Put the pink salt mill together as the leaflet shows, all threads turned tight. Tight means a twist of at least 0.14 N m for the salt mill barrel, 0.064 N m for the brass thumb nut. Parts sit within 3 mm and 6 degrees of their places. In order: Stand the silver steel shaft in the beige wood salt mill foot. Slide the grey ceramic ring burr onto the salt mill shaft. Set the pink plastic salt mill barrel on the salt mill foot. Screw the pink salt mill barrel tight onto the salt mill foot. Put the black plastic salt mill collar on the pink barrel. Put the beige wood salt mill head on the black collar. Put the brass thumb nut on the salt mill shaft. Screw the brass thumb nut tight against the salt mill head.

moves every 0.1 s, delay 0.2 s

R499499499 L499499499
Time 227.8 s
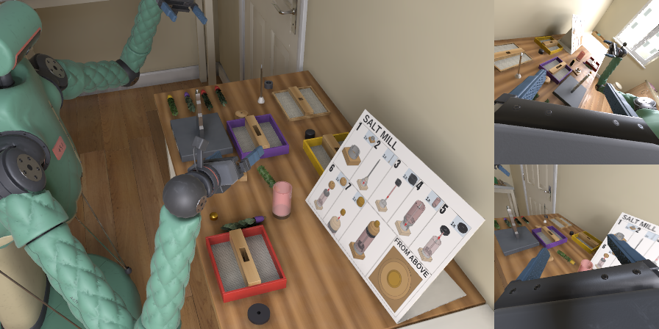C539 R498687489550517585581457461110e434795419 L458675643552527419427465441110e376767724

hold
R499498499
R499496499
R499495499e500497502 Le499500498
R499494499e499496502
R499492499e499495502 Le498500496
R499492499e500494502 Le498501496
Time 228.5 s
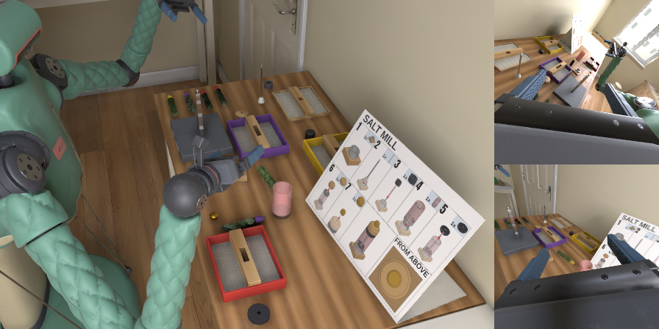C539 R498687489550517585581457461110e434794419 L458676643552527419427465441110e376767724

R499490499e500492502 Le497500496
R499489499e499491501 Le496500495
R499488499e500490501 Le496500495
R499487499e500489501 Le495500495
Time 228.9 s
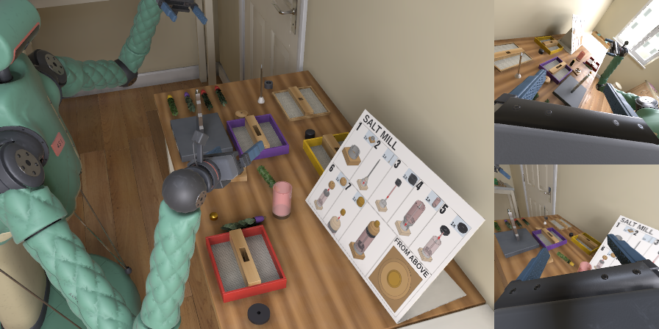C539 R498683489550517585581457461110e434791419 L458675643552527419427465441110e374767723

R499486499e500488502 Le495499494
R499484499e500486502 Le494498494
R499483500e500486502 Le493498493
R499483500e500485501 L499500499e493499493
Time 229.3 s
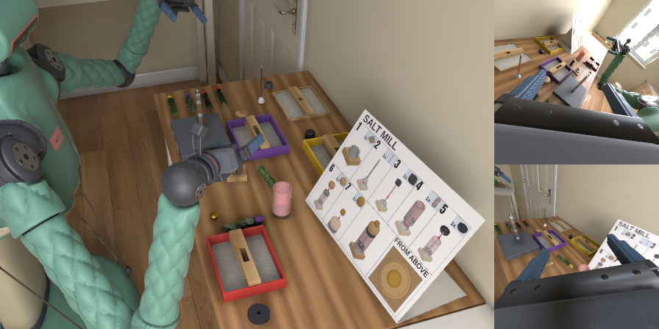C539 R498679489550517585581457461110e434786419 L458676643552527419427465441110e372766721

R499481499e500484501 Le492498492
R499481499e500483502 Le492497492
R499479499e500482502 Le491496491
R498479499e500481502 Le491496491
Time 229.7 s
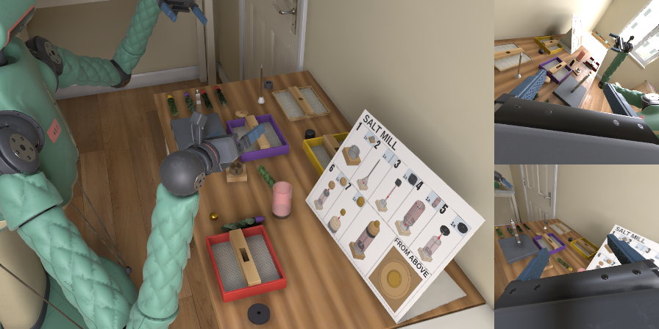C539 R498671489550517585581457461110e434779419 L458676643552527419427465441110e368766719

R498479499e500481501 Le490496490
R499478499e500480501 Le490495490
R499477499e501479501 Le489495490
R499476499e502478501 Le489495489
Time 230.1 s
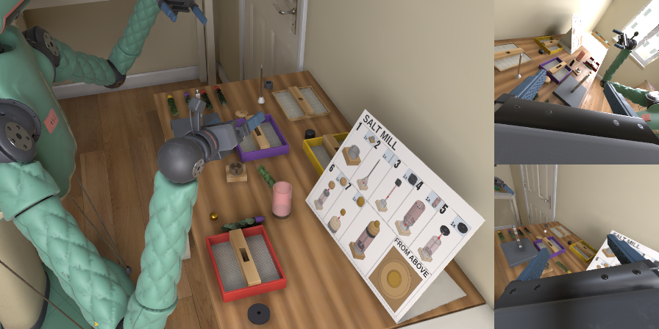C539 R498663489550517585581457461110e434771419 L458676643552527419427465441110e364764715

R499476500e502479501 Le490494489
R499475500e502478501 Le489493489
R499475499e501478501 Le489493489
R499475499e502477501 Le489492489
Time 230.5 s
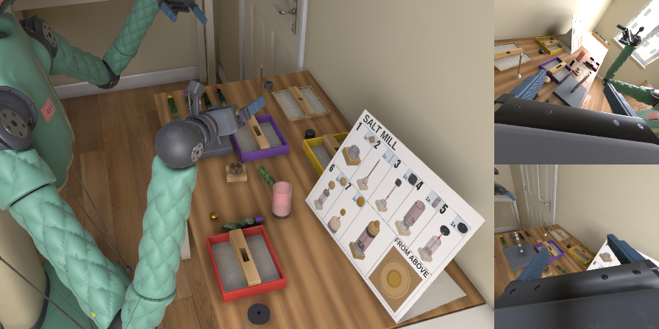C539 R498653489550517585581457461110e434761419 L458676643552527419427465441110e359762711

R499475499e502477501 Le489492489
R499475499e501478501 Le489492489
R498476499e501479501 Le489491489
R498477500e500480502 Le489490489
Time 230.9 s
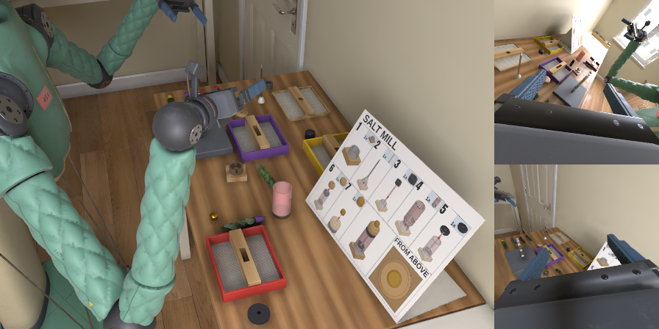C539 R498643489550517585581457461110e435751419 L458676643552527419427465441110e353759706

R499478500e500480502 Le489490489
R499477499e500479502 Le489490489
R499477499e501480502 Le489490489
R499476500e501479502 Le490489489
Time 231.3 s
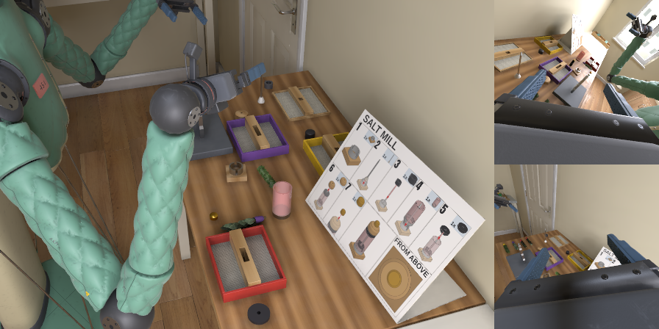C539 R498634489550517585581457461110e435742419 L458676643552527419427465441110e347755701

R499478500e500480501 Le490489489
R498477499e500479501 Le490488489
R498478499e500480502 Le490487489
R499477500e500480502 Le490487489
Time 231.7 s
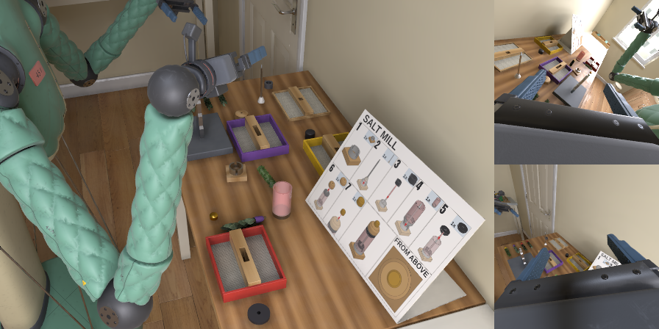C539 R498625489550517585581457461110e435733419 L458676643552527419427465441110e342750696

R499476500e501478502 Le490486489
R499477500e500479501 Le490486489
R498478499e500480502 L498499500e491486490
R498478499e500480502 Le492486490
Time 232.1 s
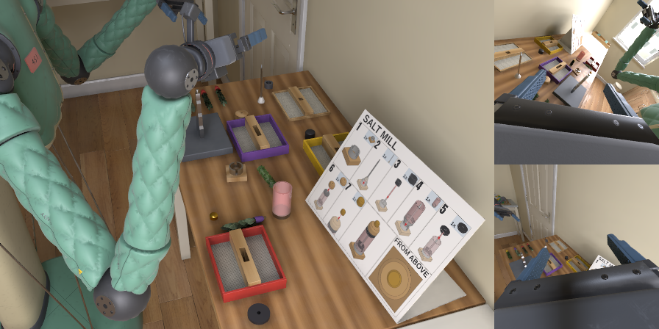C539 R498616489550517585581457461110e435724419 L458676643552527419427465441110e336745691

R499479500e500481502 Le492485490
R499479500e499481502 Le492485490
R499480500e498482503 Le492484490
R498482500e498483503 Le493485491
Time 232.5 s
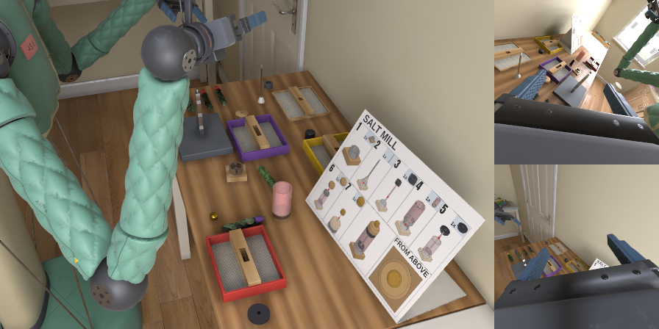C539 R498607489550517585581457461110e434715419 L458676643552527419427465441110e331739687

R498483500e499484502 Le495486492
R499484499e500485502 Le496488493
R499484499e501486502 Le497489494
R499485500e501487501 L499498500e498490496
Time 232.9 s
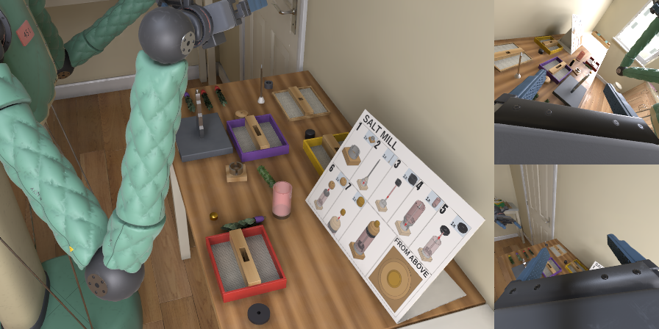C539 R498600489550517585581457461110e434708419 L458676643552527419427465441110e326733682

R498486500e501489501 Le499491496
R498487500e501489502 Le499491496
R498489500e501491502 Le500492497
R499490500e501492501 Le501493498
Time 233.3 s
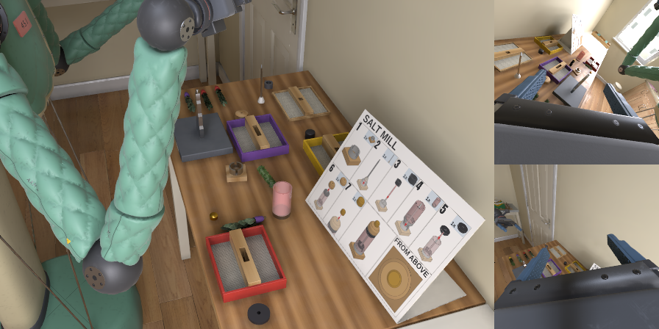C539 R498594489550517585581457461110e434702419 L458676643552527419427465441110e324729680

R499491500e501493501
R499492500e501494502 L499498500
R498494500e501496502
R498495500e501497501 L499498500
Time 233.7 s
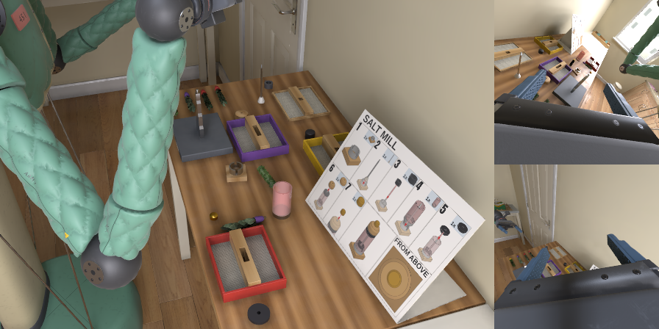C539 R498590489550517585581457461110e434698419 L458676643552527419427465441110e322726678

R498496500
hold
hold
hold
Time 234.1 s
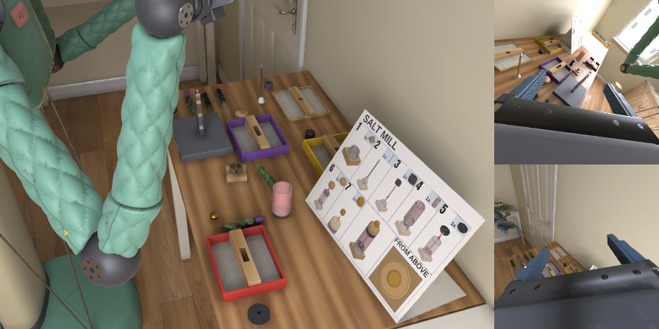C539 R498589489550517585581457461110e433697419 L458675643552527419427465441110e321725677

B499498500
B497491500
B495482500
B492473499
B489466499
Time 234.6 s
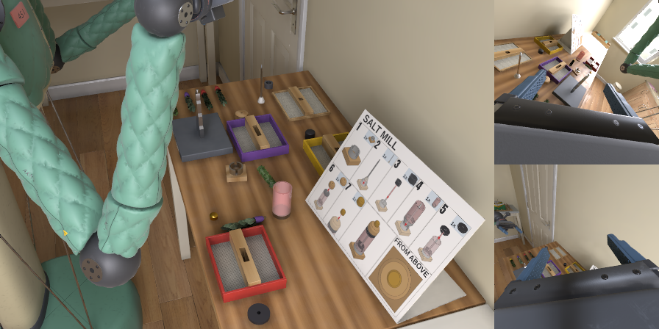C539 R498589488550517585581457461110e433697418 L458676642552527419427465441110e321725676

B487457499
B485451499
B483446498
B482443498
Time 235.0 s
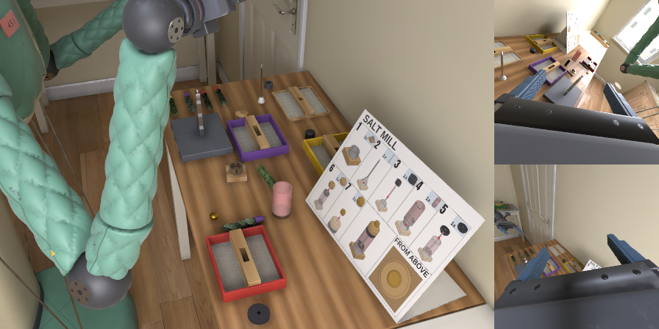C539 R496589476550517585581457460110e430697403 L456675630552527419427465441110e319725662

B482440498
B481438498
B482441498
B482442498
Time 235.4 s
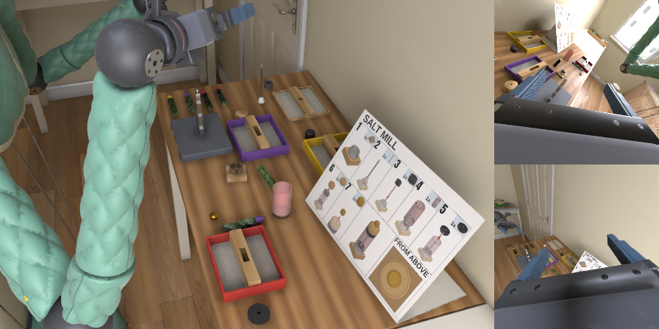C539 R491589448551517585581457460110e426697378 L452676602552527419427465442110e316725637

B483446498
B485450498
B487456499
B488462499
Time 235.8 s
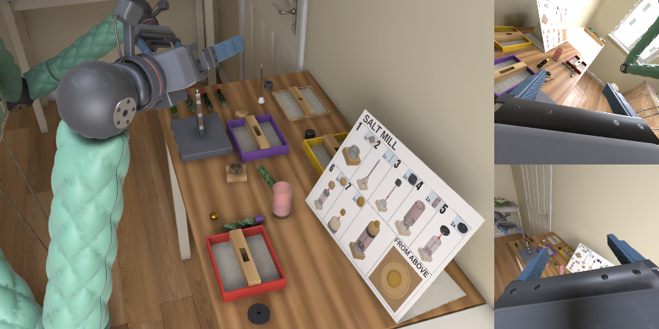C539 R488589424551516584581457460110e422697353 L449675578551527419426465442110e313725612

B491470499
B494480499
B497489500
hold
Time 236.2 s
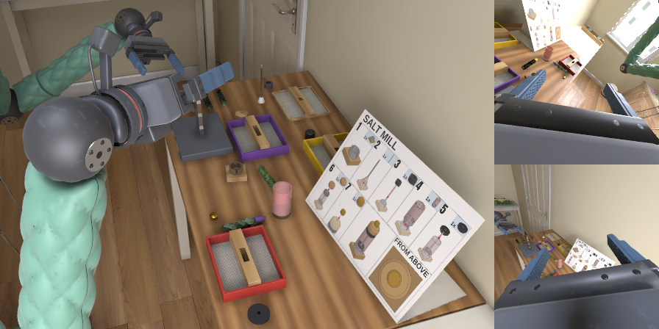C539 R484589404551516584581457459110e419697336 L447675559551527418426465442110e310725596

hold
hold
hold
hold
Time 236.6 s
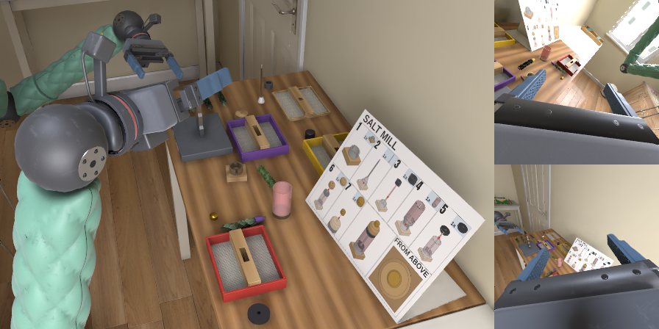C539 R484589402551517584581457459110e418697333 L446676556551527418426465442110e310725593

hold
hold
hold
hold
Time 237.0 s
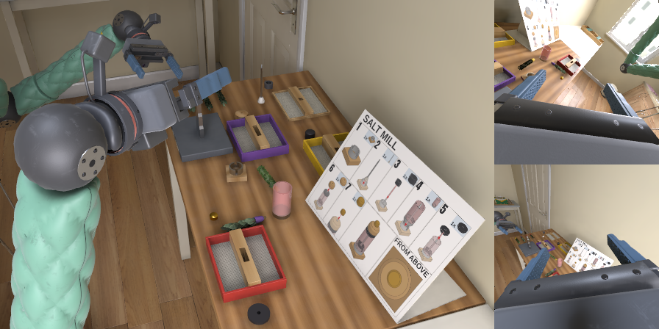C539 R484589401551517584581457459110e418697333 L446675556551527418426465442110e310725593

hold
L501494508501498501460
L503489517501495503460
L507483528502491506460
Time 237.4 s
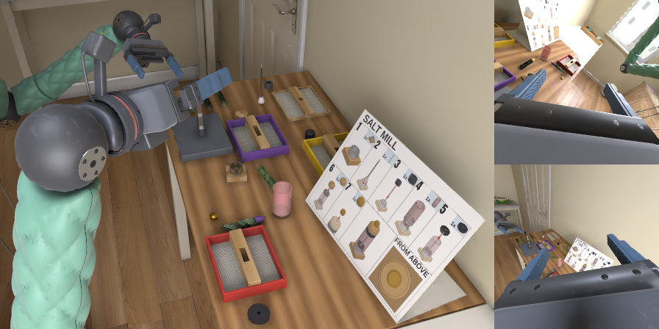C539 R484589401551517584581457459110e418697333 L446675556551527418426465442110e310725593

L510481536503487508460
L513481540504485509467e513481530
L515485540504485510500e514480529
L518490539504484510500
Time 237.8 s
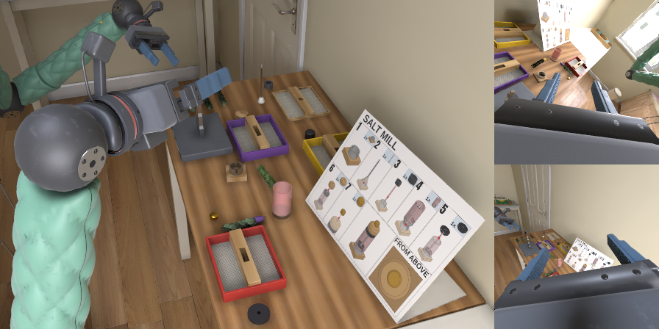C539 R484589401551517584581457459110e418697333 L449670567558534426436462433049e312720601

L520495537504484510500
L520502533503485510500
L521505532504484510500
L522510528504484510500
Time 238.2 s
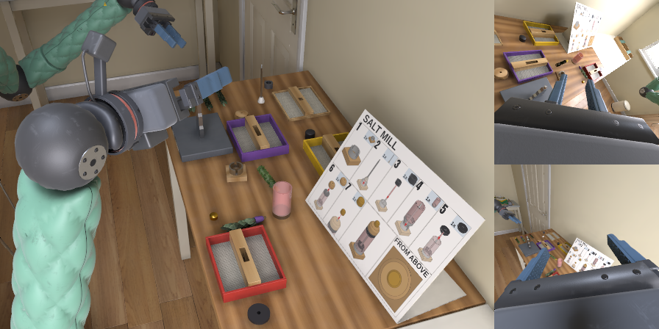C539 R484589402551517584581457459110e418697333 L457666583567547442459458419036e316711613

L522513525504484510500e520487514
L522516523504485510500e522489512
L522518522504484510500e523490510
L521519520504484510500e524490509
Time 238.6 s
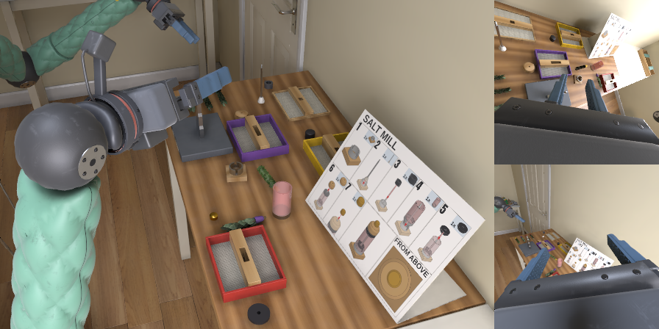C539 R484589402551517584581457459110e418697333 L467670596570560460485458411036e322705620

L521520518504484510500e526492507
L520521517505485511500e528493505
L520522516505484511500
L520522515504484510500
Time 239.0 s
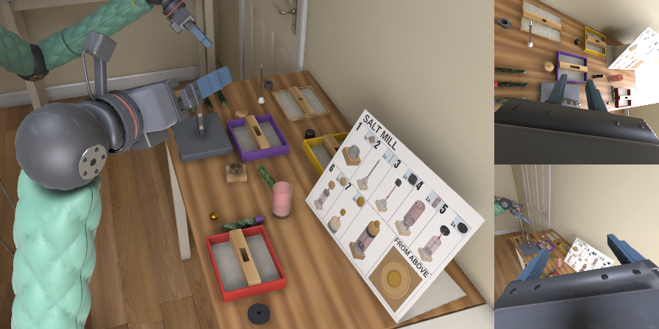C539 R484589402551517584581457459110e418697333 L477679605567572479511463408036e330701624

L520524514504485510500
L520525514504485510500
L520526515504484510500
L520527514504484510500
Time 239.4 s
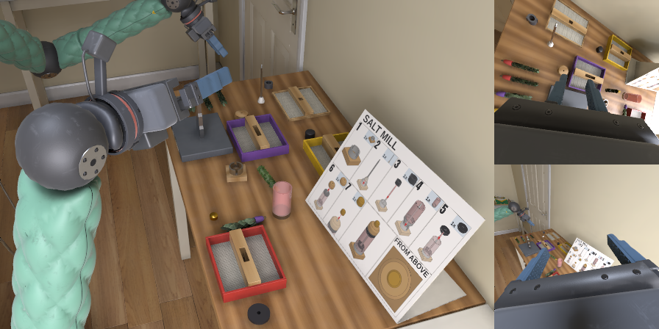C539 R484589402551517584581457459110e418697333 L486689611557582498537472411036e341699624

L521527514504484510500
L522528514504485510500
L523530514504485510500e539489498
L521530514504486509500e535477508
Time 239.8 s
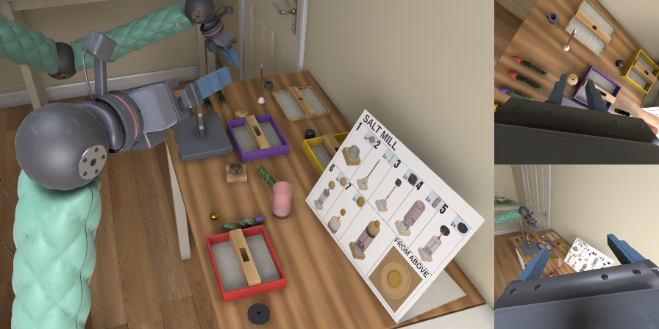C539 R484589402551517584581457459110e418697333 L495701618543589514560484421036e354699622

L518526515504488508500e531472512
L513518513502492505500e525477508
L508511509501495503500e519488501
L503504505
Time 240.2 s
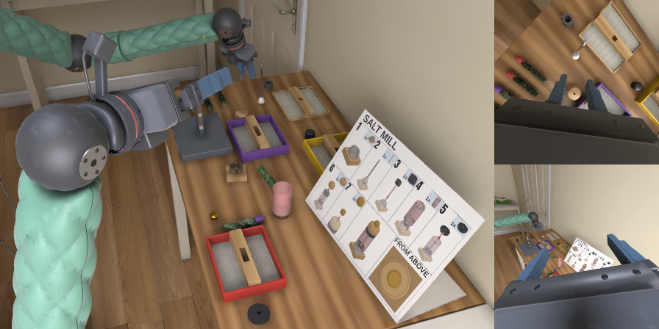C539 R484589402551517584581457459110e418697333 L504713623528593525574496433036e367691624

L500500500500499500500
hold
hold
hold
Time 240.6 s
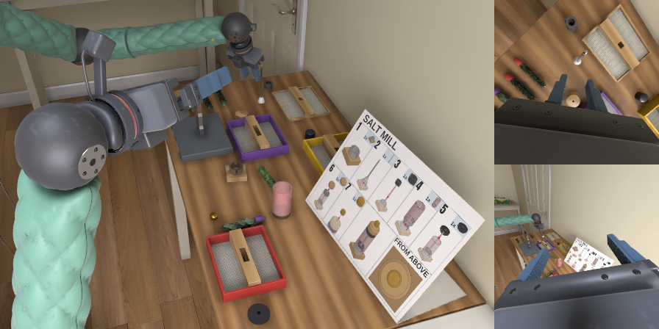C539 R484589402551517584581457459110e418697333 L507718627522593528579500438036e370688625

hold
L499498500
R498498499 L498497500
R497498498 L498496500
R497498498
hold
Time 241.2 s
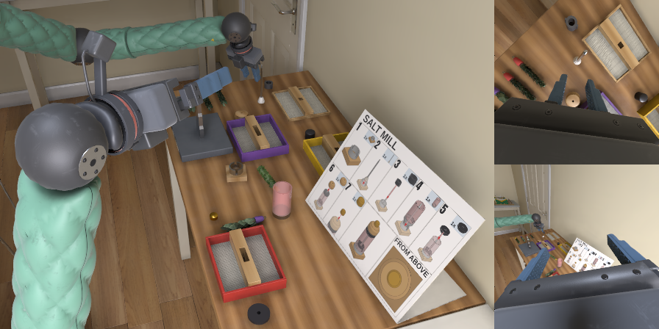C539 R484589402551517584581457459110e418697333 L507718627522593528579500438036e370688625

hold
L504503504
L508508510
L511511515
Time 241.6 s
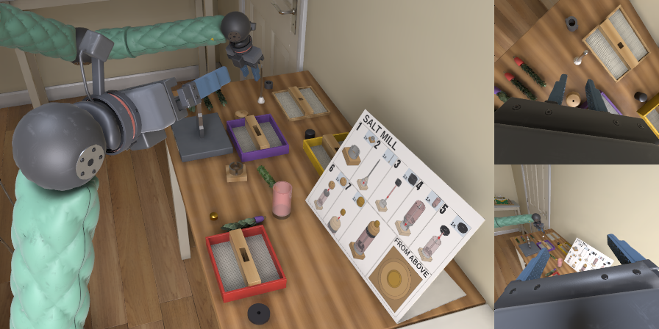C539 R483589401551517584581457459110e418697332 L507717627522593528579500438036e370688625

L513512517500501500480
L512510515
L510509512
L507507509
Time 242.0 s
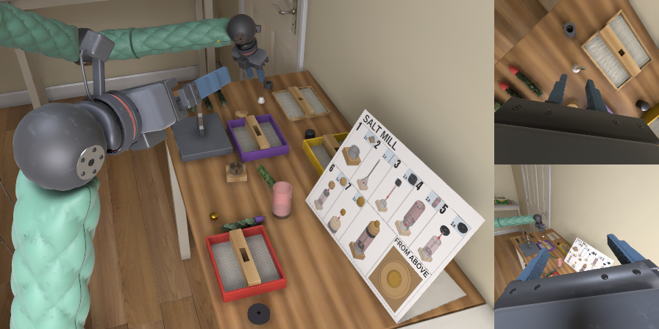C539 R484589401551517584581457459110e418697332 L512722632522593528578500438036e374687624

L505504507
L502501504
hold
hold
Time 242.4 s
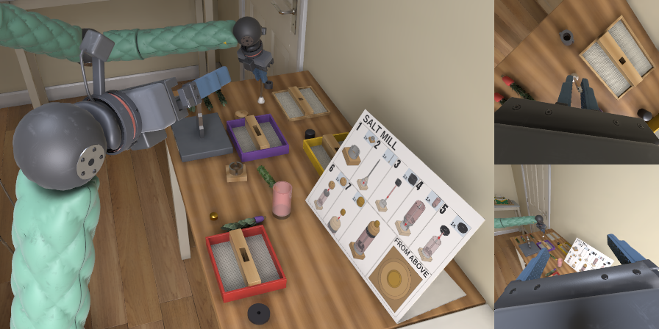C539 R483589401551517584581457459110e418697332 L516726637522593528578500438016e377687623

hold
hold
L499498500500497500500
L499498499500495501484
L499498499500496501500
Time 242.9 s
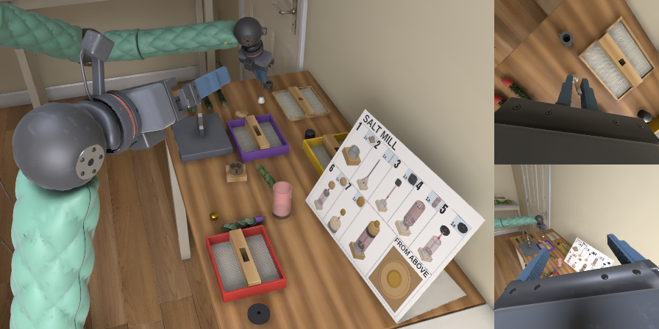C539 R483589401551517584581457459110e418697332 L516726637522593528578500438016e377687623

L499499499500498500500
hold
L498498499
L498491499
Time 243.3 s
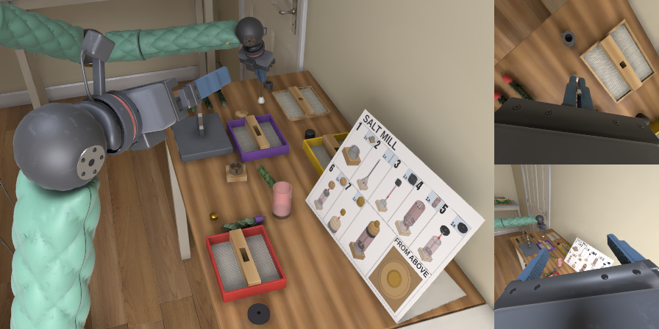C539 R484589401551517584581457459110e418697332 L516726637520594529581500442004e378687622

L499483499
L498480497500501500500
L497482493500502500500
L493481484500504500500
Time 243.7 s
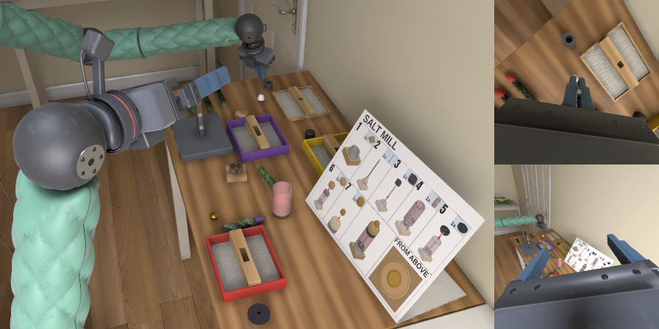C539 R483589401551517584581457459110e418697332 L516723637520594529581500442004e378687622

L489478474500506500500
L485477464500509500500e496503500
L483477457500511500500e495504500
L482478452500513500500e495504500
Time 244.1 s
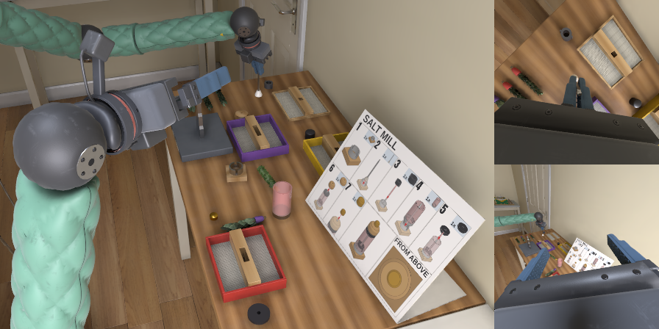C539 R483589401551517584581457459110e418697332 L513715629523593528577500436004e376685625

L481480451500514500500
L481485450499515500500
L482487450499515500500
L482490449500515501500
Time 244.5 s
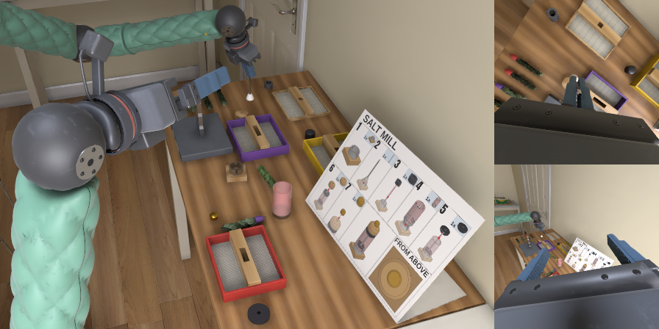C539 R483589401551517584581457459110e418697332 L505706609528593523564500423004e371686626

L482492448500515501500
L482495447499515500500e502509492
L483497448499515500500e503511490
L483500447500515500500
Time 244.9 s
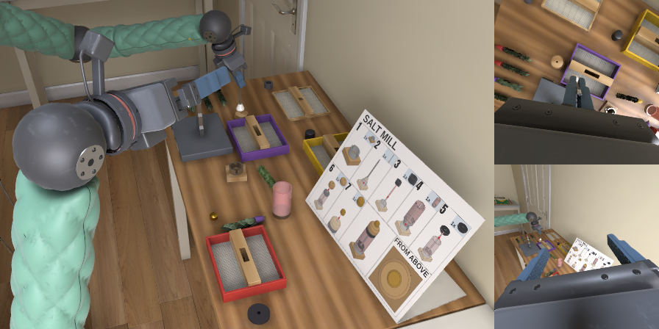C539 R483589401551517584581457459110e418697332 L498703588531593517545501411004e369687627

L484502447500515500500
L486506447500514500500
L490508451499512500500
L494509456499509500500
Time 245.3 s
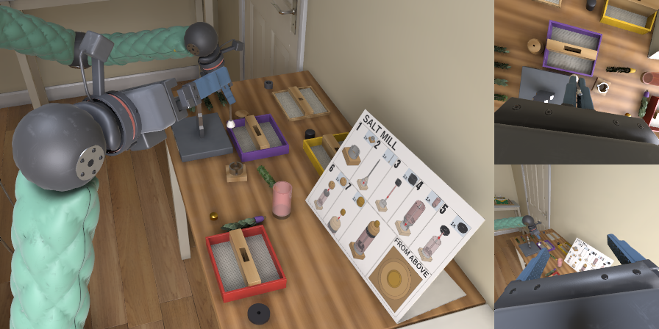C539 R483589401551517584581457459110e418697332 L491704566535593510525501403004e369690624

L498509462500508500500
L501507473500505500500
L503504483500503500500
L502501493
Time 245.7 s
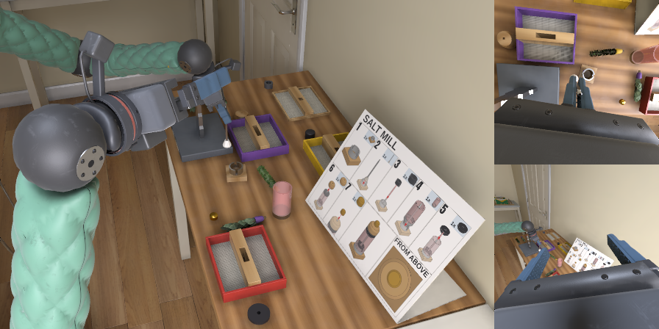C539 R484589401551517584581457459110e418697332 L489708548535593505512501401004e373695618

L500499498
hold
hold
L499499501
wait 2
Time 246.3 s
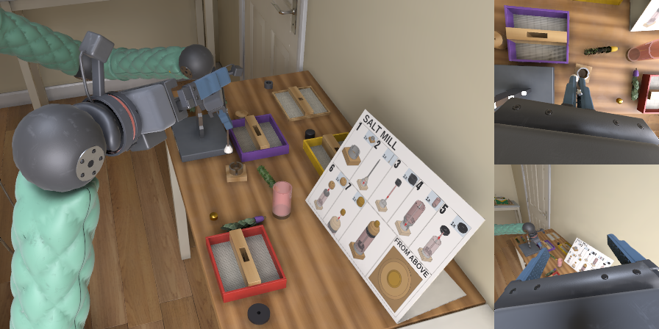C539 R483589401551517584581457459110e418697332 L490709545535593504510501401004e375696616

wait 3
R498498502
L498499501
R498498501
hold
hold
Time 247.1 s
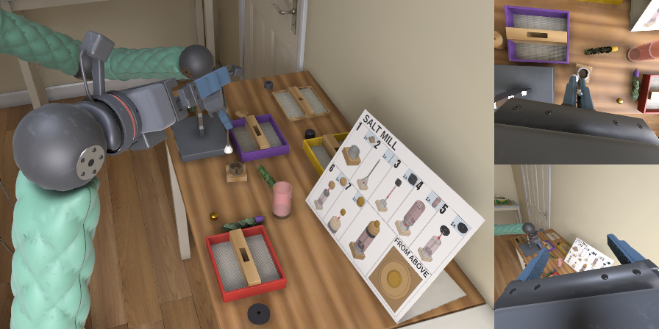C539 R483589401551517584581457459110e418696333 L490709545535593504510501401004e375696616

L505500494499501500500
L510501488
L510501486
L507501490
L504503492
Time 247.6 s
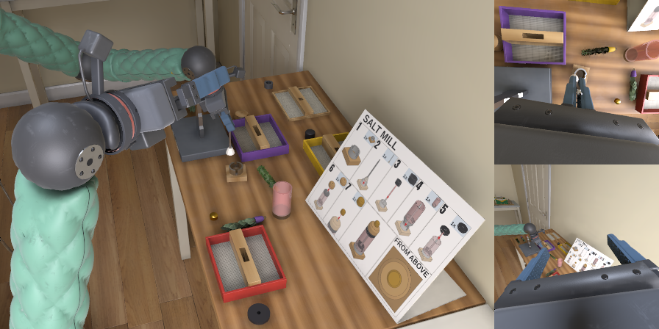C539 R483588401551517584581457459110e418696332 L492710544535594503510500400004e377697614

L503505495
L502507497e503507491
L500508499
L499510500
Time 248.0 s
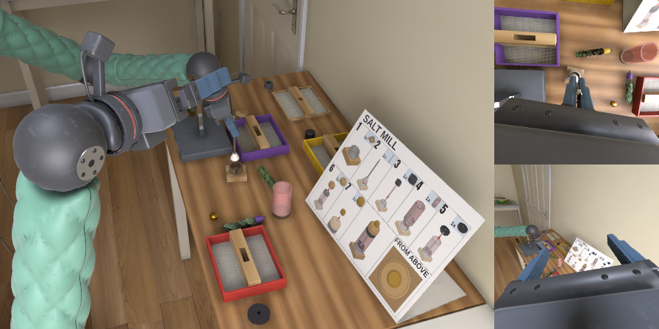C539 R484589401551517584581457459110e418696332 L495712539535594503510500400004e380698611

L499510501
L499510501
L499509501
L499512501
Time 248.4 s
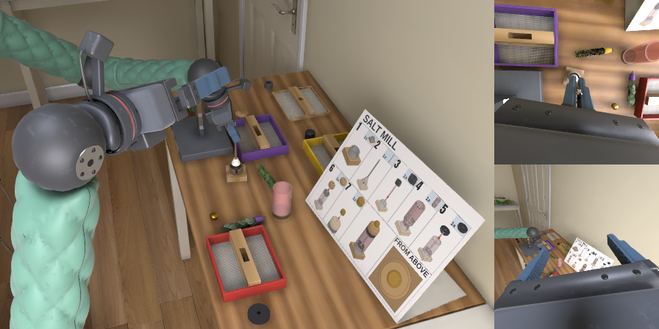C539 R483589401551517584581457459110e418696332 L496716539535594503510500400004e379700609

L498514501
L498513500
L499510500
L499506500
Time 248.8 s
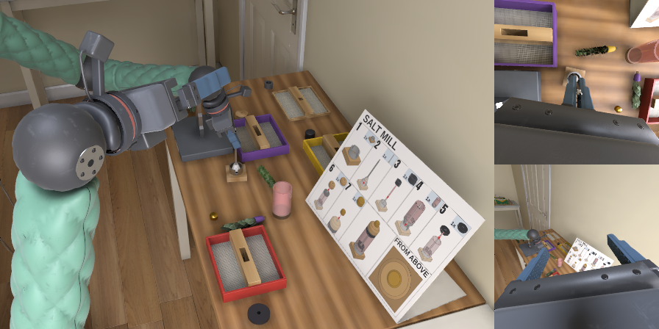C539 R483589401551517584581457459110e418696332 L496721539535594503510500400004e377702609

hold
hold
hold
hold
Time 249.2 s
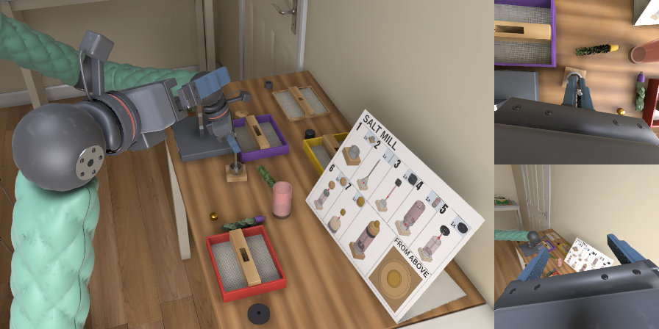C539 R483589401551517584581457459110e418696332 L496725539536593503510500400004e376702609

L499499501499500500526
hold
hold
hold
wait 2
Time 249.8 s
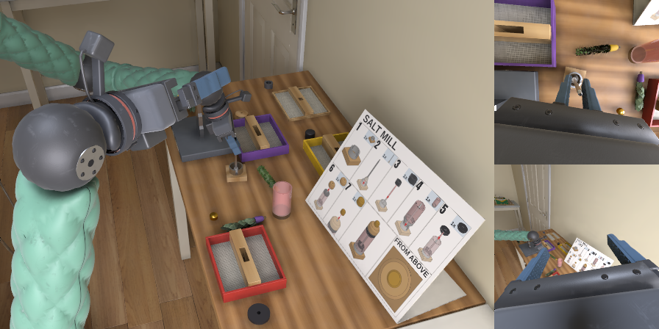C539 R483589401551517584581457459110e418696333 L496725539535593503510499400030e376703609

L494496500
L486491499
L481487499500499500500
L479486500
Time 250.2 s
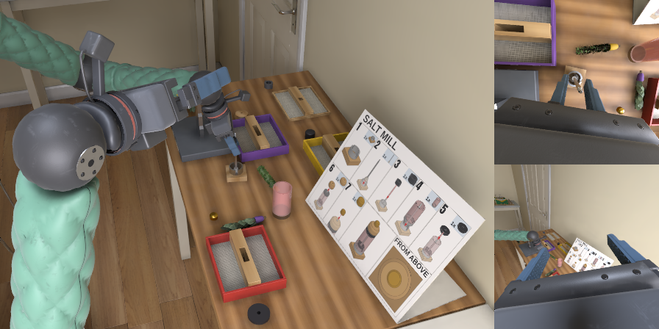C539 R484589401551517584581457459110e418696333 L494724538535593503510499400030e376702609

L481486505500499500527
L485487512500499500500
L490487523500497499500
L494488536501496499500
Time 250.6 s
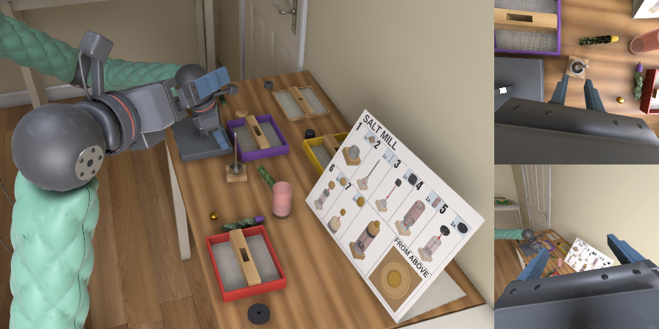C539 R483588401551517584581457459110e418696333 L487719539535593503511499401030e372701612

L498488547501495499500
L503489554501494498500e485486519
L506492556500493498500
L508494556501493498500
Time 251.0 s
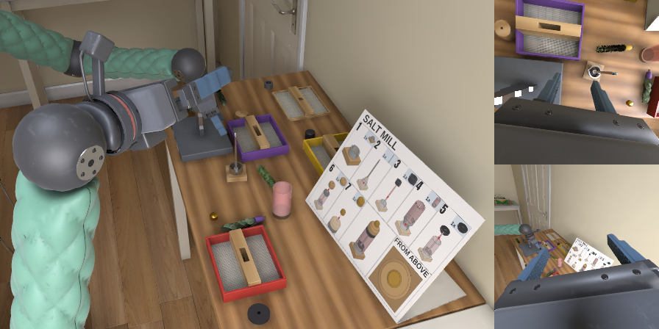C539 R483589401551517584581457459110e418696333 L485714555537593506517500401057e366696620

L510494557501493498500
L512495556501493498500
L512496556501492498500
L513497556501491498500
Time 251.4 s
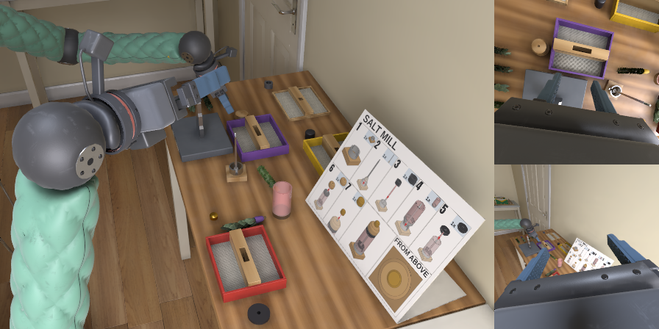C539 R483588401551517584581457459110e418696332 L489712576538592510526500403057e359689628

L513498555501492497500
L514499555502492497500
L514501555502492498500
L515502553501492498500e508500498
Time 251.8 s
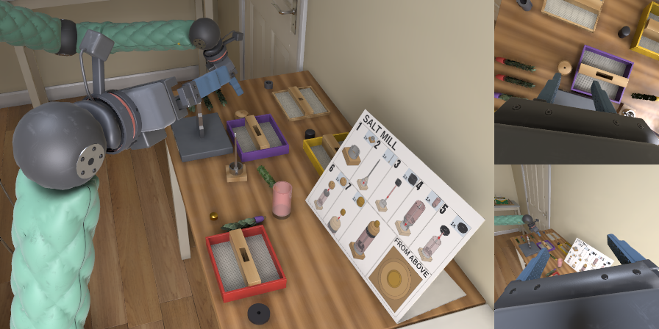C539 R483588402551517584581457459110e418696333 L496712602540590516538500407057e356684633

L516504554501492497500
L516506551502492497500
L516509551502492498500
L517512550501493498500
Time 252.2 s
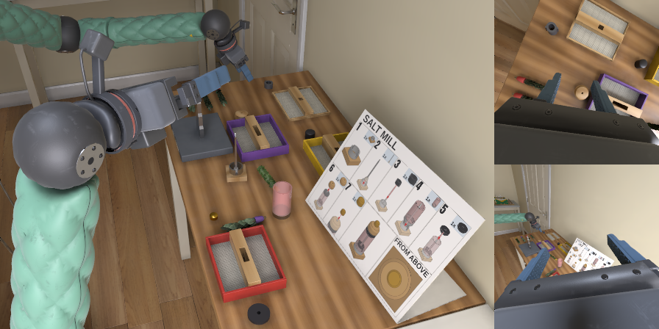C539 R483588402551517584581457459110e418696332 L503714625540589522549500413057e356682634

L519516549501493498500
L520521544501494498500
L518524535501495498500
L515524526502496498500
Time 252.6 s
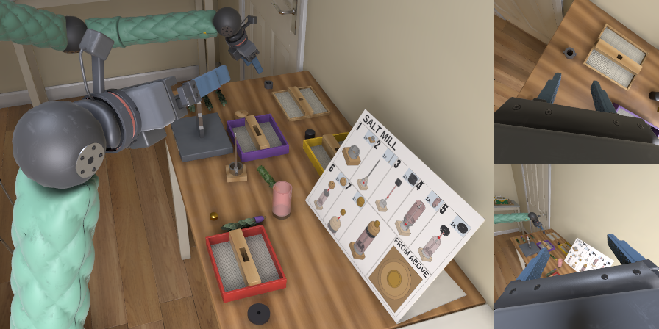C539 R483588402551517584581457459110e418696332 L511720647539588527557500418057e361682633

L512520516501497499500
L508515509501498499500
L504508503
L501503500
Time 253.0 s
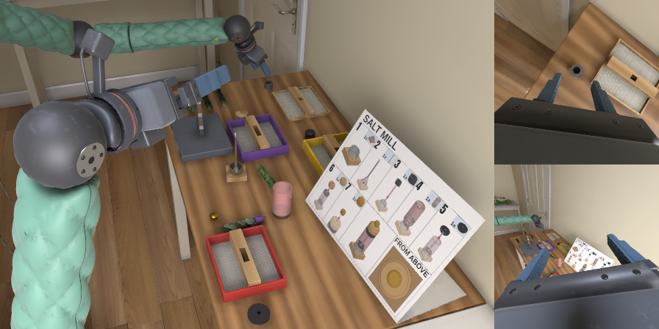C539 R483588402551517584581457459110e418696332 L517730658539587530562499421057e368684629

hold
hold
hold
hold
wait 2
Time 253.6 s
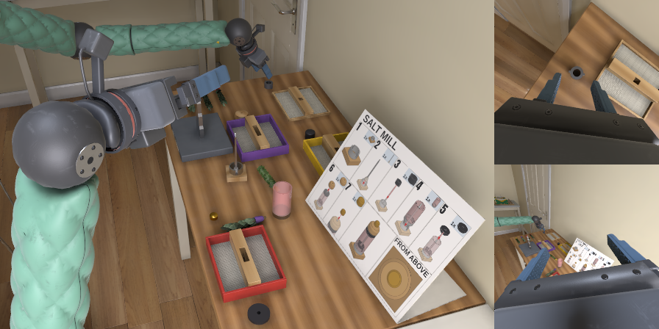C539 R483588402551517584581457459110e418696332 L518732658540586531562499422057e370685628

R499499497 L500497498
R499499496 L500497497
hold
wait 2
L502506502500499500500
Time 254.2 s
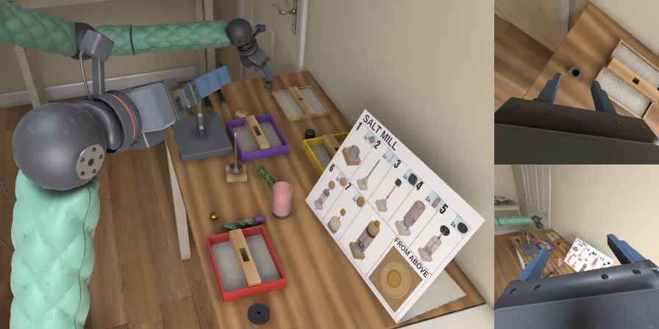C539 R484588401551517584581457459110e418696332 L518732658540587531562500422057e370685628

L506514505500499500493
L509520507500499500500
L510520507500499500500
L507516505
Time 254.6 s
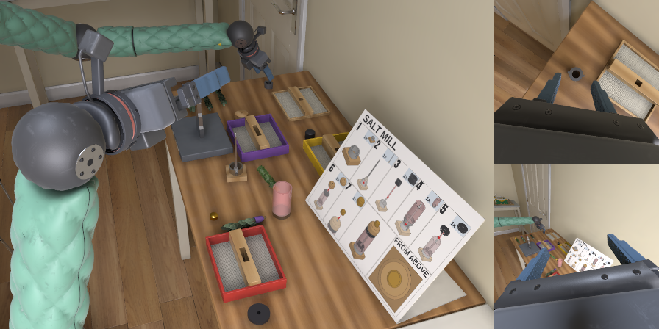C539 R483588401551517584581457459110e418696332 L520735659539587531563499422057e372685626

L504509504
L501504502
hold
hold
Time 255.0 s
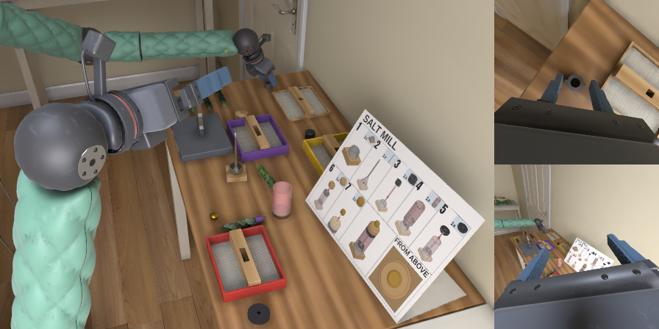C539 R484589401551517584581457459110e418696332 L523742661539587531563499423050e376687623

hold
hold
L499498499500500500483
hold
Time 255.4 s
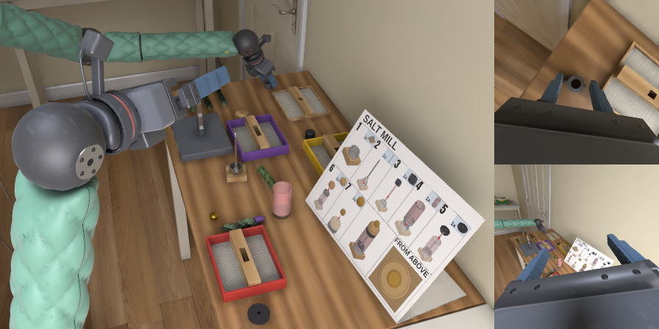C539 R483588401551517584581457459110e418696332 L524743662539587531563499423050e377687623

L499497499
hold
L499493499
L499486499500500500492
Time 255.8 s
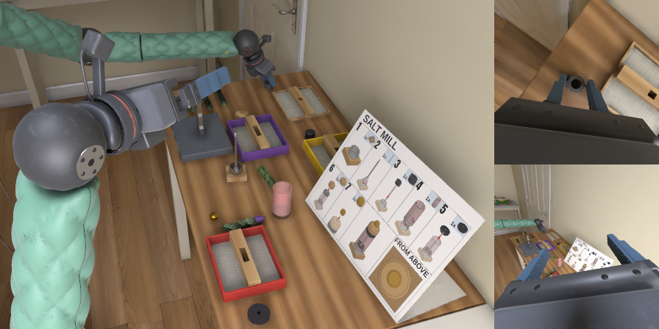C539 R484588401551517584581457459110e418696332 L524743662539587531563499423039e377687623

L499481497
L498481493
L498481485500502500500e504502497
L497478473500504500500
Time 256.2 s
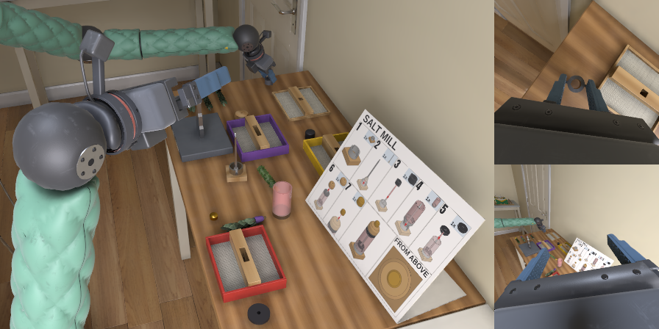C539 R484588401551517584581457459110e418696332 L524738661539587531563499423039e376686624

L497476461500505500500
L496473452501506500500
L496473448500507500500
L496474447500508500500
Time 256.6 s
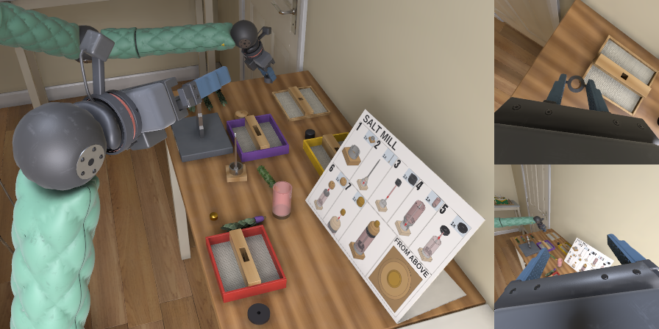C539 R484588401551517584581457459110e418696332 L523731651540587529560499420039e374686625

L496475446499509500500
L495476446499509500500
L495477447500509501500
L495476445500510500500e510505491
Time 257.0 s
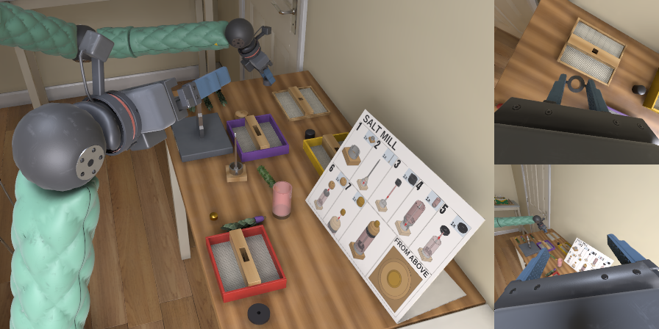C539 R483588401551517584581457459110e418696332 L521720627544586524549500413039e371686626

R498499499 L495476446500510500500
L495477445499509500500
L494477446500509500500
L493478445500509500500
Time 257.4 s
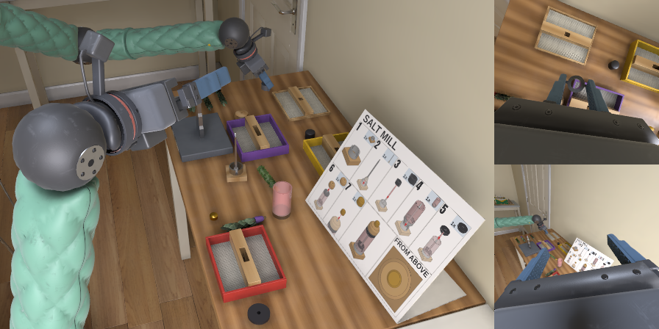C539 R483589401551517584581457459110e418696332 L519710604547587518536500407039e372687625

L493479446500509500500
L492479445499509500500
L491480445499509500500
L489482446500508500500
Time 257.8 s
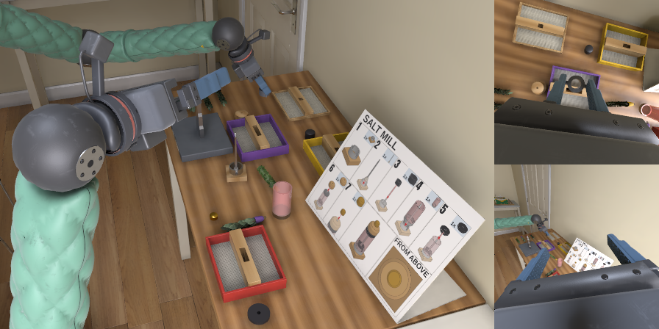C539 R483589401551517584581457459110e418697332 L516702581549587512524500403039e376688622

L488485449500507500500e518509483
L487488456500506500500e515509483
L487493466499504500500
L488497476499503500500
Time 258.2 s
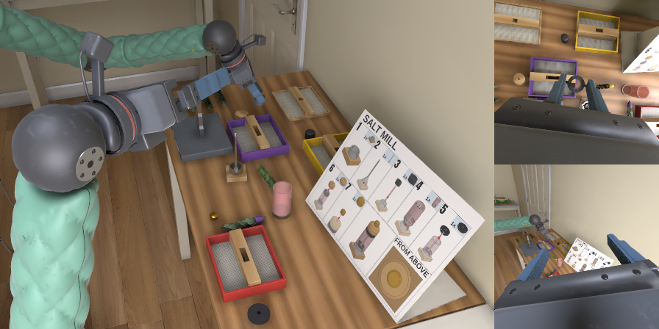C539 R483589401551517584581457459110e418697332 L513696562550586508515500401039e382690618

L491500487
hold
L498499500
hold
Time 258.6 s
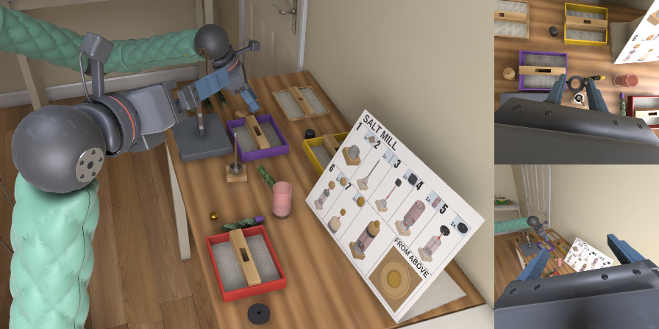C539 R483589401551517584581457459110e418697332 L508695551550587505510500400039e383692615

hold
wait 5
R498498502 L499499502
R498498503
L498499501
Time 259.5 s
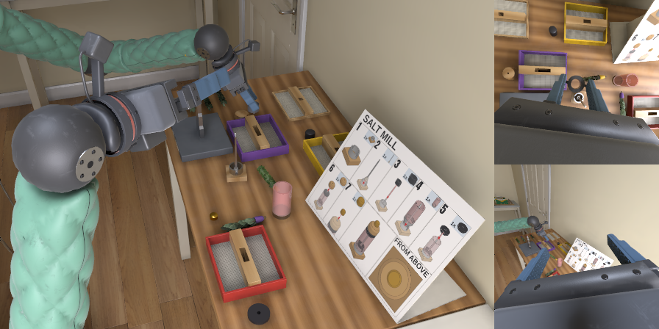C539 R483589401551517584581457459110e418697332 L508695551550587504510499400039e383692615

hold
hold
L492500494
L485501487
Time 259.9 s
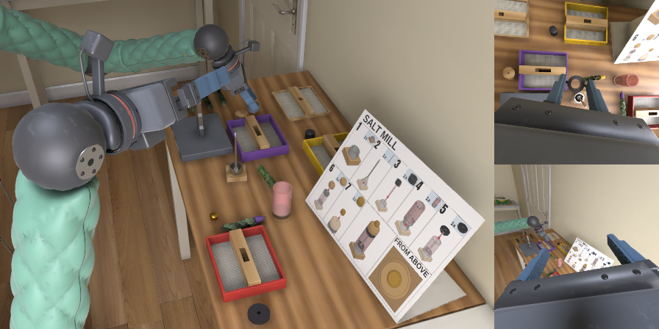C539 R483589401551517584581457459110e418696332 L508695551550587504510499400039e383692615

L480502482
L480502481500500501500
L482503483
L485504486
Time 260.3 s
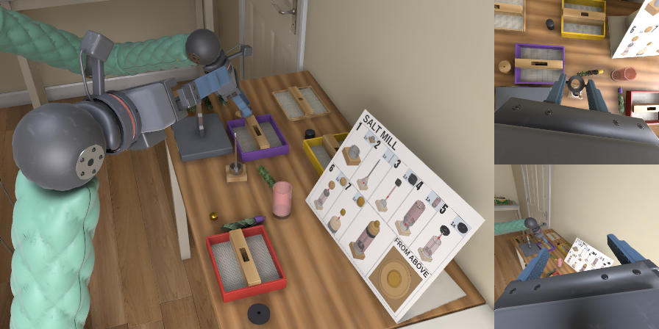C539 R483589401551517584581457459110e418696332 L502696545550587505510500400039e381694614

L487508489
L490512491
L493515495
L496518499
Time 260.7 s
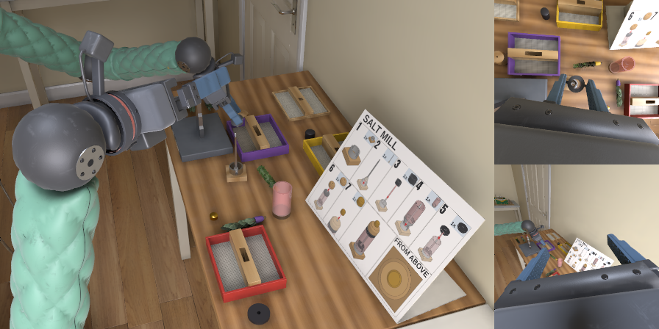C539 R483589401551517584581457459110e418696332 L497698540549587505510500400039e380696613

L498524501
L499529501
L499533500
L499534500
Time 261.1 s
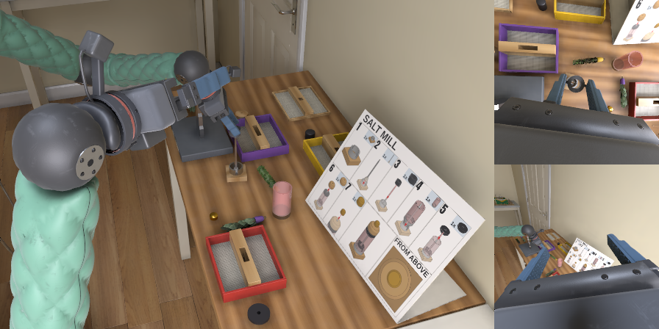C539 R483589401551517584581457459110e418696332 L495708539549587505510500400039e376699612

L499535500
L498534501
L498532501
L499525501
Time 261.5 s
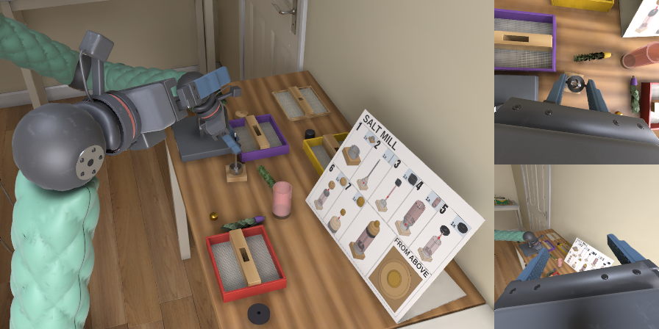C539 R483589401551517584581457459110e418696332 L496723538549587505510500400039e371703611

L499517501
L498511501
L499504501
hold
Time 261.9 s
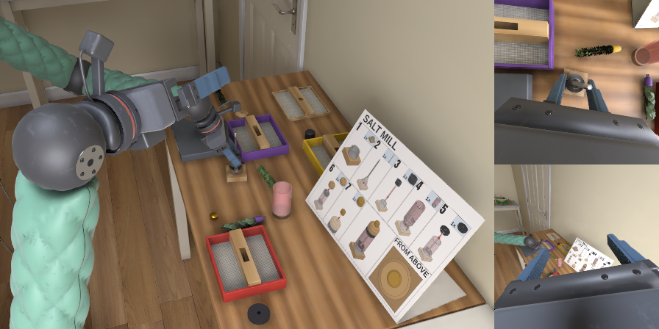C539 R483589401551517584581457459110e418696332 L495733538549587505510500400039e368706610

hold
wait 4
L499500500500500499500
L499501500500499499500
L499502500
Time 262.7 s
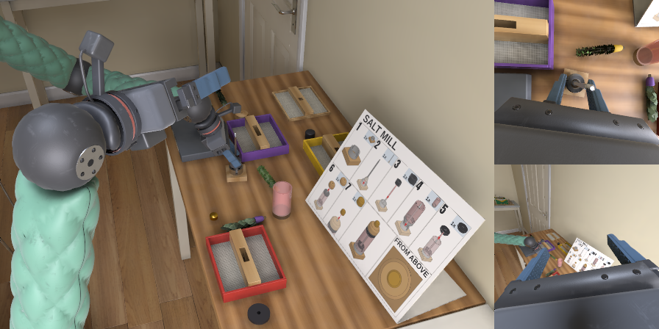C539 R483589401551517584581457459110e418696332 L495734539549587504510500400039e367706610

L499502501
L499502501
L499502501
L499504500
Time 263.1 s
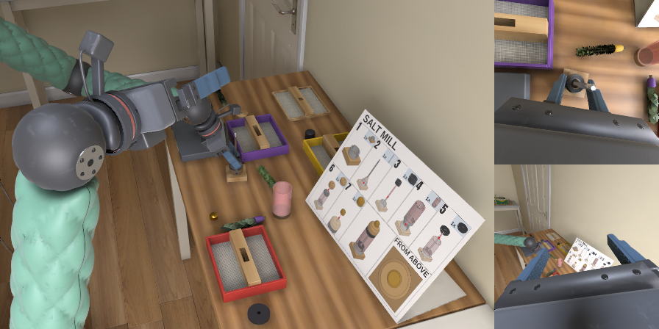C539 R483589401551517584581457459110e418696332 L496735538550587505511500401039e367707609

L499506500
hold
hold
hold
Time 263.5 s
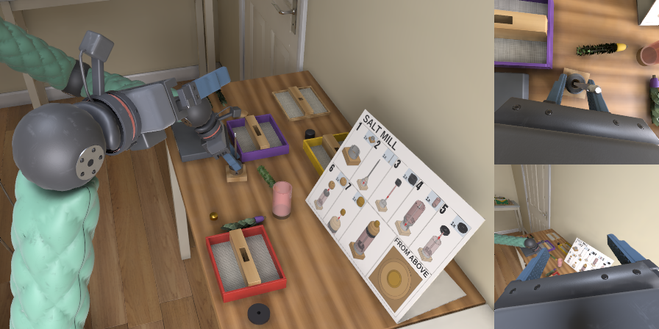C539 R483589401551517584581457459110e418696332 L496737539550587505511500401039e366707609

hold
hold
L498499501500500500516
hold
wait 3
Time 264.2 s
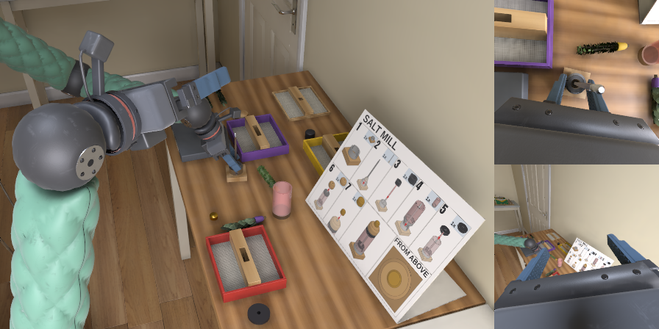C539 R483589401551517584581457459110e418696332 L496738539550587505511500401039e366707609

hold
L497495500
L493487500
L489480499
L486477499
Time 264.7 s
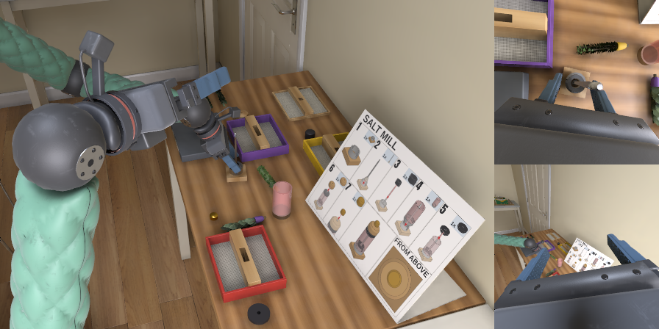C539 R483589401551517584581457459110e418696332 L495737538550587505511500401055e366707609

L486476495500501500513
L487477490500501501500
L489479482500501502500
L492481472500502503500
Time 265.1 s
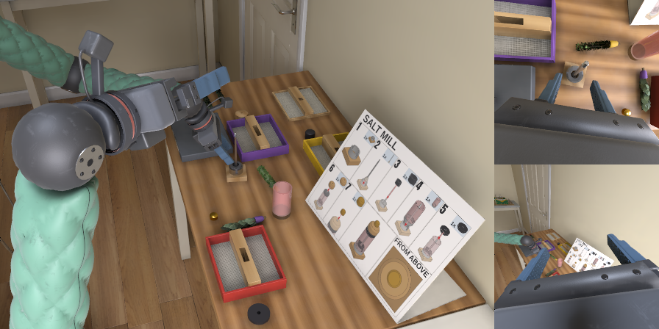C539 R483588401551517584581457459110e418696332 L490727537550587505510500400055e365705611

L497484464500502503500
L503487457500502504500
L510491456500503504500
L516493459499503504500e545494477
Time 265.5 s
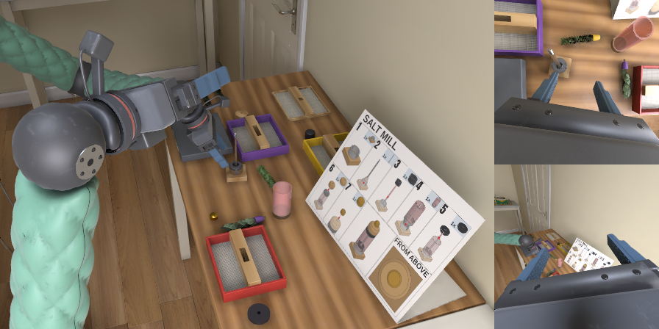C539 R483589401551517584581457459110e418696332 L487721524546589504508500400068e372706607

L523495465499503504500e546488480
L530496470500503504500e548482482
L536498475500503504500e548479482
L542499482499503503500e543482479
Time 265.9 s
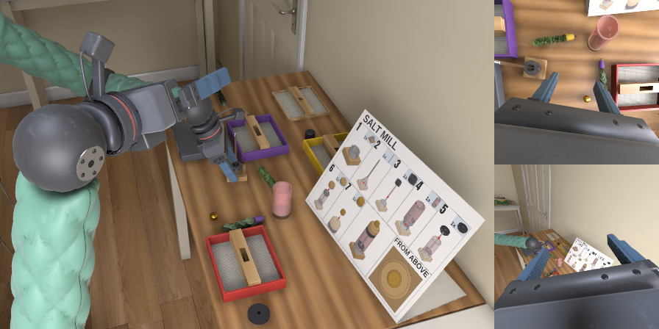C539 R484589401551517584581457459110e418696332 L496719507541591501503500400068e389706596

L543499487499502503500
L537499493499502503500
L528498497
L519498499500501500500
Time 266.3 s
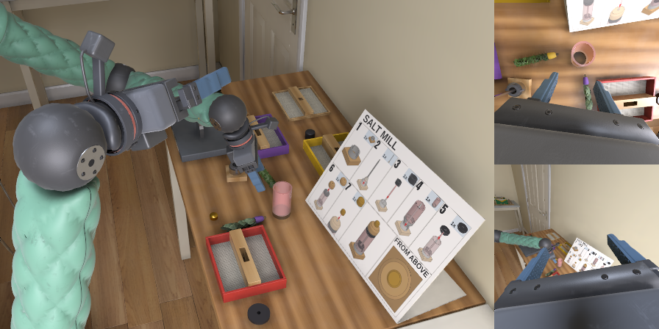C539 R484589401551517584581457459110e418696332 L513719500536593500500500400068e406699588

L511498500500501500500
L504499501
hold
hold
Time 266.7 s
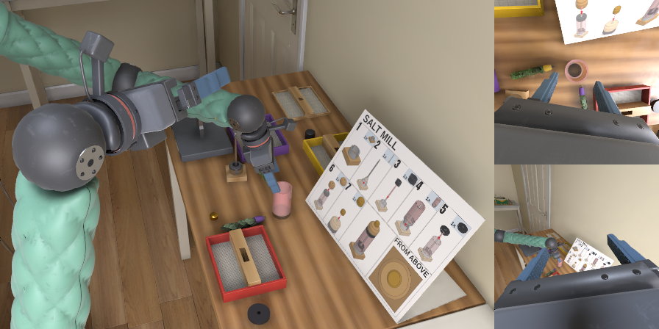C539 R483589401551517584581457459110e418696332 L521719499534594499498500400068e412696584

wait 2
L503507501
L506517502500499500493
L508523502
L508522501
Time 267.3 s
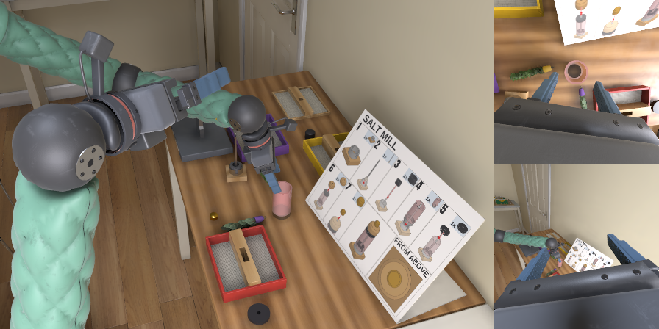C539 R483589401551517584581457459110e418696332 L522720499535594499498500400068e412696583

L506518501
L504513501
L501505501
L499501501
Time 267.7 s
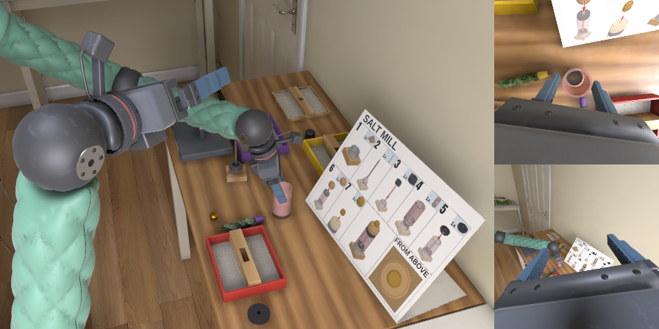C539 R484589401551517584581457459110e418696332 L526730499534594500499500400061e412698581

hold
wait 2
L499499501500500500483
hold
hold
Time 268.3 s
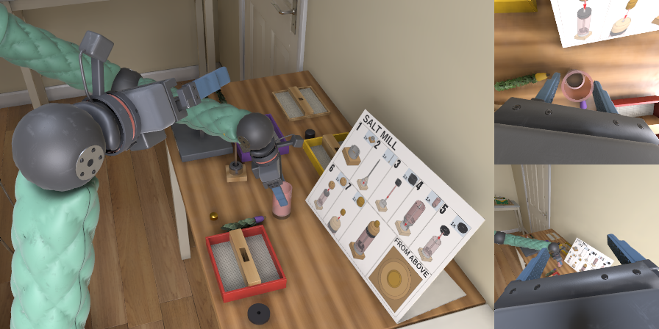C539 R483589401551517584581457459110e418696332 L526732499534594500499500400061e411698581

hold
R499501505500500500464 L499494500
R500507512 L499486500500500500492
R501515521499499501500 L498480502
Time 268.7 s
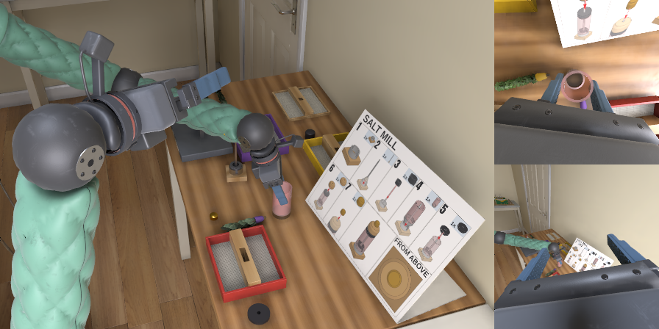C539 R483589401551517584581457459110e418696332 L526732499534594500499500400050e411698581

R501522530498498502500 L496480504
R502528536498497503500e497517520 L491479507499501500500
R503533540498497503500 L484474511499502500500
R504537543498496504500 L477469517500503500500
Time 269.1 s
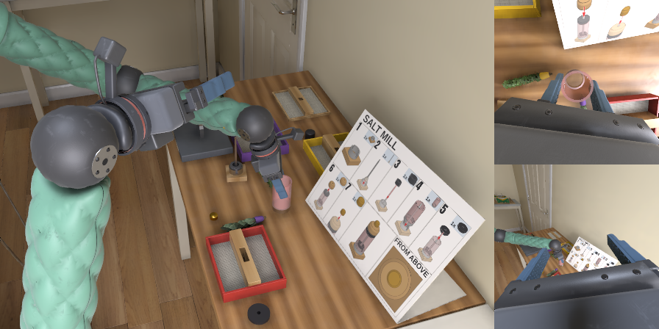C539 R485595409550518585582458461109e417700335 L526726500534594500499500400050e413696582

R503537542497496504500 L472466521500503500500
R502537540497496504500e493517521 L469465523500503500500e487493524
R502538539498496504500e493518523 L467465524500504500500e486492525
R503538538498496504500e493517522 L467465525500504501500e486490526
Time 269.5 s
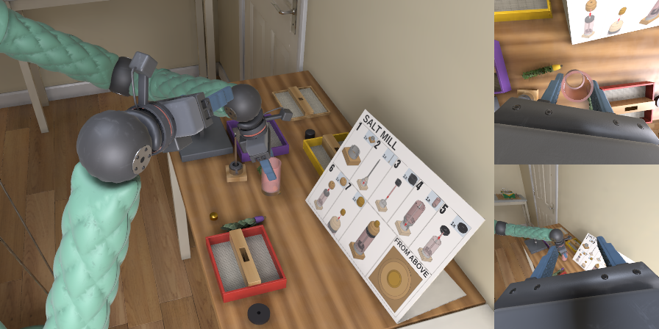C539 R487608424545523586586461466074e414707343 L519716505534594498496500400050e409693591

R503540538497496504500e494515520 L467466525500504501500
R503540538496496505500e494513519 L467467525500504500500
R503541538497496505500e494512519 L466468525500504500500
R503541536497496505500e494512519 L469470523500503501500
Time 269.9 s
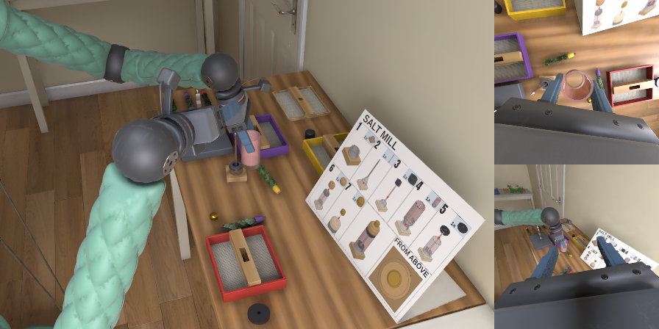C539 R489627442537529588590466473074e410714352 L504700516534594496490500401050e402690603

R502542535497496505500e495512519 L474475519500503501500
R502542535497495505500e496510519 L479479515
R502542534497495504500e496509518 L485485510500501500500
R502543533497496505500e497508519 L491490505
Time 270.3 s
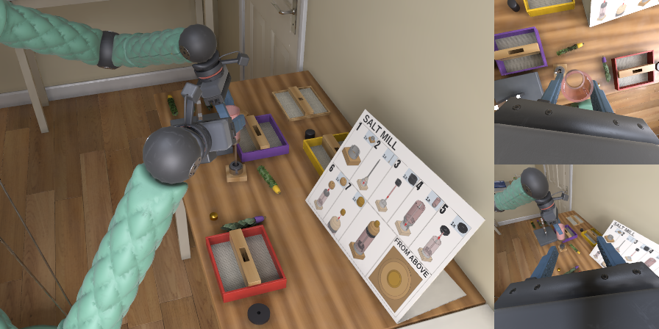C539 R490643456531535589593471479074e407720359 L493689525534594495486500401050e394684614

R502543533497496505500e497508519
R502542532497496505500e499506519
R502543532497495504500e500506519
R502544533497495505500e500506521
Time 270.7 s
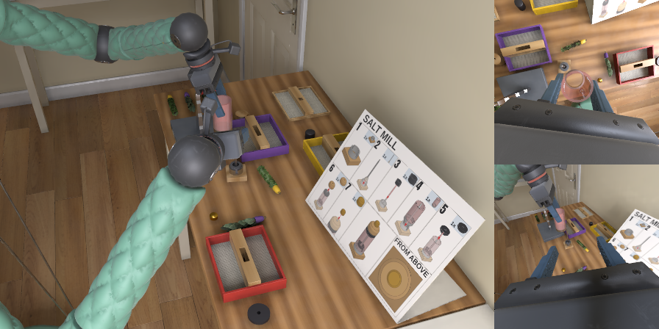C539 R492664473521541589597478488074e405724366 L488684529534594494484500401050e392682618

R502544532497496505500e501505521
R502543531497496504500e501504521
R501544532497496504500e502504522
R502543531497496504500e503503522
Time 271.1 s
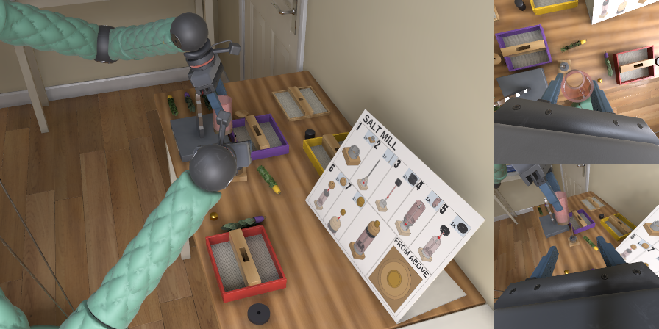C539 R493682487512546588599484495074e404727374 L488684529534594494484500401050e392682618

R502543531497496504500e504502523
R502543530497496504500e504502524
R501544531497497504500e504501525
R501543530498497504500e505501525
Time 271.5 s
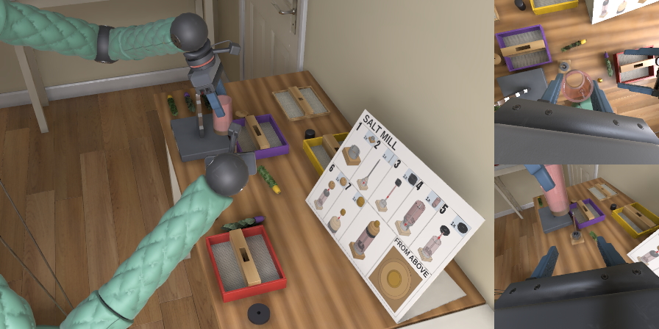C539 R495701501503550587600490502074e403729382 L488684529534594494484500401050e392682618

R501542531498497504500e505500526
R501539529498497503500e506499526
R500534526498498502500e506498524
R499526519498499501500e505499519
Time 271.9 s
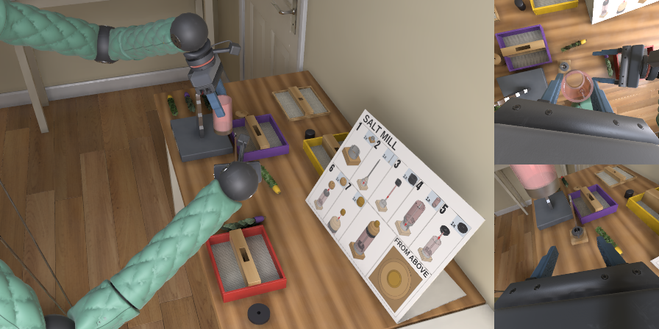C539 R495721514495553585600497507074e404730392 L488684529534594494484500401050e392682618

R498518514499499501500
R499509508
R499503503
hold
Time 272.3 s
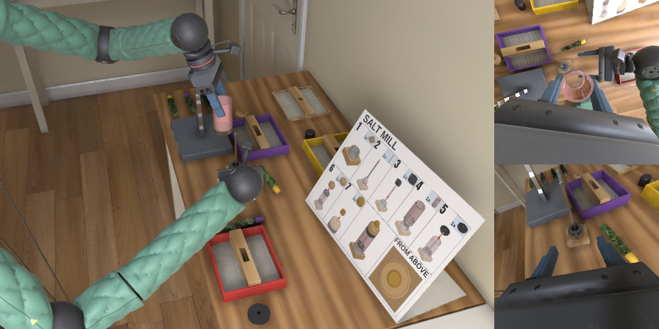C539 R496733524492555583599500510074e405730399 L488684529534594494484500401050e392682617

hold
hold
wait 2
R500498498 L499498498
hold
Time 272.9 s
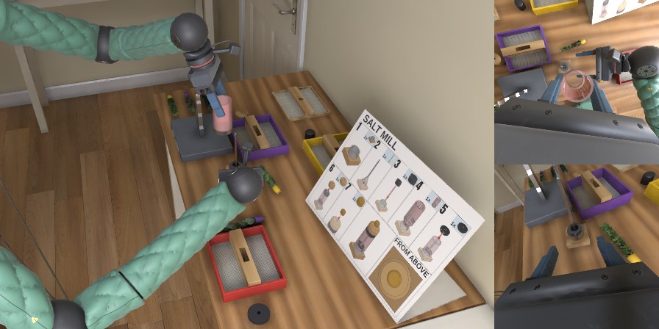C539 R496734525492555583599500510074e405730400 L488684529534594494484500401050e392682617

hold
hold
L504499505
L510500512
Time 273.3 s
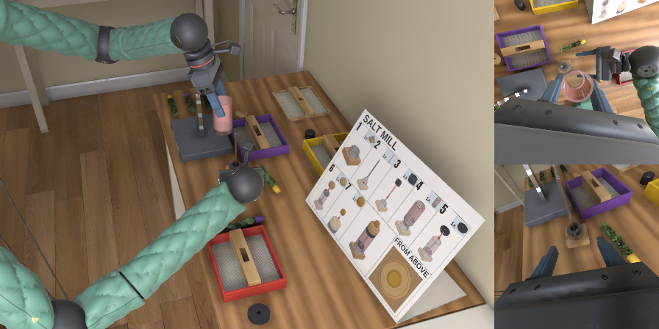C539 R496734525492555583599500510074e405730399 L488684529534594494484500401050e392682617

L512501515
L511501514
L510504513
R499498498 L508508511
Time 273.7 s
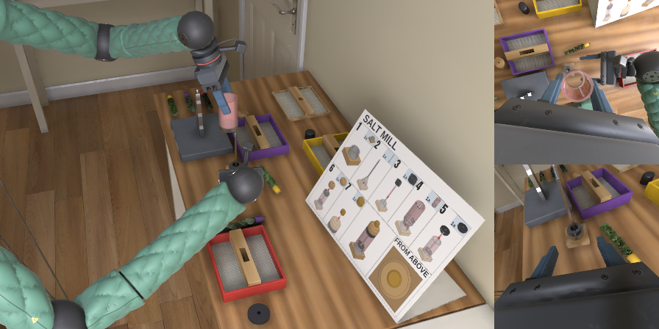C539 R496734525492555583599500510074e405730399 L491685533533594494484500401050e391681619

L504513506
L502516502
L500520500
L499525499
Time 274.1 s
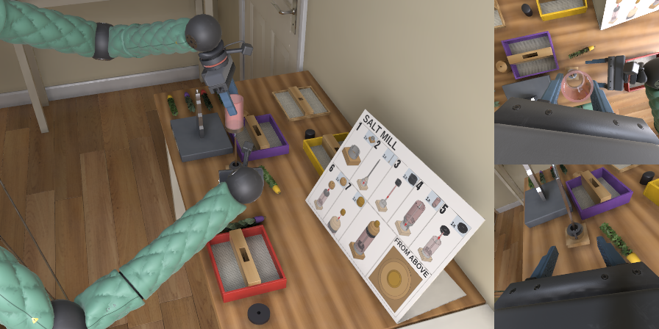C539 R496734525492555583599500510074e405730399 L495690538534594494484500401050e389681620

L498531499
L499533499
L499534498
L499533498
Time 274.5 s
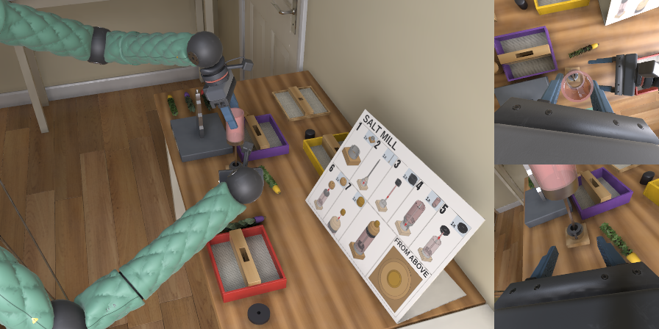C539 R496734525492555583599500510074e405730399 L495702538534594494484500401050e386684620

L498530498
L499525499
L499518499
L499511499
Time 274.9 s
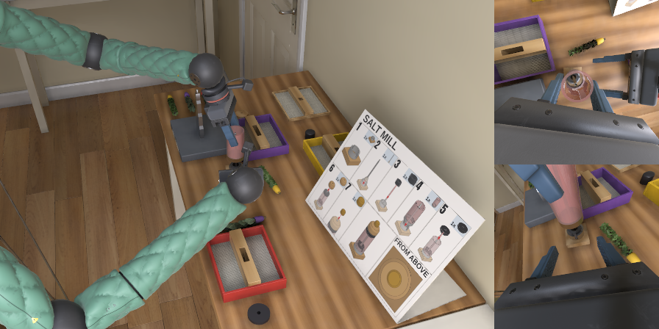C539 R496734525492555583599500510074e405730399 L495716538534594494484500401050e381689619

hold
hold
L499498499
hold
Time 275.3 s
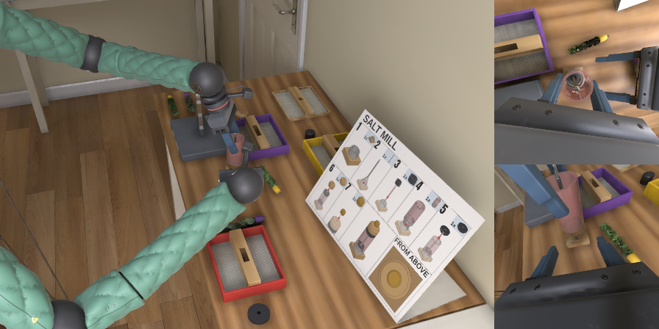C539 R496734525492555583599500510074e405730399 L495721538534594494484500401050e380691618

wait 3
L499498500501500499500
L499499500
L499502500
L499504499
L499505499
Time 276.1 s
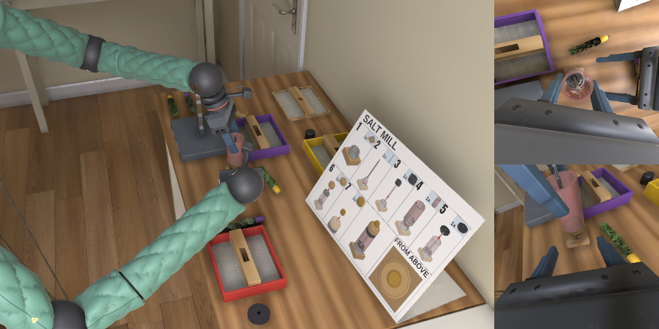C539 R496734525492555583599500510074e405730399 L495721538535594495484501401050e379691619

L499505498
L499505499
L499505499
L499505499
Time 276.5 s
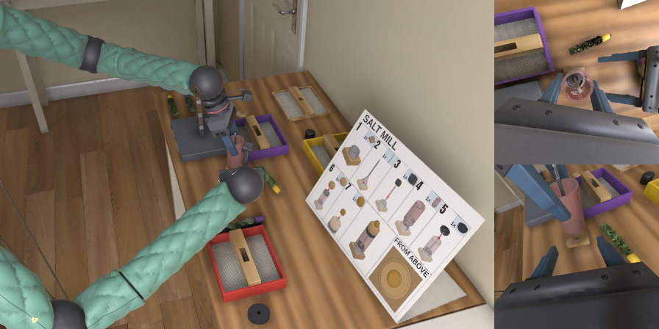C539 R496734525492555583599500510074e405730399 L495723538534594495484501401050e379691618

L499505499
L499502499
hold
hold
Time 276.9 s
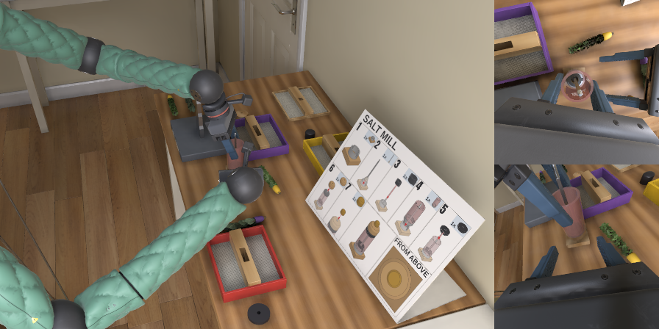C539 R496734525492555583599500510074e405730399 L495726538534594495484501401050e378692618

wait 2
R498506506 L499499499500500500513
R497513514
R496517519
R497517519
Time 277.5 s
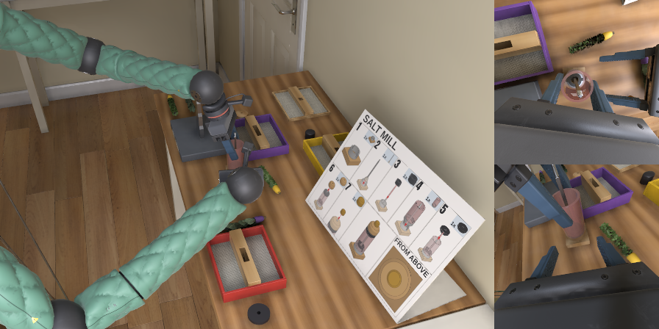C539 R496735525492555583599500510074e405730400 L495727538534594495484501401050e378692618

R497513514
R498508509500500500475e501499515
R498503504 L499498498500496503500
L499498499500491507500
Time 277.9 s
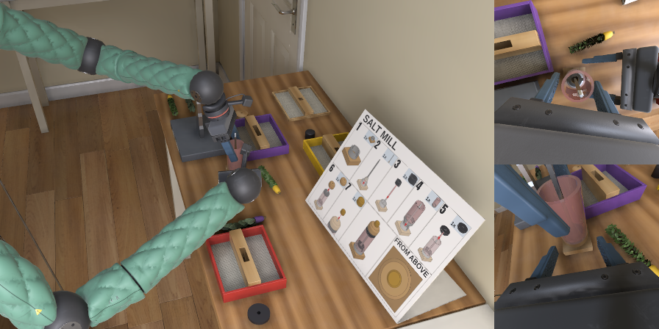C539 R495742533491555583599500510074e404730405 L495727539534594495484500401063e378692618

L499498499499488509500
L498498499499487511500
L497498499499487511500
L498497500500487511500
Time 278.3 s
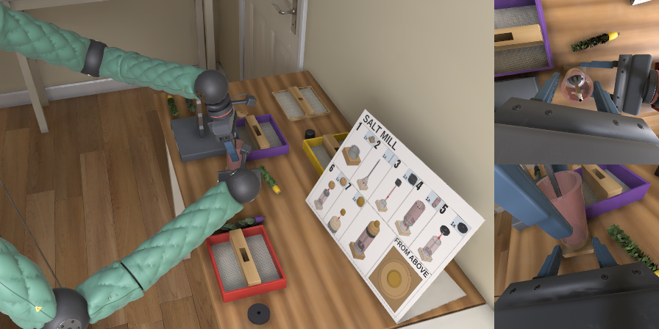C539 R495743535491555583599500510058e404730407 L495727538527596497494499400063e381693615

L498497499500487511500
L498497499500487511500
L498498498500489509500e515498490
L498498499499488507500e515492497
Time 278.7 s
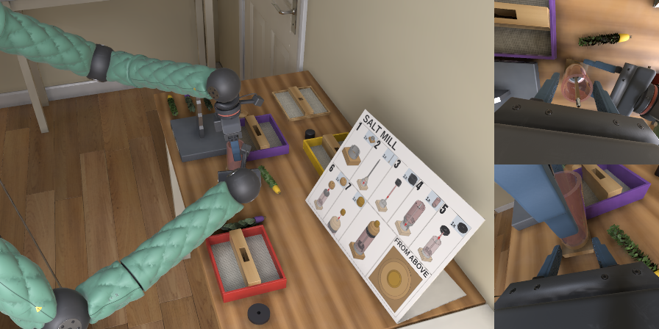C539 R495743535491555583599500510058e404730407 L495726539511599500514499401063e387695610

L498498500499477504500e512487504
L498498500500464502500e507494500
L499497499500457500500e506495500
L499499498500456500500e504500497
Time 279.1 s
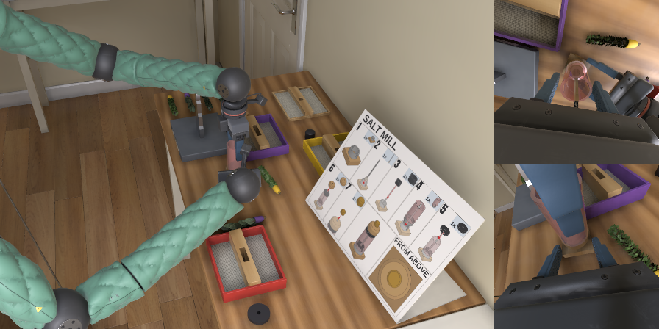C539 R495743535491555583599500510058e404730407 L494727539500600500537500407063e391692609

L499498499501456500500e504502496
L499499498500455500500e504501496
L499498499500456500500
L499498499500458500500e504499498
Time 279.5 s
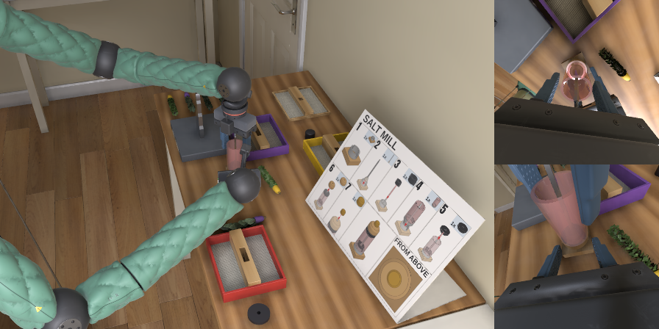C539 R494743535491555583599500510058e403730407 L494726539500600500585500447063e392691610

L499499498500474500500
L500497500501490500500e506494501
hold
hold
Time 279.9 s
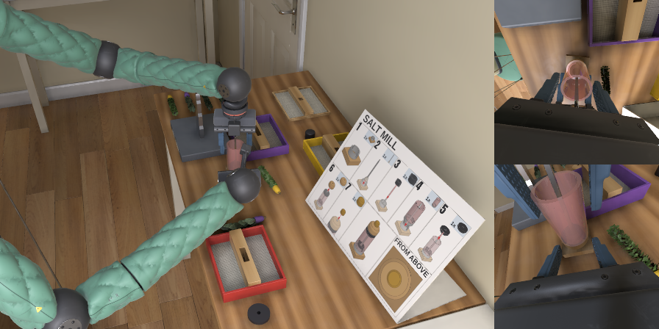C539 R494743535491555583599500510058e403730407 L495726539500600500600500498063e392691610

L499499498500501500482
hold
hold
hold
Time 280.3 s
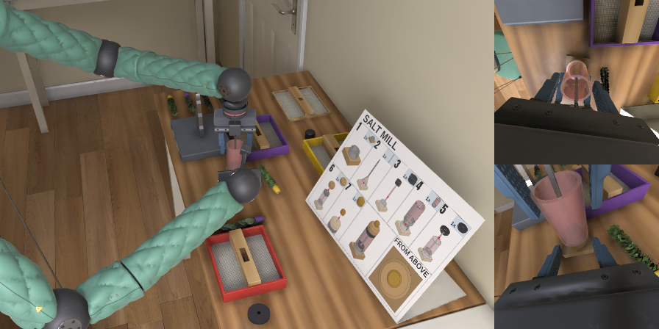C539 R495743535491555583599500510058e404730407 L494726539499600501600501500063e393690610

hold
L499499499
L499499499500503500493
L499499499500522500500
L499499499500543500500
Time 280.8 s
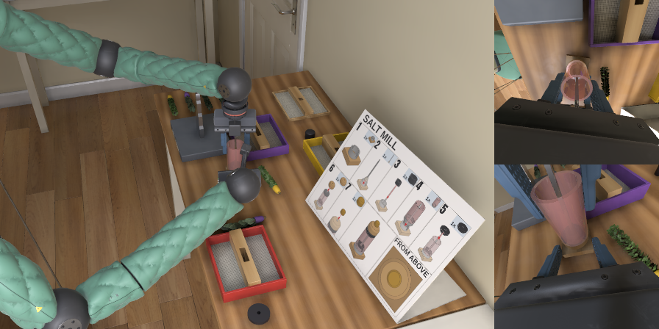C539 R495743535491555583599500510058e404730407 L494726538500600500600500499049e393690610

L499499499500554500500
L499499500500554500500
L500499499500556500500
L500499499500555500500
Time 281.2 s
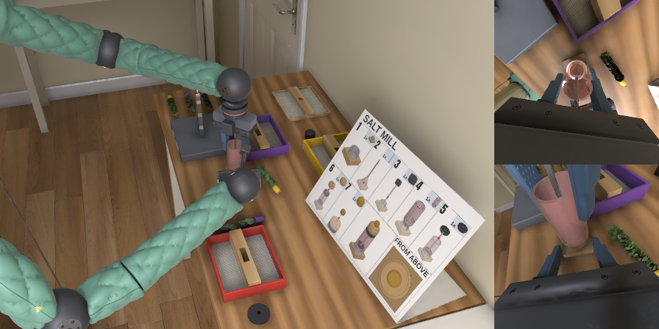C539 R495743535492555583599500510058e403730407 L494726538500600500587500451049e394684614

L500499499500555499500
L499499499500556499500
L499499499500555499500
L500499499500556499500
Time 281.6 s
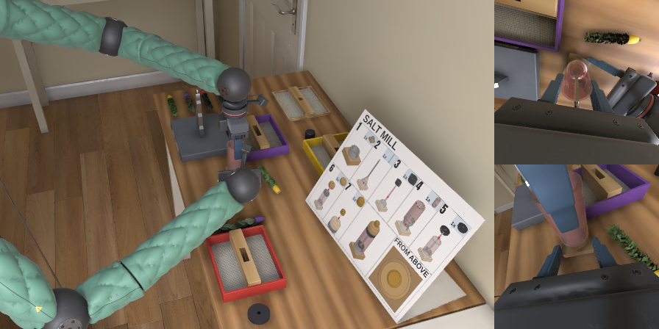C539 R495743535492555583599500510058e404730407 L494726539500600500516500401049e397676618

L500499499500555500500
L500499499500555500500
L499499498500556500500
L499499498500557500500
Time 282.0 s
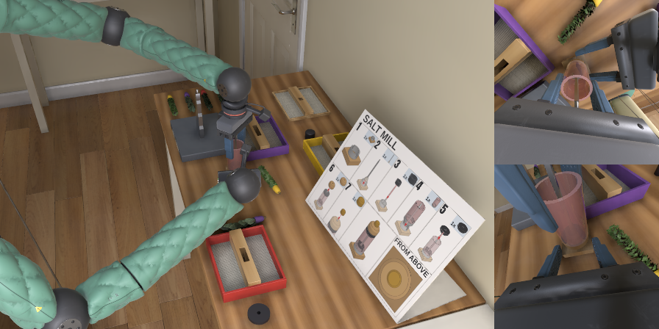C539 R495743535491555583600500510058e403730407 L494727539500600500440500420049e399669622

L499499499500556500500
L499499499500555500504
L499499499500556500500
L499499498500556500500
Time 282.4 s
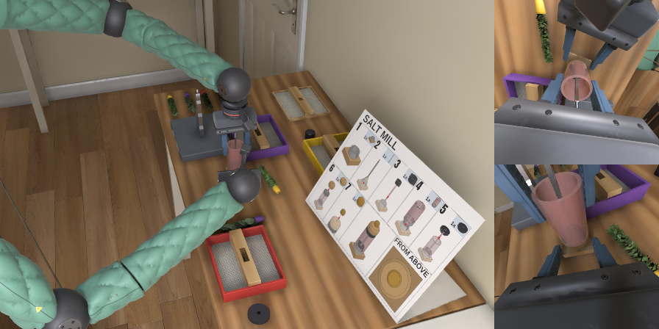C539 R495743535492555583599500510058e403730407 L494727539500600500401500488049e401663624

L499499498500556500500
L499499499500555500500
L499499499500555500500
L499499499500552500500
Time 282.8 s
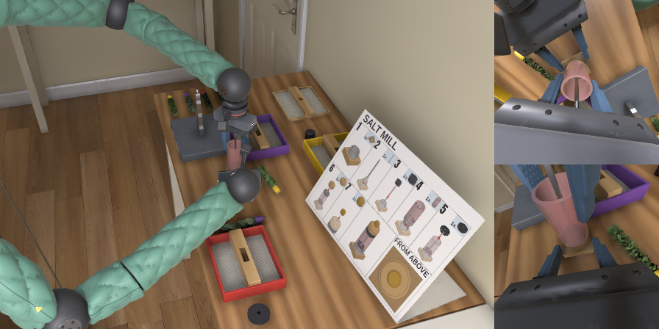C539 R495743535491555583599500510058e403730407 L494727538500600500423500564049e403657625

L499499499500532500500
L499499499500513500500
hold
hold
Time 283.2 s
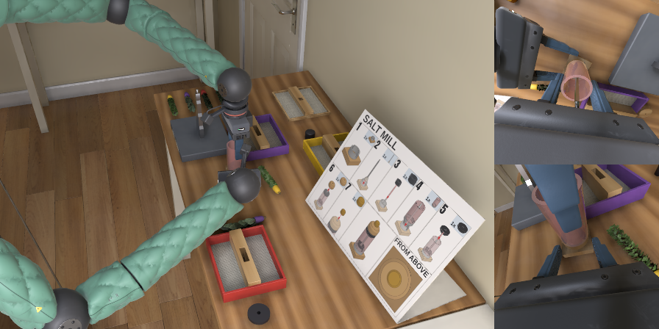C539 R495743535491555583599500510058e403730407 L494727538500600500470500595049e405653626

L499499499500500500511
hold
hold
hold
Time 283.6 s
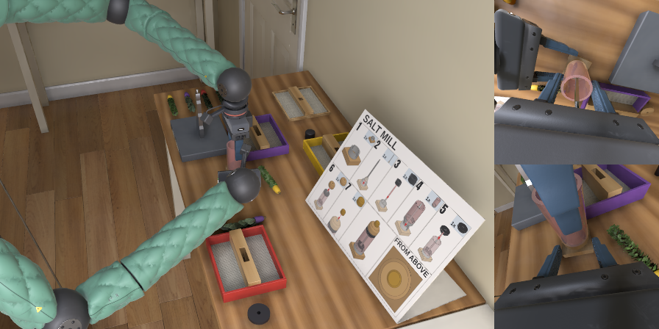C539 R495743535491555583599500510058e403730407 L494727539500600500472500596060e405653626

L499498499500496500500
L499498499500477500500
L499498499500457500500
L499499498500447500500
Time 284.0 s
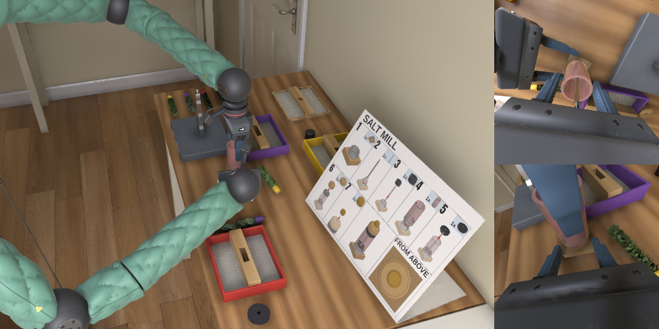C539 R495743535491555583599500510058e403730407 L494727539500600500467500594060e405653626

L499498499501444500500
L498499499501444500500
L499498498500444499500
L499498498500445499500
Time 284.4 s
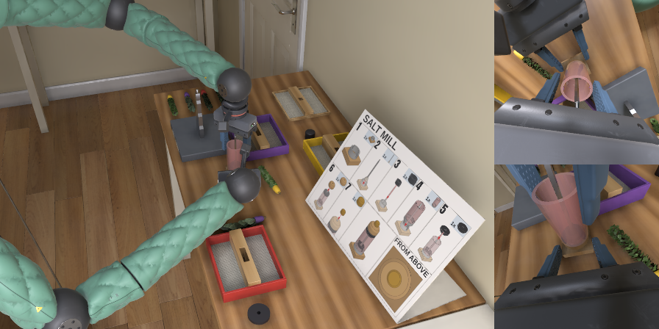C539 R495743535491555583599500510058e403730407 L494727539500600500411500546060e403658625

L499498499500444500500
L499499499500444500500
L500499499500445500500
L499499498500444500500
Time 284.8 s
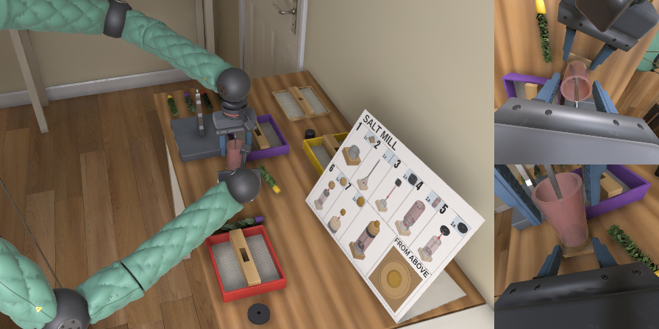C539 R494743535491555583599500510058e403730407 L494727539500600499405500468060e401663624

L499498499501445500500
L499498499501445500500
L499498499500445500500
L499499499500444500500
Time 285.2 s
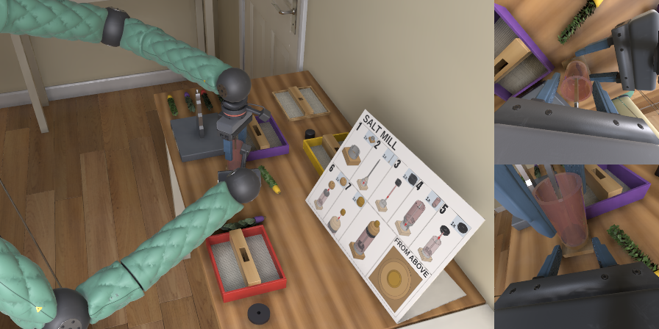C539 R495743535491555583599500510058e404730407 L495727539500600500457500410060e399669621

L499499499501445500500
L499498498501444500500
L499498499500445500500
L499499499500445500500
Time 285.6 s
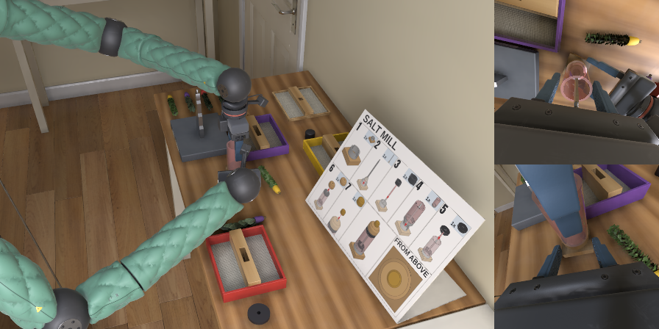C539 R495743535491555583599500510058e404730407 L494727539500600500527500404060e397676618

L499499499501445500500
L499499498501444500500
L499498499501448500500
L499499499500466500500
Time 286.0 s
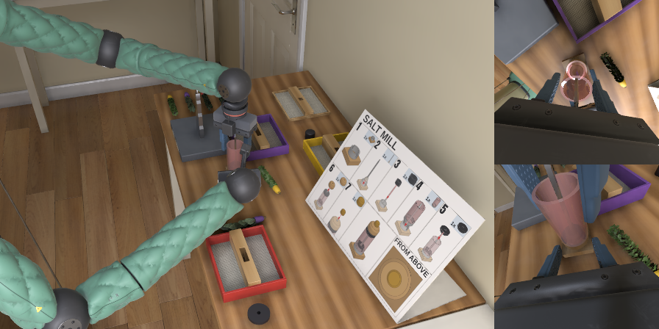C539 R495743535491555583599500510058e403730407 L494727539500600500592500460060e394684614

hold
hold
L499498498500500500484
hold
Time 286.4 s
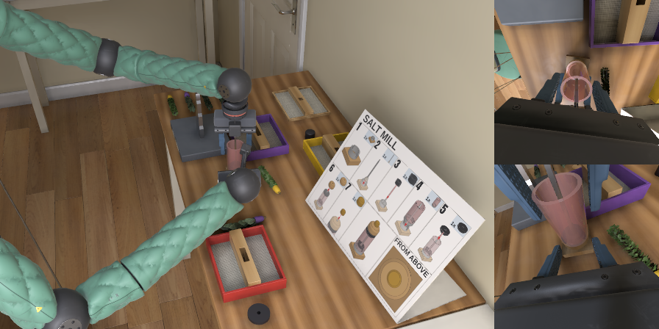C539 R495743535491555583599500510058e404730407 L494727539499600500600501500060e392690611

hold
L499498499
L499498499501504499500
L499498499501523499500
L499498499500543500493
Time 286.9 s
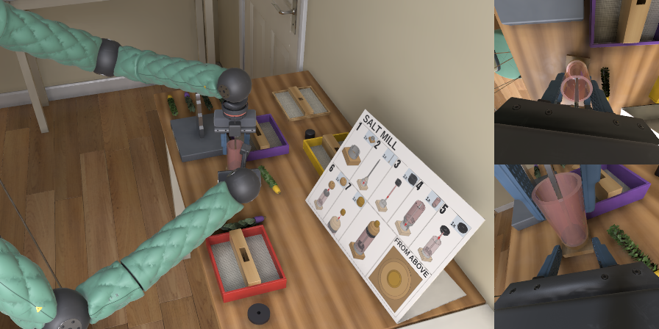C539 R495743535491555583599500510058e404730407 L494727538499600500600501500049e393690611

L499498499500553500504
L499498499500554500500
L499498499500555500500
L499498499500555500500
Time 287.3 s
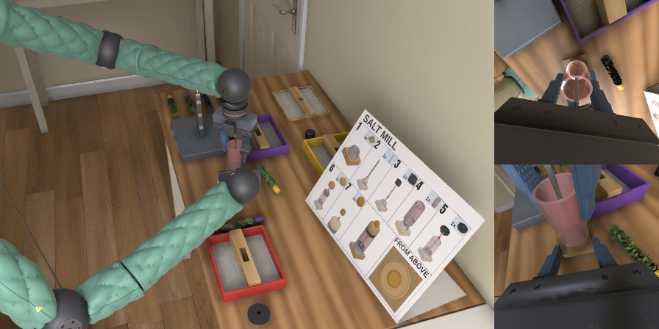C539 R495743535492555583599500510058e403730407 L494727538500600500587500451049e394684615

L499498499500556499500
L499498499500555499500
L500498499500555499500
L500498499500555500500
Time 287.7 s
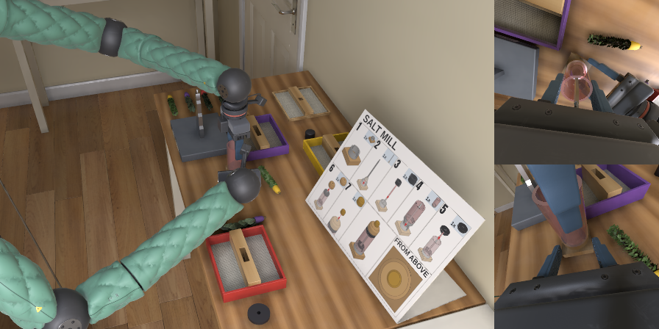C539 R495743535492555583599500510058e403730407 L494727538500600500525500403049e397676619

L500498499500556500500
L499498499500556499500
L499498499500555499500
L499498499500555500500
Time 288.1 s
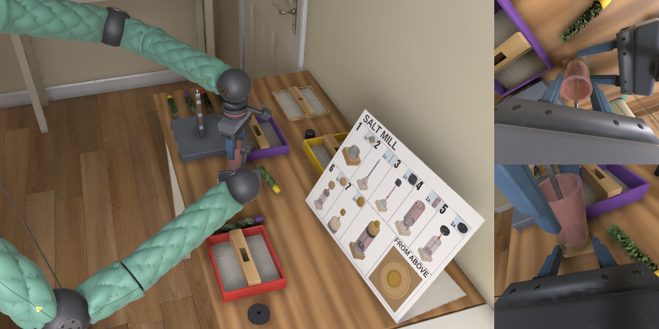C539 R495743535492555583599500510058e403730407 L494727539500600500457500410049e399668622

L499498499500556500500
L499498498500556500500
L499498498500555500500
L499498498500556500500
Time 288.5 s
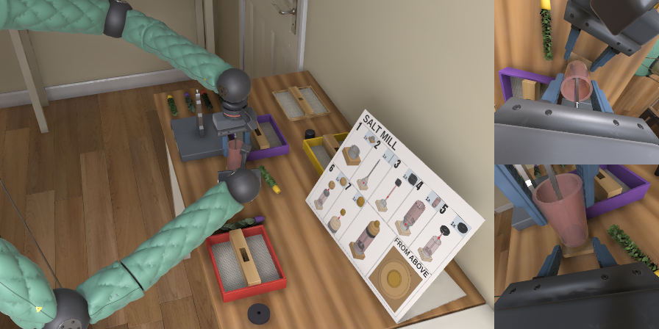C539 R495743535491555583599500510058e403730407 L494727539500600500405500469049e401662624

L499498499500555500500
L499498499500556500500
L499498499500556500500
L499498499500551500500
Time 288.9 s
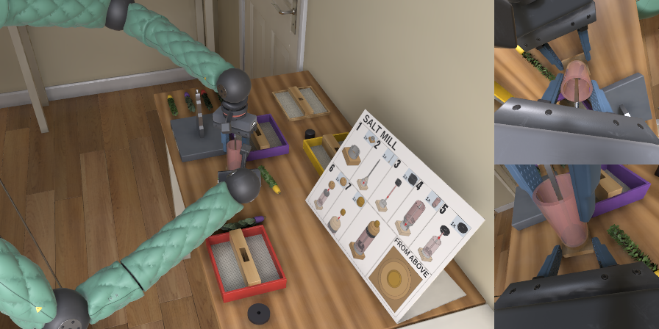C539 R494743535491555583599500510058e403730407 L494727538500600500416500555049e403657625

L499498499500534500500
hold
hold
L499498499500500500500
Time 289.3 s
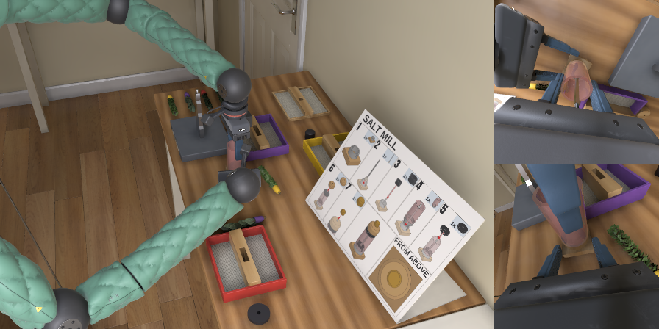C539 R495743535491555583599500510058e403730407 L494727538500600500467500594049e405653626

hold
L499498499500500500511
hold
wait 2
L499498499500496500500
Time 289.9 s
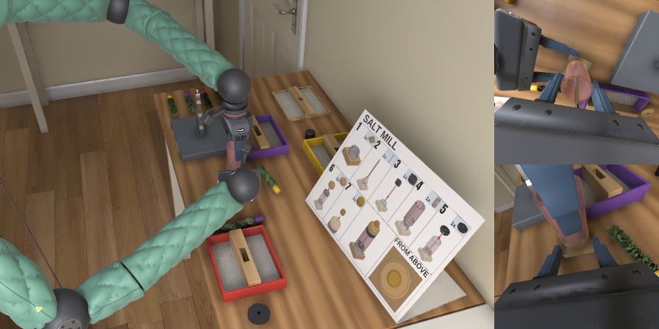C539 R494743535491555583599500510058e403730407 L494727539500600500472500596055e405653626

L499498499500478500500
L499498499500457500500
L499499498500448500500
L499498498500445500500
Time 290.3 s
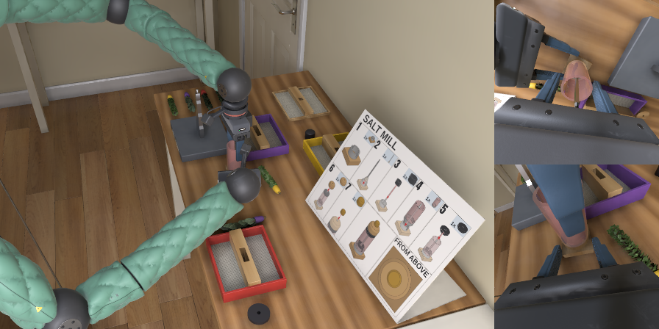C539 R494743535491555583599500510058e403730407 L494727539500600499459500591060e404653626

L499499499500444500500
L499498499501444500500
L499499499501444500500
L499498498500444500500
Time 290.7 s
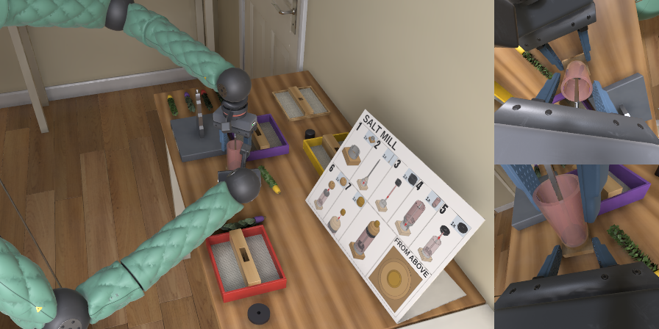C539 R494743535491555583599500510058e403730407 L494727539500600499407500537060e402659625

L499499498500445500500
L499498499500446500500
L499499499501445500500
L499498499501445500500
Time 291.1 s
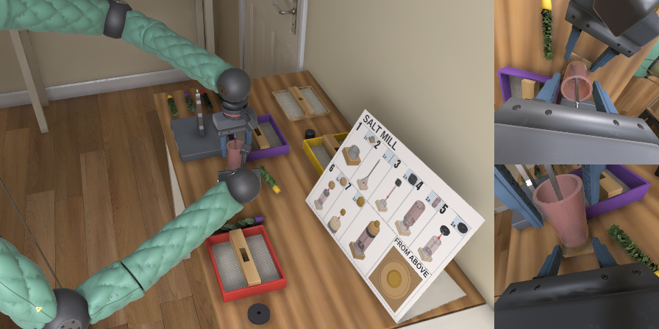C539 R495743535491555583599500510058e403730407 L494727538500600499406500467060e401664623

L499499499501444500500
L499498499500445499500
L499499499500444499500
L499498499500445500500
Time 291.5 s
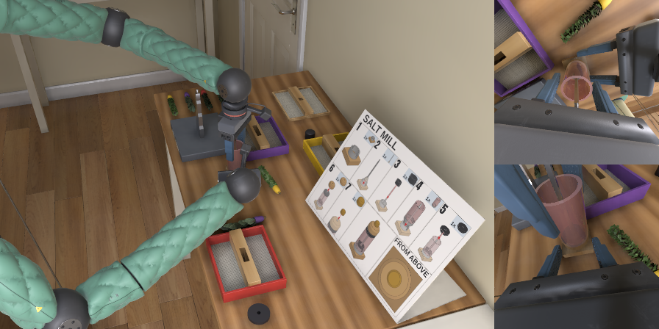C539 R495743535491555583599500510058e403730407 L495727539500600500466500406060e399670621

L499498498500445500500
L499499499501445500500
L499499499501445500500
L499499498500444500500
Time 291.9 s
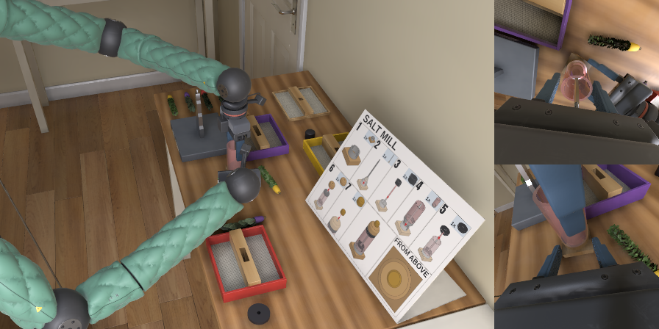C539 R495743535491555583599500510058e403730407 L494727539500600500546500411060e396678618

L499498499500446500500
L499498499501449500500
L499499499501466500500
L499499499
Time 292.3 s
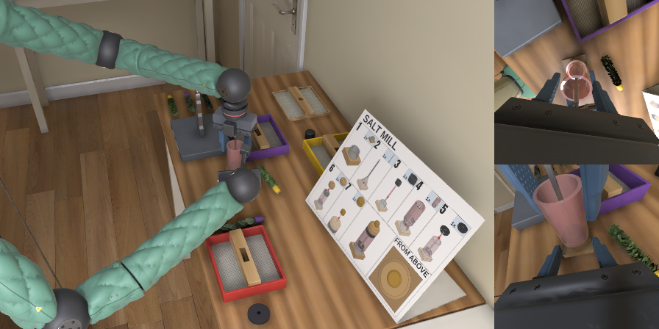C539 R495743535491555583599500510058e403730407 L494727539500600500595500470060e393686614

L499498499500498500500
L499498499500500500485
hold
hold
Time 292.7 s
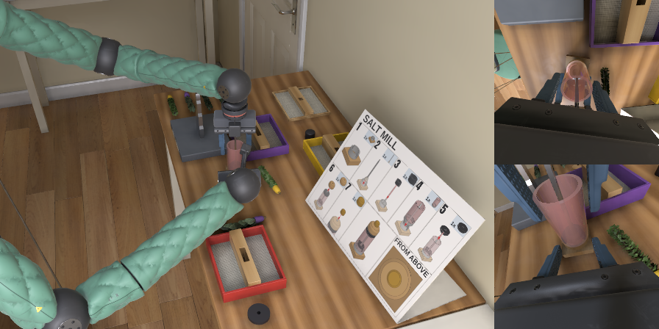C539 R495743535491555583599500510058e404730407 L494727539500600500600500500060e393689611

hold
L499498498500504500493
L499498498500523500492
L499498498500543500500
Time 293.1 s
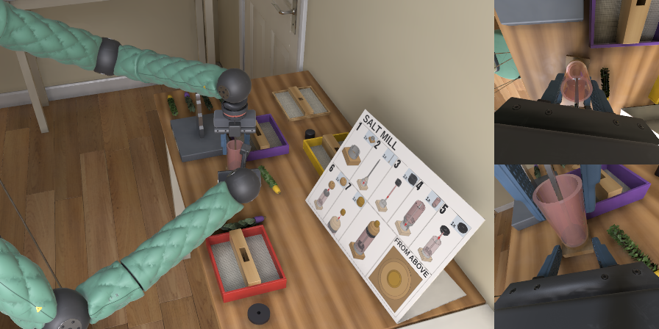C539 R495743535491555583599500510058e404730407 L494727539500600500600500500050e393689611

L499498499500552500500
L499498499500555500500
L499498499500556500500
L499498499500556500500
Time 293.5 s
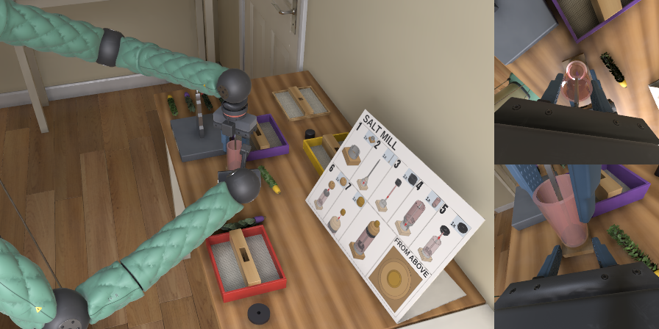C539 R495743535491555583599500510058e403730407 L494727539500600500582500443050e394683615

L499498499500556500500
L499498499500556500500
L499498499500555500500
L499498499500556500500
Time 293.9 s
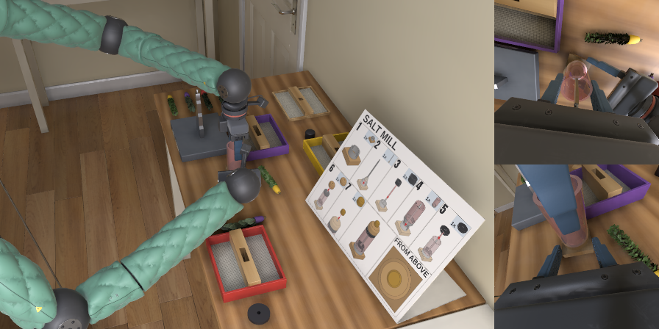C539 R495743535491555583599500510058e403730407 L494727539500600500516500401049e397675619

L499498499500555500500
L499498499500555500500
L499498499500555500500
L499498499500555500500
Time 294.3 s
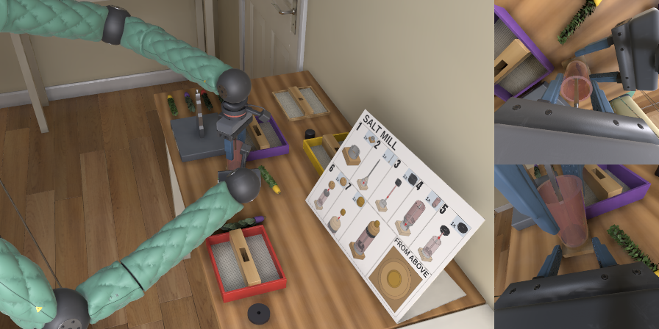C539 R495743535491555583599500510058e403730407 L494727539500600500448500415049e399668622

L499498499500555500500
L499498499500555500500
L499498499500555500500
L499498499500555500500
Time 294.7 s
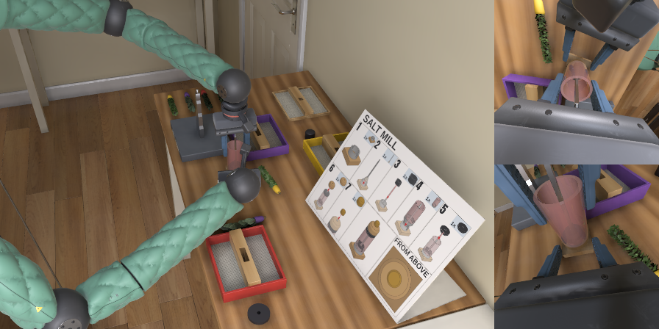C539 R495743535491555583599500510058e403730407 L494727539500600500401500488049e401662624

L499498499500556500500
L499498499500555500500
L499498499500556500500
L498498499500552500504
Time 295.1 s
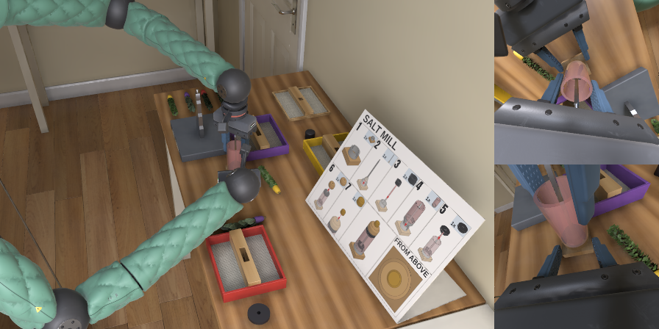C539 R495743535492555583600500510058e403730407 L494727539500600500422500563049e403657625

R500499498 L498498499500536501500
hold
hold
hold
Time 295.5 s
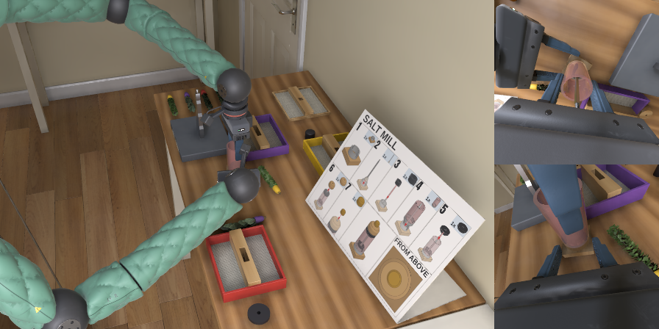C539 R494743535492555583600500509058e403731407 L495727538500600499470501595050e405653626

hold
hold
R500499498500499500516 L498498499501501500516
hold
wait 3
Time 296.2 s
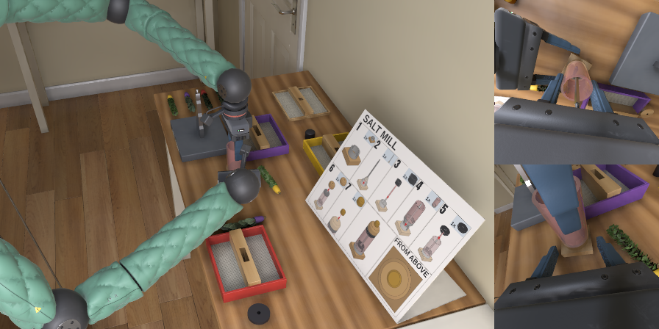C539 R495744535492554584600500510074e403731407 L494727538500600500471500596057e405653626

hold
R499495495 L499498499500489500500
R500489489 L499497499500470500500
R501483482 L499497499500456500500
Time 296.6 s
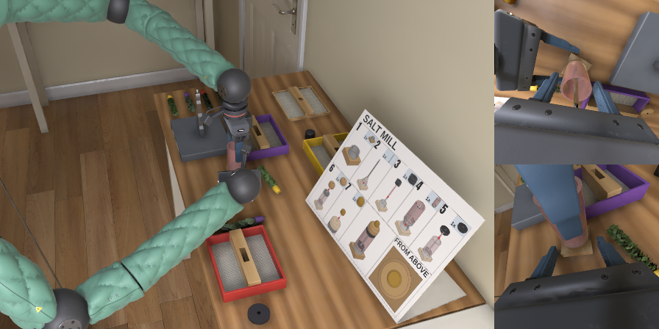C539 R495744535492555583599500510074e403730407 L494727538500600500471500596065e405652626

R502480478 L499497499500451500500
R501481479 L500496499500450500500
R501483481 L499496499500450500500
R499486480500502500500e499500491 L499497499500450500500
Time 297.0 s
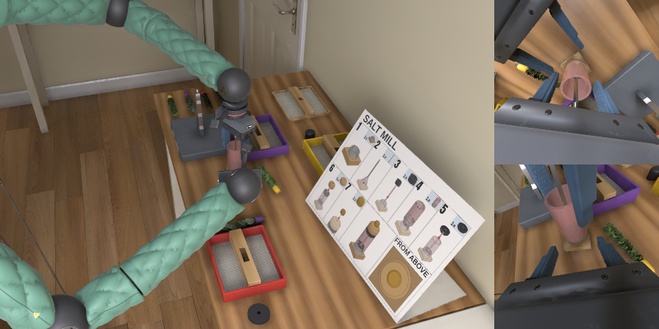C539 R495738528492555583599500510074e404730402 L494727539500600499426500567065e404656625

R496487473500505500500e491504486 L499497499501450500500
R492488463500508500500e483507477 L499493499501461500500
R491485454500511500500e477507470 L499484498500480499500
R489485449501513500500e472508467 L499480497
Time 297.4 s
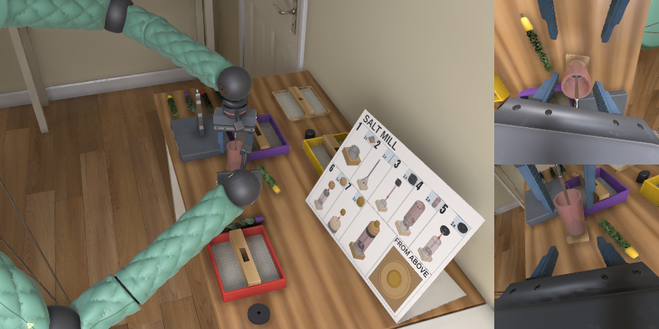C539 R495733519495555583600500507074e402731395 L494726539500600499400500501065e402660624

R489486446501515500500e468508467 L499482496
R489487445500516500500e466508469 L500487490500499500503
R490487446500517500500e465506473 L501490481499498500500
R490488447500517500500e464505475 L502494468498496499500
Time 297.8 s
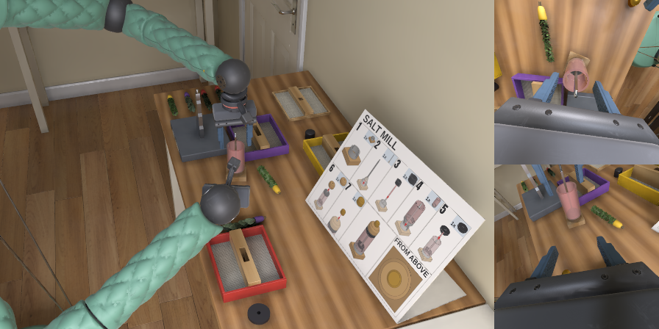C539 R492728502508554584600500491074e389735380 L494720538501600499401500483065e402659625

R490488447500517500500e463504478 L502496456498494498500
R489487445500518500500e461503480 L502498448497492498500
R489487445501518500500e461502483 L502498445496491498500
R488488445500518500500e461502486 L502499444496490497500
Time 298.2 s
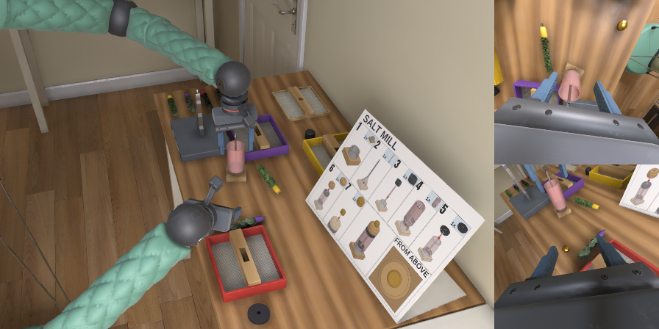C539 R487722477530555578593500464074e372737368 L495717526502600497403501477068e407662619

R488488445500518500500e462501488 L502500444496490497500
R488488445500517500500e463500490 L503501444496490497500
R488488445500516500500e465499492 L504502444495489497500
R488489446500516500500 L503502444495489497500
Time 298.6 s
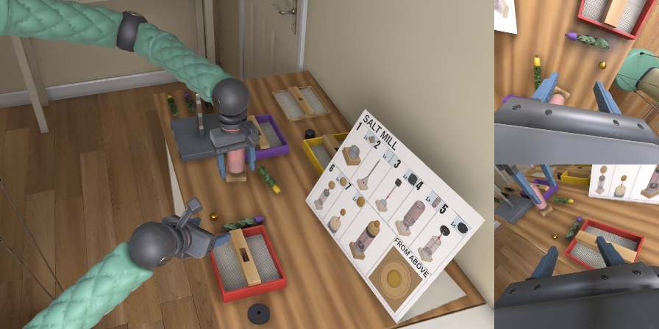C539 R483718456547555569583500444074e353738361 L496717506506600493406503465068e416668607

R488489447500515500500 L503502445495489496500
R489489452500512500500 L503502446495489496500
R490491459500510500500 L503504446495488497500
R492493468500507500500 L504505445495488497500
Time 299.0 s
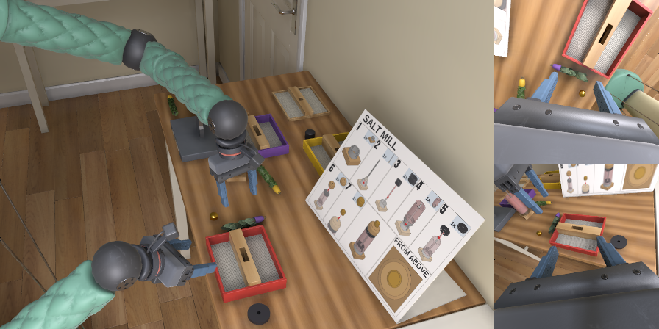C539 R478713433562555556567501426074e336737357 L498718482511599487413503451068e423675592

R495495479499505500500 L504505447495489496500
R496496488 L504505446495490496500
L504506447496490497500
L504508448496490497500e507517452
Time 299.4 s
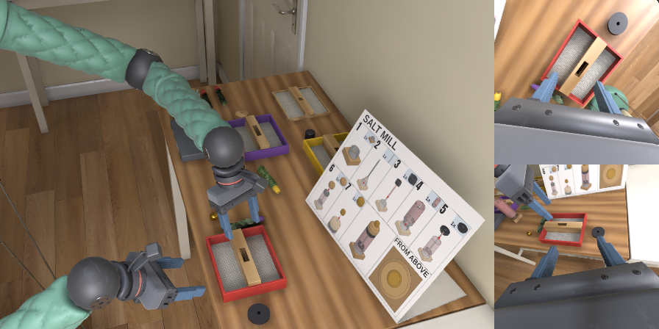C539 R474710416569555548557501418074e328735353 L500721456519597483424503435068e428682575

L505510448496491497500
R499498501 L505511455496492497500
L505513461497493498500
L505514473498495498500
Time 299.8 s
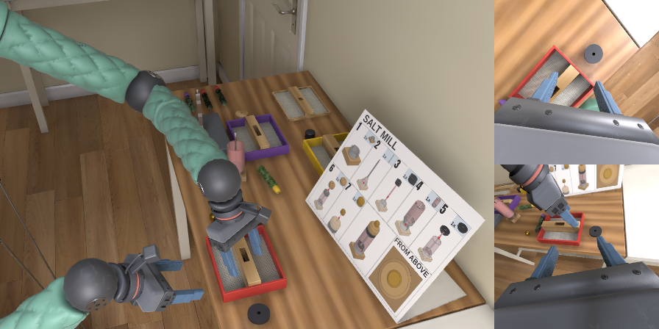C539 R474709415569555547556500417074e328735353 L502725434525595480434502425068e431689556

L504512484498497499500
L502508493
hold
L499499501500500499500
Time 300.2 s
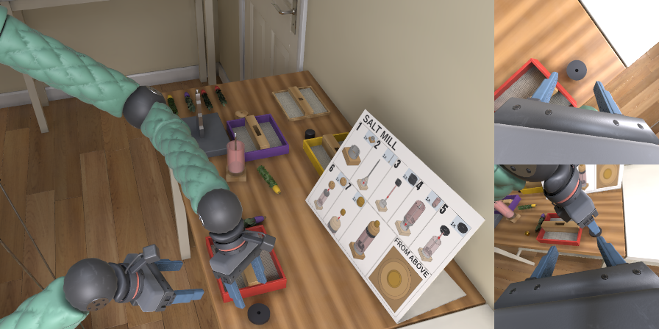C539 R474709415569555547556500417074e328735353 L505731421528594479440500420068e432692544

hold
hold
hold
hold
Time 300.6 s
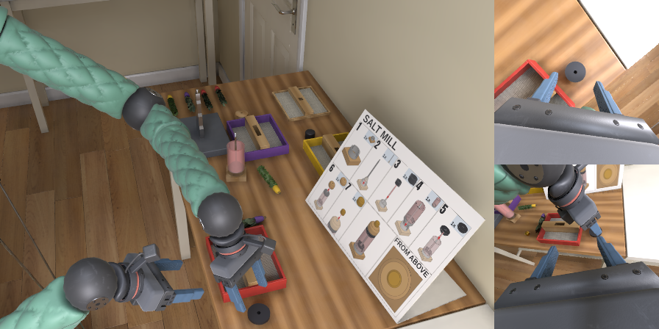C539 R474709415569555547556500417074e328735353 L505732420529593479440501420068e432693544

hold
R499499503 L499499502
L499498503
L499498502
hold
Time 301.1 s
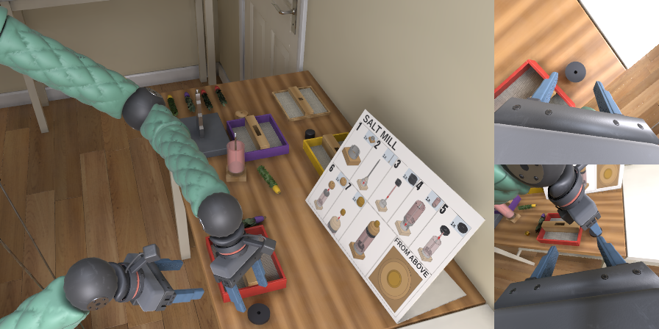C539 R474709415569555547556500417074e328735353 L505732420529593479440501420068e432693544

hold
L502508499
L505517497499499500493
L507523496
L507522496
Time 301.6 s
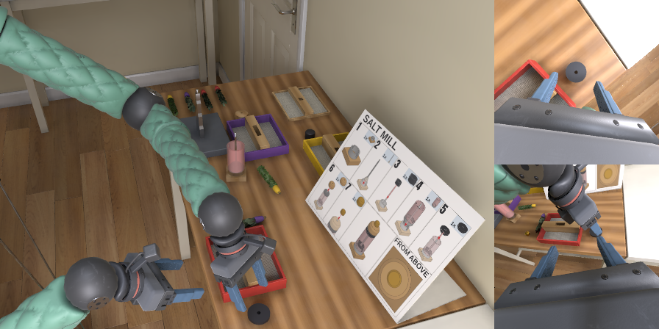C539 R474709415569555547556500417074e328735353 L505732420529593479440501420068e432693544

L505518497
L503512498
L501504499
L500500500
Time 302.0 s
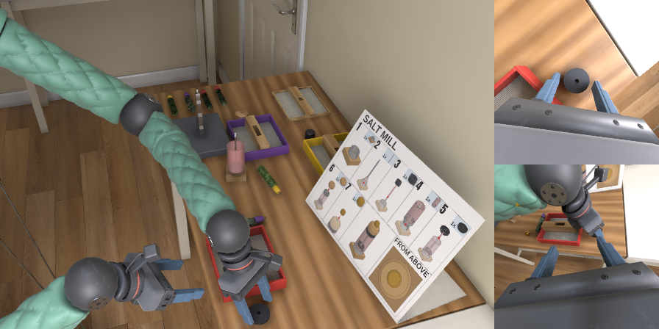C539 R474710415569555547556500417074e328735353 L508743418529593479441500419061e430695540

L499498501
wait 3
L499498501500500500483
hold
hold
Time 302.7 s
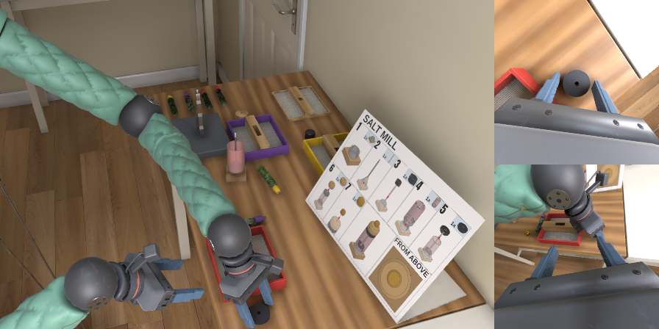C539 R474709415569555547556500417074e328735353 L509745418529593479441500419061e430696539

hold
L499499501500500500492
hold
L499493501
L499484501500500500504
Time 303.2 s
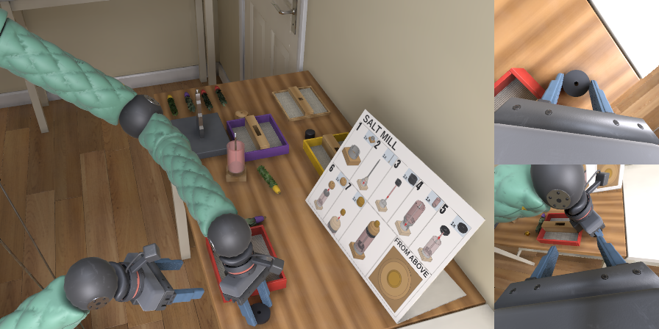C539 R474709415569555547556500417074e328735353 L509745418529593479441500419049e430695539

L499475503500499500500
L498471508500498500500
L495468518500496500500
L492466531500494500500
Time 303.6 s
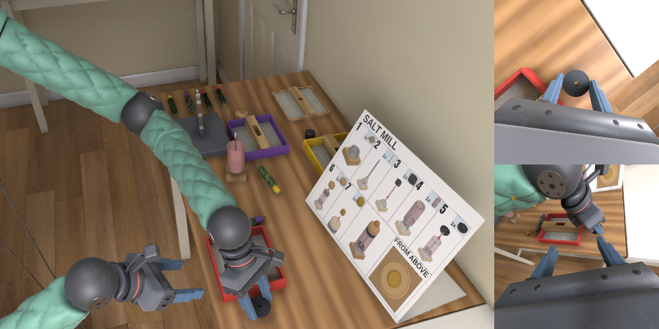C539 R474709415569555547556500417074e328735353 L509738419529593479442500419049e431694540

L491465542500493500500e495497531
L490468547500492500500
L489470551500490500500
L489473553500489501500
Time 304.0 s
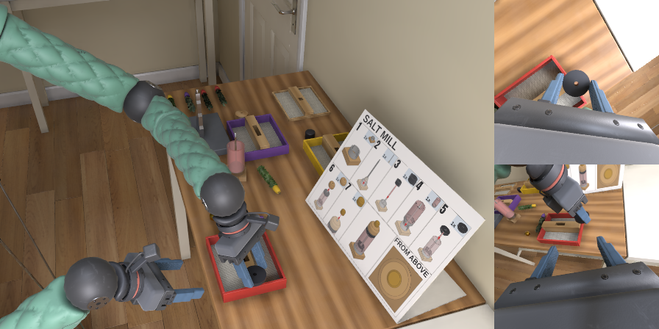C539 R474709415569555547556500417074e328735353 L506725432531593481449500414049e431691551

L489475554500489501500
L489477554500489500500
L489478553500489500500
L488479555500489500500
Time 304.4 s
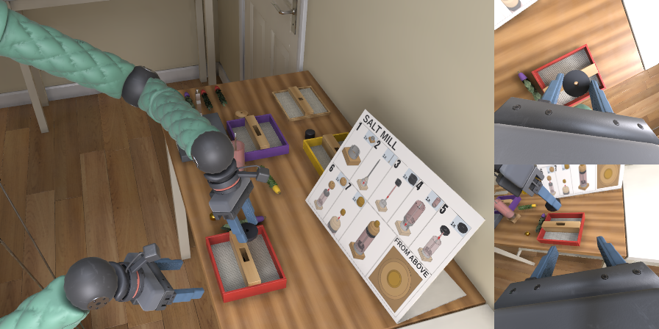C539 R474709415569555547556500417074e328735353 L502714454533593486463499407049e426690568

L489479556500489500500
L489481555500489501500
L490481555501490501500
L490482557501490500500
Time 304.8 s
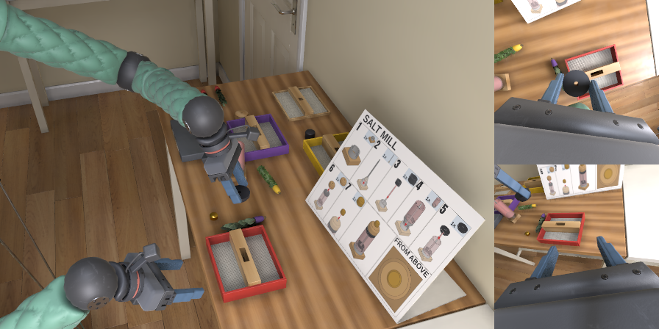C539 R474709415569555547556500417074e328735353 L498706477536593491478499402049e419688585

L490483556500490500500
L491485556500490500500
L492488553500492500500
L494491547500494500500
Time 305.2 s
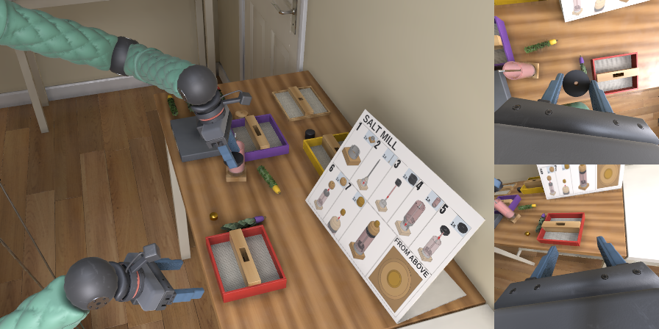C539 R474709415569555547556500417074e328735353 L494699500536593497493499400049e410684601

L497494539500495500500
L499498526500496500500
L500500515
L499500506
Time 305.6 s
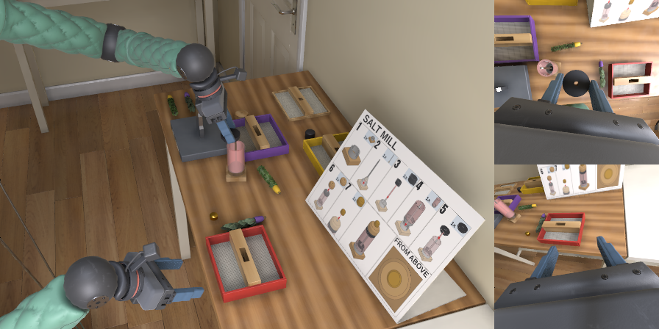C539 R473709415569555547556500417074e328735353 L493696519536593500501499400049e400679614

L499499501501500500500
hold
hold
hold
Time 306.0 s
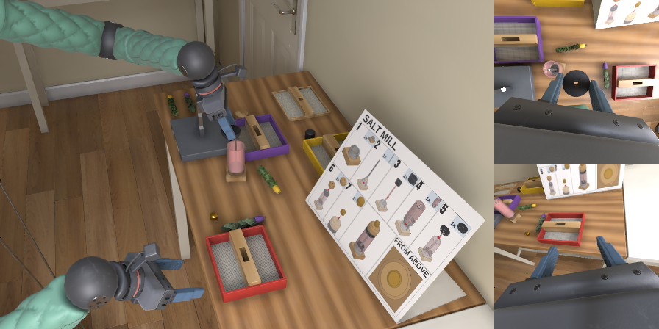C539 R474709415569555547556500417074e328735353 L493696522536593500503499400049e398679616

hold
hold
hold
L499499499
R499499498 L499499498
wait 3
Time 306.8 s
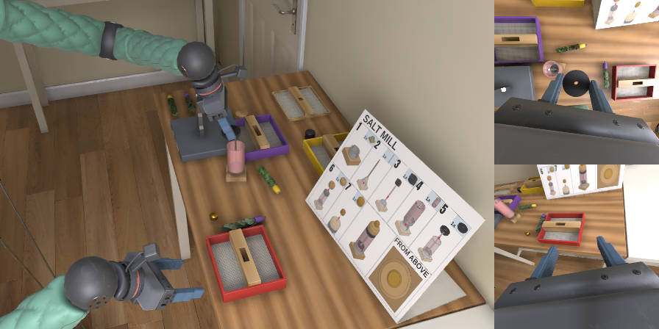C539 R474709415569555547556500417074e328735353 L493696521536593501503500400049e398679616

L500500509
L501501520
L502502528
L503503530
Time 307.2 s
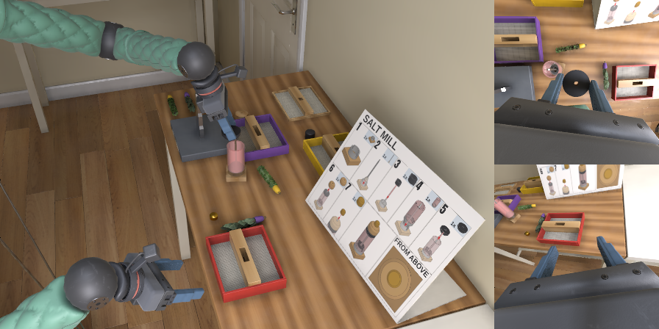C539 R474709415569555547556500417074e328735353 L493697522536593501503500400049e397678617

L502502524
L501501516
L501502511
L501504508
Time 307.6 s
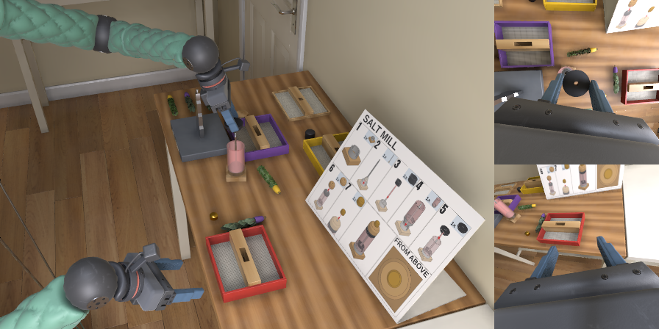C539 R473709415569555547556500417074e328735353 L495698534536593500503500400049e391676623

L500507505
L499509503
L498511501
L499511500
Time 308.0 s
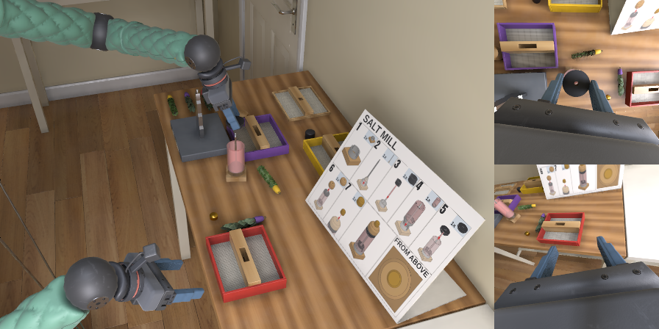C539 R474709415569555547556500417074e328735353 L495701538536593501503500400049e389675625

L499510499
L499508499
L499508499
L499510499
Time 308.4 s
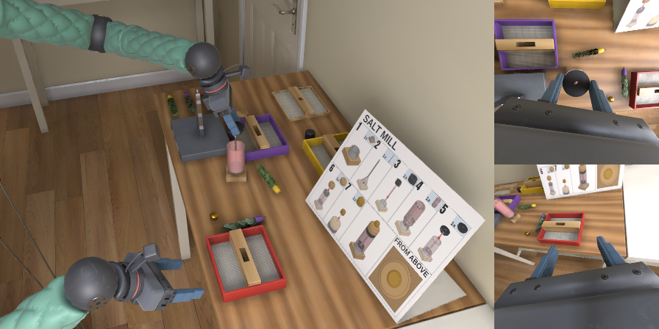C539 R474709415569555547556500417074e328735353 L495706538536593501503500400049e387677625

L499516499
L499520499
L499517499
L499511500
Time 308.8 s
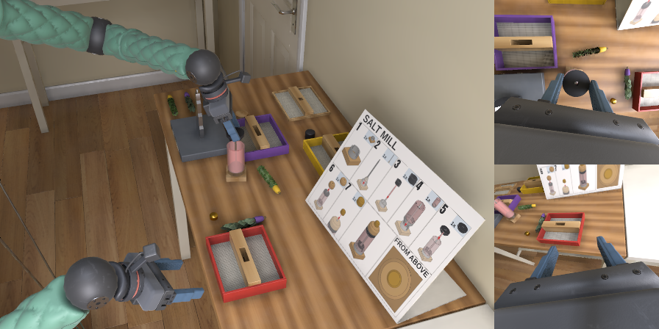C539 R474709415569555547556500417074e328735353 L495711538536593501503500400049e386679624

hold
L498500499
hold
hold
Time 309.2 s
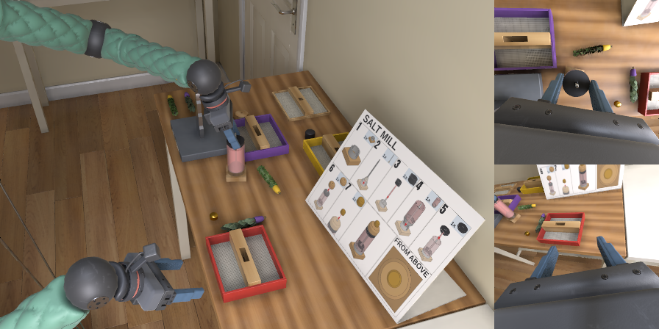C539 R474709415569555547556500417074e328735353 L495717538536593501503500400049e384681624

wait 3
L500501499
L500503499
L499505499
L499505499
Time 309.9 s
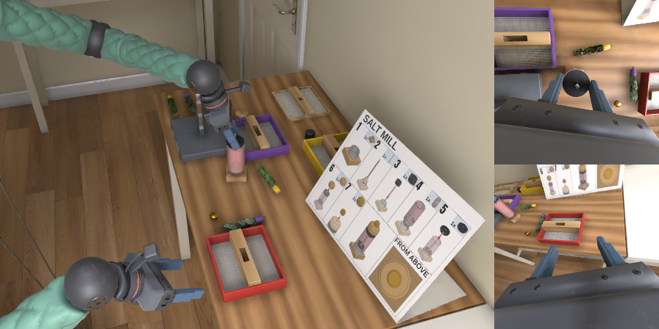C539 R474709415569555547556500417074e328735353 L495717538536593501503500400049e384681623

L499506500
hold
hold
L499502499
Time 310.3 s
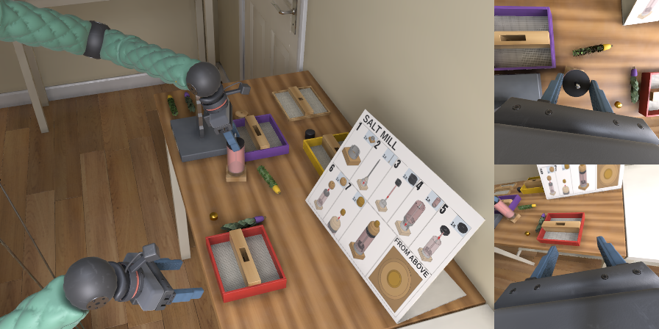C539 R473709415569555547556500417074e328734353 L495719538537593500502499400049e384681623

L499501499
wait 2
L499499499
L499498500
hold
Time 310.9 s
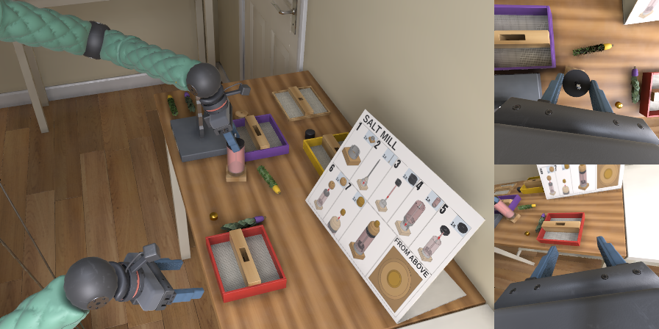C539 R474709415569555547556500417074e328735353 L495719538536593500503499400049e384682623

L499497501
L499498500
hold
L499500499
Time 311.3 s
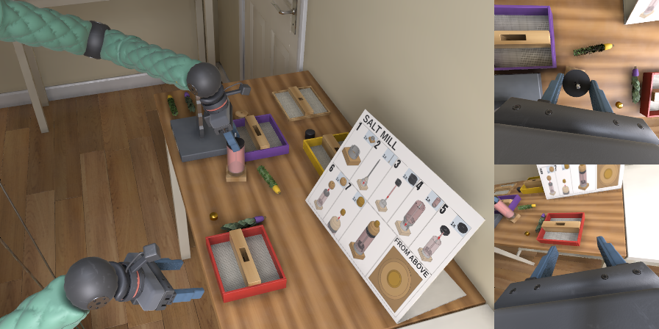C539 R474709415569555547556500417074e328735353 L495719539536593501503500400049e384681623

L499500500
L499500500
L499500500
hold
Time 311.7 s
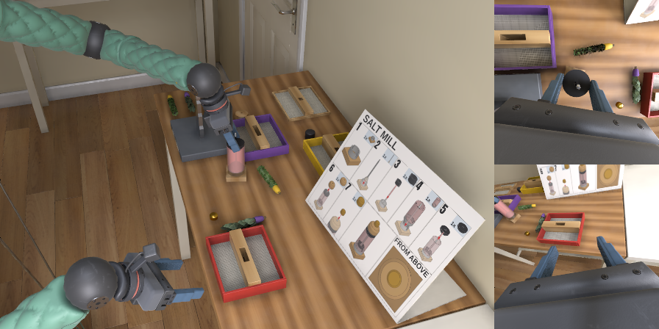C539 R474709415569555547556500417074e328735353 L495720539536593501503500400049e384681623

L499499499
hold
hold
hold
L499499499500500500516
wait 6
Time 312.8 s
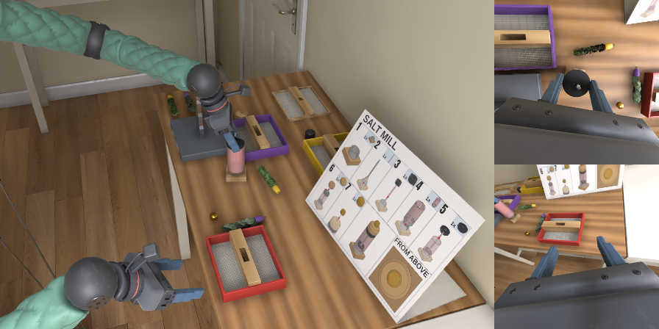C539 R474709415569555547556500417074e328735353 L495720539536593501503500400049e383682623

hold
L498493499
L494485499
L491478500
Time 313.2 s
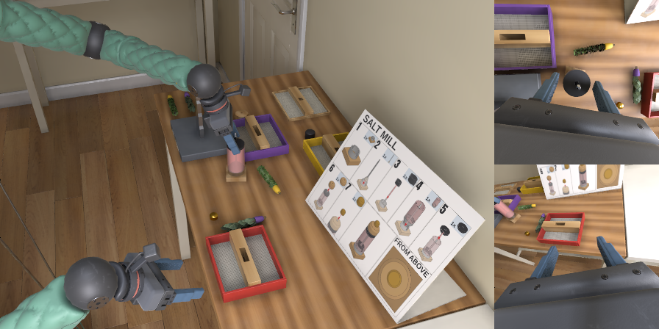C539 R474709415569555547556500417074e328735353 L495720538536593501503500400065e383682623

L489474500500501500500
L490474503500503500503
L492475509500506500500
L494477519500508500500
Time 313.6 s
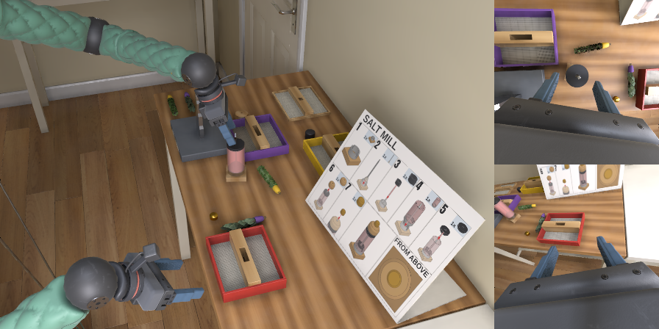C539 R474709415569555547556500417074e328735353 L492711539536593500502500400065e383679625

L496479530501511500500
L497484540501514501500
L499489548500517501500
L500496550500518501500
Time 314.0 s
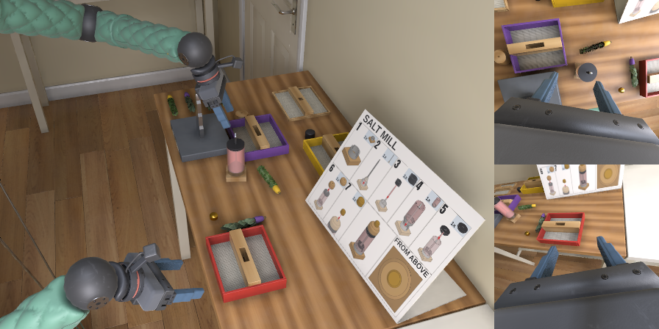C539 R474709415569555547556500417074e328735353 L490702548536593496488501401068e379672632

L502502549500519500500
L503506549500520500500
L503509547500520501500
L503512544501519501500
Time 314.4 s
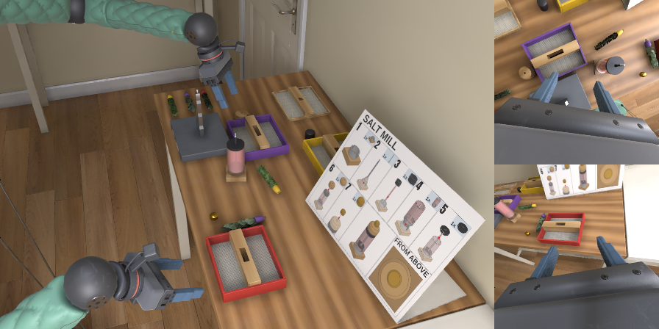C539 R473709415569555547556500417074e328735353 L491702570533594487462500408068e368661642

L503516544501519500500
L502519542501519500500
L503523543501520501500
L504527541500519501500
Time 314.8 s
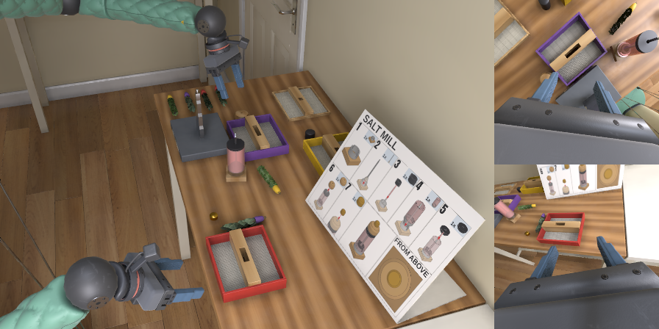C539 R474709415569555547556500417074e328734353 L493708589527594479438500422068e361656646

L504532540500518500500
L504533535501516500500
L504532526501514500500
L504527516501510500500
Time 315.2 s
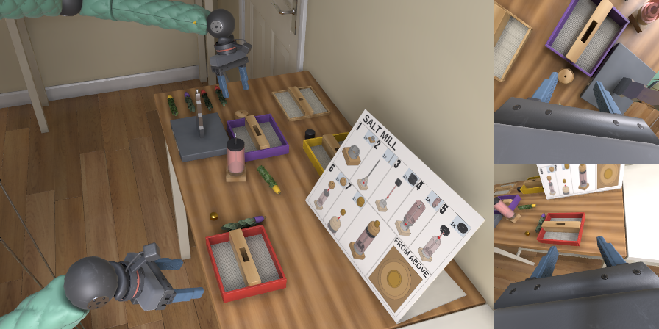C539 R474709415569555547556500417074e328734353 L494719604520594473421499439068e360656646

L502520506501506500500
L501512501501503500500
L499504499
hold
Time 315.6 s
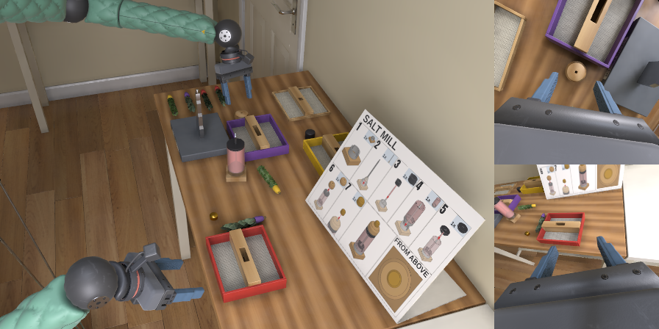C539 R474709415569555547556500417074e328734353 L496732612515594471412499452068e363661644

hold
hold
hold
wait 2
R499499498 L500497498
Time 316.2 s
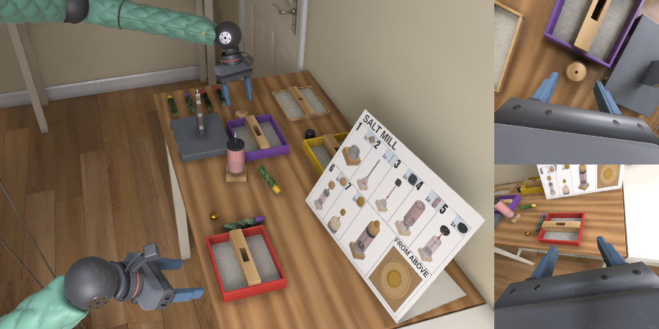C539 R474709415569555547556500417074e328734353 L496733612515595471412500452068e364661643

hold
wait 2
L501507496
L503516493500501500493
L504523491
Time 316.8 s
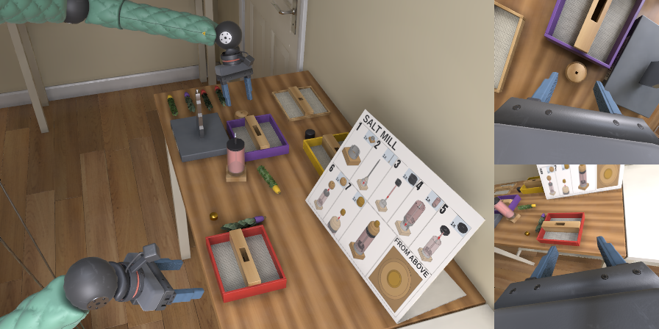C539 R474709415569555547556500417074e328734353 L497733612515595471412500452068e364661643

L504522491500500499500
L502518493
L501511494
L500504497500500500500
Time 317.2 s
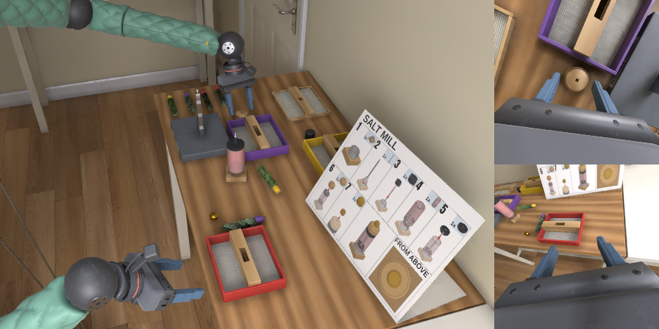C539 R474709415569555547556500417074e328734353 L498742610515594471412500453061e366666640

hold
hold
L499498499
hold
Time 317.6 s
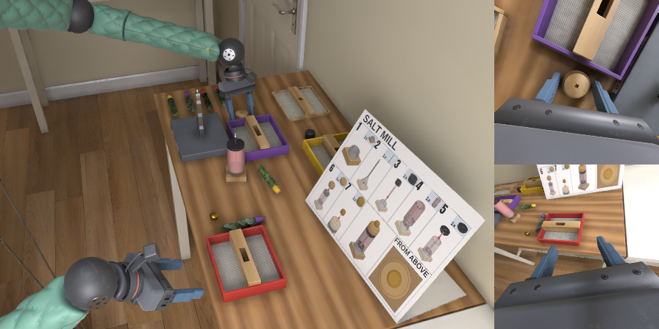C539 R474709415569555547556500417074e328734353 L499745608515594471412500453061e367667639

hold
L499498499500500500483
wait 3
L499493499
L499484499500500500493
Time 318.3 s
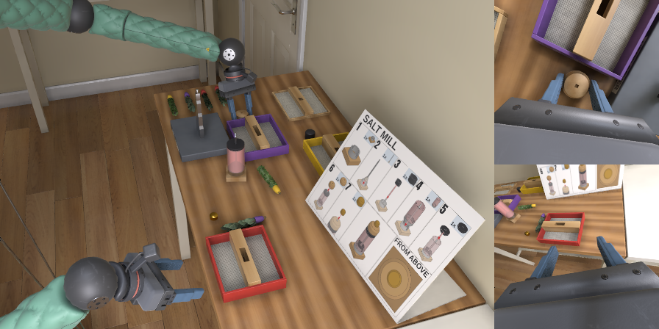C539 R474709415569555547556500417074e328734353 L499745608515594471412500453049e367667639

L500473499500497500504
L500463497500491500500
L498457493500486500500
L497455488500483500500
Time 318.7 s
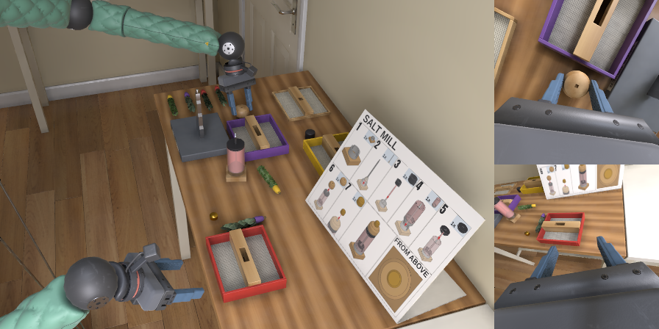C539 R474709415569555547556500417074e328734353 L499738608516594471413500450048e366665641

L496458483500482500500
L495463481500481500500
L495468478500481500500
L494472475500481500500
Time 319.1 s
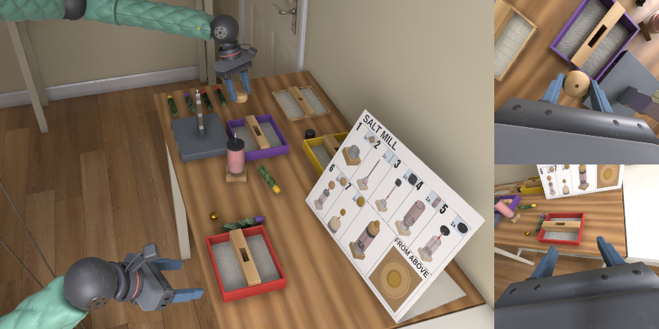C539 R473709415569555547556500417074e328734353 L498721603523594476428500430048e363659645

L493475473500481500500
L492478472500482500500
L492481471500482500500
L491483470500481500500
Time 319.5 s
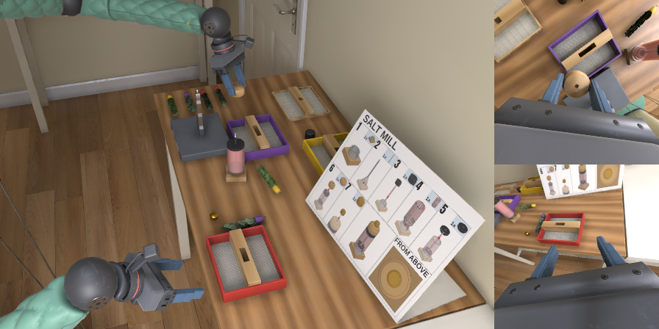C539 R474709415569555547556500417074e328734353 L496710593529594484450500413048e361656646

L491485469500481500500
L491486468500481500500
L491487467500481500500
L490488465500481500500
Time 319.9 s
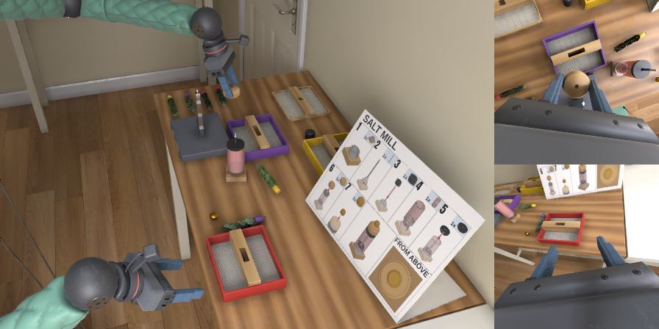C539 R474709415569555547556500417074e328734353 L492704581532594492476500403048e363657645

L489489463500481500500
L488490461500482500500
L488490462500483500500
L489491463500484500500
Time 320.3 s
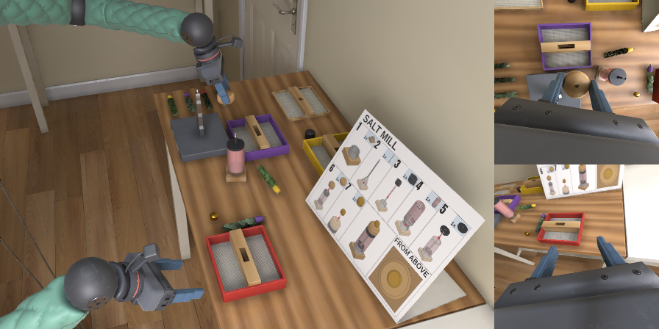C539 R474709415569555547556500417074e328734353 L488700567533594501503500400048e368662641

L491493470500488500500
L493494478500492500500
L495496486
L497497493500498500500
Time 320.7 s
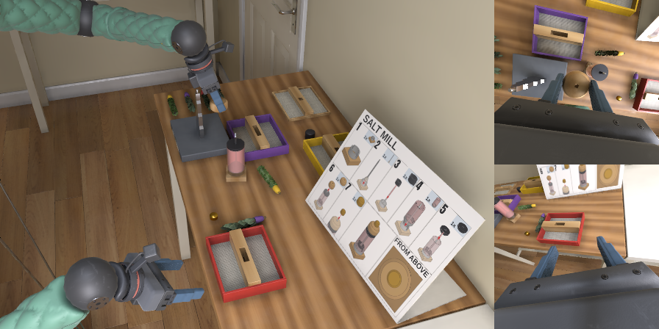C539 R474709415569555547556500417074e328734353 L484697554532594507522500402048e376669635

hold
hold
hold
hold
hold
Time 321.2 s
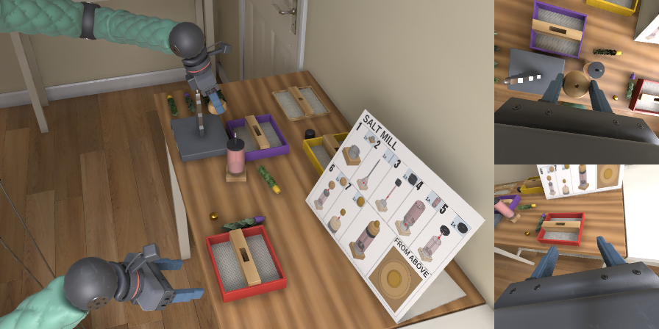C539 R474709415569555547556500417074e328734353 L483696551532594508526500403048e378670633

hold
L506500492
L514501485
L520503479
L521503478
L517501482501501500500
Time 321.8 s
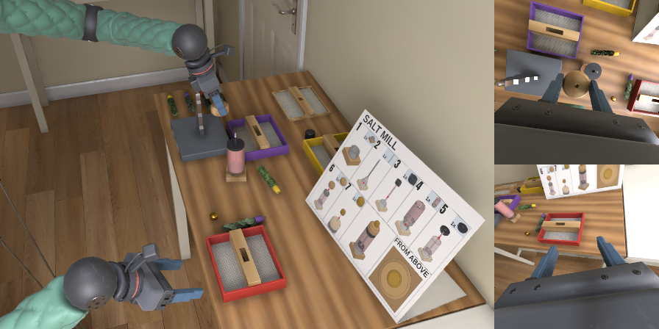C539 R473709415569555547556500417074e328734353 L486697548532594508526500403048e382672631

L511500487
L506502490500500500500
L505504493
L504506495
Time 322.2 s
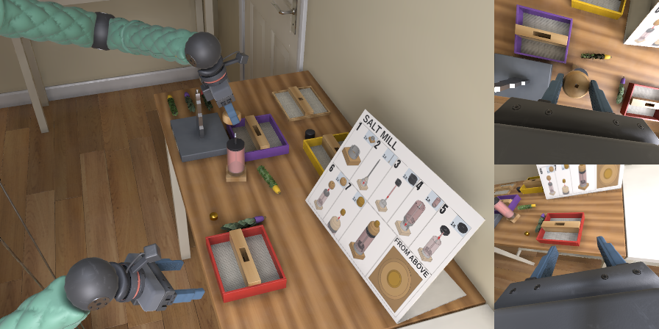C539 R474710415569555547556500417074e328734353 L494699541532594509525501403048e390675624

L502508497
L500511498
L499511499
L499510500
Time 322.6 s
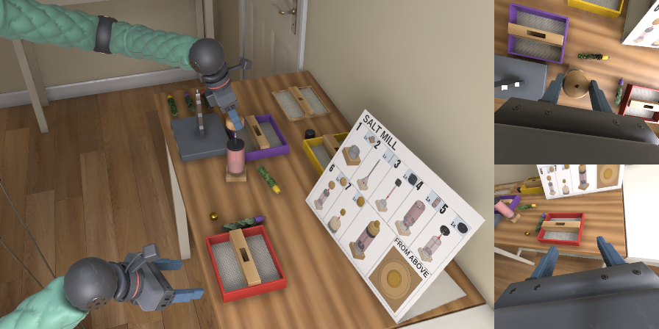C539 R474709415569555547556500417074e328734353 L496702539531595509526500403048e392677622

L499508500
L499508500
L499510499
L499514499
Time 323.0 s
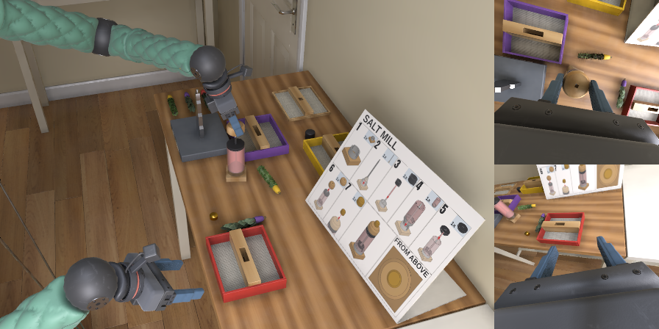C539 R474709415569555547556500417074e328734353 L496706539531595509526500403048e391678621

L499518499
L498516499
L499510499
L499504500
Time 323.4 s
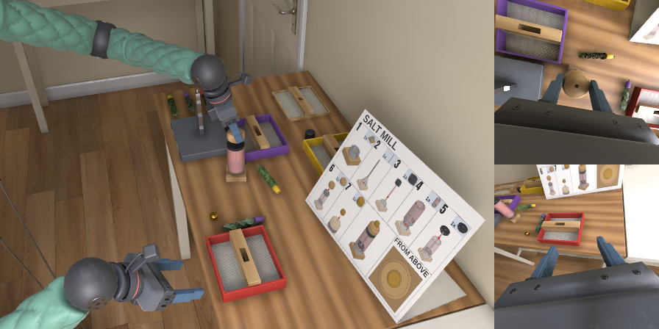C539 R474709415569555547556500417074e328734353 L496713539531595509526500403048e389680621

L499500500
hold
hold
hold
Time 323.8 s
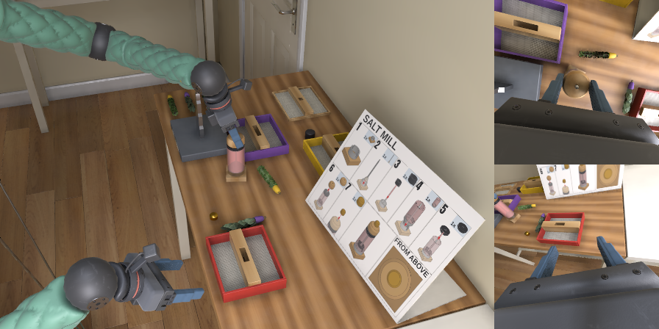C539 R474709415569555547556500417074e328734353 L496716539532594509526500403048e388681620

hold
hold
R499499500
hold
hold
hold
L499499499500500500517
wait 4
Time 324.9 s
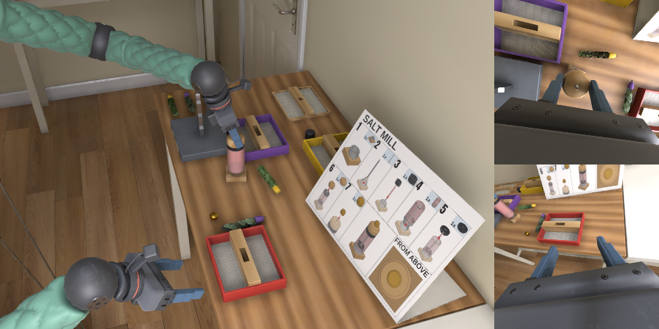C539 R474709415569555547556500417074e328735353 L496716539532595508526500403048e388681620

L499498500
L497493499
L495485498
L493479498
L492479498
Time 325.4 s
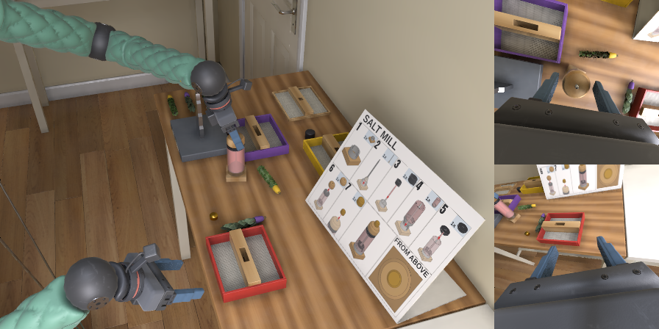C539 R474709415569555547556500417074e328735353 L496716539531595508526500403065e388681621

L489483496500502500500
L485490493500504501500
L477496487500506501475
L469503479500510501500
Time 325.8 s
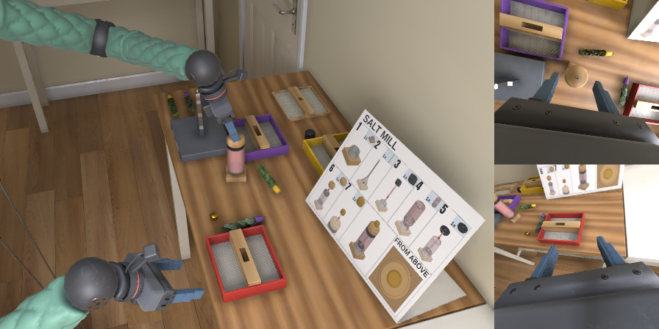C539 R474709415569555547556500417074e328734353 L493708538532595508525500403065e389679622

L465509470500514501500
L466514463500517501500
L473518457500518501500
L481522453500519501500
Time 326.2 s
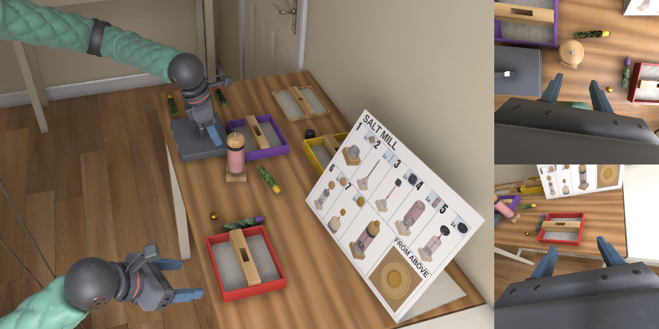C539 R474709415569555547556500417074e328735353 L481709530531595504511501401041e386680623

L490525452500519501500e516513480
L498526454500519501500
L505527458500517501500
R498498500 L509527466499514501500
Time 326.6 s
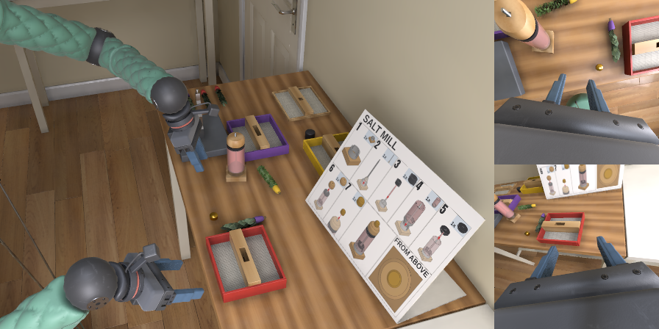C539 R474709415569555547556500417074e328735353 L473719511530595496484501401040e388685617

L509523477499510501500
L506518487500506500500
L503511495500503500500
L501504499
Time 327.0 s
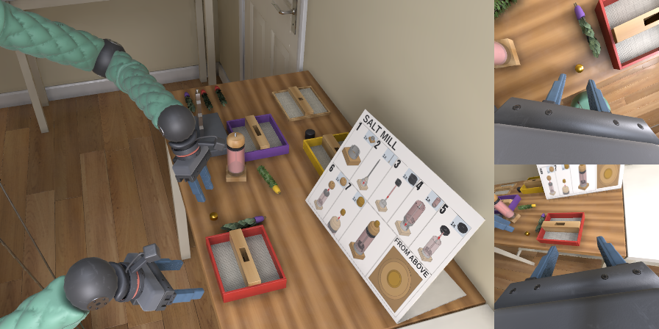C539 R474709415569555547556500417074e328735353 L476730497527596490464500407040e395690609

hold
hold
hold
hold
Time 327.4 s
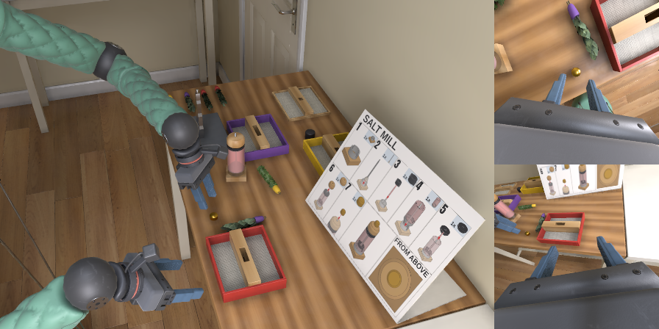C539 R473709415569555547556500417074e328735353 L477733495526596489461500408040e395691607

hold
hold
L498499501
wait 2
L499499501
hold
L500501500
L502508499500500499500
L505517498500500499493
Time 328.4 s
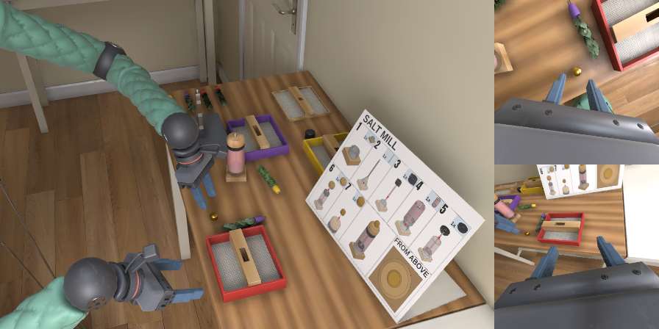C539 R473709415569555547556500417074e328735353 L477733496526596489461500408040e395691607

L506522497
L507523497
L506519497
L504513498
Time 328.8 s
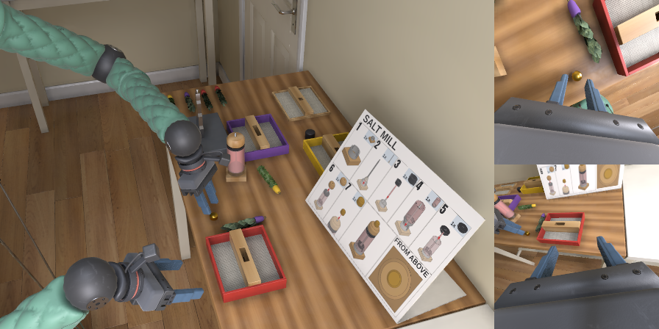C539 R473709415569555547556500417074e328735353 L479740495527596489461500408033e395693606

L501506499
hold
hold
hold
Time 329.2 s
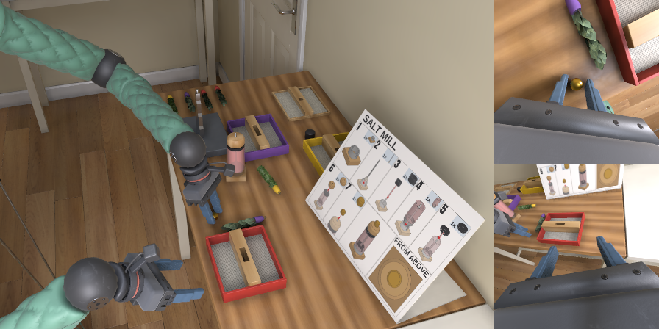C539 R473709415569555547556500417074e328735353 L481746494527596489461500408033e395695603

hold
L499499501499500500483
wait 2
L499498500500500499492
R500499505501500499496 L499494500
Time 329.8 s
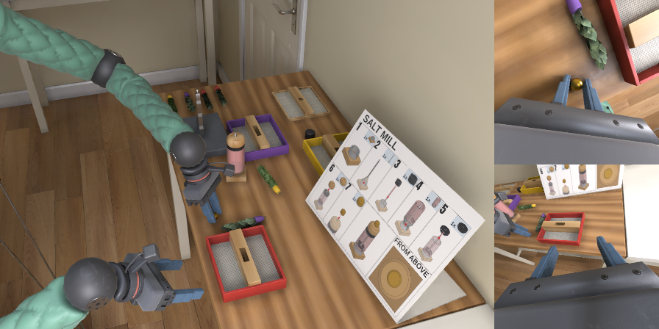C539 R473709415569555547556500417074e328735353 L481747494527596488461499408021e394695604

R501500515501499499500 L499486500
R501500528502498498500 L500481502
R502500541503496497500 L500479504500499500500
R503501550504495496500 L502476510500496500500
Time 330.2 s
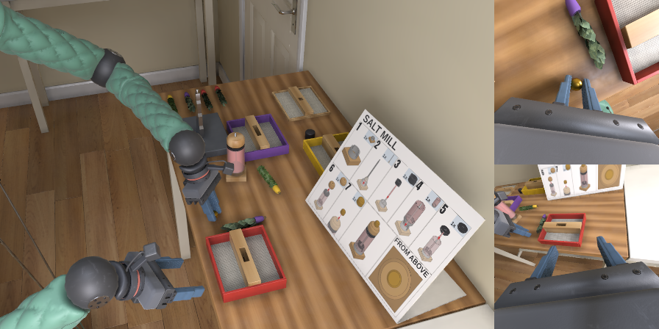C539 R474710416570554547556501417074e328735355 L481745494528595488461500408021e394695604

R504501555505494496500e515511532 L504470519500494500500
R504501557505493496500e516510532 L506465527500492500500
R504501557505492495500e517508529 L507461531500489500500
R504500557506492494500e517507526 L509460534501488500500
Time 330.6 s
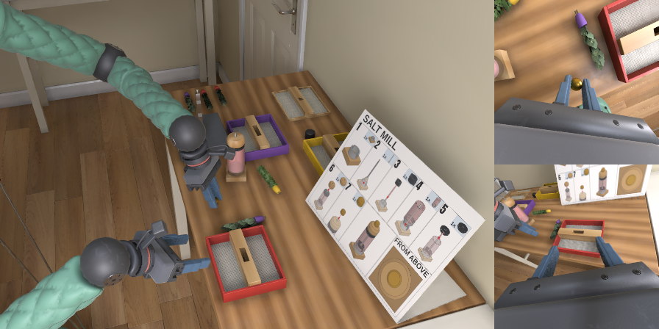C539 R476711437569548555562502421070e332739366 L483734498528595490466500406021e395691607

R504501556506492495500 L509460534500488500500
R504501557506492495500 L510460536500487500500
R504501557506492494500 L509462536500487501500
R504501556507492494500 L508465533501490500500
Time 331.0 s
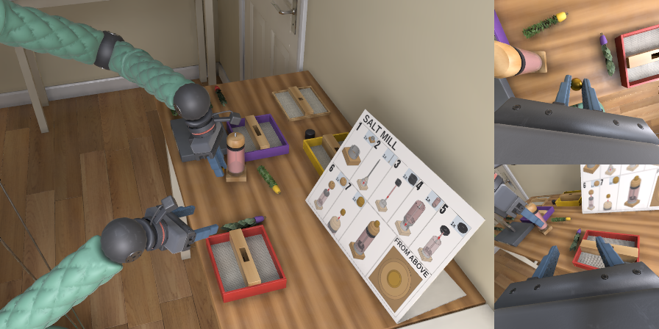C539 R478712462565538566570503429070e338742377 L486719512530595494482500402021e394684614

R505501555507491494500 L507469527501492500500
R505500555506492495500 L505476521501494500500
R506501554506492495500 L504483514500496500500
R506501554506493495500 L501490508500498500500
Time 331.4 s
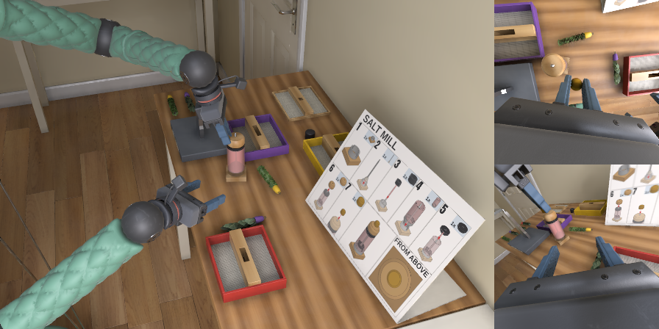C539 R481712486559527576578502438070e346744386 L490704527530595499497500400021e393677620

R507501553505493495500 L500494502
R507501551504494496500 L499497499
R508501542503495497500
R508501534503496498500
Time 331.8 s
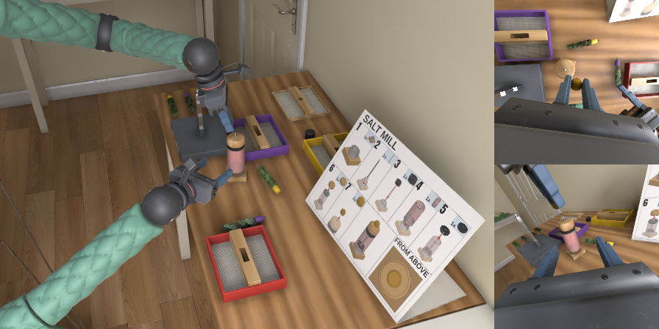C539 R484713507553517583584502446070e357744394 L492700531529596500501500400021e393675622

R507500522502497498500
R504500512
hold
hold
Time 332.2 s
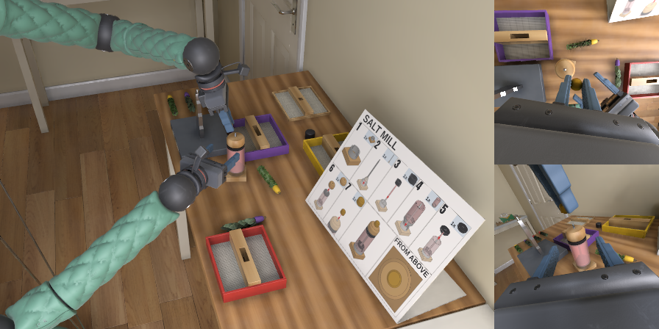C539 R488714525548511587588500452070e367743400 L492700531529596500501500400021e393675622

hold
hold
hold
L499498498
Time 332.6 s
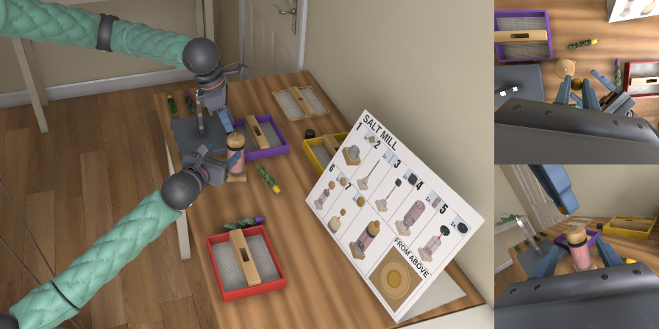C539 R488714526548511587588500452070e368743401 L491700531530596500501500400021e393675622

hold
L499498498
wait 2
L503500506
L507501512
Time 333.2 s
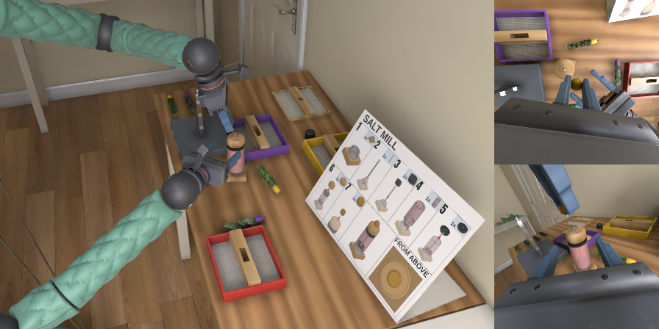C539 R488715526548511587588500452070e368743401 L492700531530596500501500400021e393675622

L507501513
R499498499 L505500510
R499498499501500500500 L504500507
L503501504
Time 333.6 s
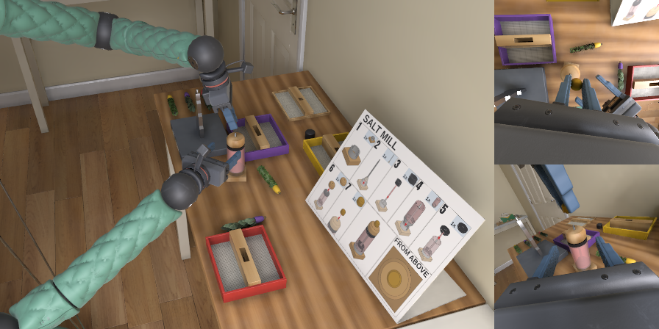C539 R488715526548511587588500452070e368743401 L494701535529596500501500400021e392674623

L502504503
L500506502
L499507500
L499508499
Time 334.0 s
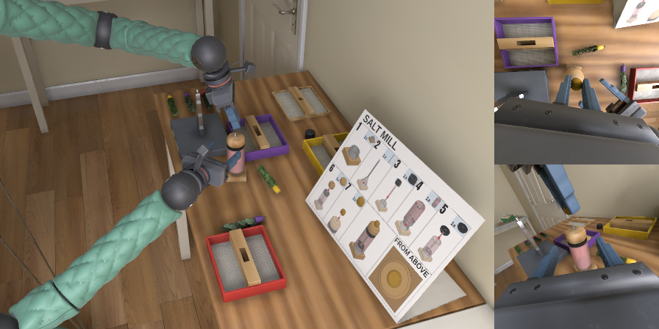C539 R488715526548511587588500452070e368743400 L496702538529596500501500400021e391673624

L499508499
L499507499
L499503498
hold
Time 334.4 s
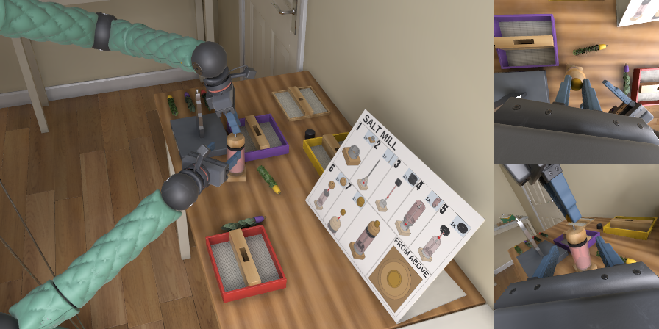C539 R488715526548511587588500452070e368743400 L496707538529596500501500400021e390675624

hold
L499498499
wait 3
L499501499501500500500
L499503499
L499505499
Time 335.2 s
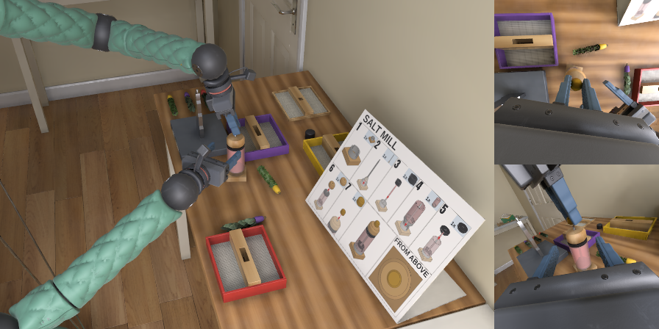C539 R488715526548511587588500452070e368743400 L496707538530596500501500400021e390675624

L499506499
hold
L499500499
hold
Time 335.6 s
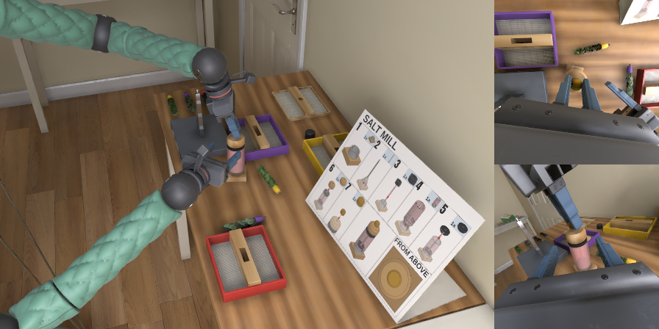C539 R488715526548511587588500452070e368743400 L496710538529596501501501400021e390676624

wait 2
R503499506 L499499499500500500514
R506500514
R509501521500501500500
R510501522
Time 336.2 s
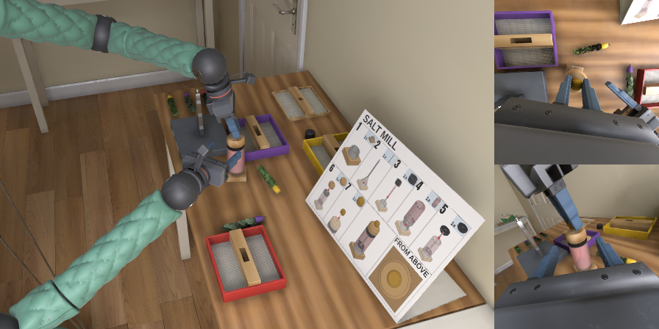C539 R489715527548510587588500452070e369742401 L496710538529596501501500400021e389676624

R510500519
R508500515 L499498498500499500500
R506500511 L499498498500495503500
R504499507500500500470 L498498499499491506500
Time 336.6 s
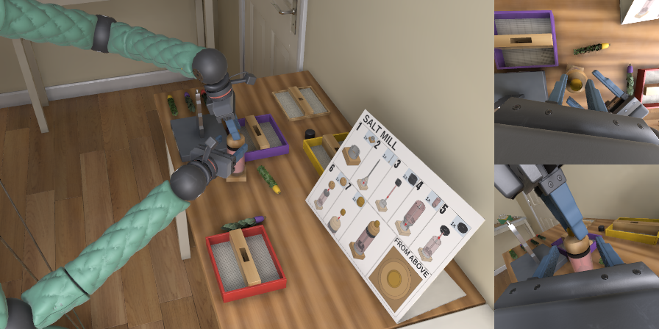C539 R493716537548511587587500451070e373741410 L496711538529596501501500400035e389676624

R502499503 L498497499498489508500
L498497499498487508500
L498498499498487509500
L497498499498487509500
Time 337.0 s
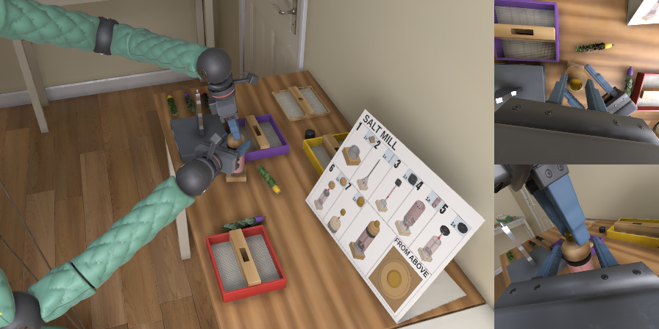C539 R496716540548511587587500451060e375741413 L496711538524597502510500400035e392677621

L498498499498487509500
L498498499498487509500
L498498498498488508500e511501491
L498498498499487506500e510491499
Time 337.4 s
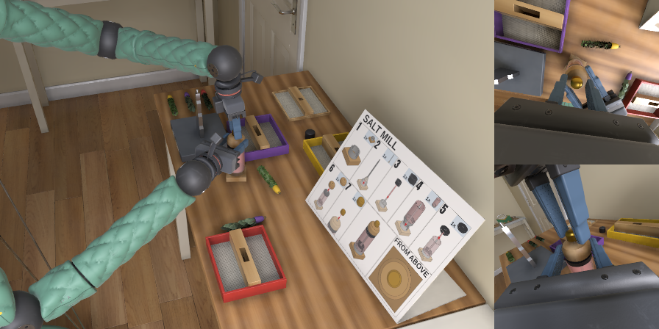C539 R496716540548511587587500451048e375741413 L495710538511599502528499404035e396679617

L499497499499475503500e508492500
L499498499500460501500
L498499499500451500500
L499498499500450500500
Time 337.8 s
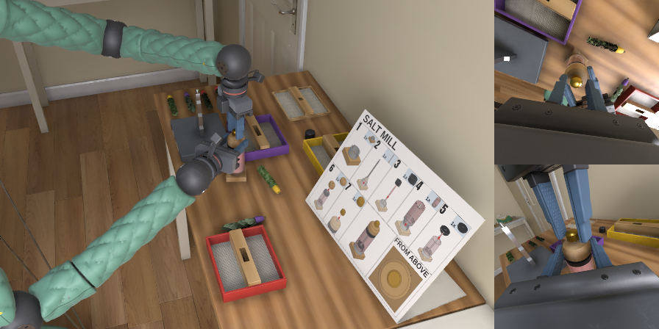C539 R496716540548511587587500451048e375741413 L495710538500600500553500415035e399677617

L499498499500449500500
R499499499 L499499498501450500500
L499499498501450500500
L499499498500454500500
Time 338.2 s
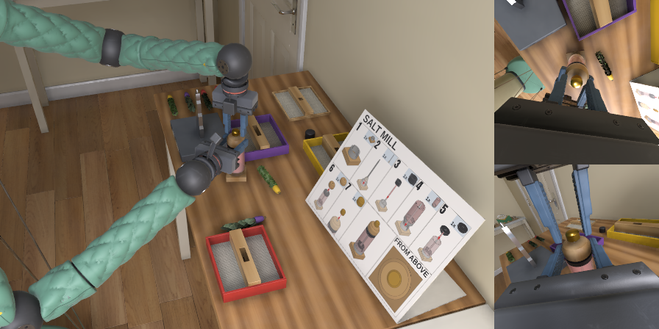C539 R496716540548511587587500451048e375741413 L495710538500600499596500471035e397684612

L499498499500469500500
hold
hold
hold
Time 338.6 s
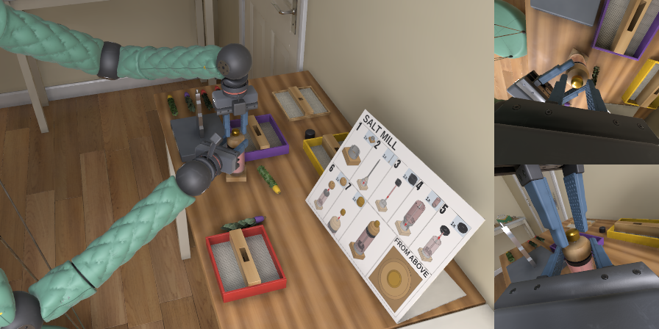C539 R496716540548511587587500451048e375741413 L495710538499600499595501532035e396691607

L499498499500500500476
hold
hold
L499499499
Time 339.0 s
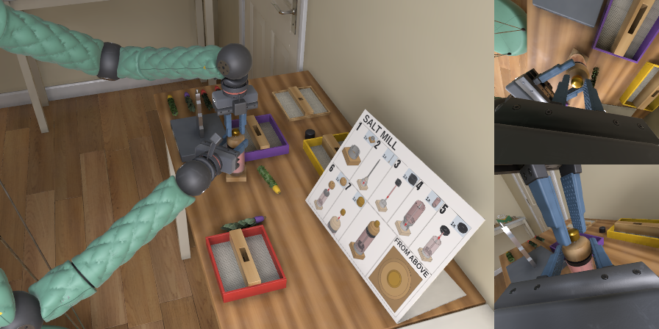C539 R496716540548511587587500452048e375741413 L495710538499600500594501534021e396691607

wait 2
L499499499501503500500e505489506
L499500499501521500500e507476516
L499500499500541500500
L499500499499553500500
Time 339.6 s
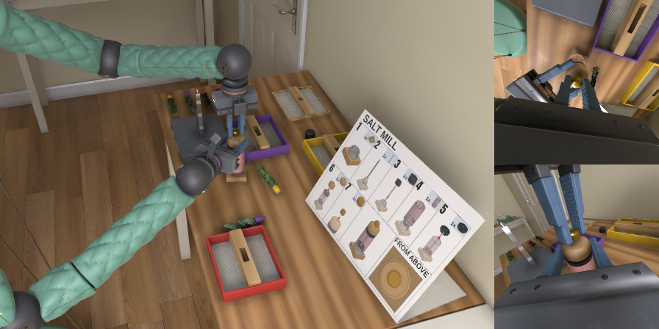C539 R496716540548511587587500452048e375741413 L495710538499600500596500530021e396690608

L499500499499556500500
L499500499500556500500
L499500499500556499500
L499500499500556500500
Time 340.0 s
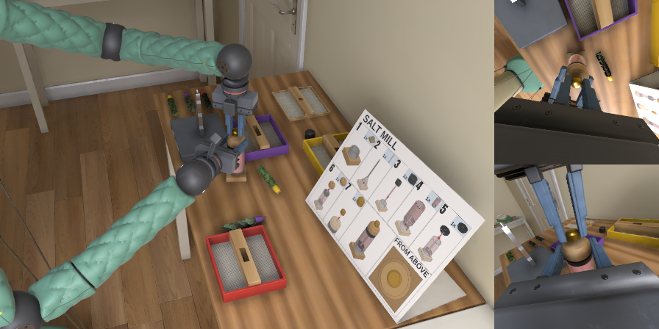C539 R496716540548511587587500451048e375741413 L495710538499600500590501456021e398679615

L499500499500556500500
L499500498500557500500
L499500499500557500500
L499500499500556500500
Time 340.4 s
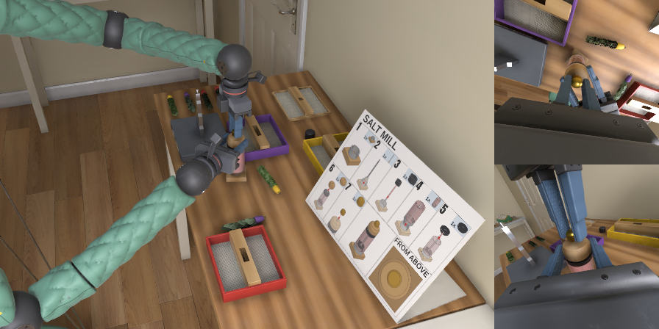C539 R496716540548511587587500451048e375741413 L495710538500600501530501405021e400671619

L499500498499556500500
L499500498500556500500
L499500499500556500500
L499500498500557500500
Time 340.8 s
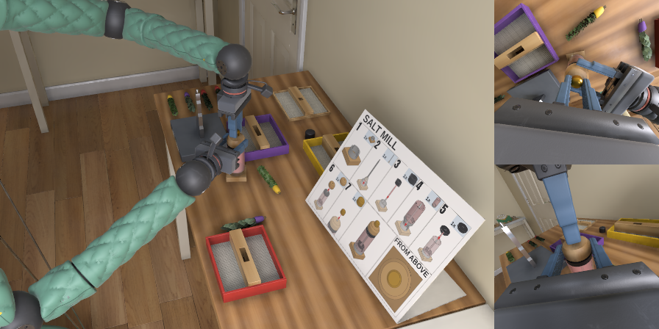C539 R496716540548511587587500451048e375741413 L495710538500600500460500408021e402664622

L499500498500557500500
L499500498500557500500
L499500498500556500500
L499500498500555500500
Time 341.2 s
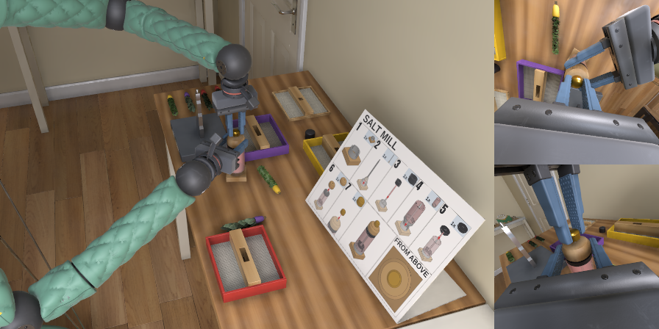C539 R496716540548511587587500451048e375741413 L495710538500600500403500476021e403658625

L499500498500557500500
L499500499499556500500
L499500499500557500500
L499500499500556500500
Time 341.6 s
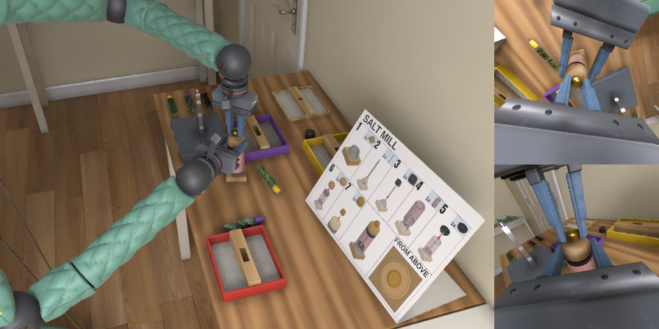C539 R496716540548511587587500451048e375741413 L495710538500600500416500554021e404653626

L499500498500555500500
L499500498500557500500
L498500498500554500500
L498500498500535500500
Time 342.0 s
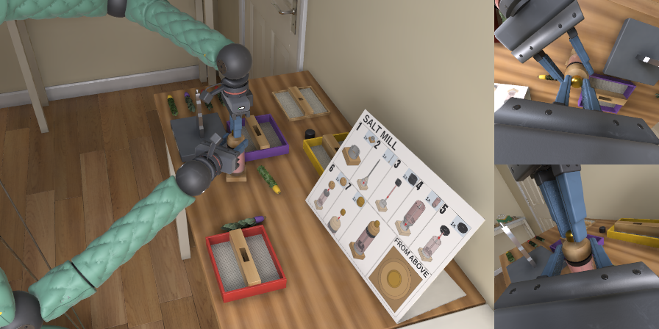C539 R496716540548511587587500451048e375741413 L495710538500600500471500596021e405648627

L499500498500514500500
hold
hold
L499500498500500500511
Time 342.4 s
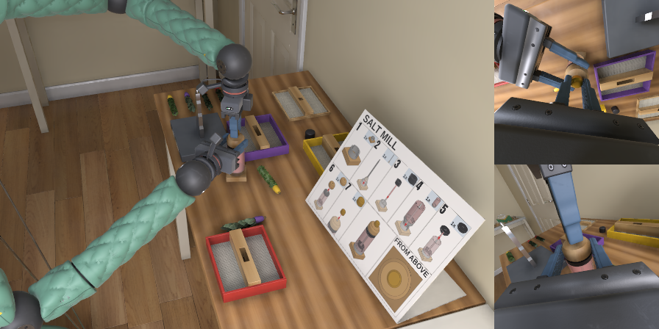C539 R496716540548511587587500452048e375741413 L495710538500600500523500597021e406646627

hold
hold
hold
L499498499500497500500
L499498499500479500500
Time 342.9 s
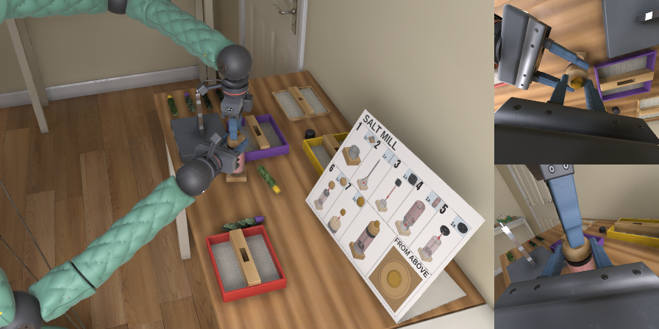C539 R496716540548511587587500451048e375741413 L495711538500600500523500597032e406646627

L499498498500458500500
L498498498500447500500
L498499499501445500500
L499498499501443500500
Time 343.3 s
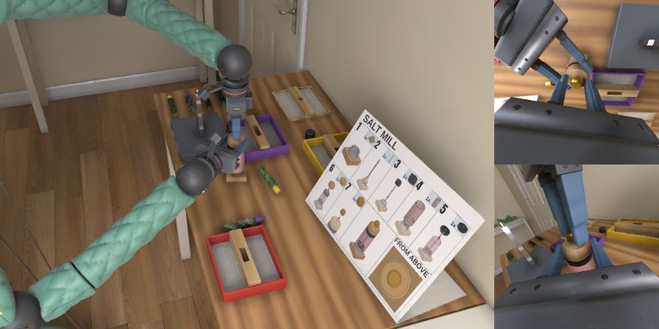C539 R496716540548511587587500451048e375741413 L495711538500600499493501600032e406647627

L499499498500445500500
L500498499500443499500
L499499499500443500500
L499499499500444500500
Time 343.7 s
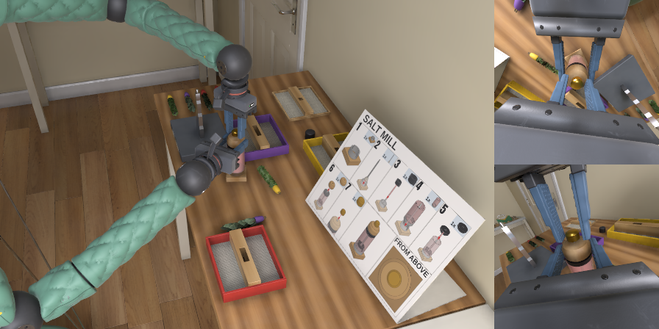C539 R496716540548511587587500451048e375741413 L495711538500600499417500556032e404652626

L499498499501445500500
L499498499501445500500
L499498499500444500500
L499499499500444500500
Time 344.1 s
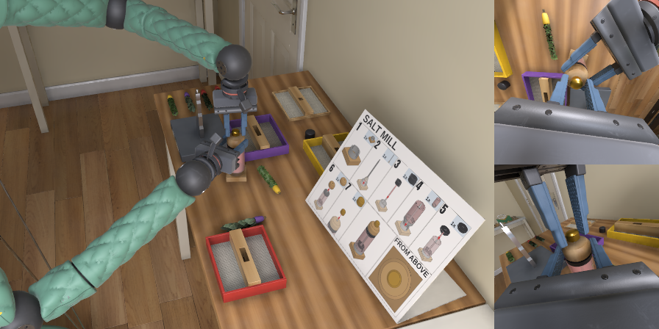C539 R496716540548511587587500451048e375741413 L495710538500600500402500479032e403657625

L499499498501444500500
L499499498501444500500
L499498499500444499500
L499499499500443499500
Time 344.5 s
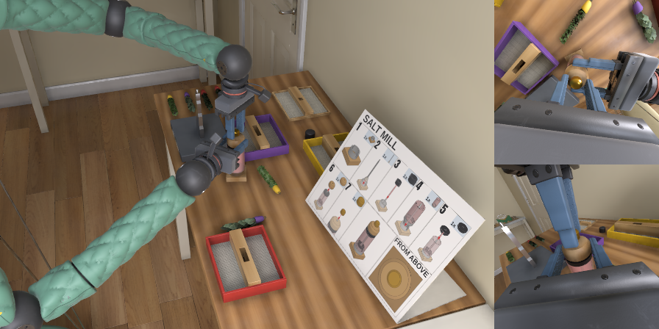C539 R496716540548511587587500451048e375741413 L495711538500600500448500415032e402663623

L499498499501443500500
L499499499500443501500
L499498498500443500500
L499499499501444500500
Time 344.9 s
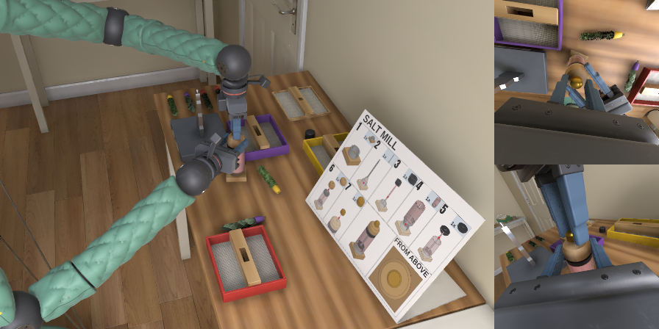C539 R496716540548511587587500451048e375741413 L495710538500600500527500404032e400669621

L499498499501445500500
L499499499500445500500
L499499498500444500500
L499498499501444500500
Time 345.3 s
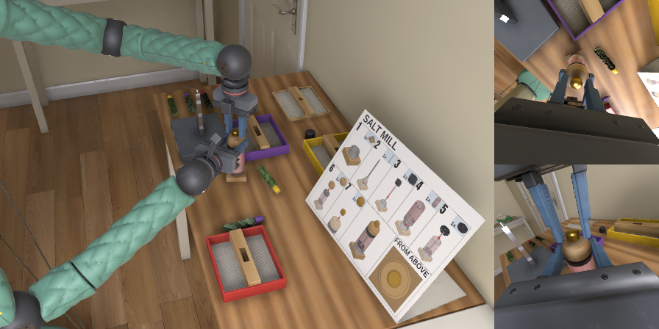C539 R496716540548511587587500451048e375741413 L495710538500600500589500454032e399676617

L499498498501447500500
L499499498500464500500
L499499499500486500500
hold
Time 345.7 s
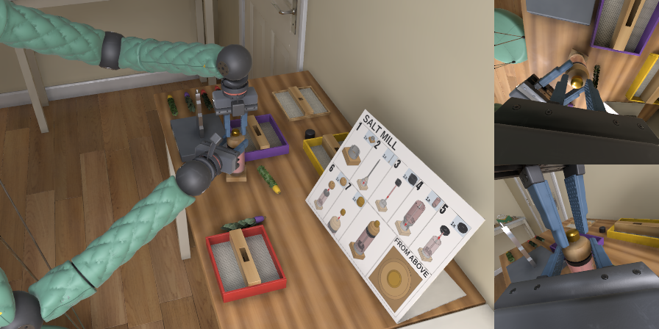C539 R496716540548511587587500451048e375741413 L495711538500600500596500528032e397685612

L499498499501500500480
hold
hold
hold
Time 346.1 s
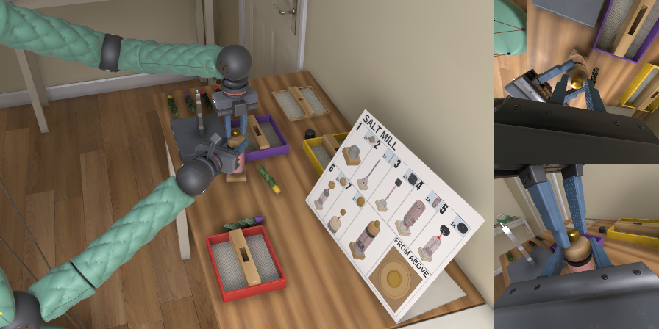C539 R496716540548511587587500451048e375741413 L495711538499600500594500534032e397686611

hold
hold
L499499499500503500500
L499499499500521500500
L499499499500542500500
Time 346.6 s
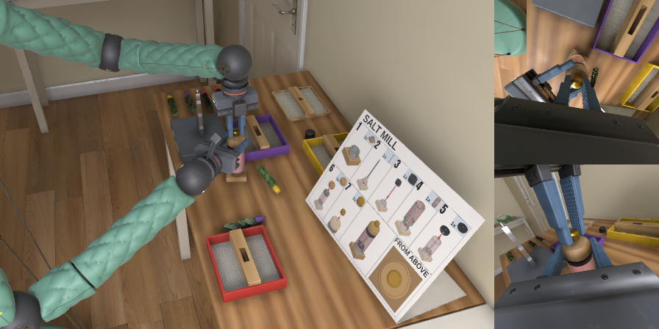C539 R496716540548511587587500451048e375741413 L495711538499600500594500534021e397686611

L499499499499553500500
L499499499499555500500
L499499499500557500500
L499499499500556500500
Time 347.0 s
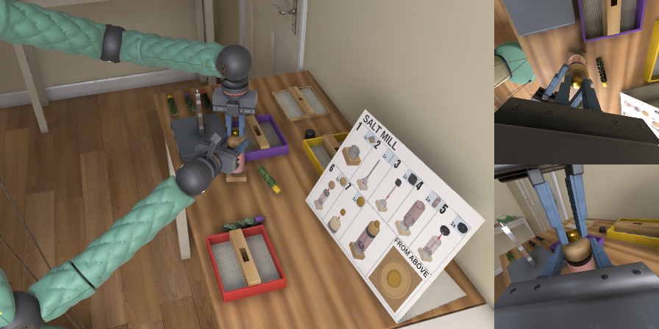C539 R496716540548511587587500451048e375741413 L495711538499600500597501475021e398680615

L499499499500555500500
L499499499500556500500
L499499499500557500500
L499499499500555500500
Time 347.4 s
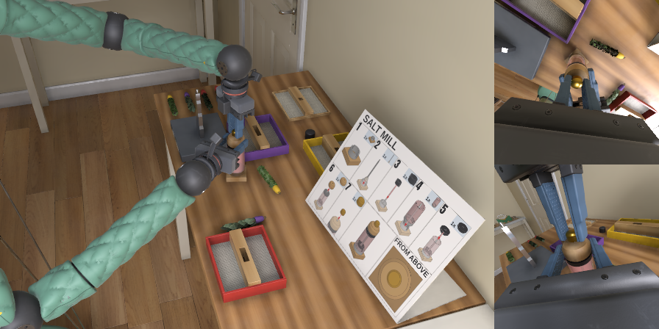C539 R496716540548511587587500451048e375741413 L495711538500600501548501412021e400672619

L499499499499557500500
L499499499499556500500
L499499498500556500500
L499499498500556500500
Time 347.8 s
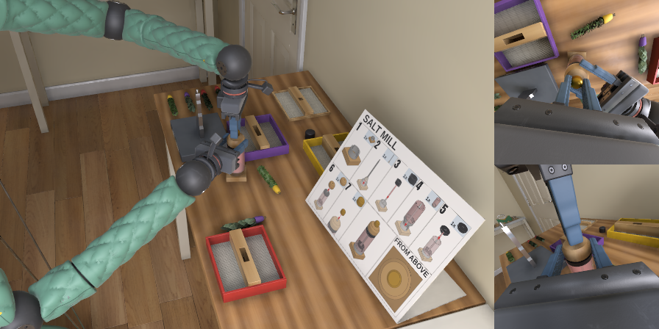C539 R496716540548511587587500451048e375741413 L495711538500600500469500405021e401665622

L499499498500556500500
L499499499500556500500
L499499498500555500500
L499499498499557500500
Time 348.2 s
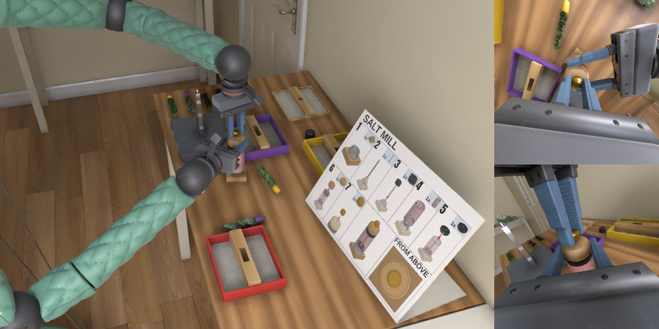C539 R496716540548511587587500451048e375741413 L495711538500600500414500448021e403659624

L499499498499556500500
L499499499500556500500
L499499499500556500500
L499499498500556500500
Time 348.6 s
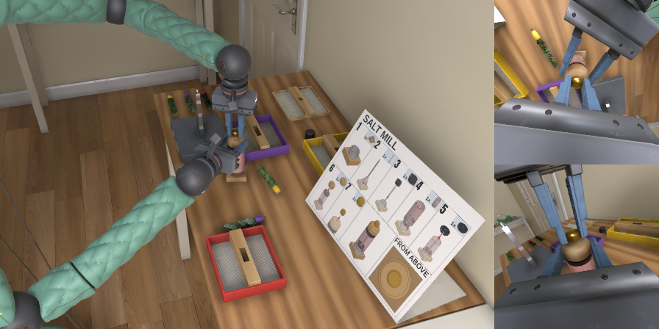C539 R496716540548511587587500451048e375741413 L495711538500600500407500536021e404654626

L499499498500557500500
L499499498500556500500
L499499499500556500500
L499499499500554500500
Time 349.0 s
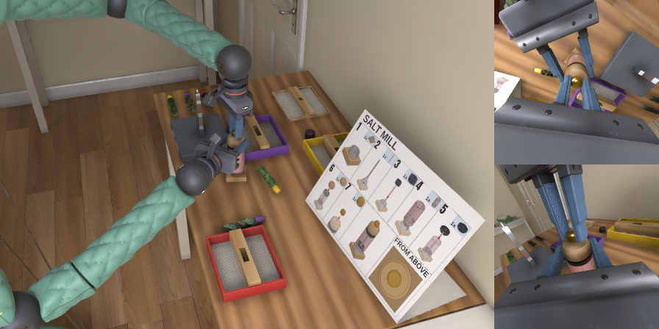C539 R496716540548511587587500452048e375741413 L495711538500600500462500592021e405649627

L499499499500536500500
hold
hold
L499499498500500500500
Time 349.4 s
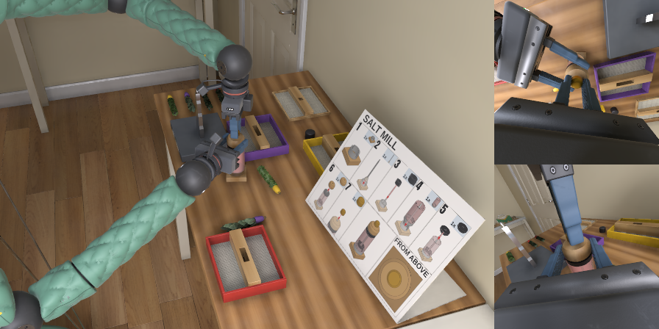C539 R496716540548511587587500452048e375741413 L495711538500600500523500597021e406645627

hold
L499499498500500500511
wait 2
L499498499
L499498499500497500500
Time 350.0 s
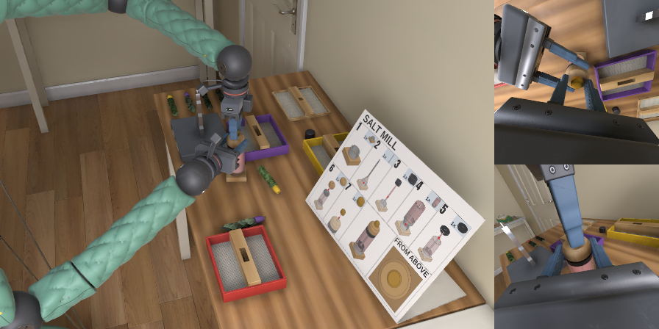C539 R496716540548511587587500451048e375741413 L495711538499600500524500597032e406645627

L499498499500479500500
L499498499500458500500
L499498499500447499500
L499499499501444500500
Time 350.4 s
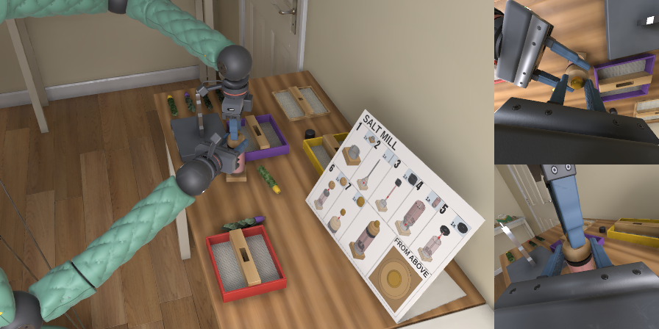C539 R496716540548511587587500451048e375741413 L495711538499600500512501599032e406646627

L499499499501443500500
L499499498500445500500
L499498499500445500500
L499498499500445500500
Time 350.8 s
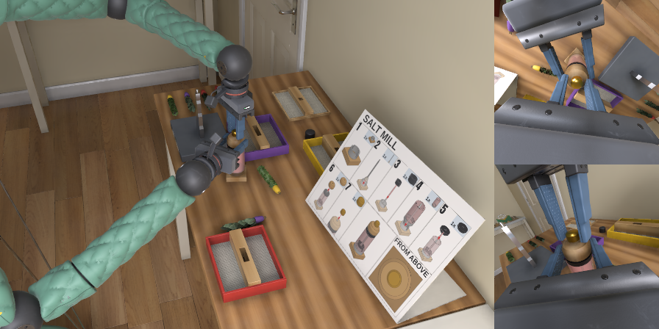C539 R496716540548511587587500451048e375741413 L495711538500600500438500578032e405650626

L499499499500443500500
L499499499501443500500
L499499499501443500500
L499498498501444499500
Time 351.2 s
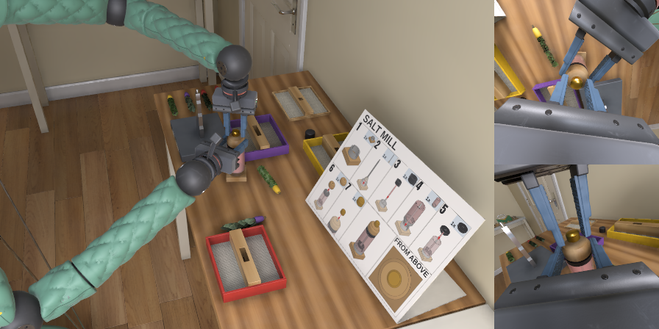C539 R496716540548511587587500451048e375741413 L495711538500600499400500510032e403655625

L498498498500444499500
L499498499500444500500
L499499499500443500500
L499499499500444500500
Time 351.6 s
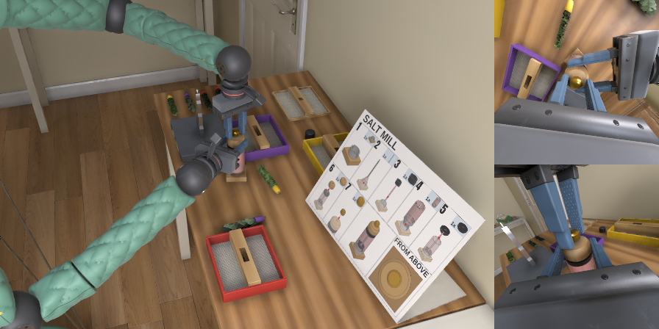C539 R496716540548511587587500451048e375741413 L495711538500600500425500434032e402661624

L499499499500444500500
L500498499501444500500
L499498499501443500500
L499498498500444500500
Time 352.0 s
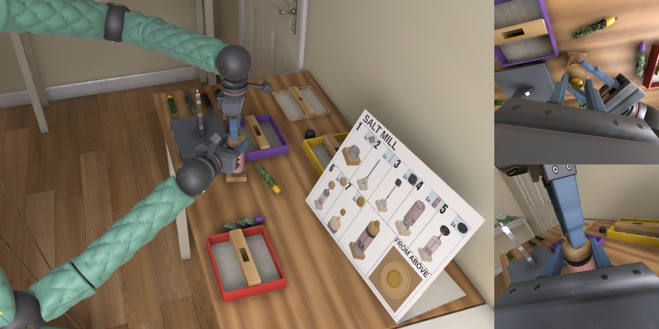C539 R496716540548511587587500451048e375741413 L495711538500600500486500401032e401667622

L499499499500444500500
L499499499501444500500
L499498499501444500500
L499498498500445500500
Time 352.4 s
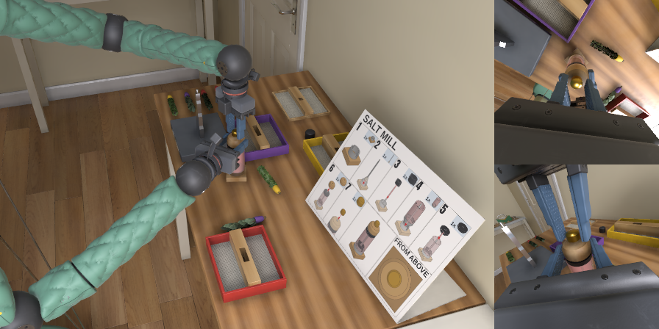C539 R496716540548511587587500451048e375741413 L495711538500600500563500422032e399674618

L499498498500444500500
L499499498501446500500
L499499499501464500500
L499499499500485500500
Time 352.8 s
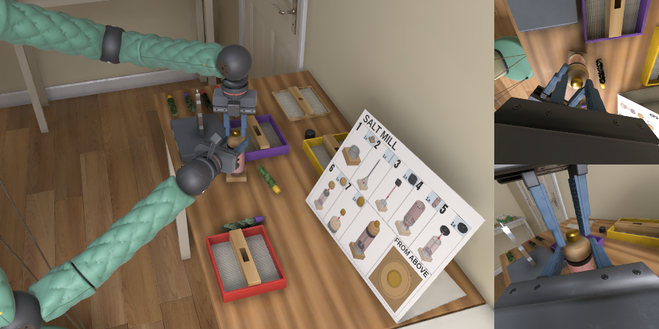C539 R496716540548511587587500451048e375741413 L495711538500600500600500502032e397682614

L499498499500497500500
L499499499500500500479
hold
hold
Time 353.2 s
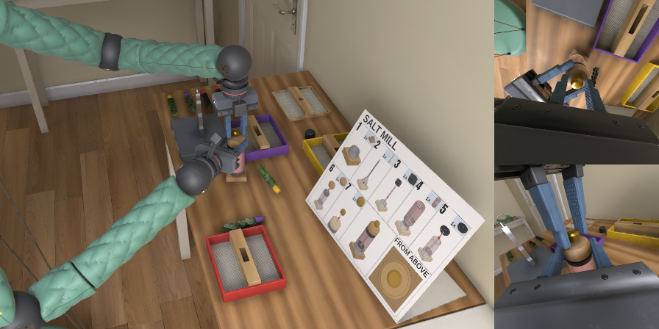C539 R496716540548511587587500451048e375741413 L495711538500600500594501534032e397685611

hold
L499498498500502500500
L499498498500520500500
L499498498500542500500
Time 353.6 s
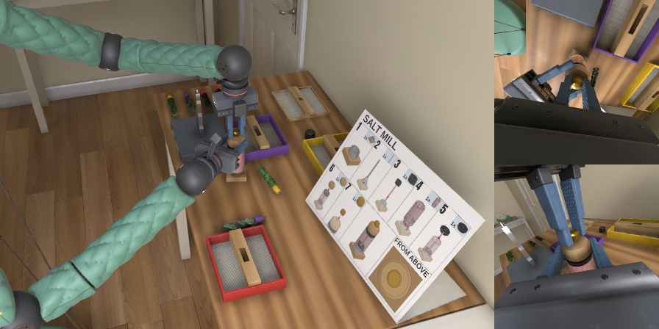C539 R496716540548511587587500451048e375741413 L495711538500600500594501534021e397685611

L499498499500554500500
L499498499500556500500
L499498499500555500500
L499498499500556500500
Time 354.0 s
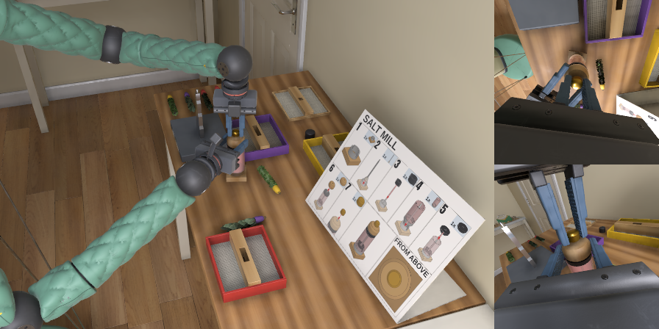C539 R496716540548511587587500451048e375741413 L495711538499600500599501484021e398680615

L499498499500556500500
L499498499500556500500
L499498499500555500500
L499498499500557500500
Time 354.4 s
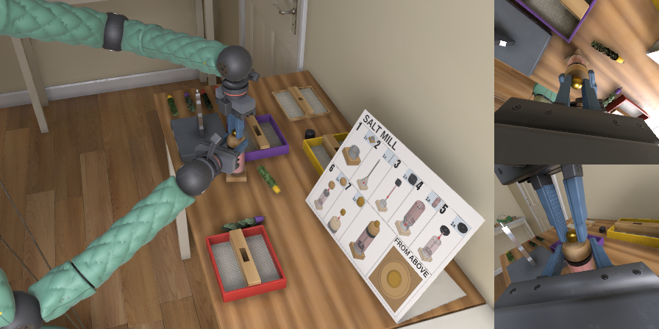C539 R496716540548511587587500451048e375741413 L495711538499600501556501417021e400671619

L499498498499556500500
L499498498499556500500
L499498498500557500500
L499498499500556500500
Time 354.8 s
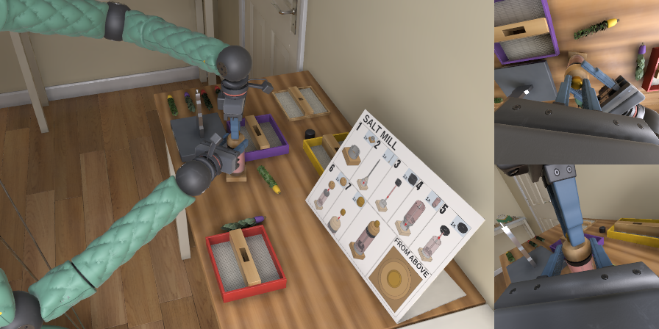C539 R496716540548511587587500451048e375741413 L495711538500600500480500402021e401665622

L499498499499556500500
L499498499499556500500
L499498498500556500500
L499498498500556500500
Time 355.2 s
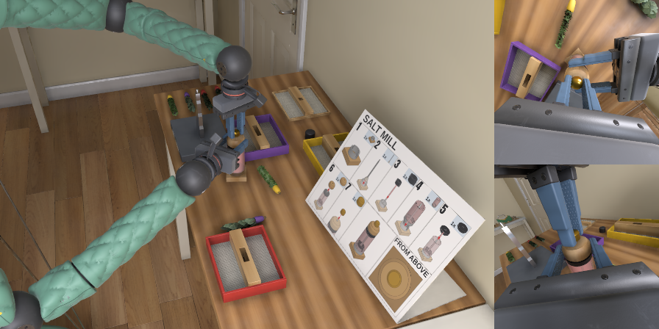C539 R496716540548511587587500452048e375741413 L495711538500600500414500448021e403659624

L499498498500556500500
L499498499500556500500
L499499499500556500500
L499499499500555500500
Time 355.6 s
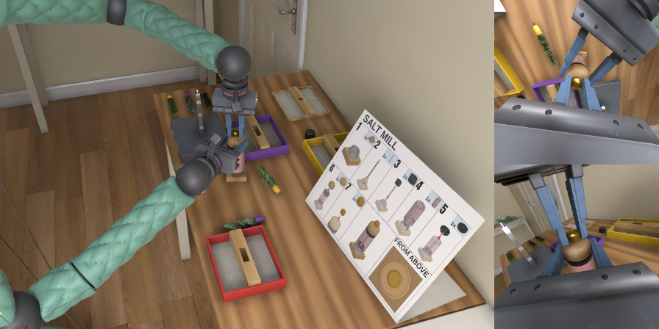C539 R496716540548511587587500451048e375741413 L495711538500600500401500516021e404653626

L499499499500557500500
L499499499500555500500
L499499498500555500500
L499499498500554500500
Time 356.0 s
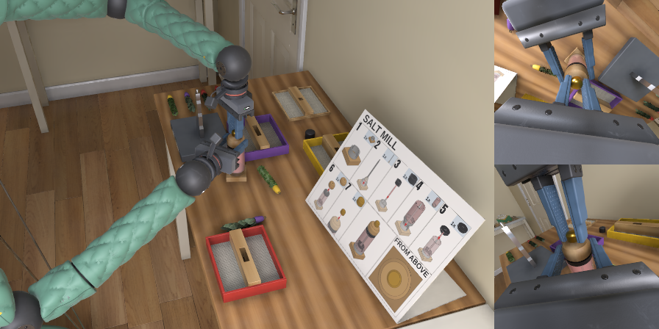C539 R496716540548511587587500451048e375741413 L495711538500600500453500588021e405649627

L499499498500536500500
L499499499500515500500
hold
hold
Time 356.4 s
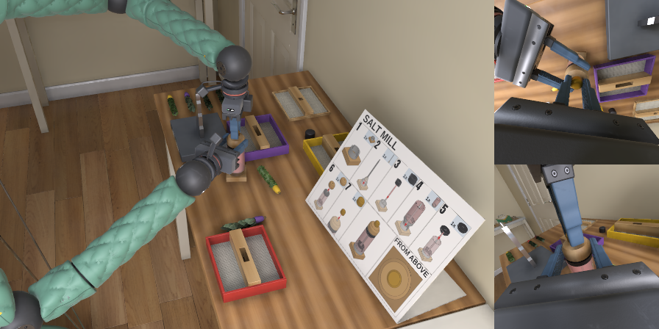C539 R496716540548511587587500451048e375741413 L495711538500600500521500598021e406645627

L499498499500500500511
hold
hold
hold
L499499498500497500500
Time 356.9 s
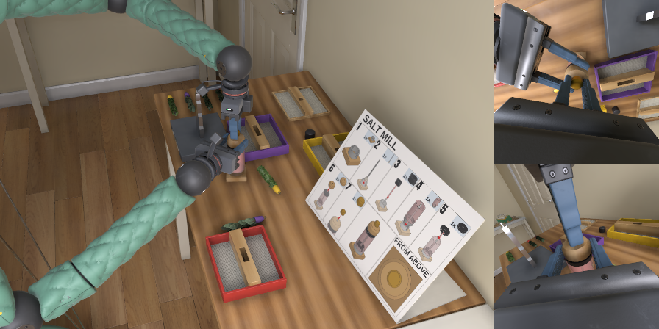C539 R496716540548511587587500451048e375741413 L495711538500600500523500597022e406645627

L499499498500480500500
L499498499500459500500
L499498499500447500500
L499498499500443500500
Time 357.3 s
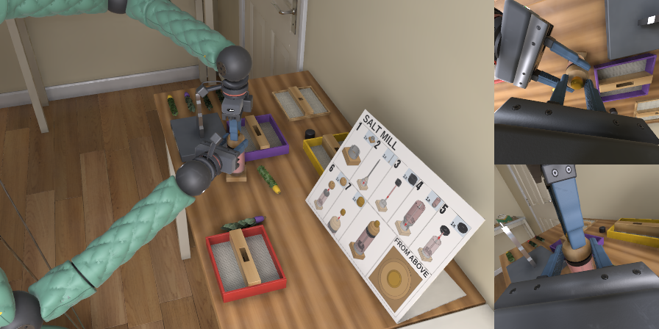C539 R496716540548511587587500451048e375741413 L495711538500600500512500599032e406646627

L499499498500443500500
L499498499500445500500
L499499499500444500500
L499498499501444500500
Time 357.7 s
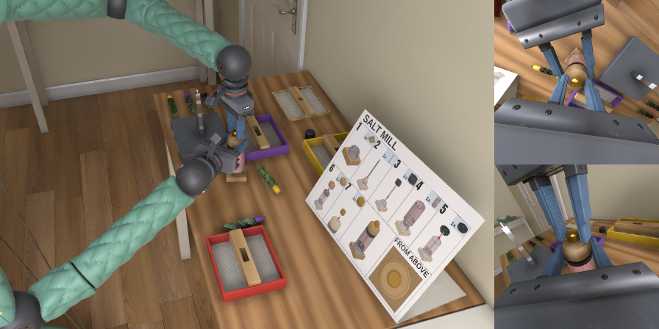C539 R496716540548511587587500451048e375741413 L495711538500600499438501578032e405650627

L499499499501444500500
L499498499500443500500
L499499499500445500500
L499498499500444500500
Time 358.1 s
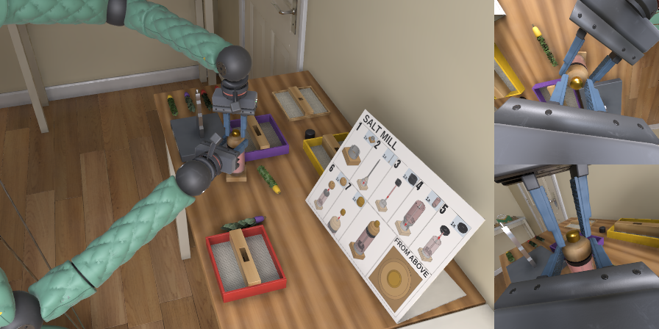C539 R496716540548511587587500451048e375741413 L495711538500600500400500508032e404655625

L499499498500444500500
L499498498501444500500
L499499498501443500500
L499498499501445500500
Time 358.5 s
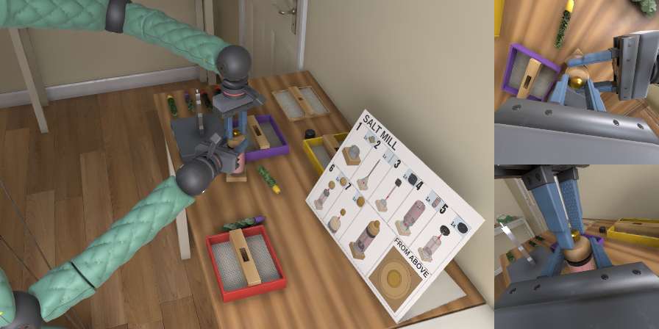C539 R496716540548511587587500451048e375741413 L495711538500600499425500434032e402661624

L498499499500444500500
L499498499500443499500
L499499499501445500500
L499498499501445500500
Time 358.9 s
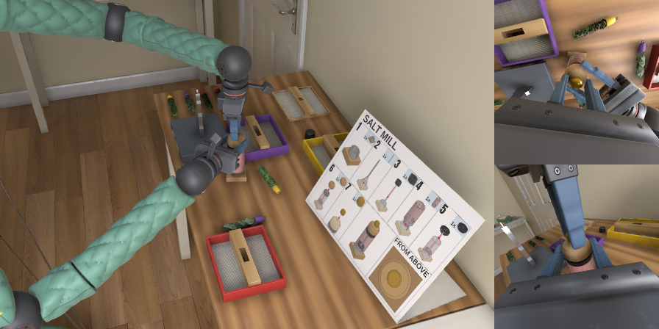C539 R496716540548511587587500451048e375741413 L495711538500600500497500400032e401667622

L499499499500444500500
L499498499500444500500
L499499498500444500500
L499499498501443500500
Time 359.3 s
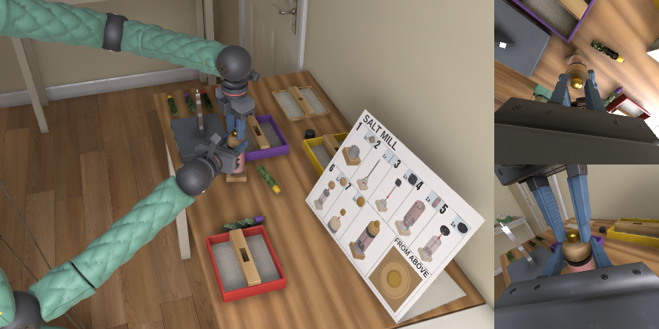C539 R496716540548511587587500451048e375741413 L495711538500600500570500429032e399674618

L499499499501444500500
L499499499501447500500
L499498498500464500500
L499498499500486500500
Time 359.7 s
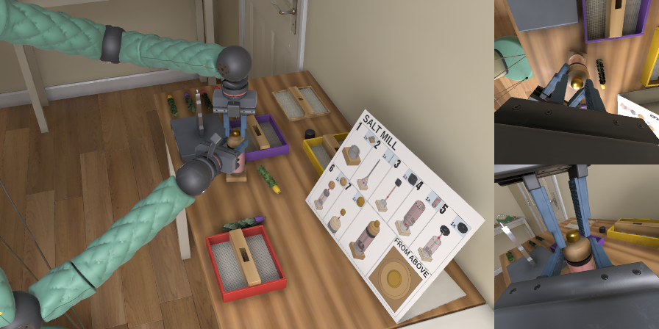C539 R496716540548511587587500451048e375741413 L495711538500600500600500502032e397682614

hold
L499499499500500500480
hold
hold
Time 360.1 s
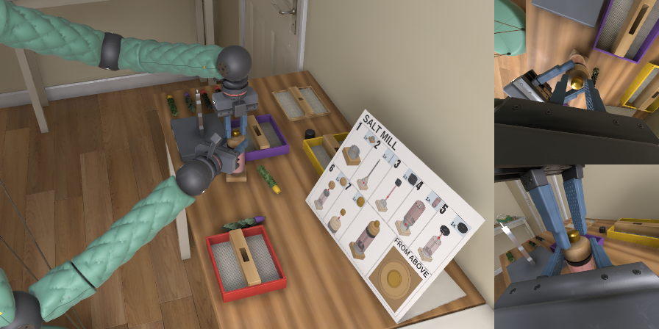C539 R496716540548511587587500451048e375741413 L495711538500600500594501534032e397685612

hold
L499498498500503500500
L499498498500521500500
L499498499500541500500
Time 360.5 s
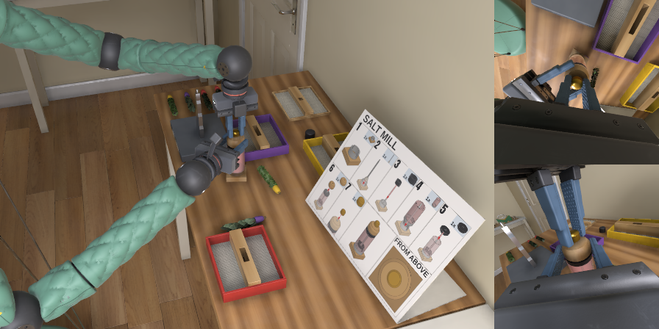C539 R496716540548511587587500451048e375741413 L495711538500600500594501534021e397685612

L499498499500553500500
L499498499500556500500
L499498498500557500500
L499498499500555500500
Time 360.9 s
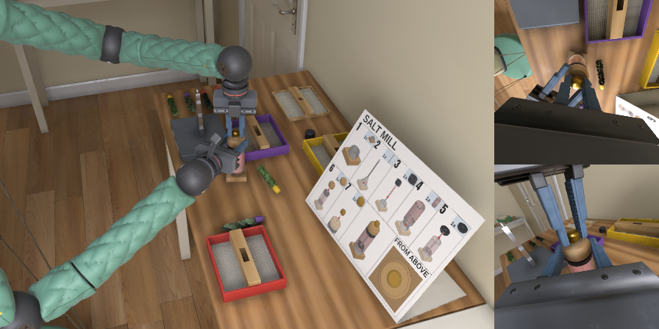C539 R496716540548511587587500452048e375741413 L495711538499600500600501496021e398680615

L499498499500555499500
L499498499500556500500
L499498499500556500500
L499498499500557500500
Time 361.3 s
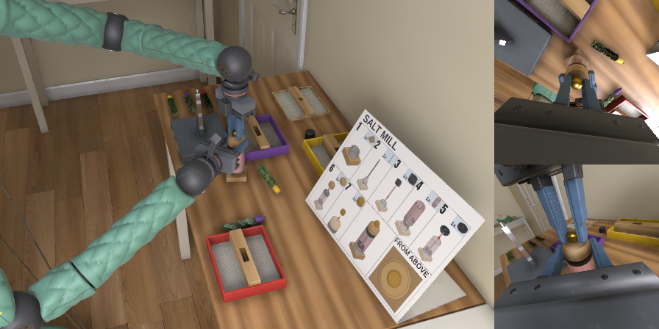C539 R496716540548511587587500451048e375741413 L495711538500600500565501424021e400671619

L499498498500556500500
L499498498500557500500
L499498499499556500500
L499499499499556500500
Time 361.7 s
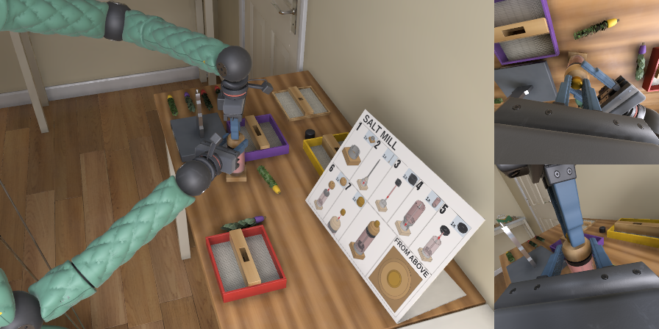C539 R496716540548511587587500451048e375741413 L495711538500600501479501402021e402664622

L499499499500557500500
L499499498500557500500
L499499498500556500500
L499499498500556500500
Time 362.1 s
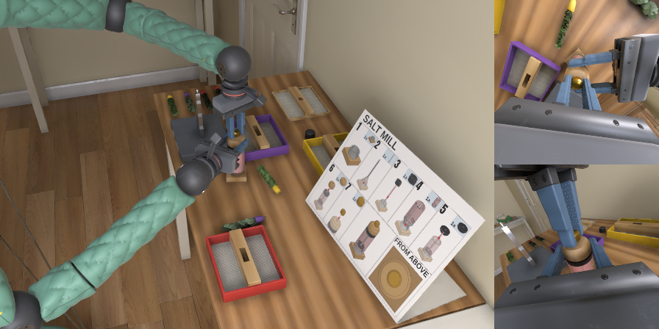C539 R496716540548511587587500451048e375741413 L495711538500600500415500448021e403658625

L499499499500557500500
L499499499500556500500
L499499499500555500500
L499499499500557500500
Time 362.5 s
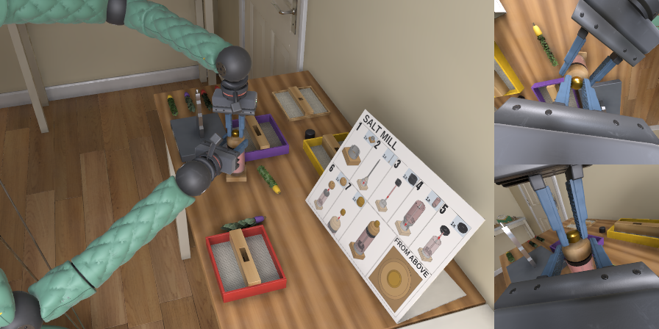C539 R496716540548510587587500451048e375741413 L495711538500600500404500527021e404653626

L499499499500557500500
L499499498500555500500
L499499498500557500500
L499499498500554500500
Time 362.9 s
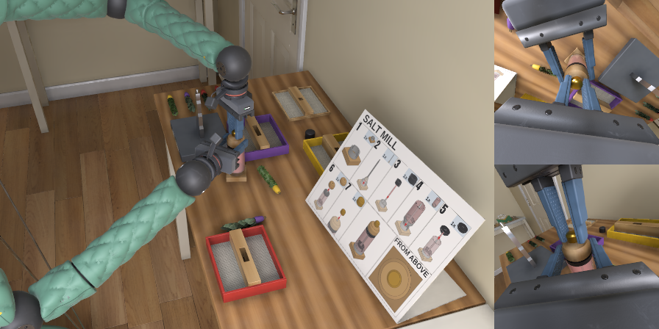C539 R496716540548511587587500451048e375741413 L495711538500600499452501588021e405649627

L499499499500535500500
L499499499500515500500
hold
hold
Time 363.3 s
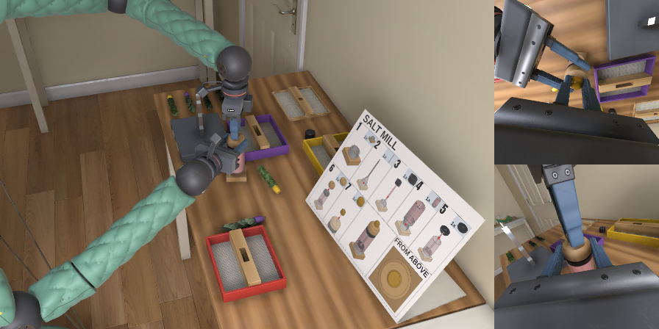C539 R496716540548511587587500451048e375741413 L495712538500600500521500598021e406645627

L499499498500500500511
hold
hold
L499498499
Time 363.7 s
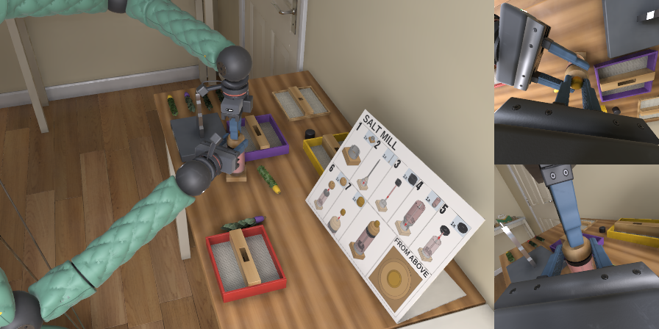C539 R496716540548511587587500451048e375741413 L495712538500600500524500597023e406645627

L499497499500497500500
L499498499500479500500
L499499499500458500500
L499499499501447500500
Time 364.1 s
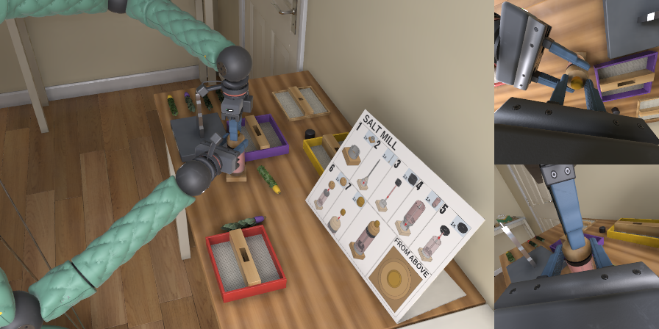C539 R496716540548511587587500451048e375741413 L495712538500600499522501598032e406645627

L499498499501443500500
L499498498500445500500
L499498499500444500500
L499499499500444500500
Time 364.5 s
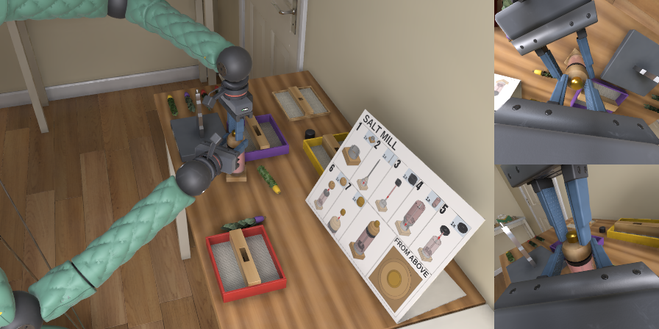C539 R496716540548511587587500451048e375741413 L495711538500600500446500584032e405649627

L499498499500445499500
L499499499501444500500
L499498499501443500500
L499498499500444500500
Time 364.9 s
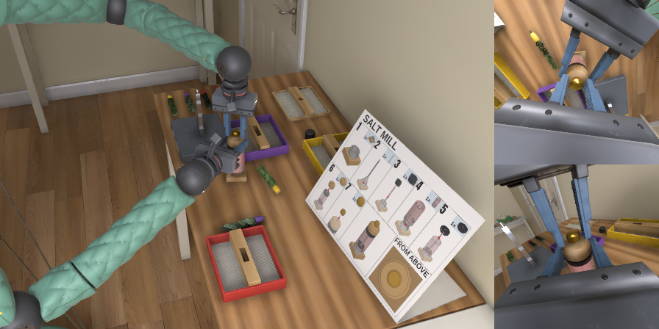C539 R496716540548511587587500451048e375741413 L495712538500600499402500519032e404654626

L499499499500443499500
L499499498500443500500
L499498498500444500500
L499499499501444500500
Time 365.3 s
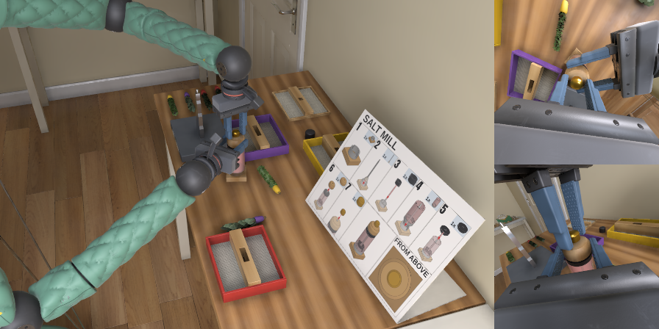C539 R496716540548511587587500451048e375741413 L495712538500600500419500442032e402659624

L499499499501444500500
L499498499500444500500
L499498499500444500500
L499499499501444500500
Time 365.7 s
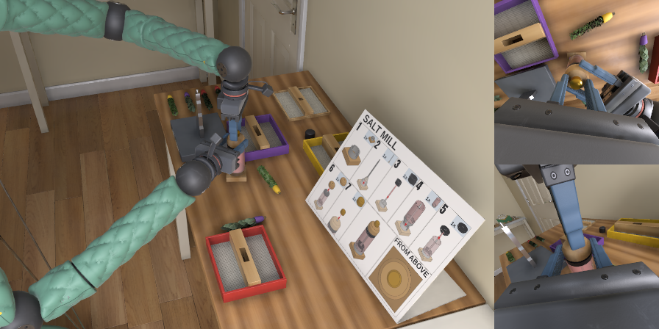C539 R496716540548511587587500451048e375741413 L495712538500600500487500401032e401665622

L499499498501444500500
L499498498500445500500
L499498499500445500500
L499499499501444500500
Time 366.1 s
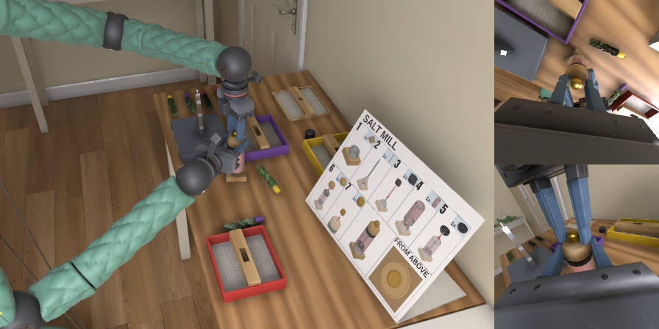C539 R496716540548511587587500451048e375741413 L495712538500600500563500422032e400672619

L499499498501444500500
L499498498500444500500
L499498499500447500500
L499499499501465500500
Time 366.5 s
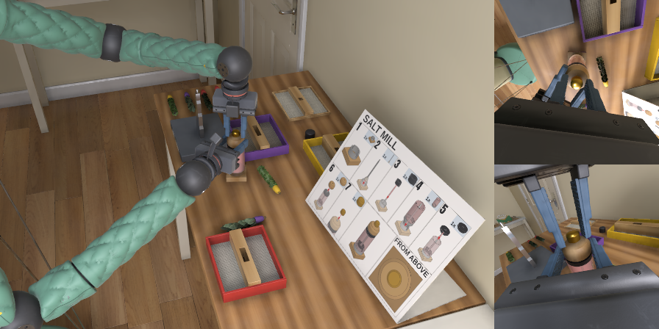C539 R496716540548511587587500451048e375741413 L495712538500600500600500493032e398680615

L499499499501485500500
hold
L499498499500500500479
hold
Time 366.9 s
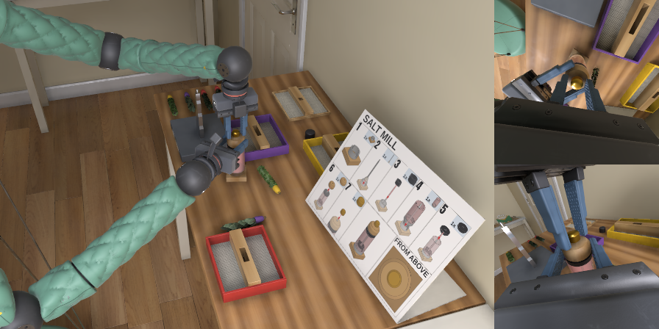C539 R496716540548511587587500451048e375741413 L495712538499600500594500534032e397685612

hold
hold
L499498498500503500500
L499498498500520500500
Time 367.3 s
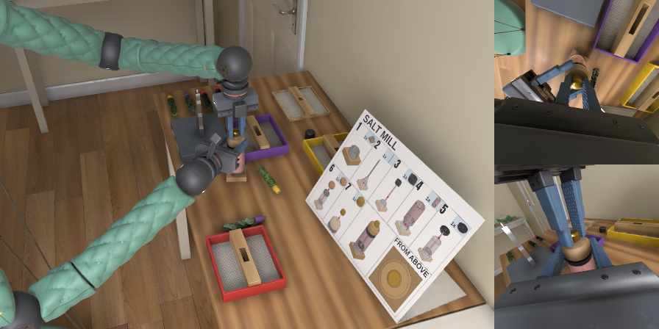C539 R496716540548511587587500452048e375741413 L495712538499600500594501534021e397685612

L499498499500541500500
L499498499500553500500
L499499499500555500500
L499498499500557500500
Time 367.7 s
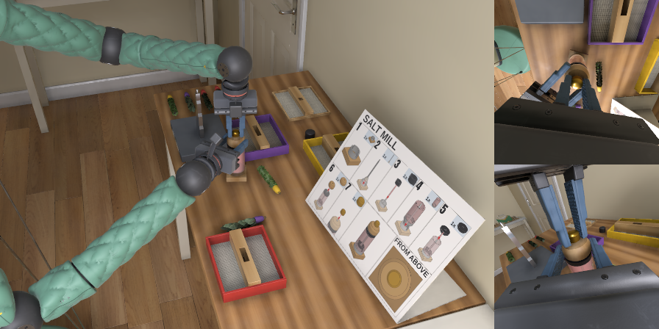C539 R496716540548511587587500452048e375741413 L495712538499600500600501495021e398682614

L499498499500556500500
L499498499500556500500
L499498498500556500500
L499498498499556500500
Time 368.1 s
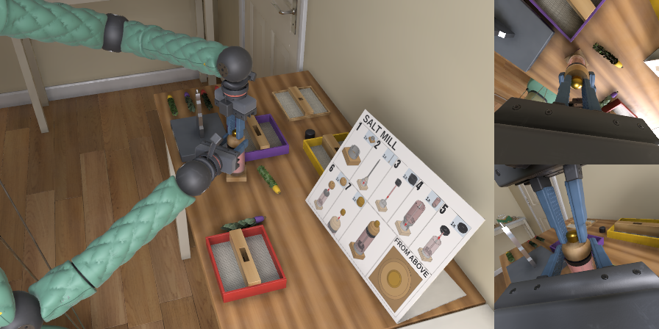C539 R496716540548511587587500451048e375741413 L495712538499600501572501431021e400673619

L499498499499555500500
L499498499500556500500
L499498498500555500500
L499498498500555500500
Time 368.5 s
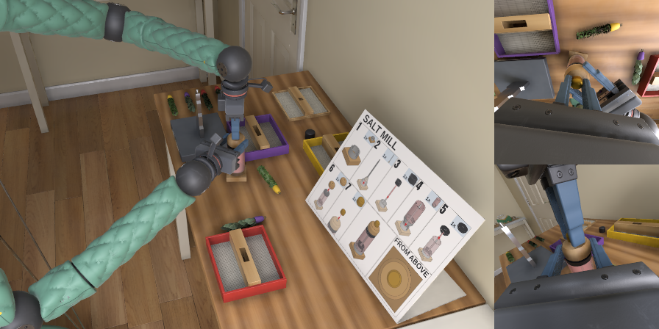C539 R496716540548511587587500451048e375741413 L495712538500600500489500401021e401666622

L499498498499557500500
L499498498499556500500
L499498498500556500500
L499498498500555500500
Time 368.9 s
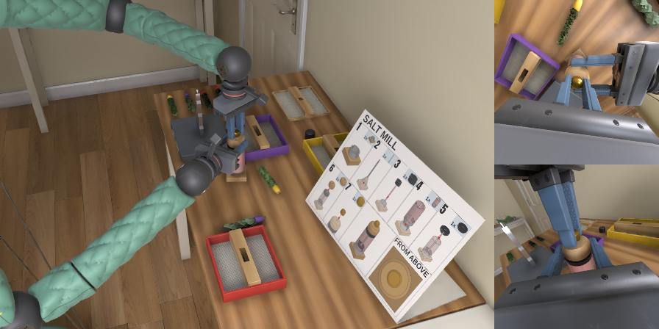C539 R496716540548510587587500451048e375741413 L495712538500600500427500431021e402660624

L499498498499557500500
L499498498499556500500
L499498498500556500500
L498498498500557500500
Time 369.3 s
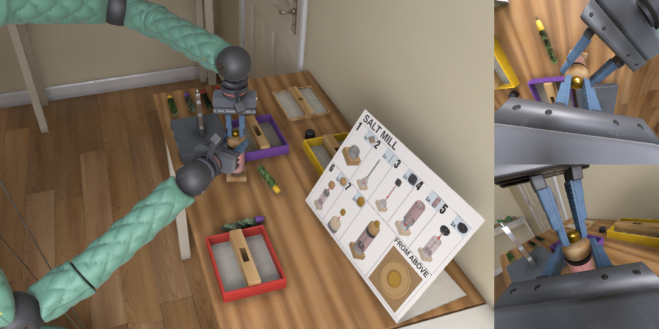C539 R496716540548511587587500451048e375741413 L495712538500600500400500506021e404654626

L499498498500556500500
L499498498500556500500
L499498498500556501500
L498498498500557501500
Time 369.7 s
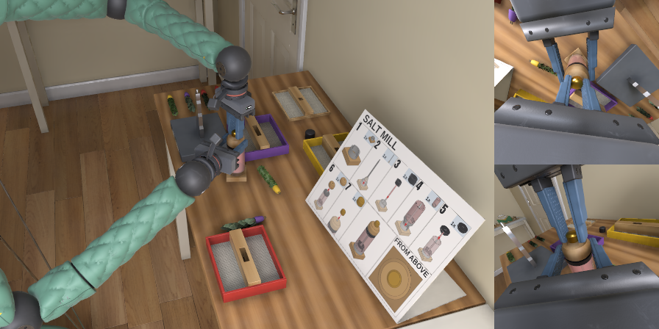C539 R495716540548511587587500451048e375741413 L495712538501600500444501583021e405650627

L499498499500554500500
L499498498500535499500
L499498498500515499500
hold
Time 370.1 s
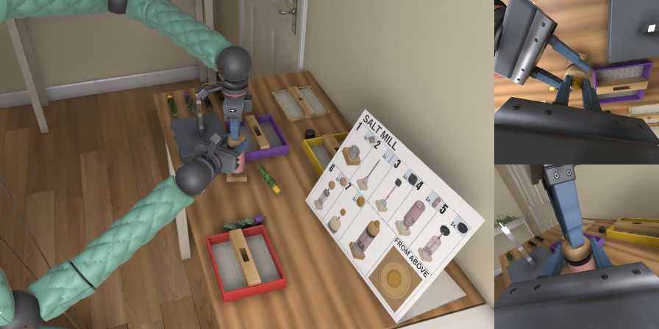C539 R496716540549511587587500451048e374741414 L495712538500600500517500599022e406646627

hold
L499498499500500500511
hold
hold
hold
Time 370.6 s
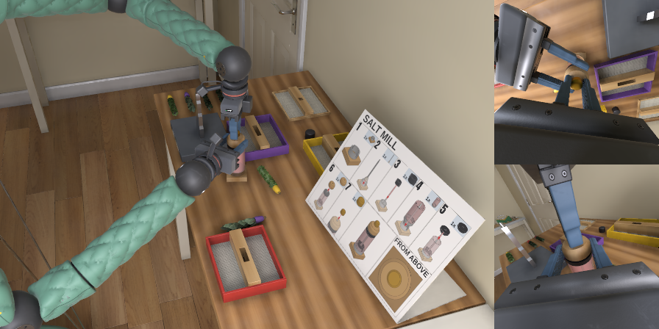C539 R496716540549511587587500451048e375741413 L495712538500600500523500597021e406645628

L499499499500497500500
L499499499500480500500
L499498499500461500500
L499498498500449500500
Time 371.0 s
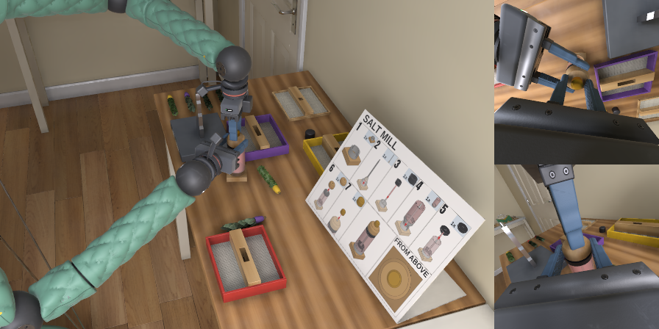C539 R496716540548511587587500452048e375741413 L495712538500600500522500598032e406645628

L500498498500450500500
L499499499500467500500
L499498499500487500500
hold
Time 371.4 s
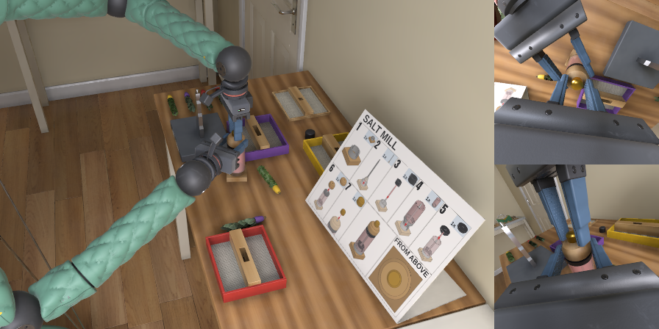C539 R496716540548511587587500452048e375741413 L495712538500600500467500595032e405649627

L499499499500500500479
L499499499
hold
hold
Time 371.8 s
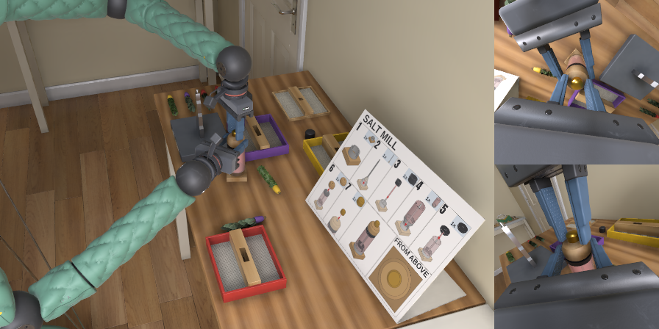C539 R496716540548511587587500451048e375741413 L495712538500600499449501586032e405649627

L499498498500502500500
L499498498500518500500
L499498499500536500500
L499498499500546500500
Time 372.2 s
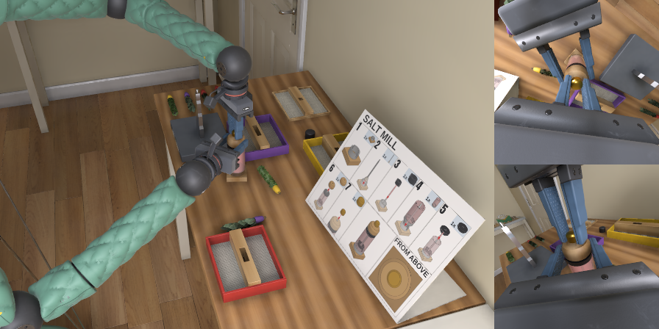C539 R496716540548511587587500451048e375741413 L495712538500600499450501586021e405649627

L499498499500549500500
L499498498500549500500
L499498498500546499500
L499498498500532499500
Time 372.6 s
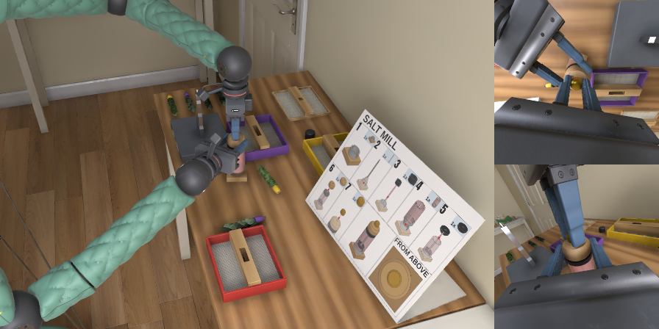C539 R496716540549511587587500451048e375741413 L495712538499600500506501600022e406646627

L499498498500513500500
hold
hold
L499498498500487500500
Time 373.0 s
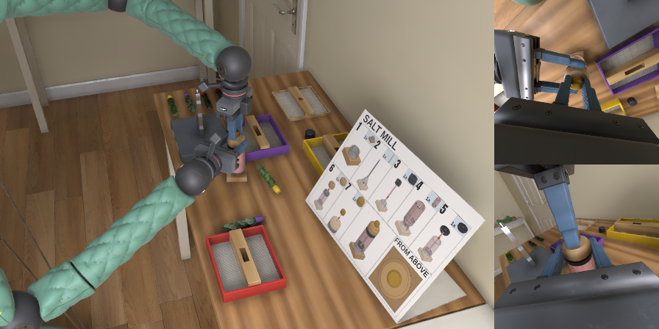C539 R496716540549511587587500451048e375741413 L495712538500600500548500587021e406644628

L499498498500477500500
L499498498500482500500
hold
hold
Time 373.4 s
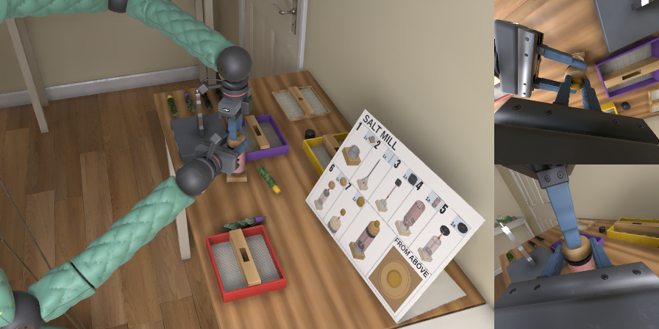C539 R496716540548511587587500451048e375741413 L495712538499600500535500594021e406645627

hold
R499498500500500500522 L499498499500499500516
hold
hold
hold
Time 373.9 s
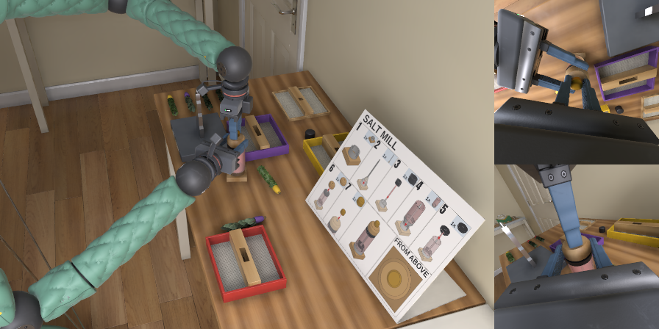C539 R496716540548511587587500451048e375741413 L495712538499600500529500596021e406645627

hold
hold
R497498494 L499494499
R493497487 L499486499
R489496481 L499480498500500499500
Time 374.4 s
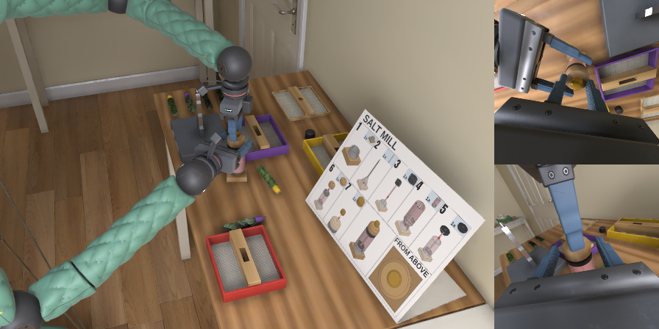C539 R496716540548511587587500451070e375741413 L495712538499600500528500596037e406645627

R487496477 L498479498500500498500
R486495476 L494479498500500496500
R486495476 L488477498501500492500
R485494475 L481475498501500488500
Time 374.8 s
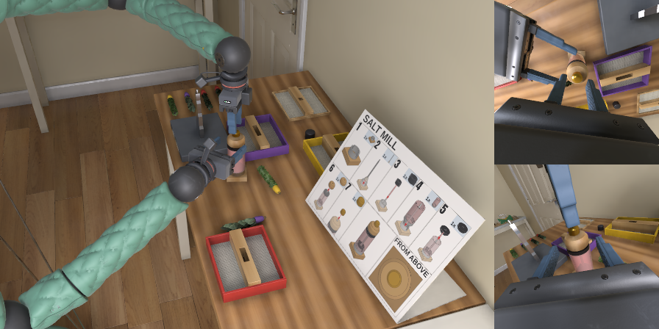C539 R491715532548511587587500451070e371742408 L494704538501600500528500596037e406643628

R483491473 L475475497501501485500
R481486474 L473477497501500485500e477491517
R481482475 L474480497502500486500
R483483479 L478484497501500489500
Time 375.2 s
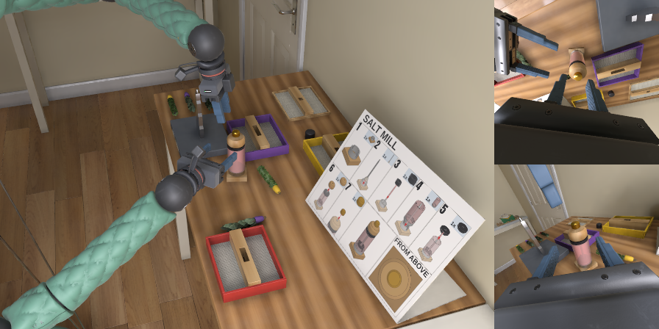C539 R485713522548511587587500451070e365743399 L486695537519598501528494596037e399639634

R487486484 L483488497501500493500
R492490491 L490492498500500496500
R497495496 L495496498
hold
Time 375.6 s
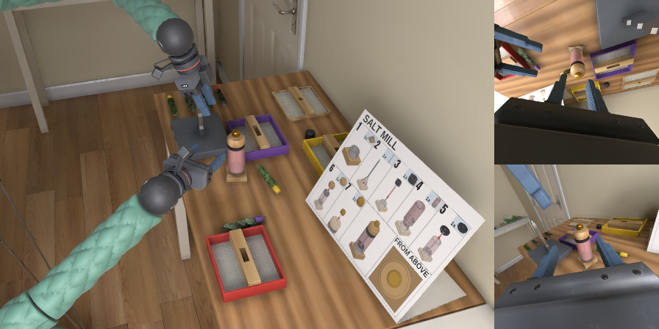C539 R479707515548511587587500451070e359744393 L478689537533595502526488596037e391637640

hold
hold
hold
hold
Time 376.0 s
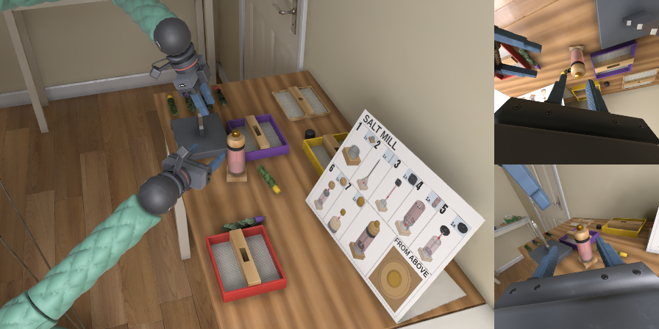C539 R478706514548511587587500451070e358744393 L477689537534594502526489596037e390636640

hold
hold
hold
hold
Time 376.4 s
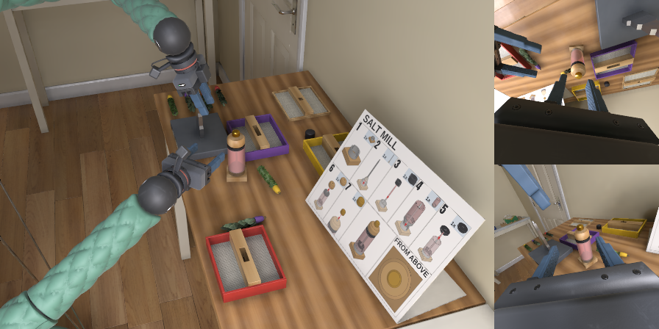C539 R478706514548511587587500451070e358744393 L477689537534594502526489596037e390636640

hold
hold
hold
hold
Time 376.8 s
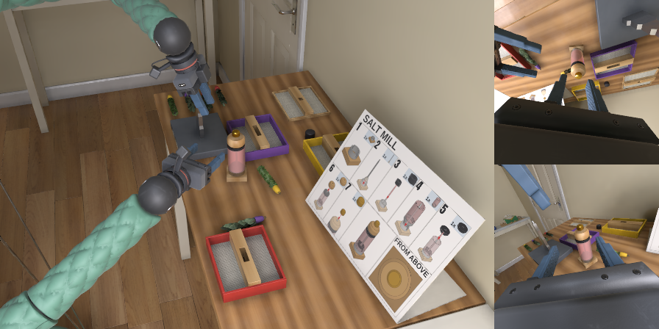C539 R478706514548511587587500451070e358744393 L477689537534594502526489596037e390636640

done
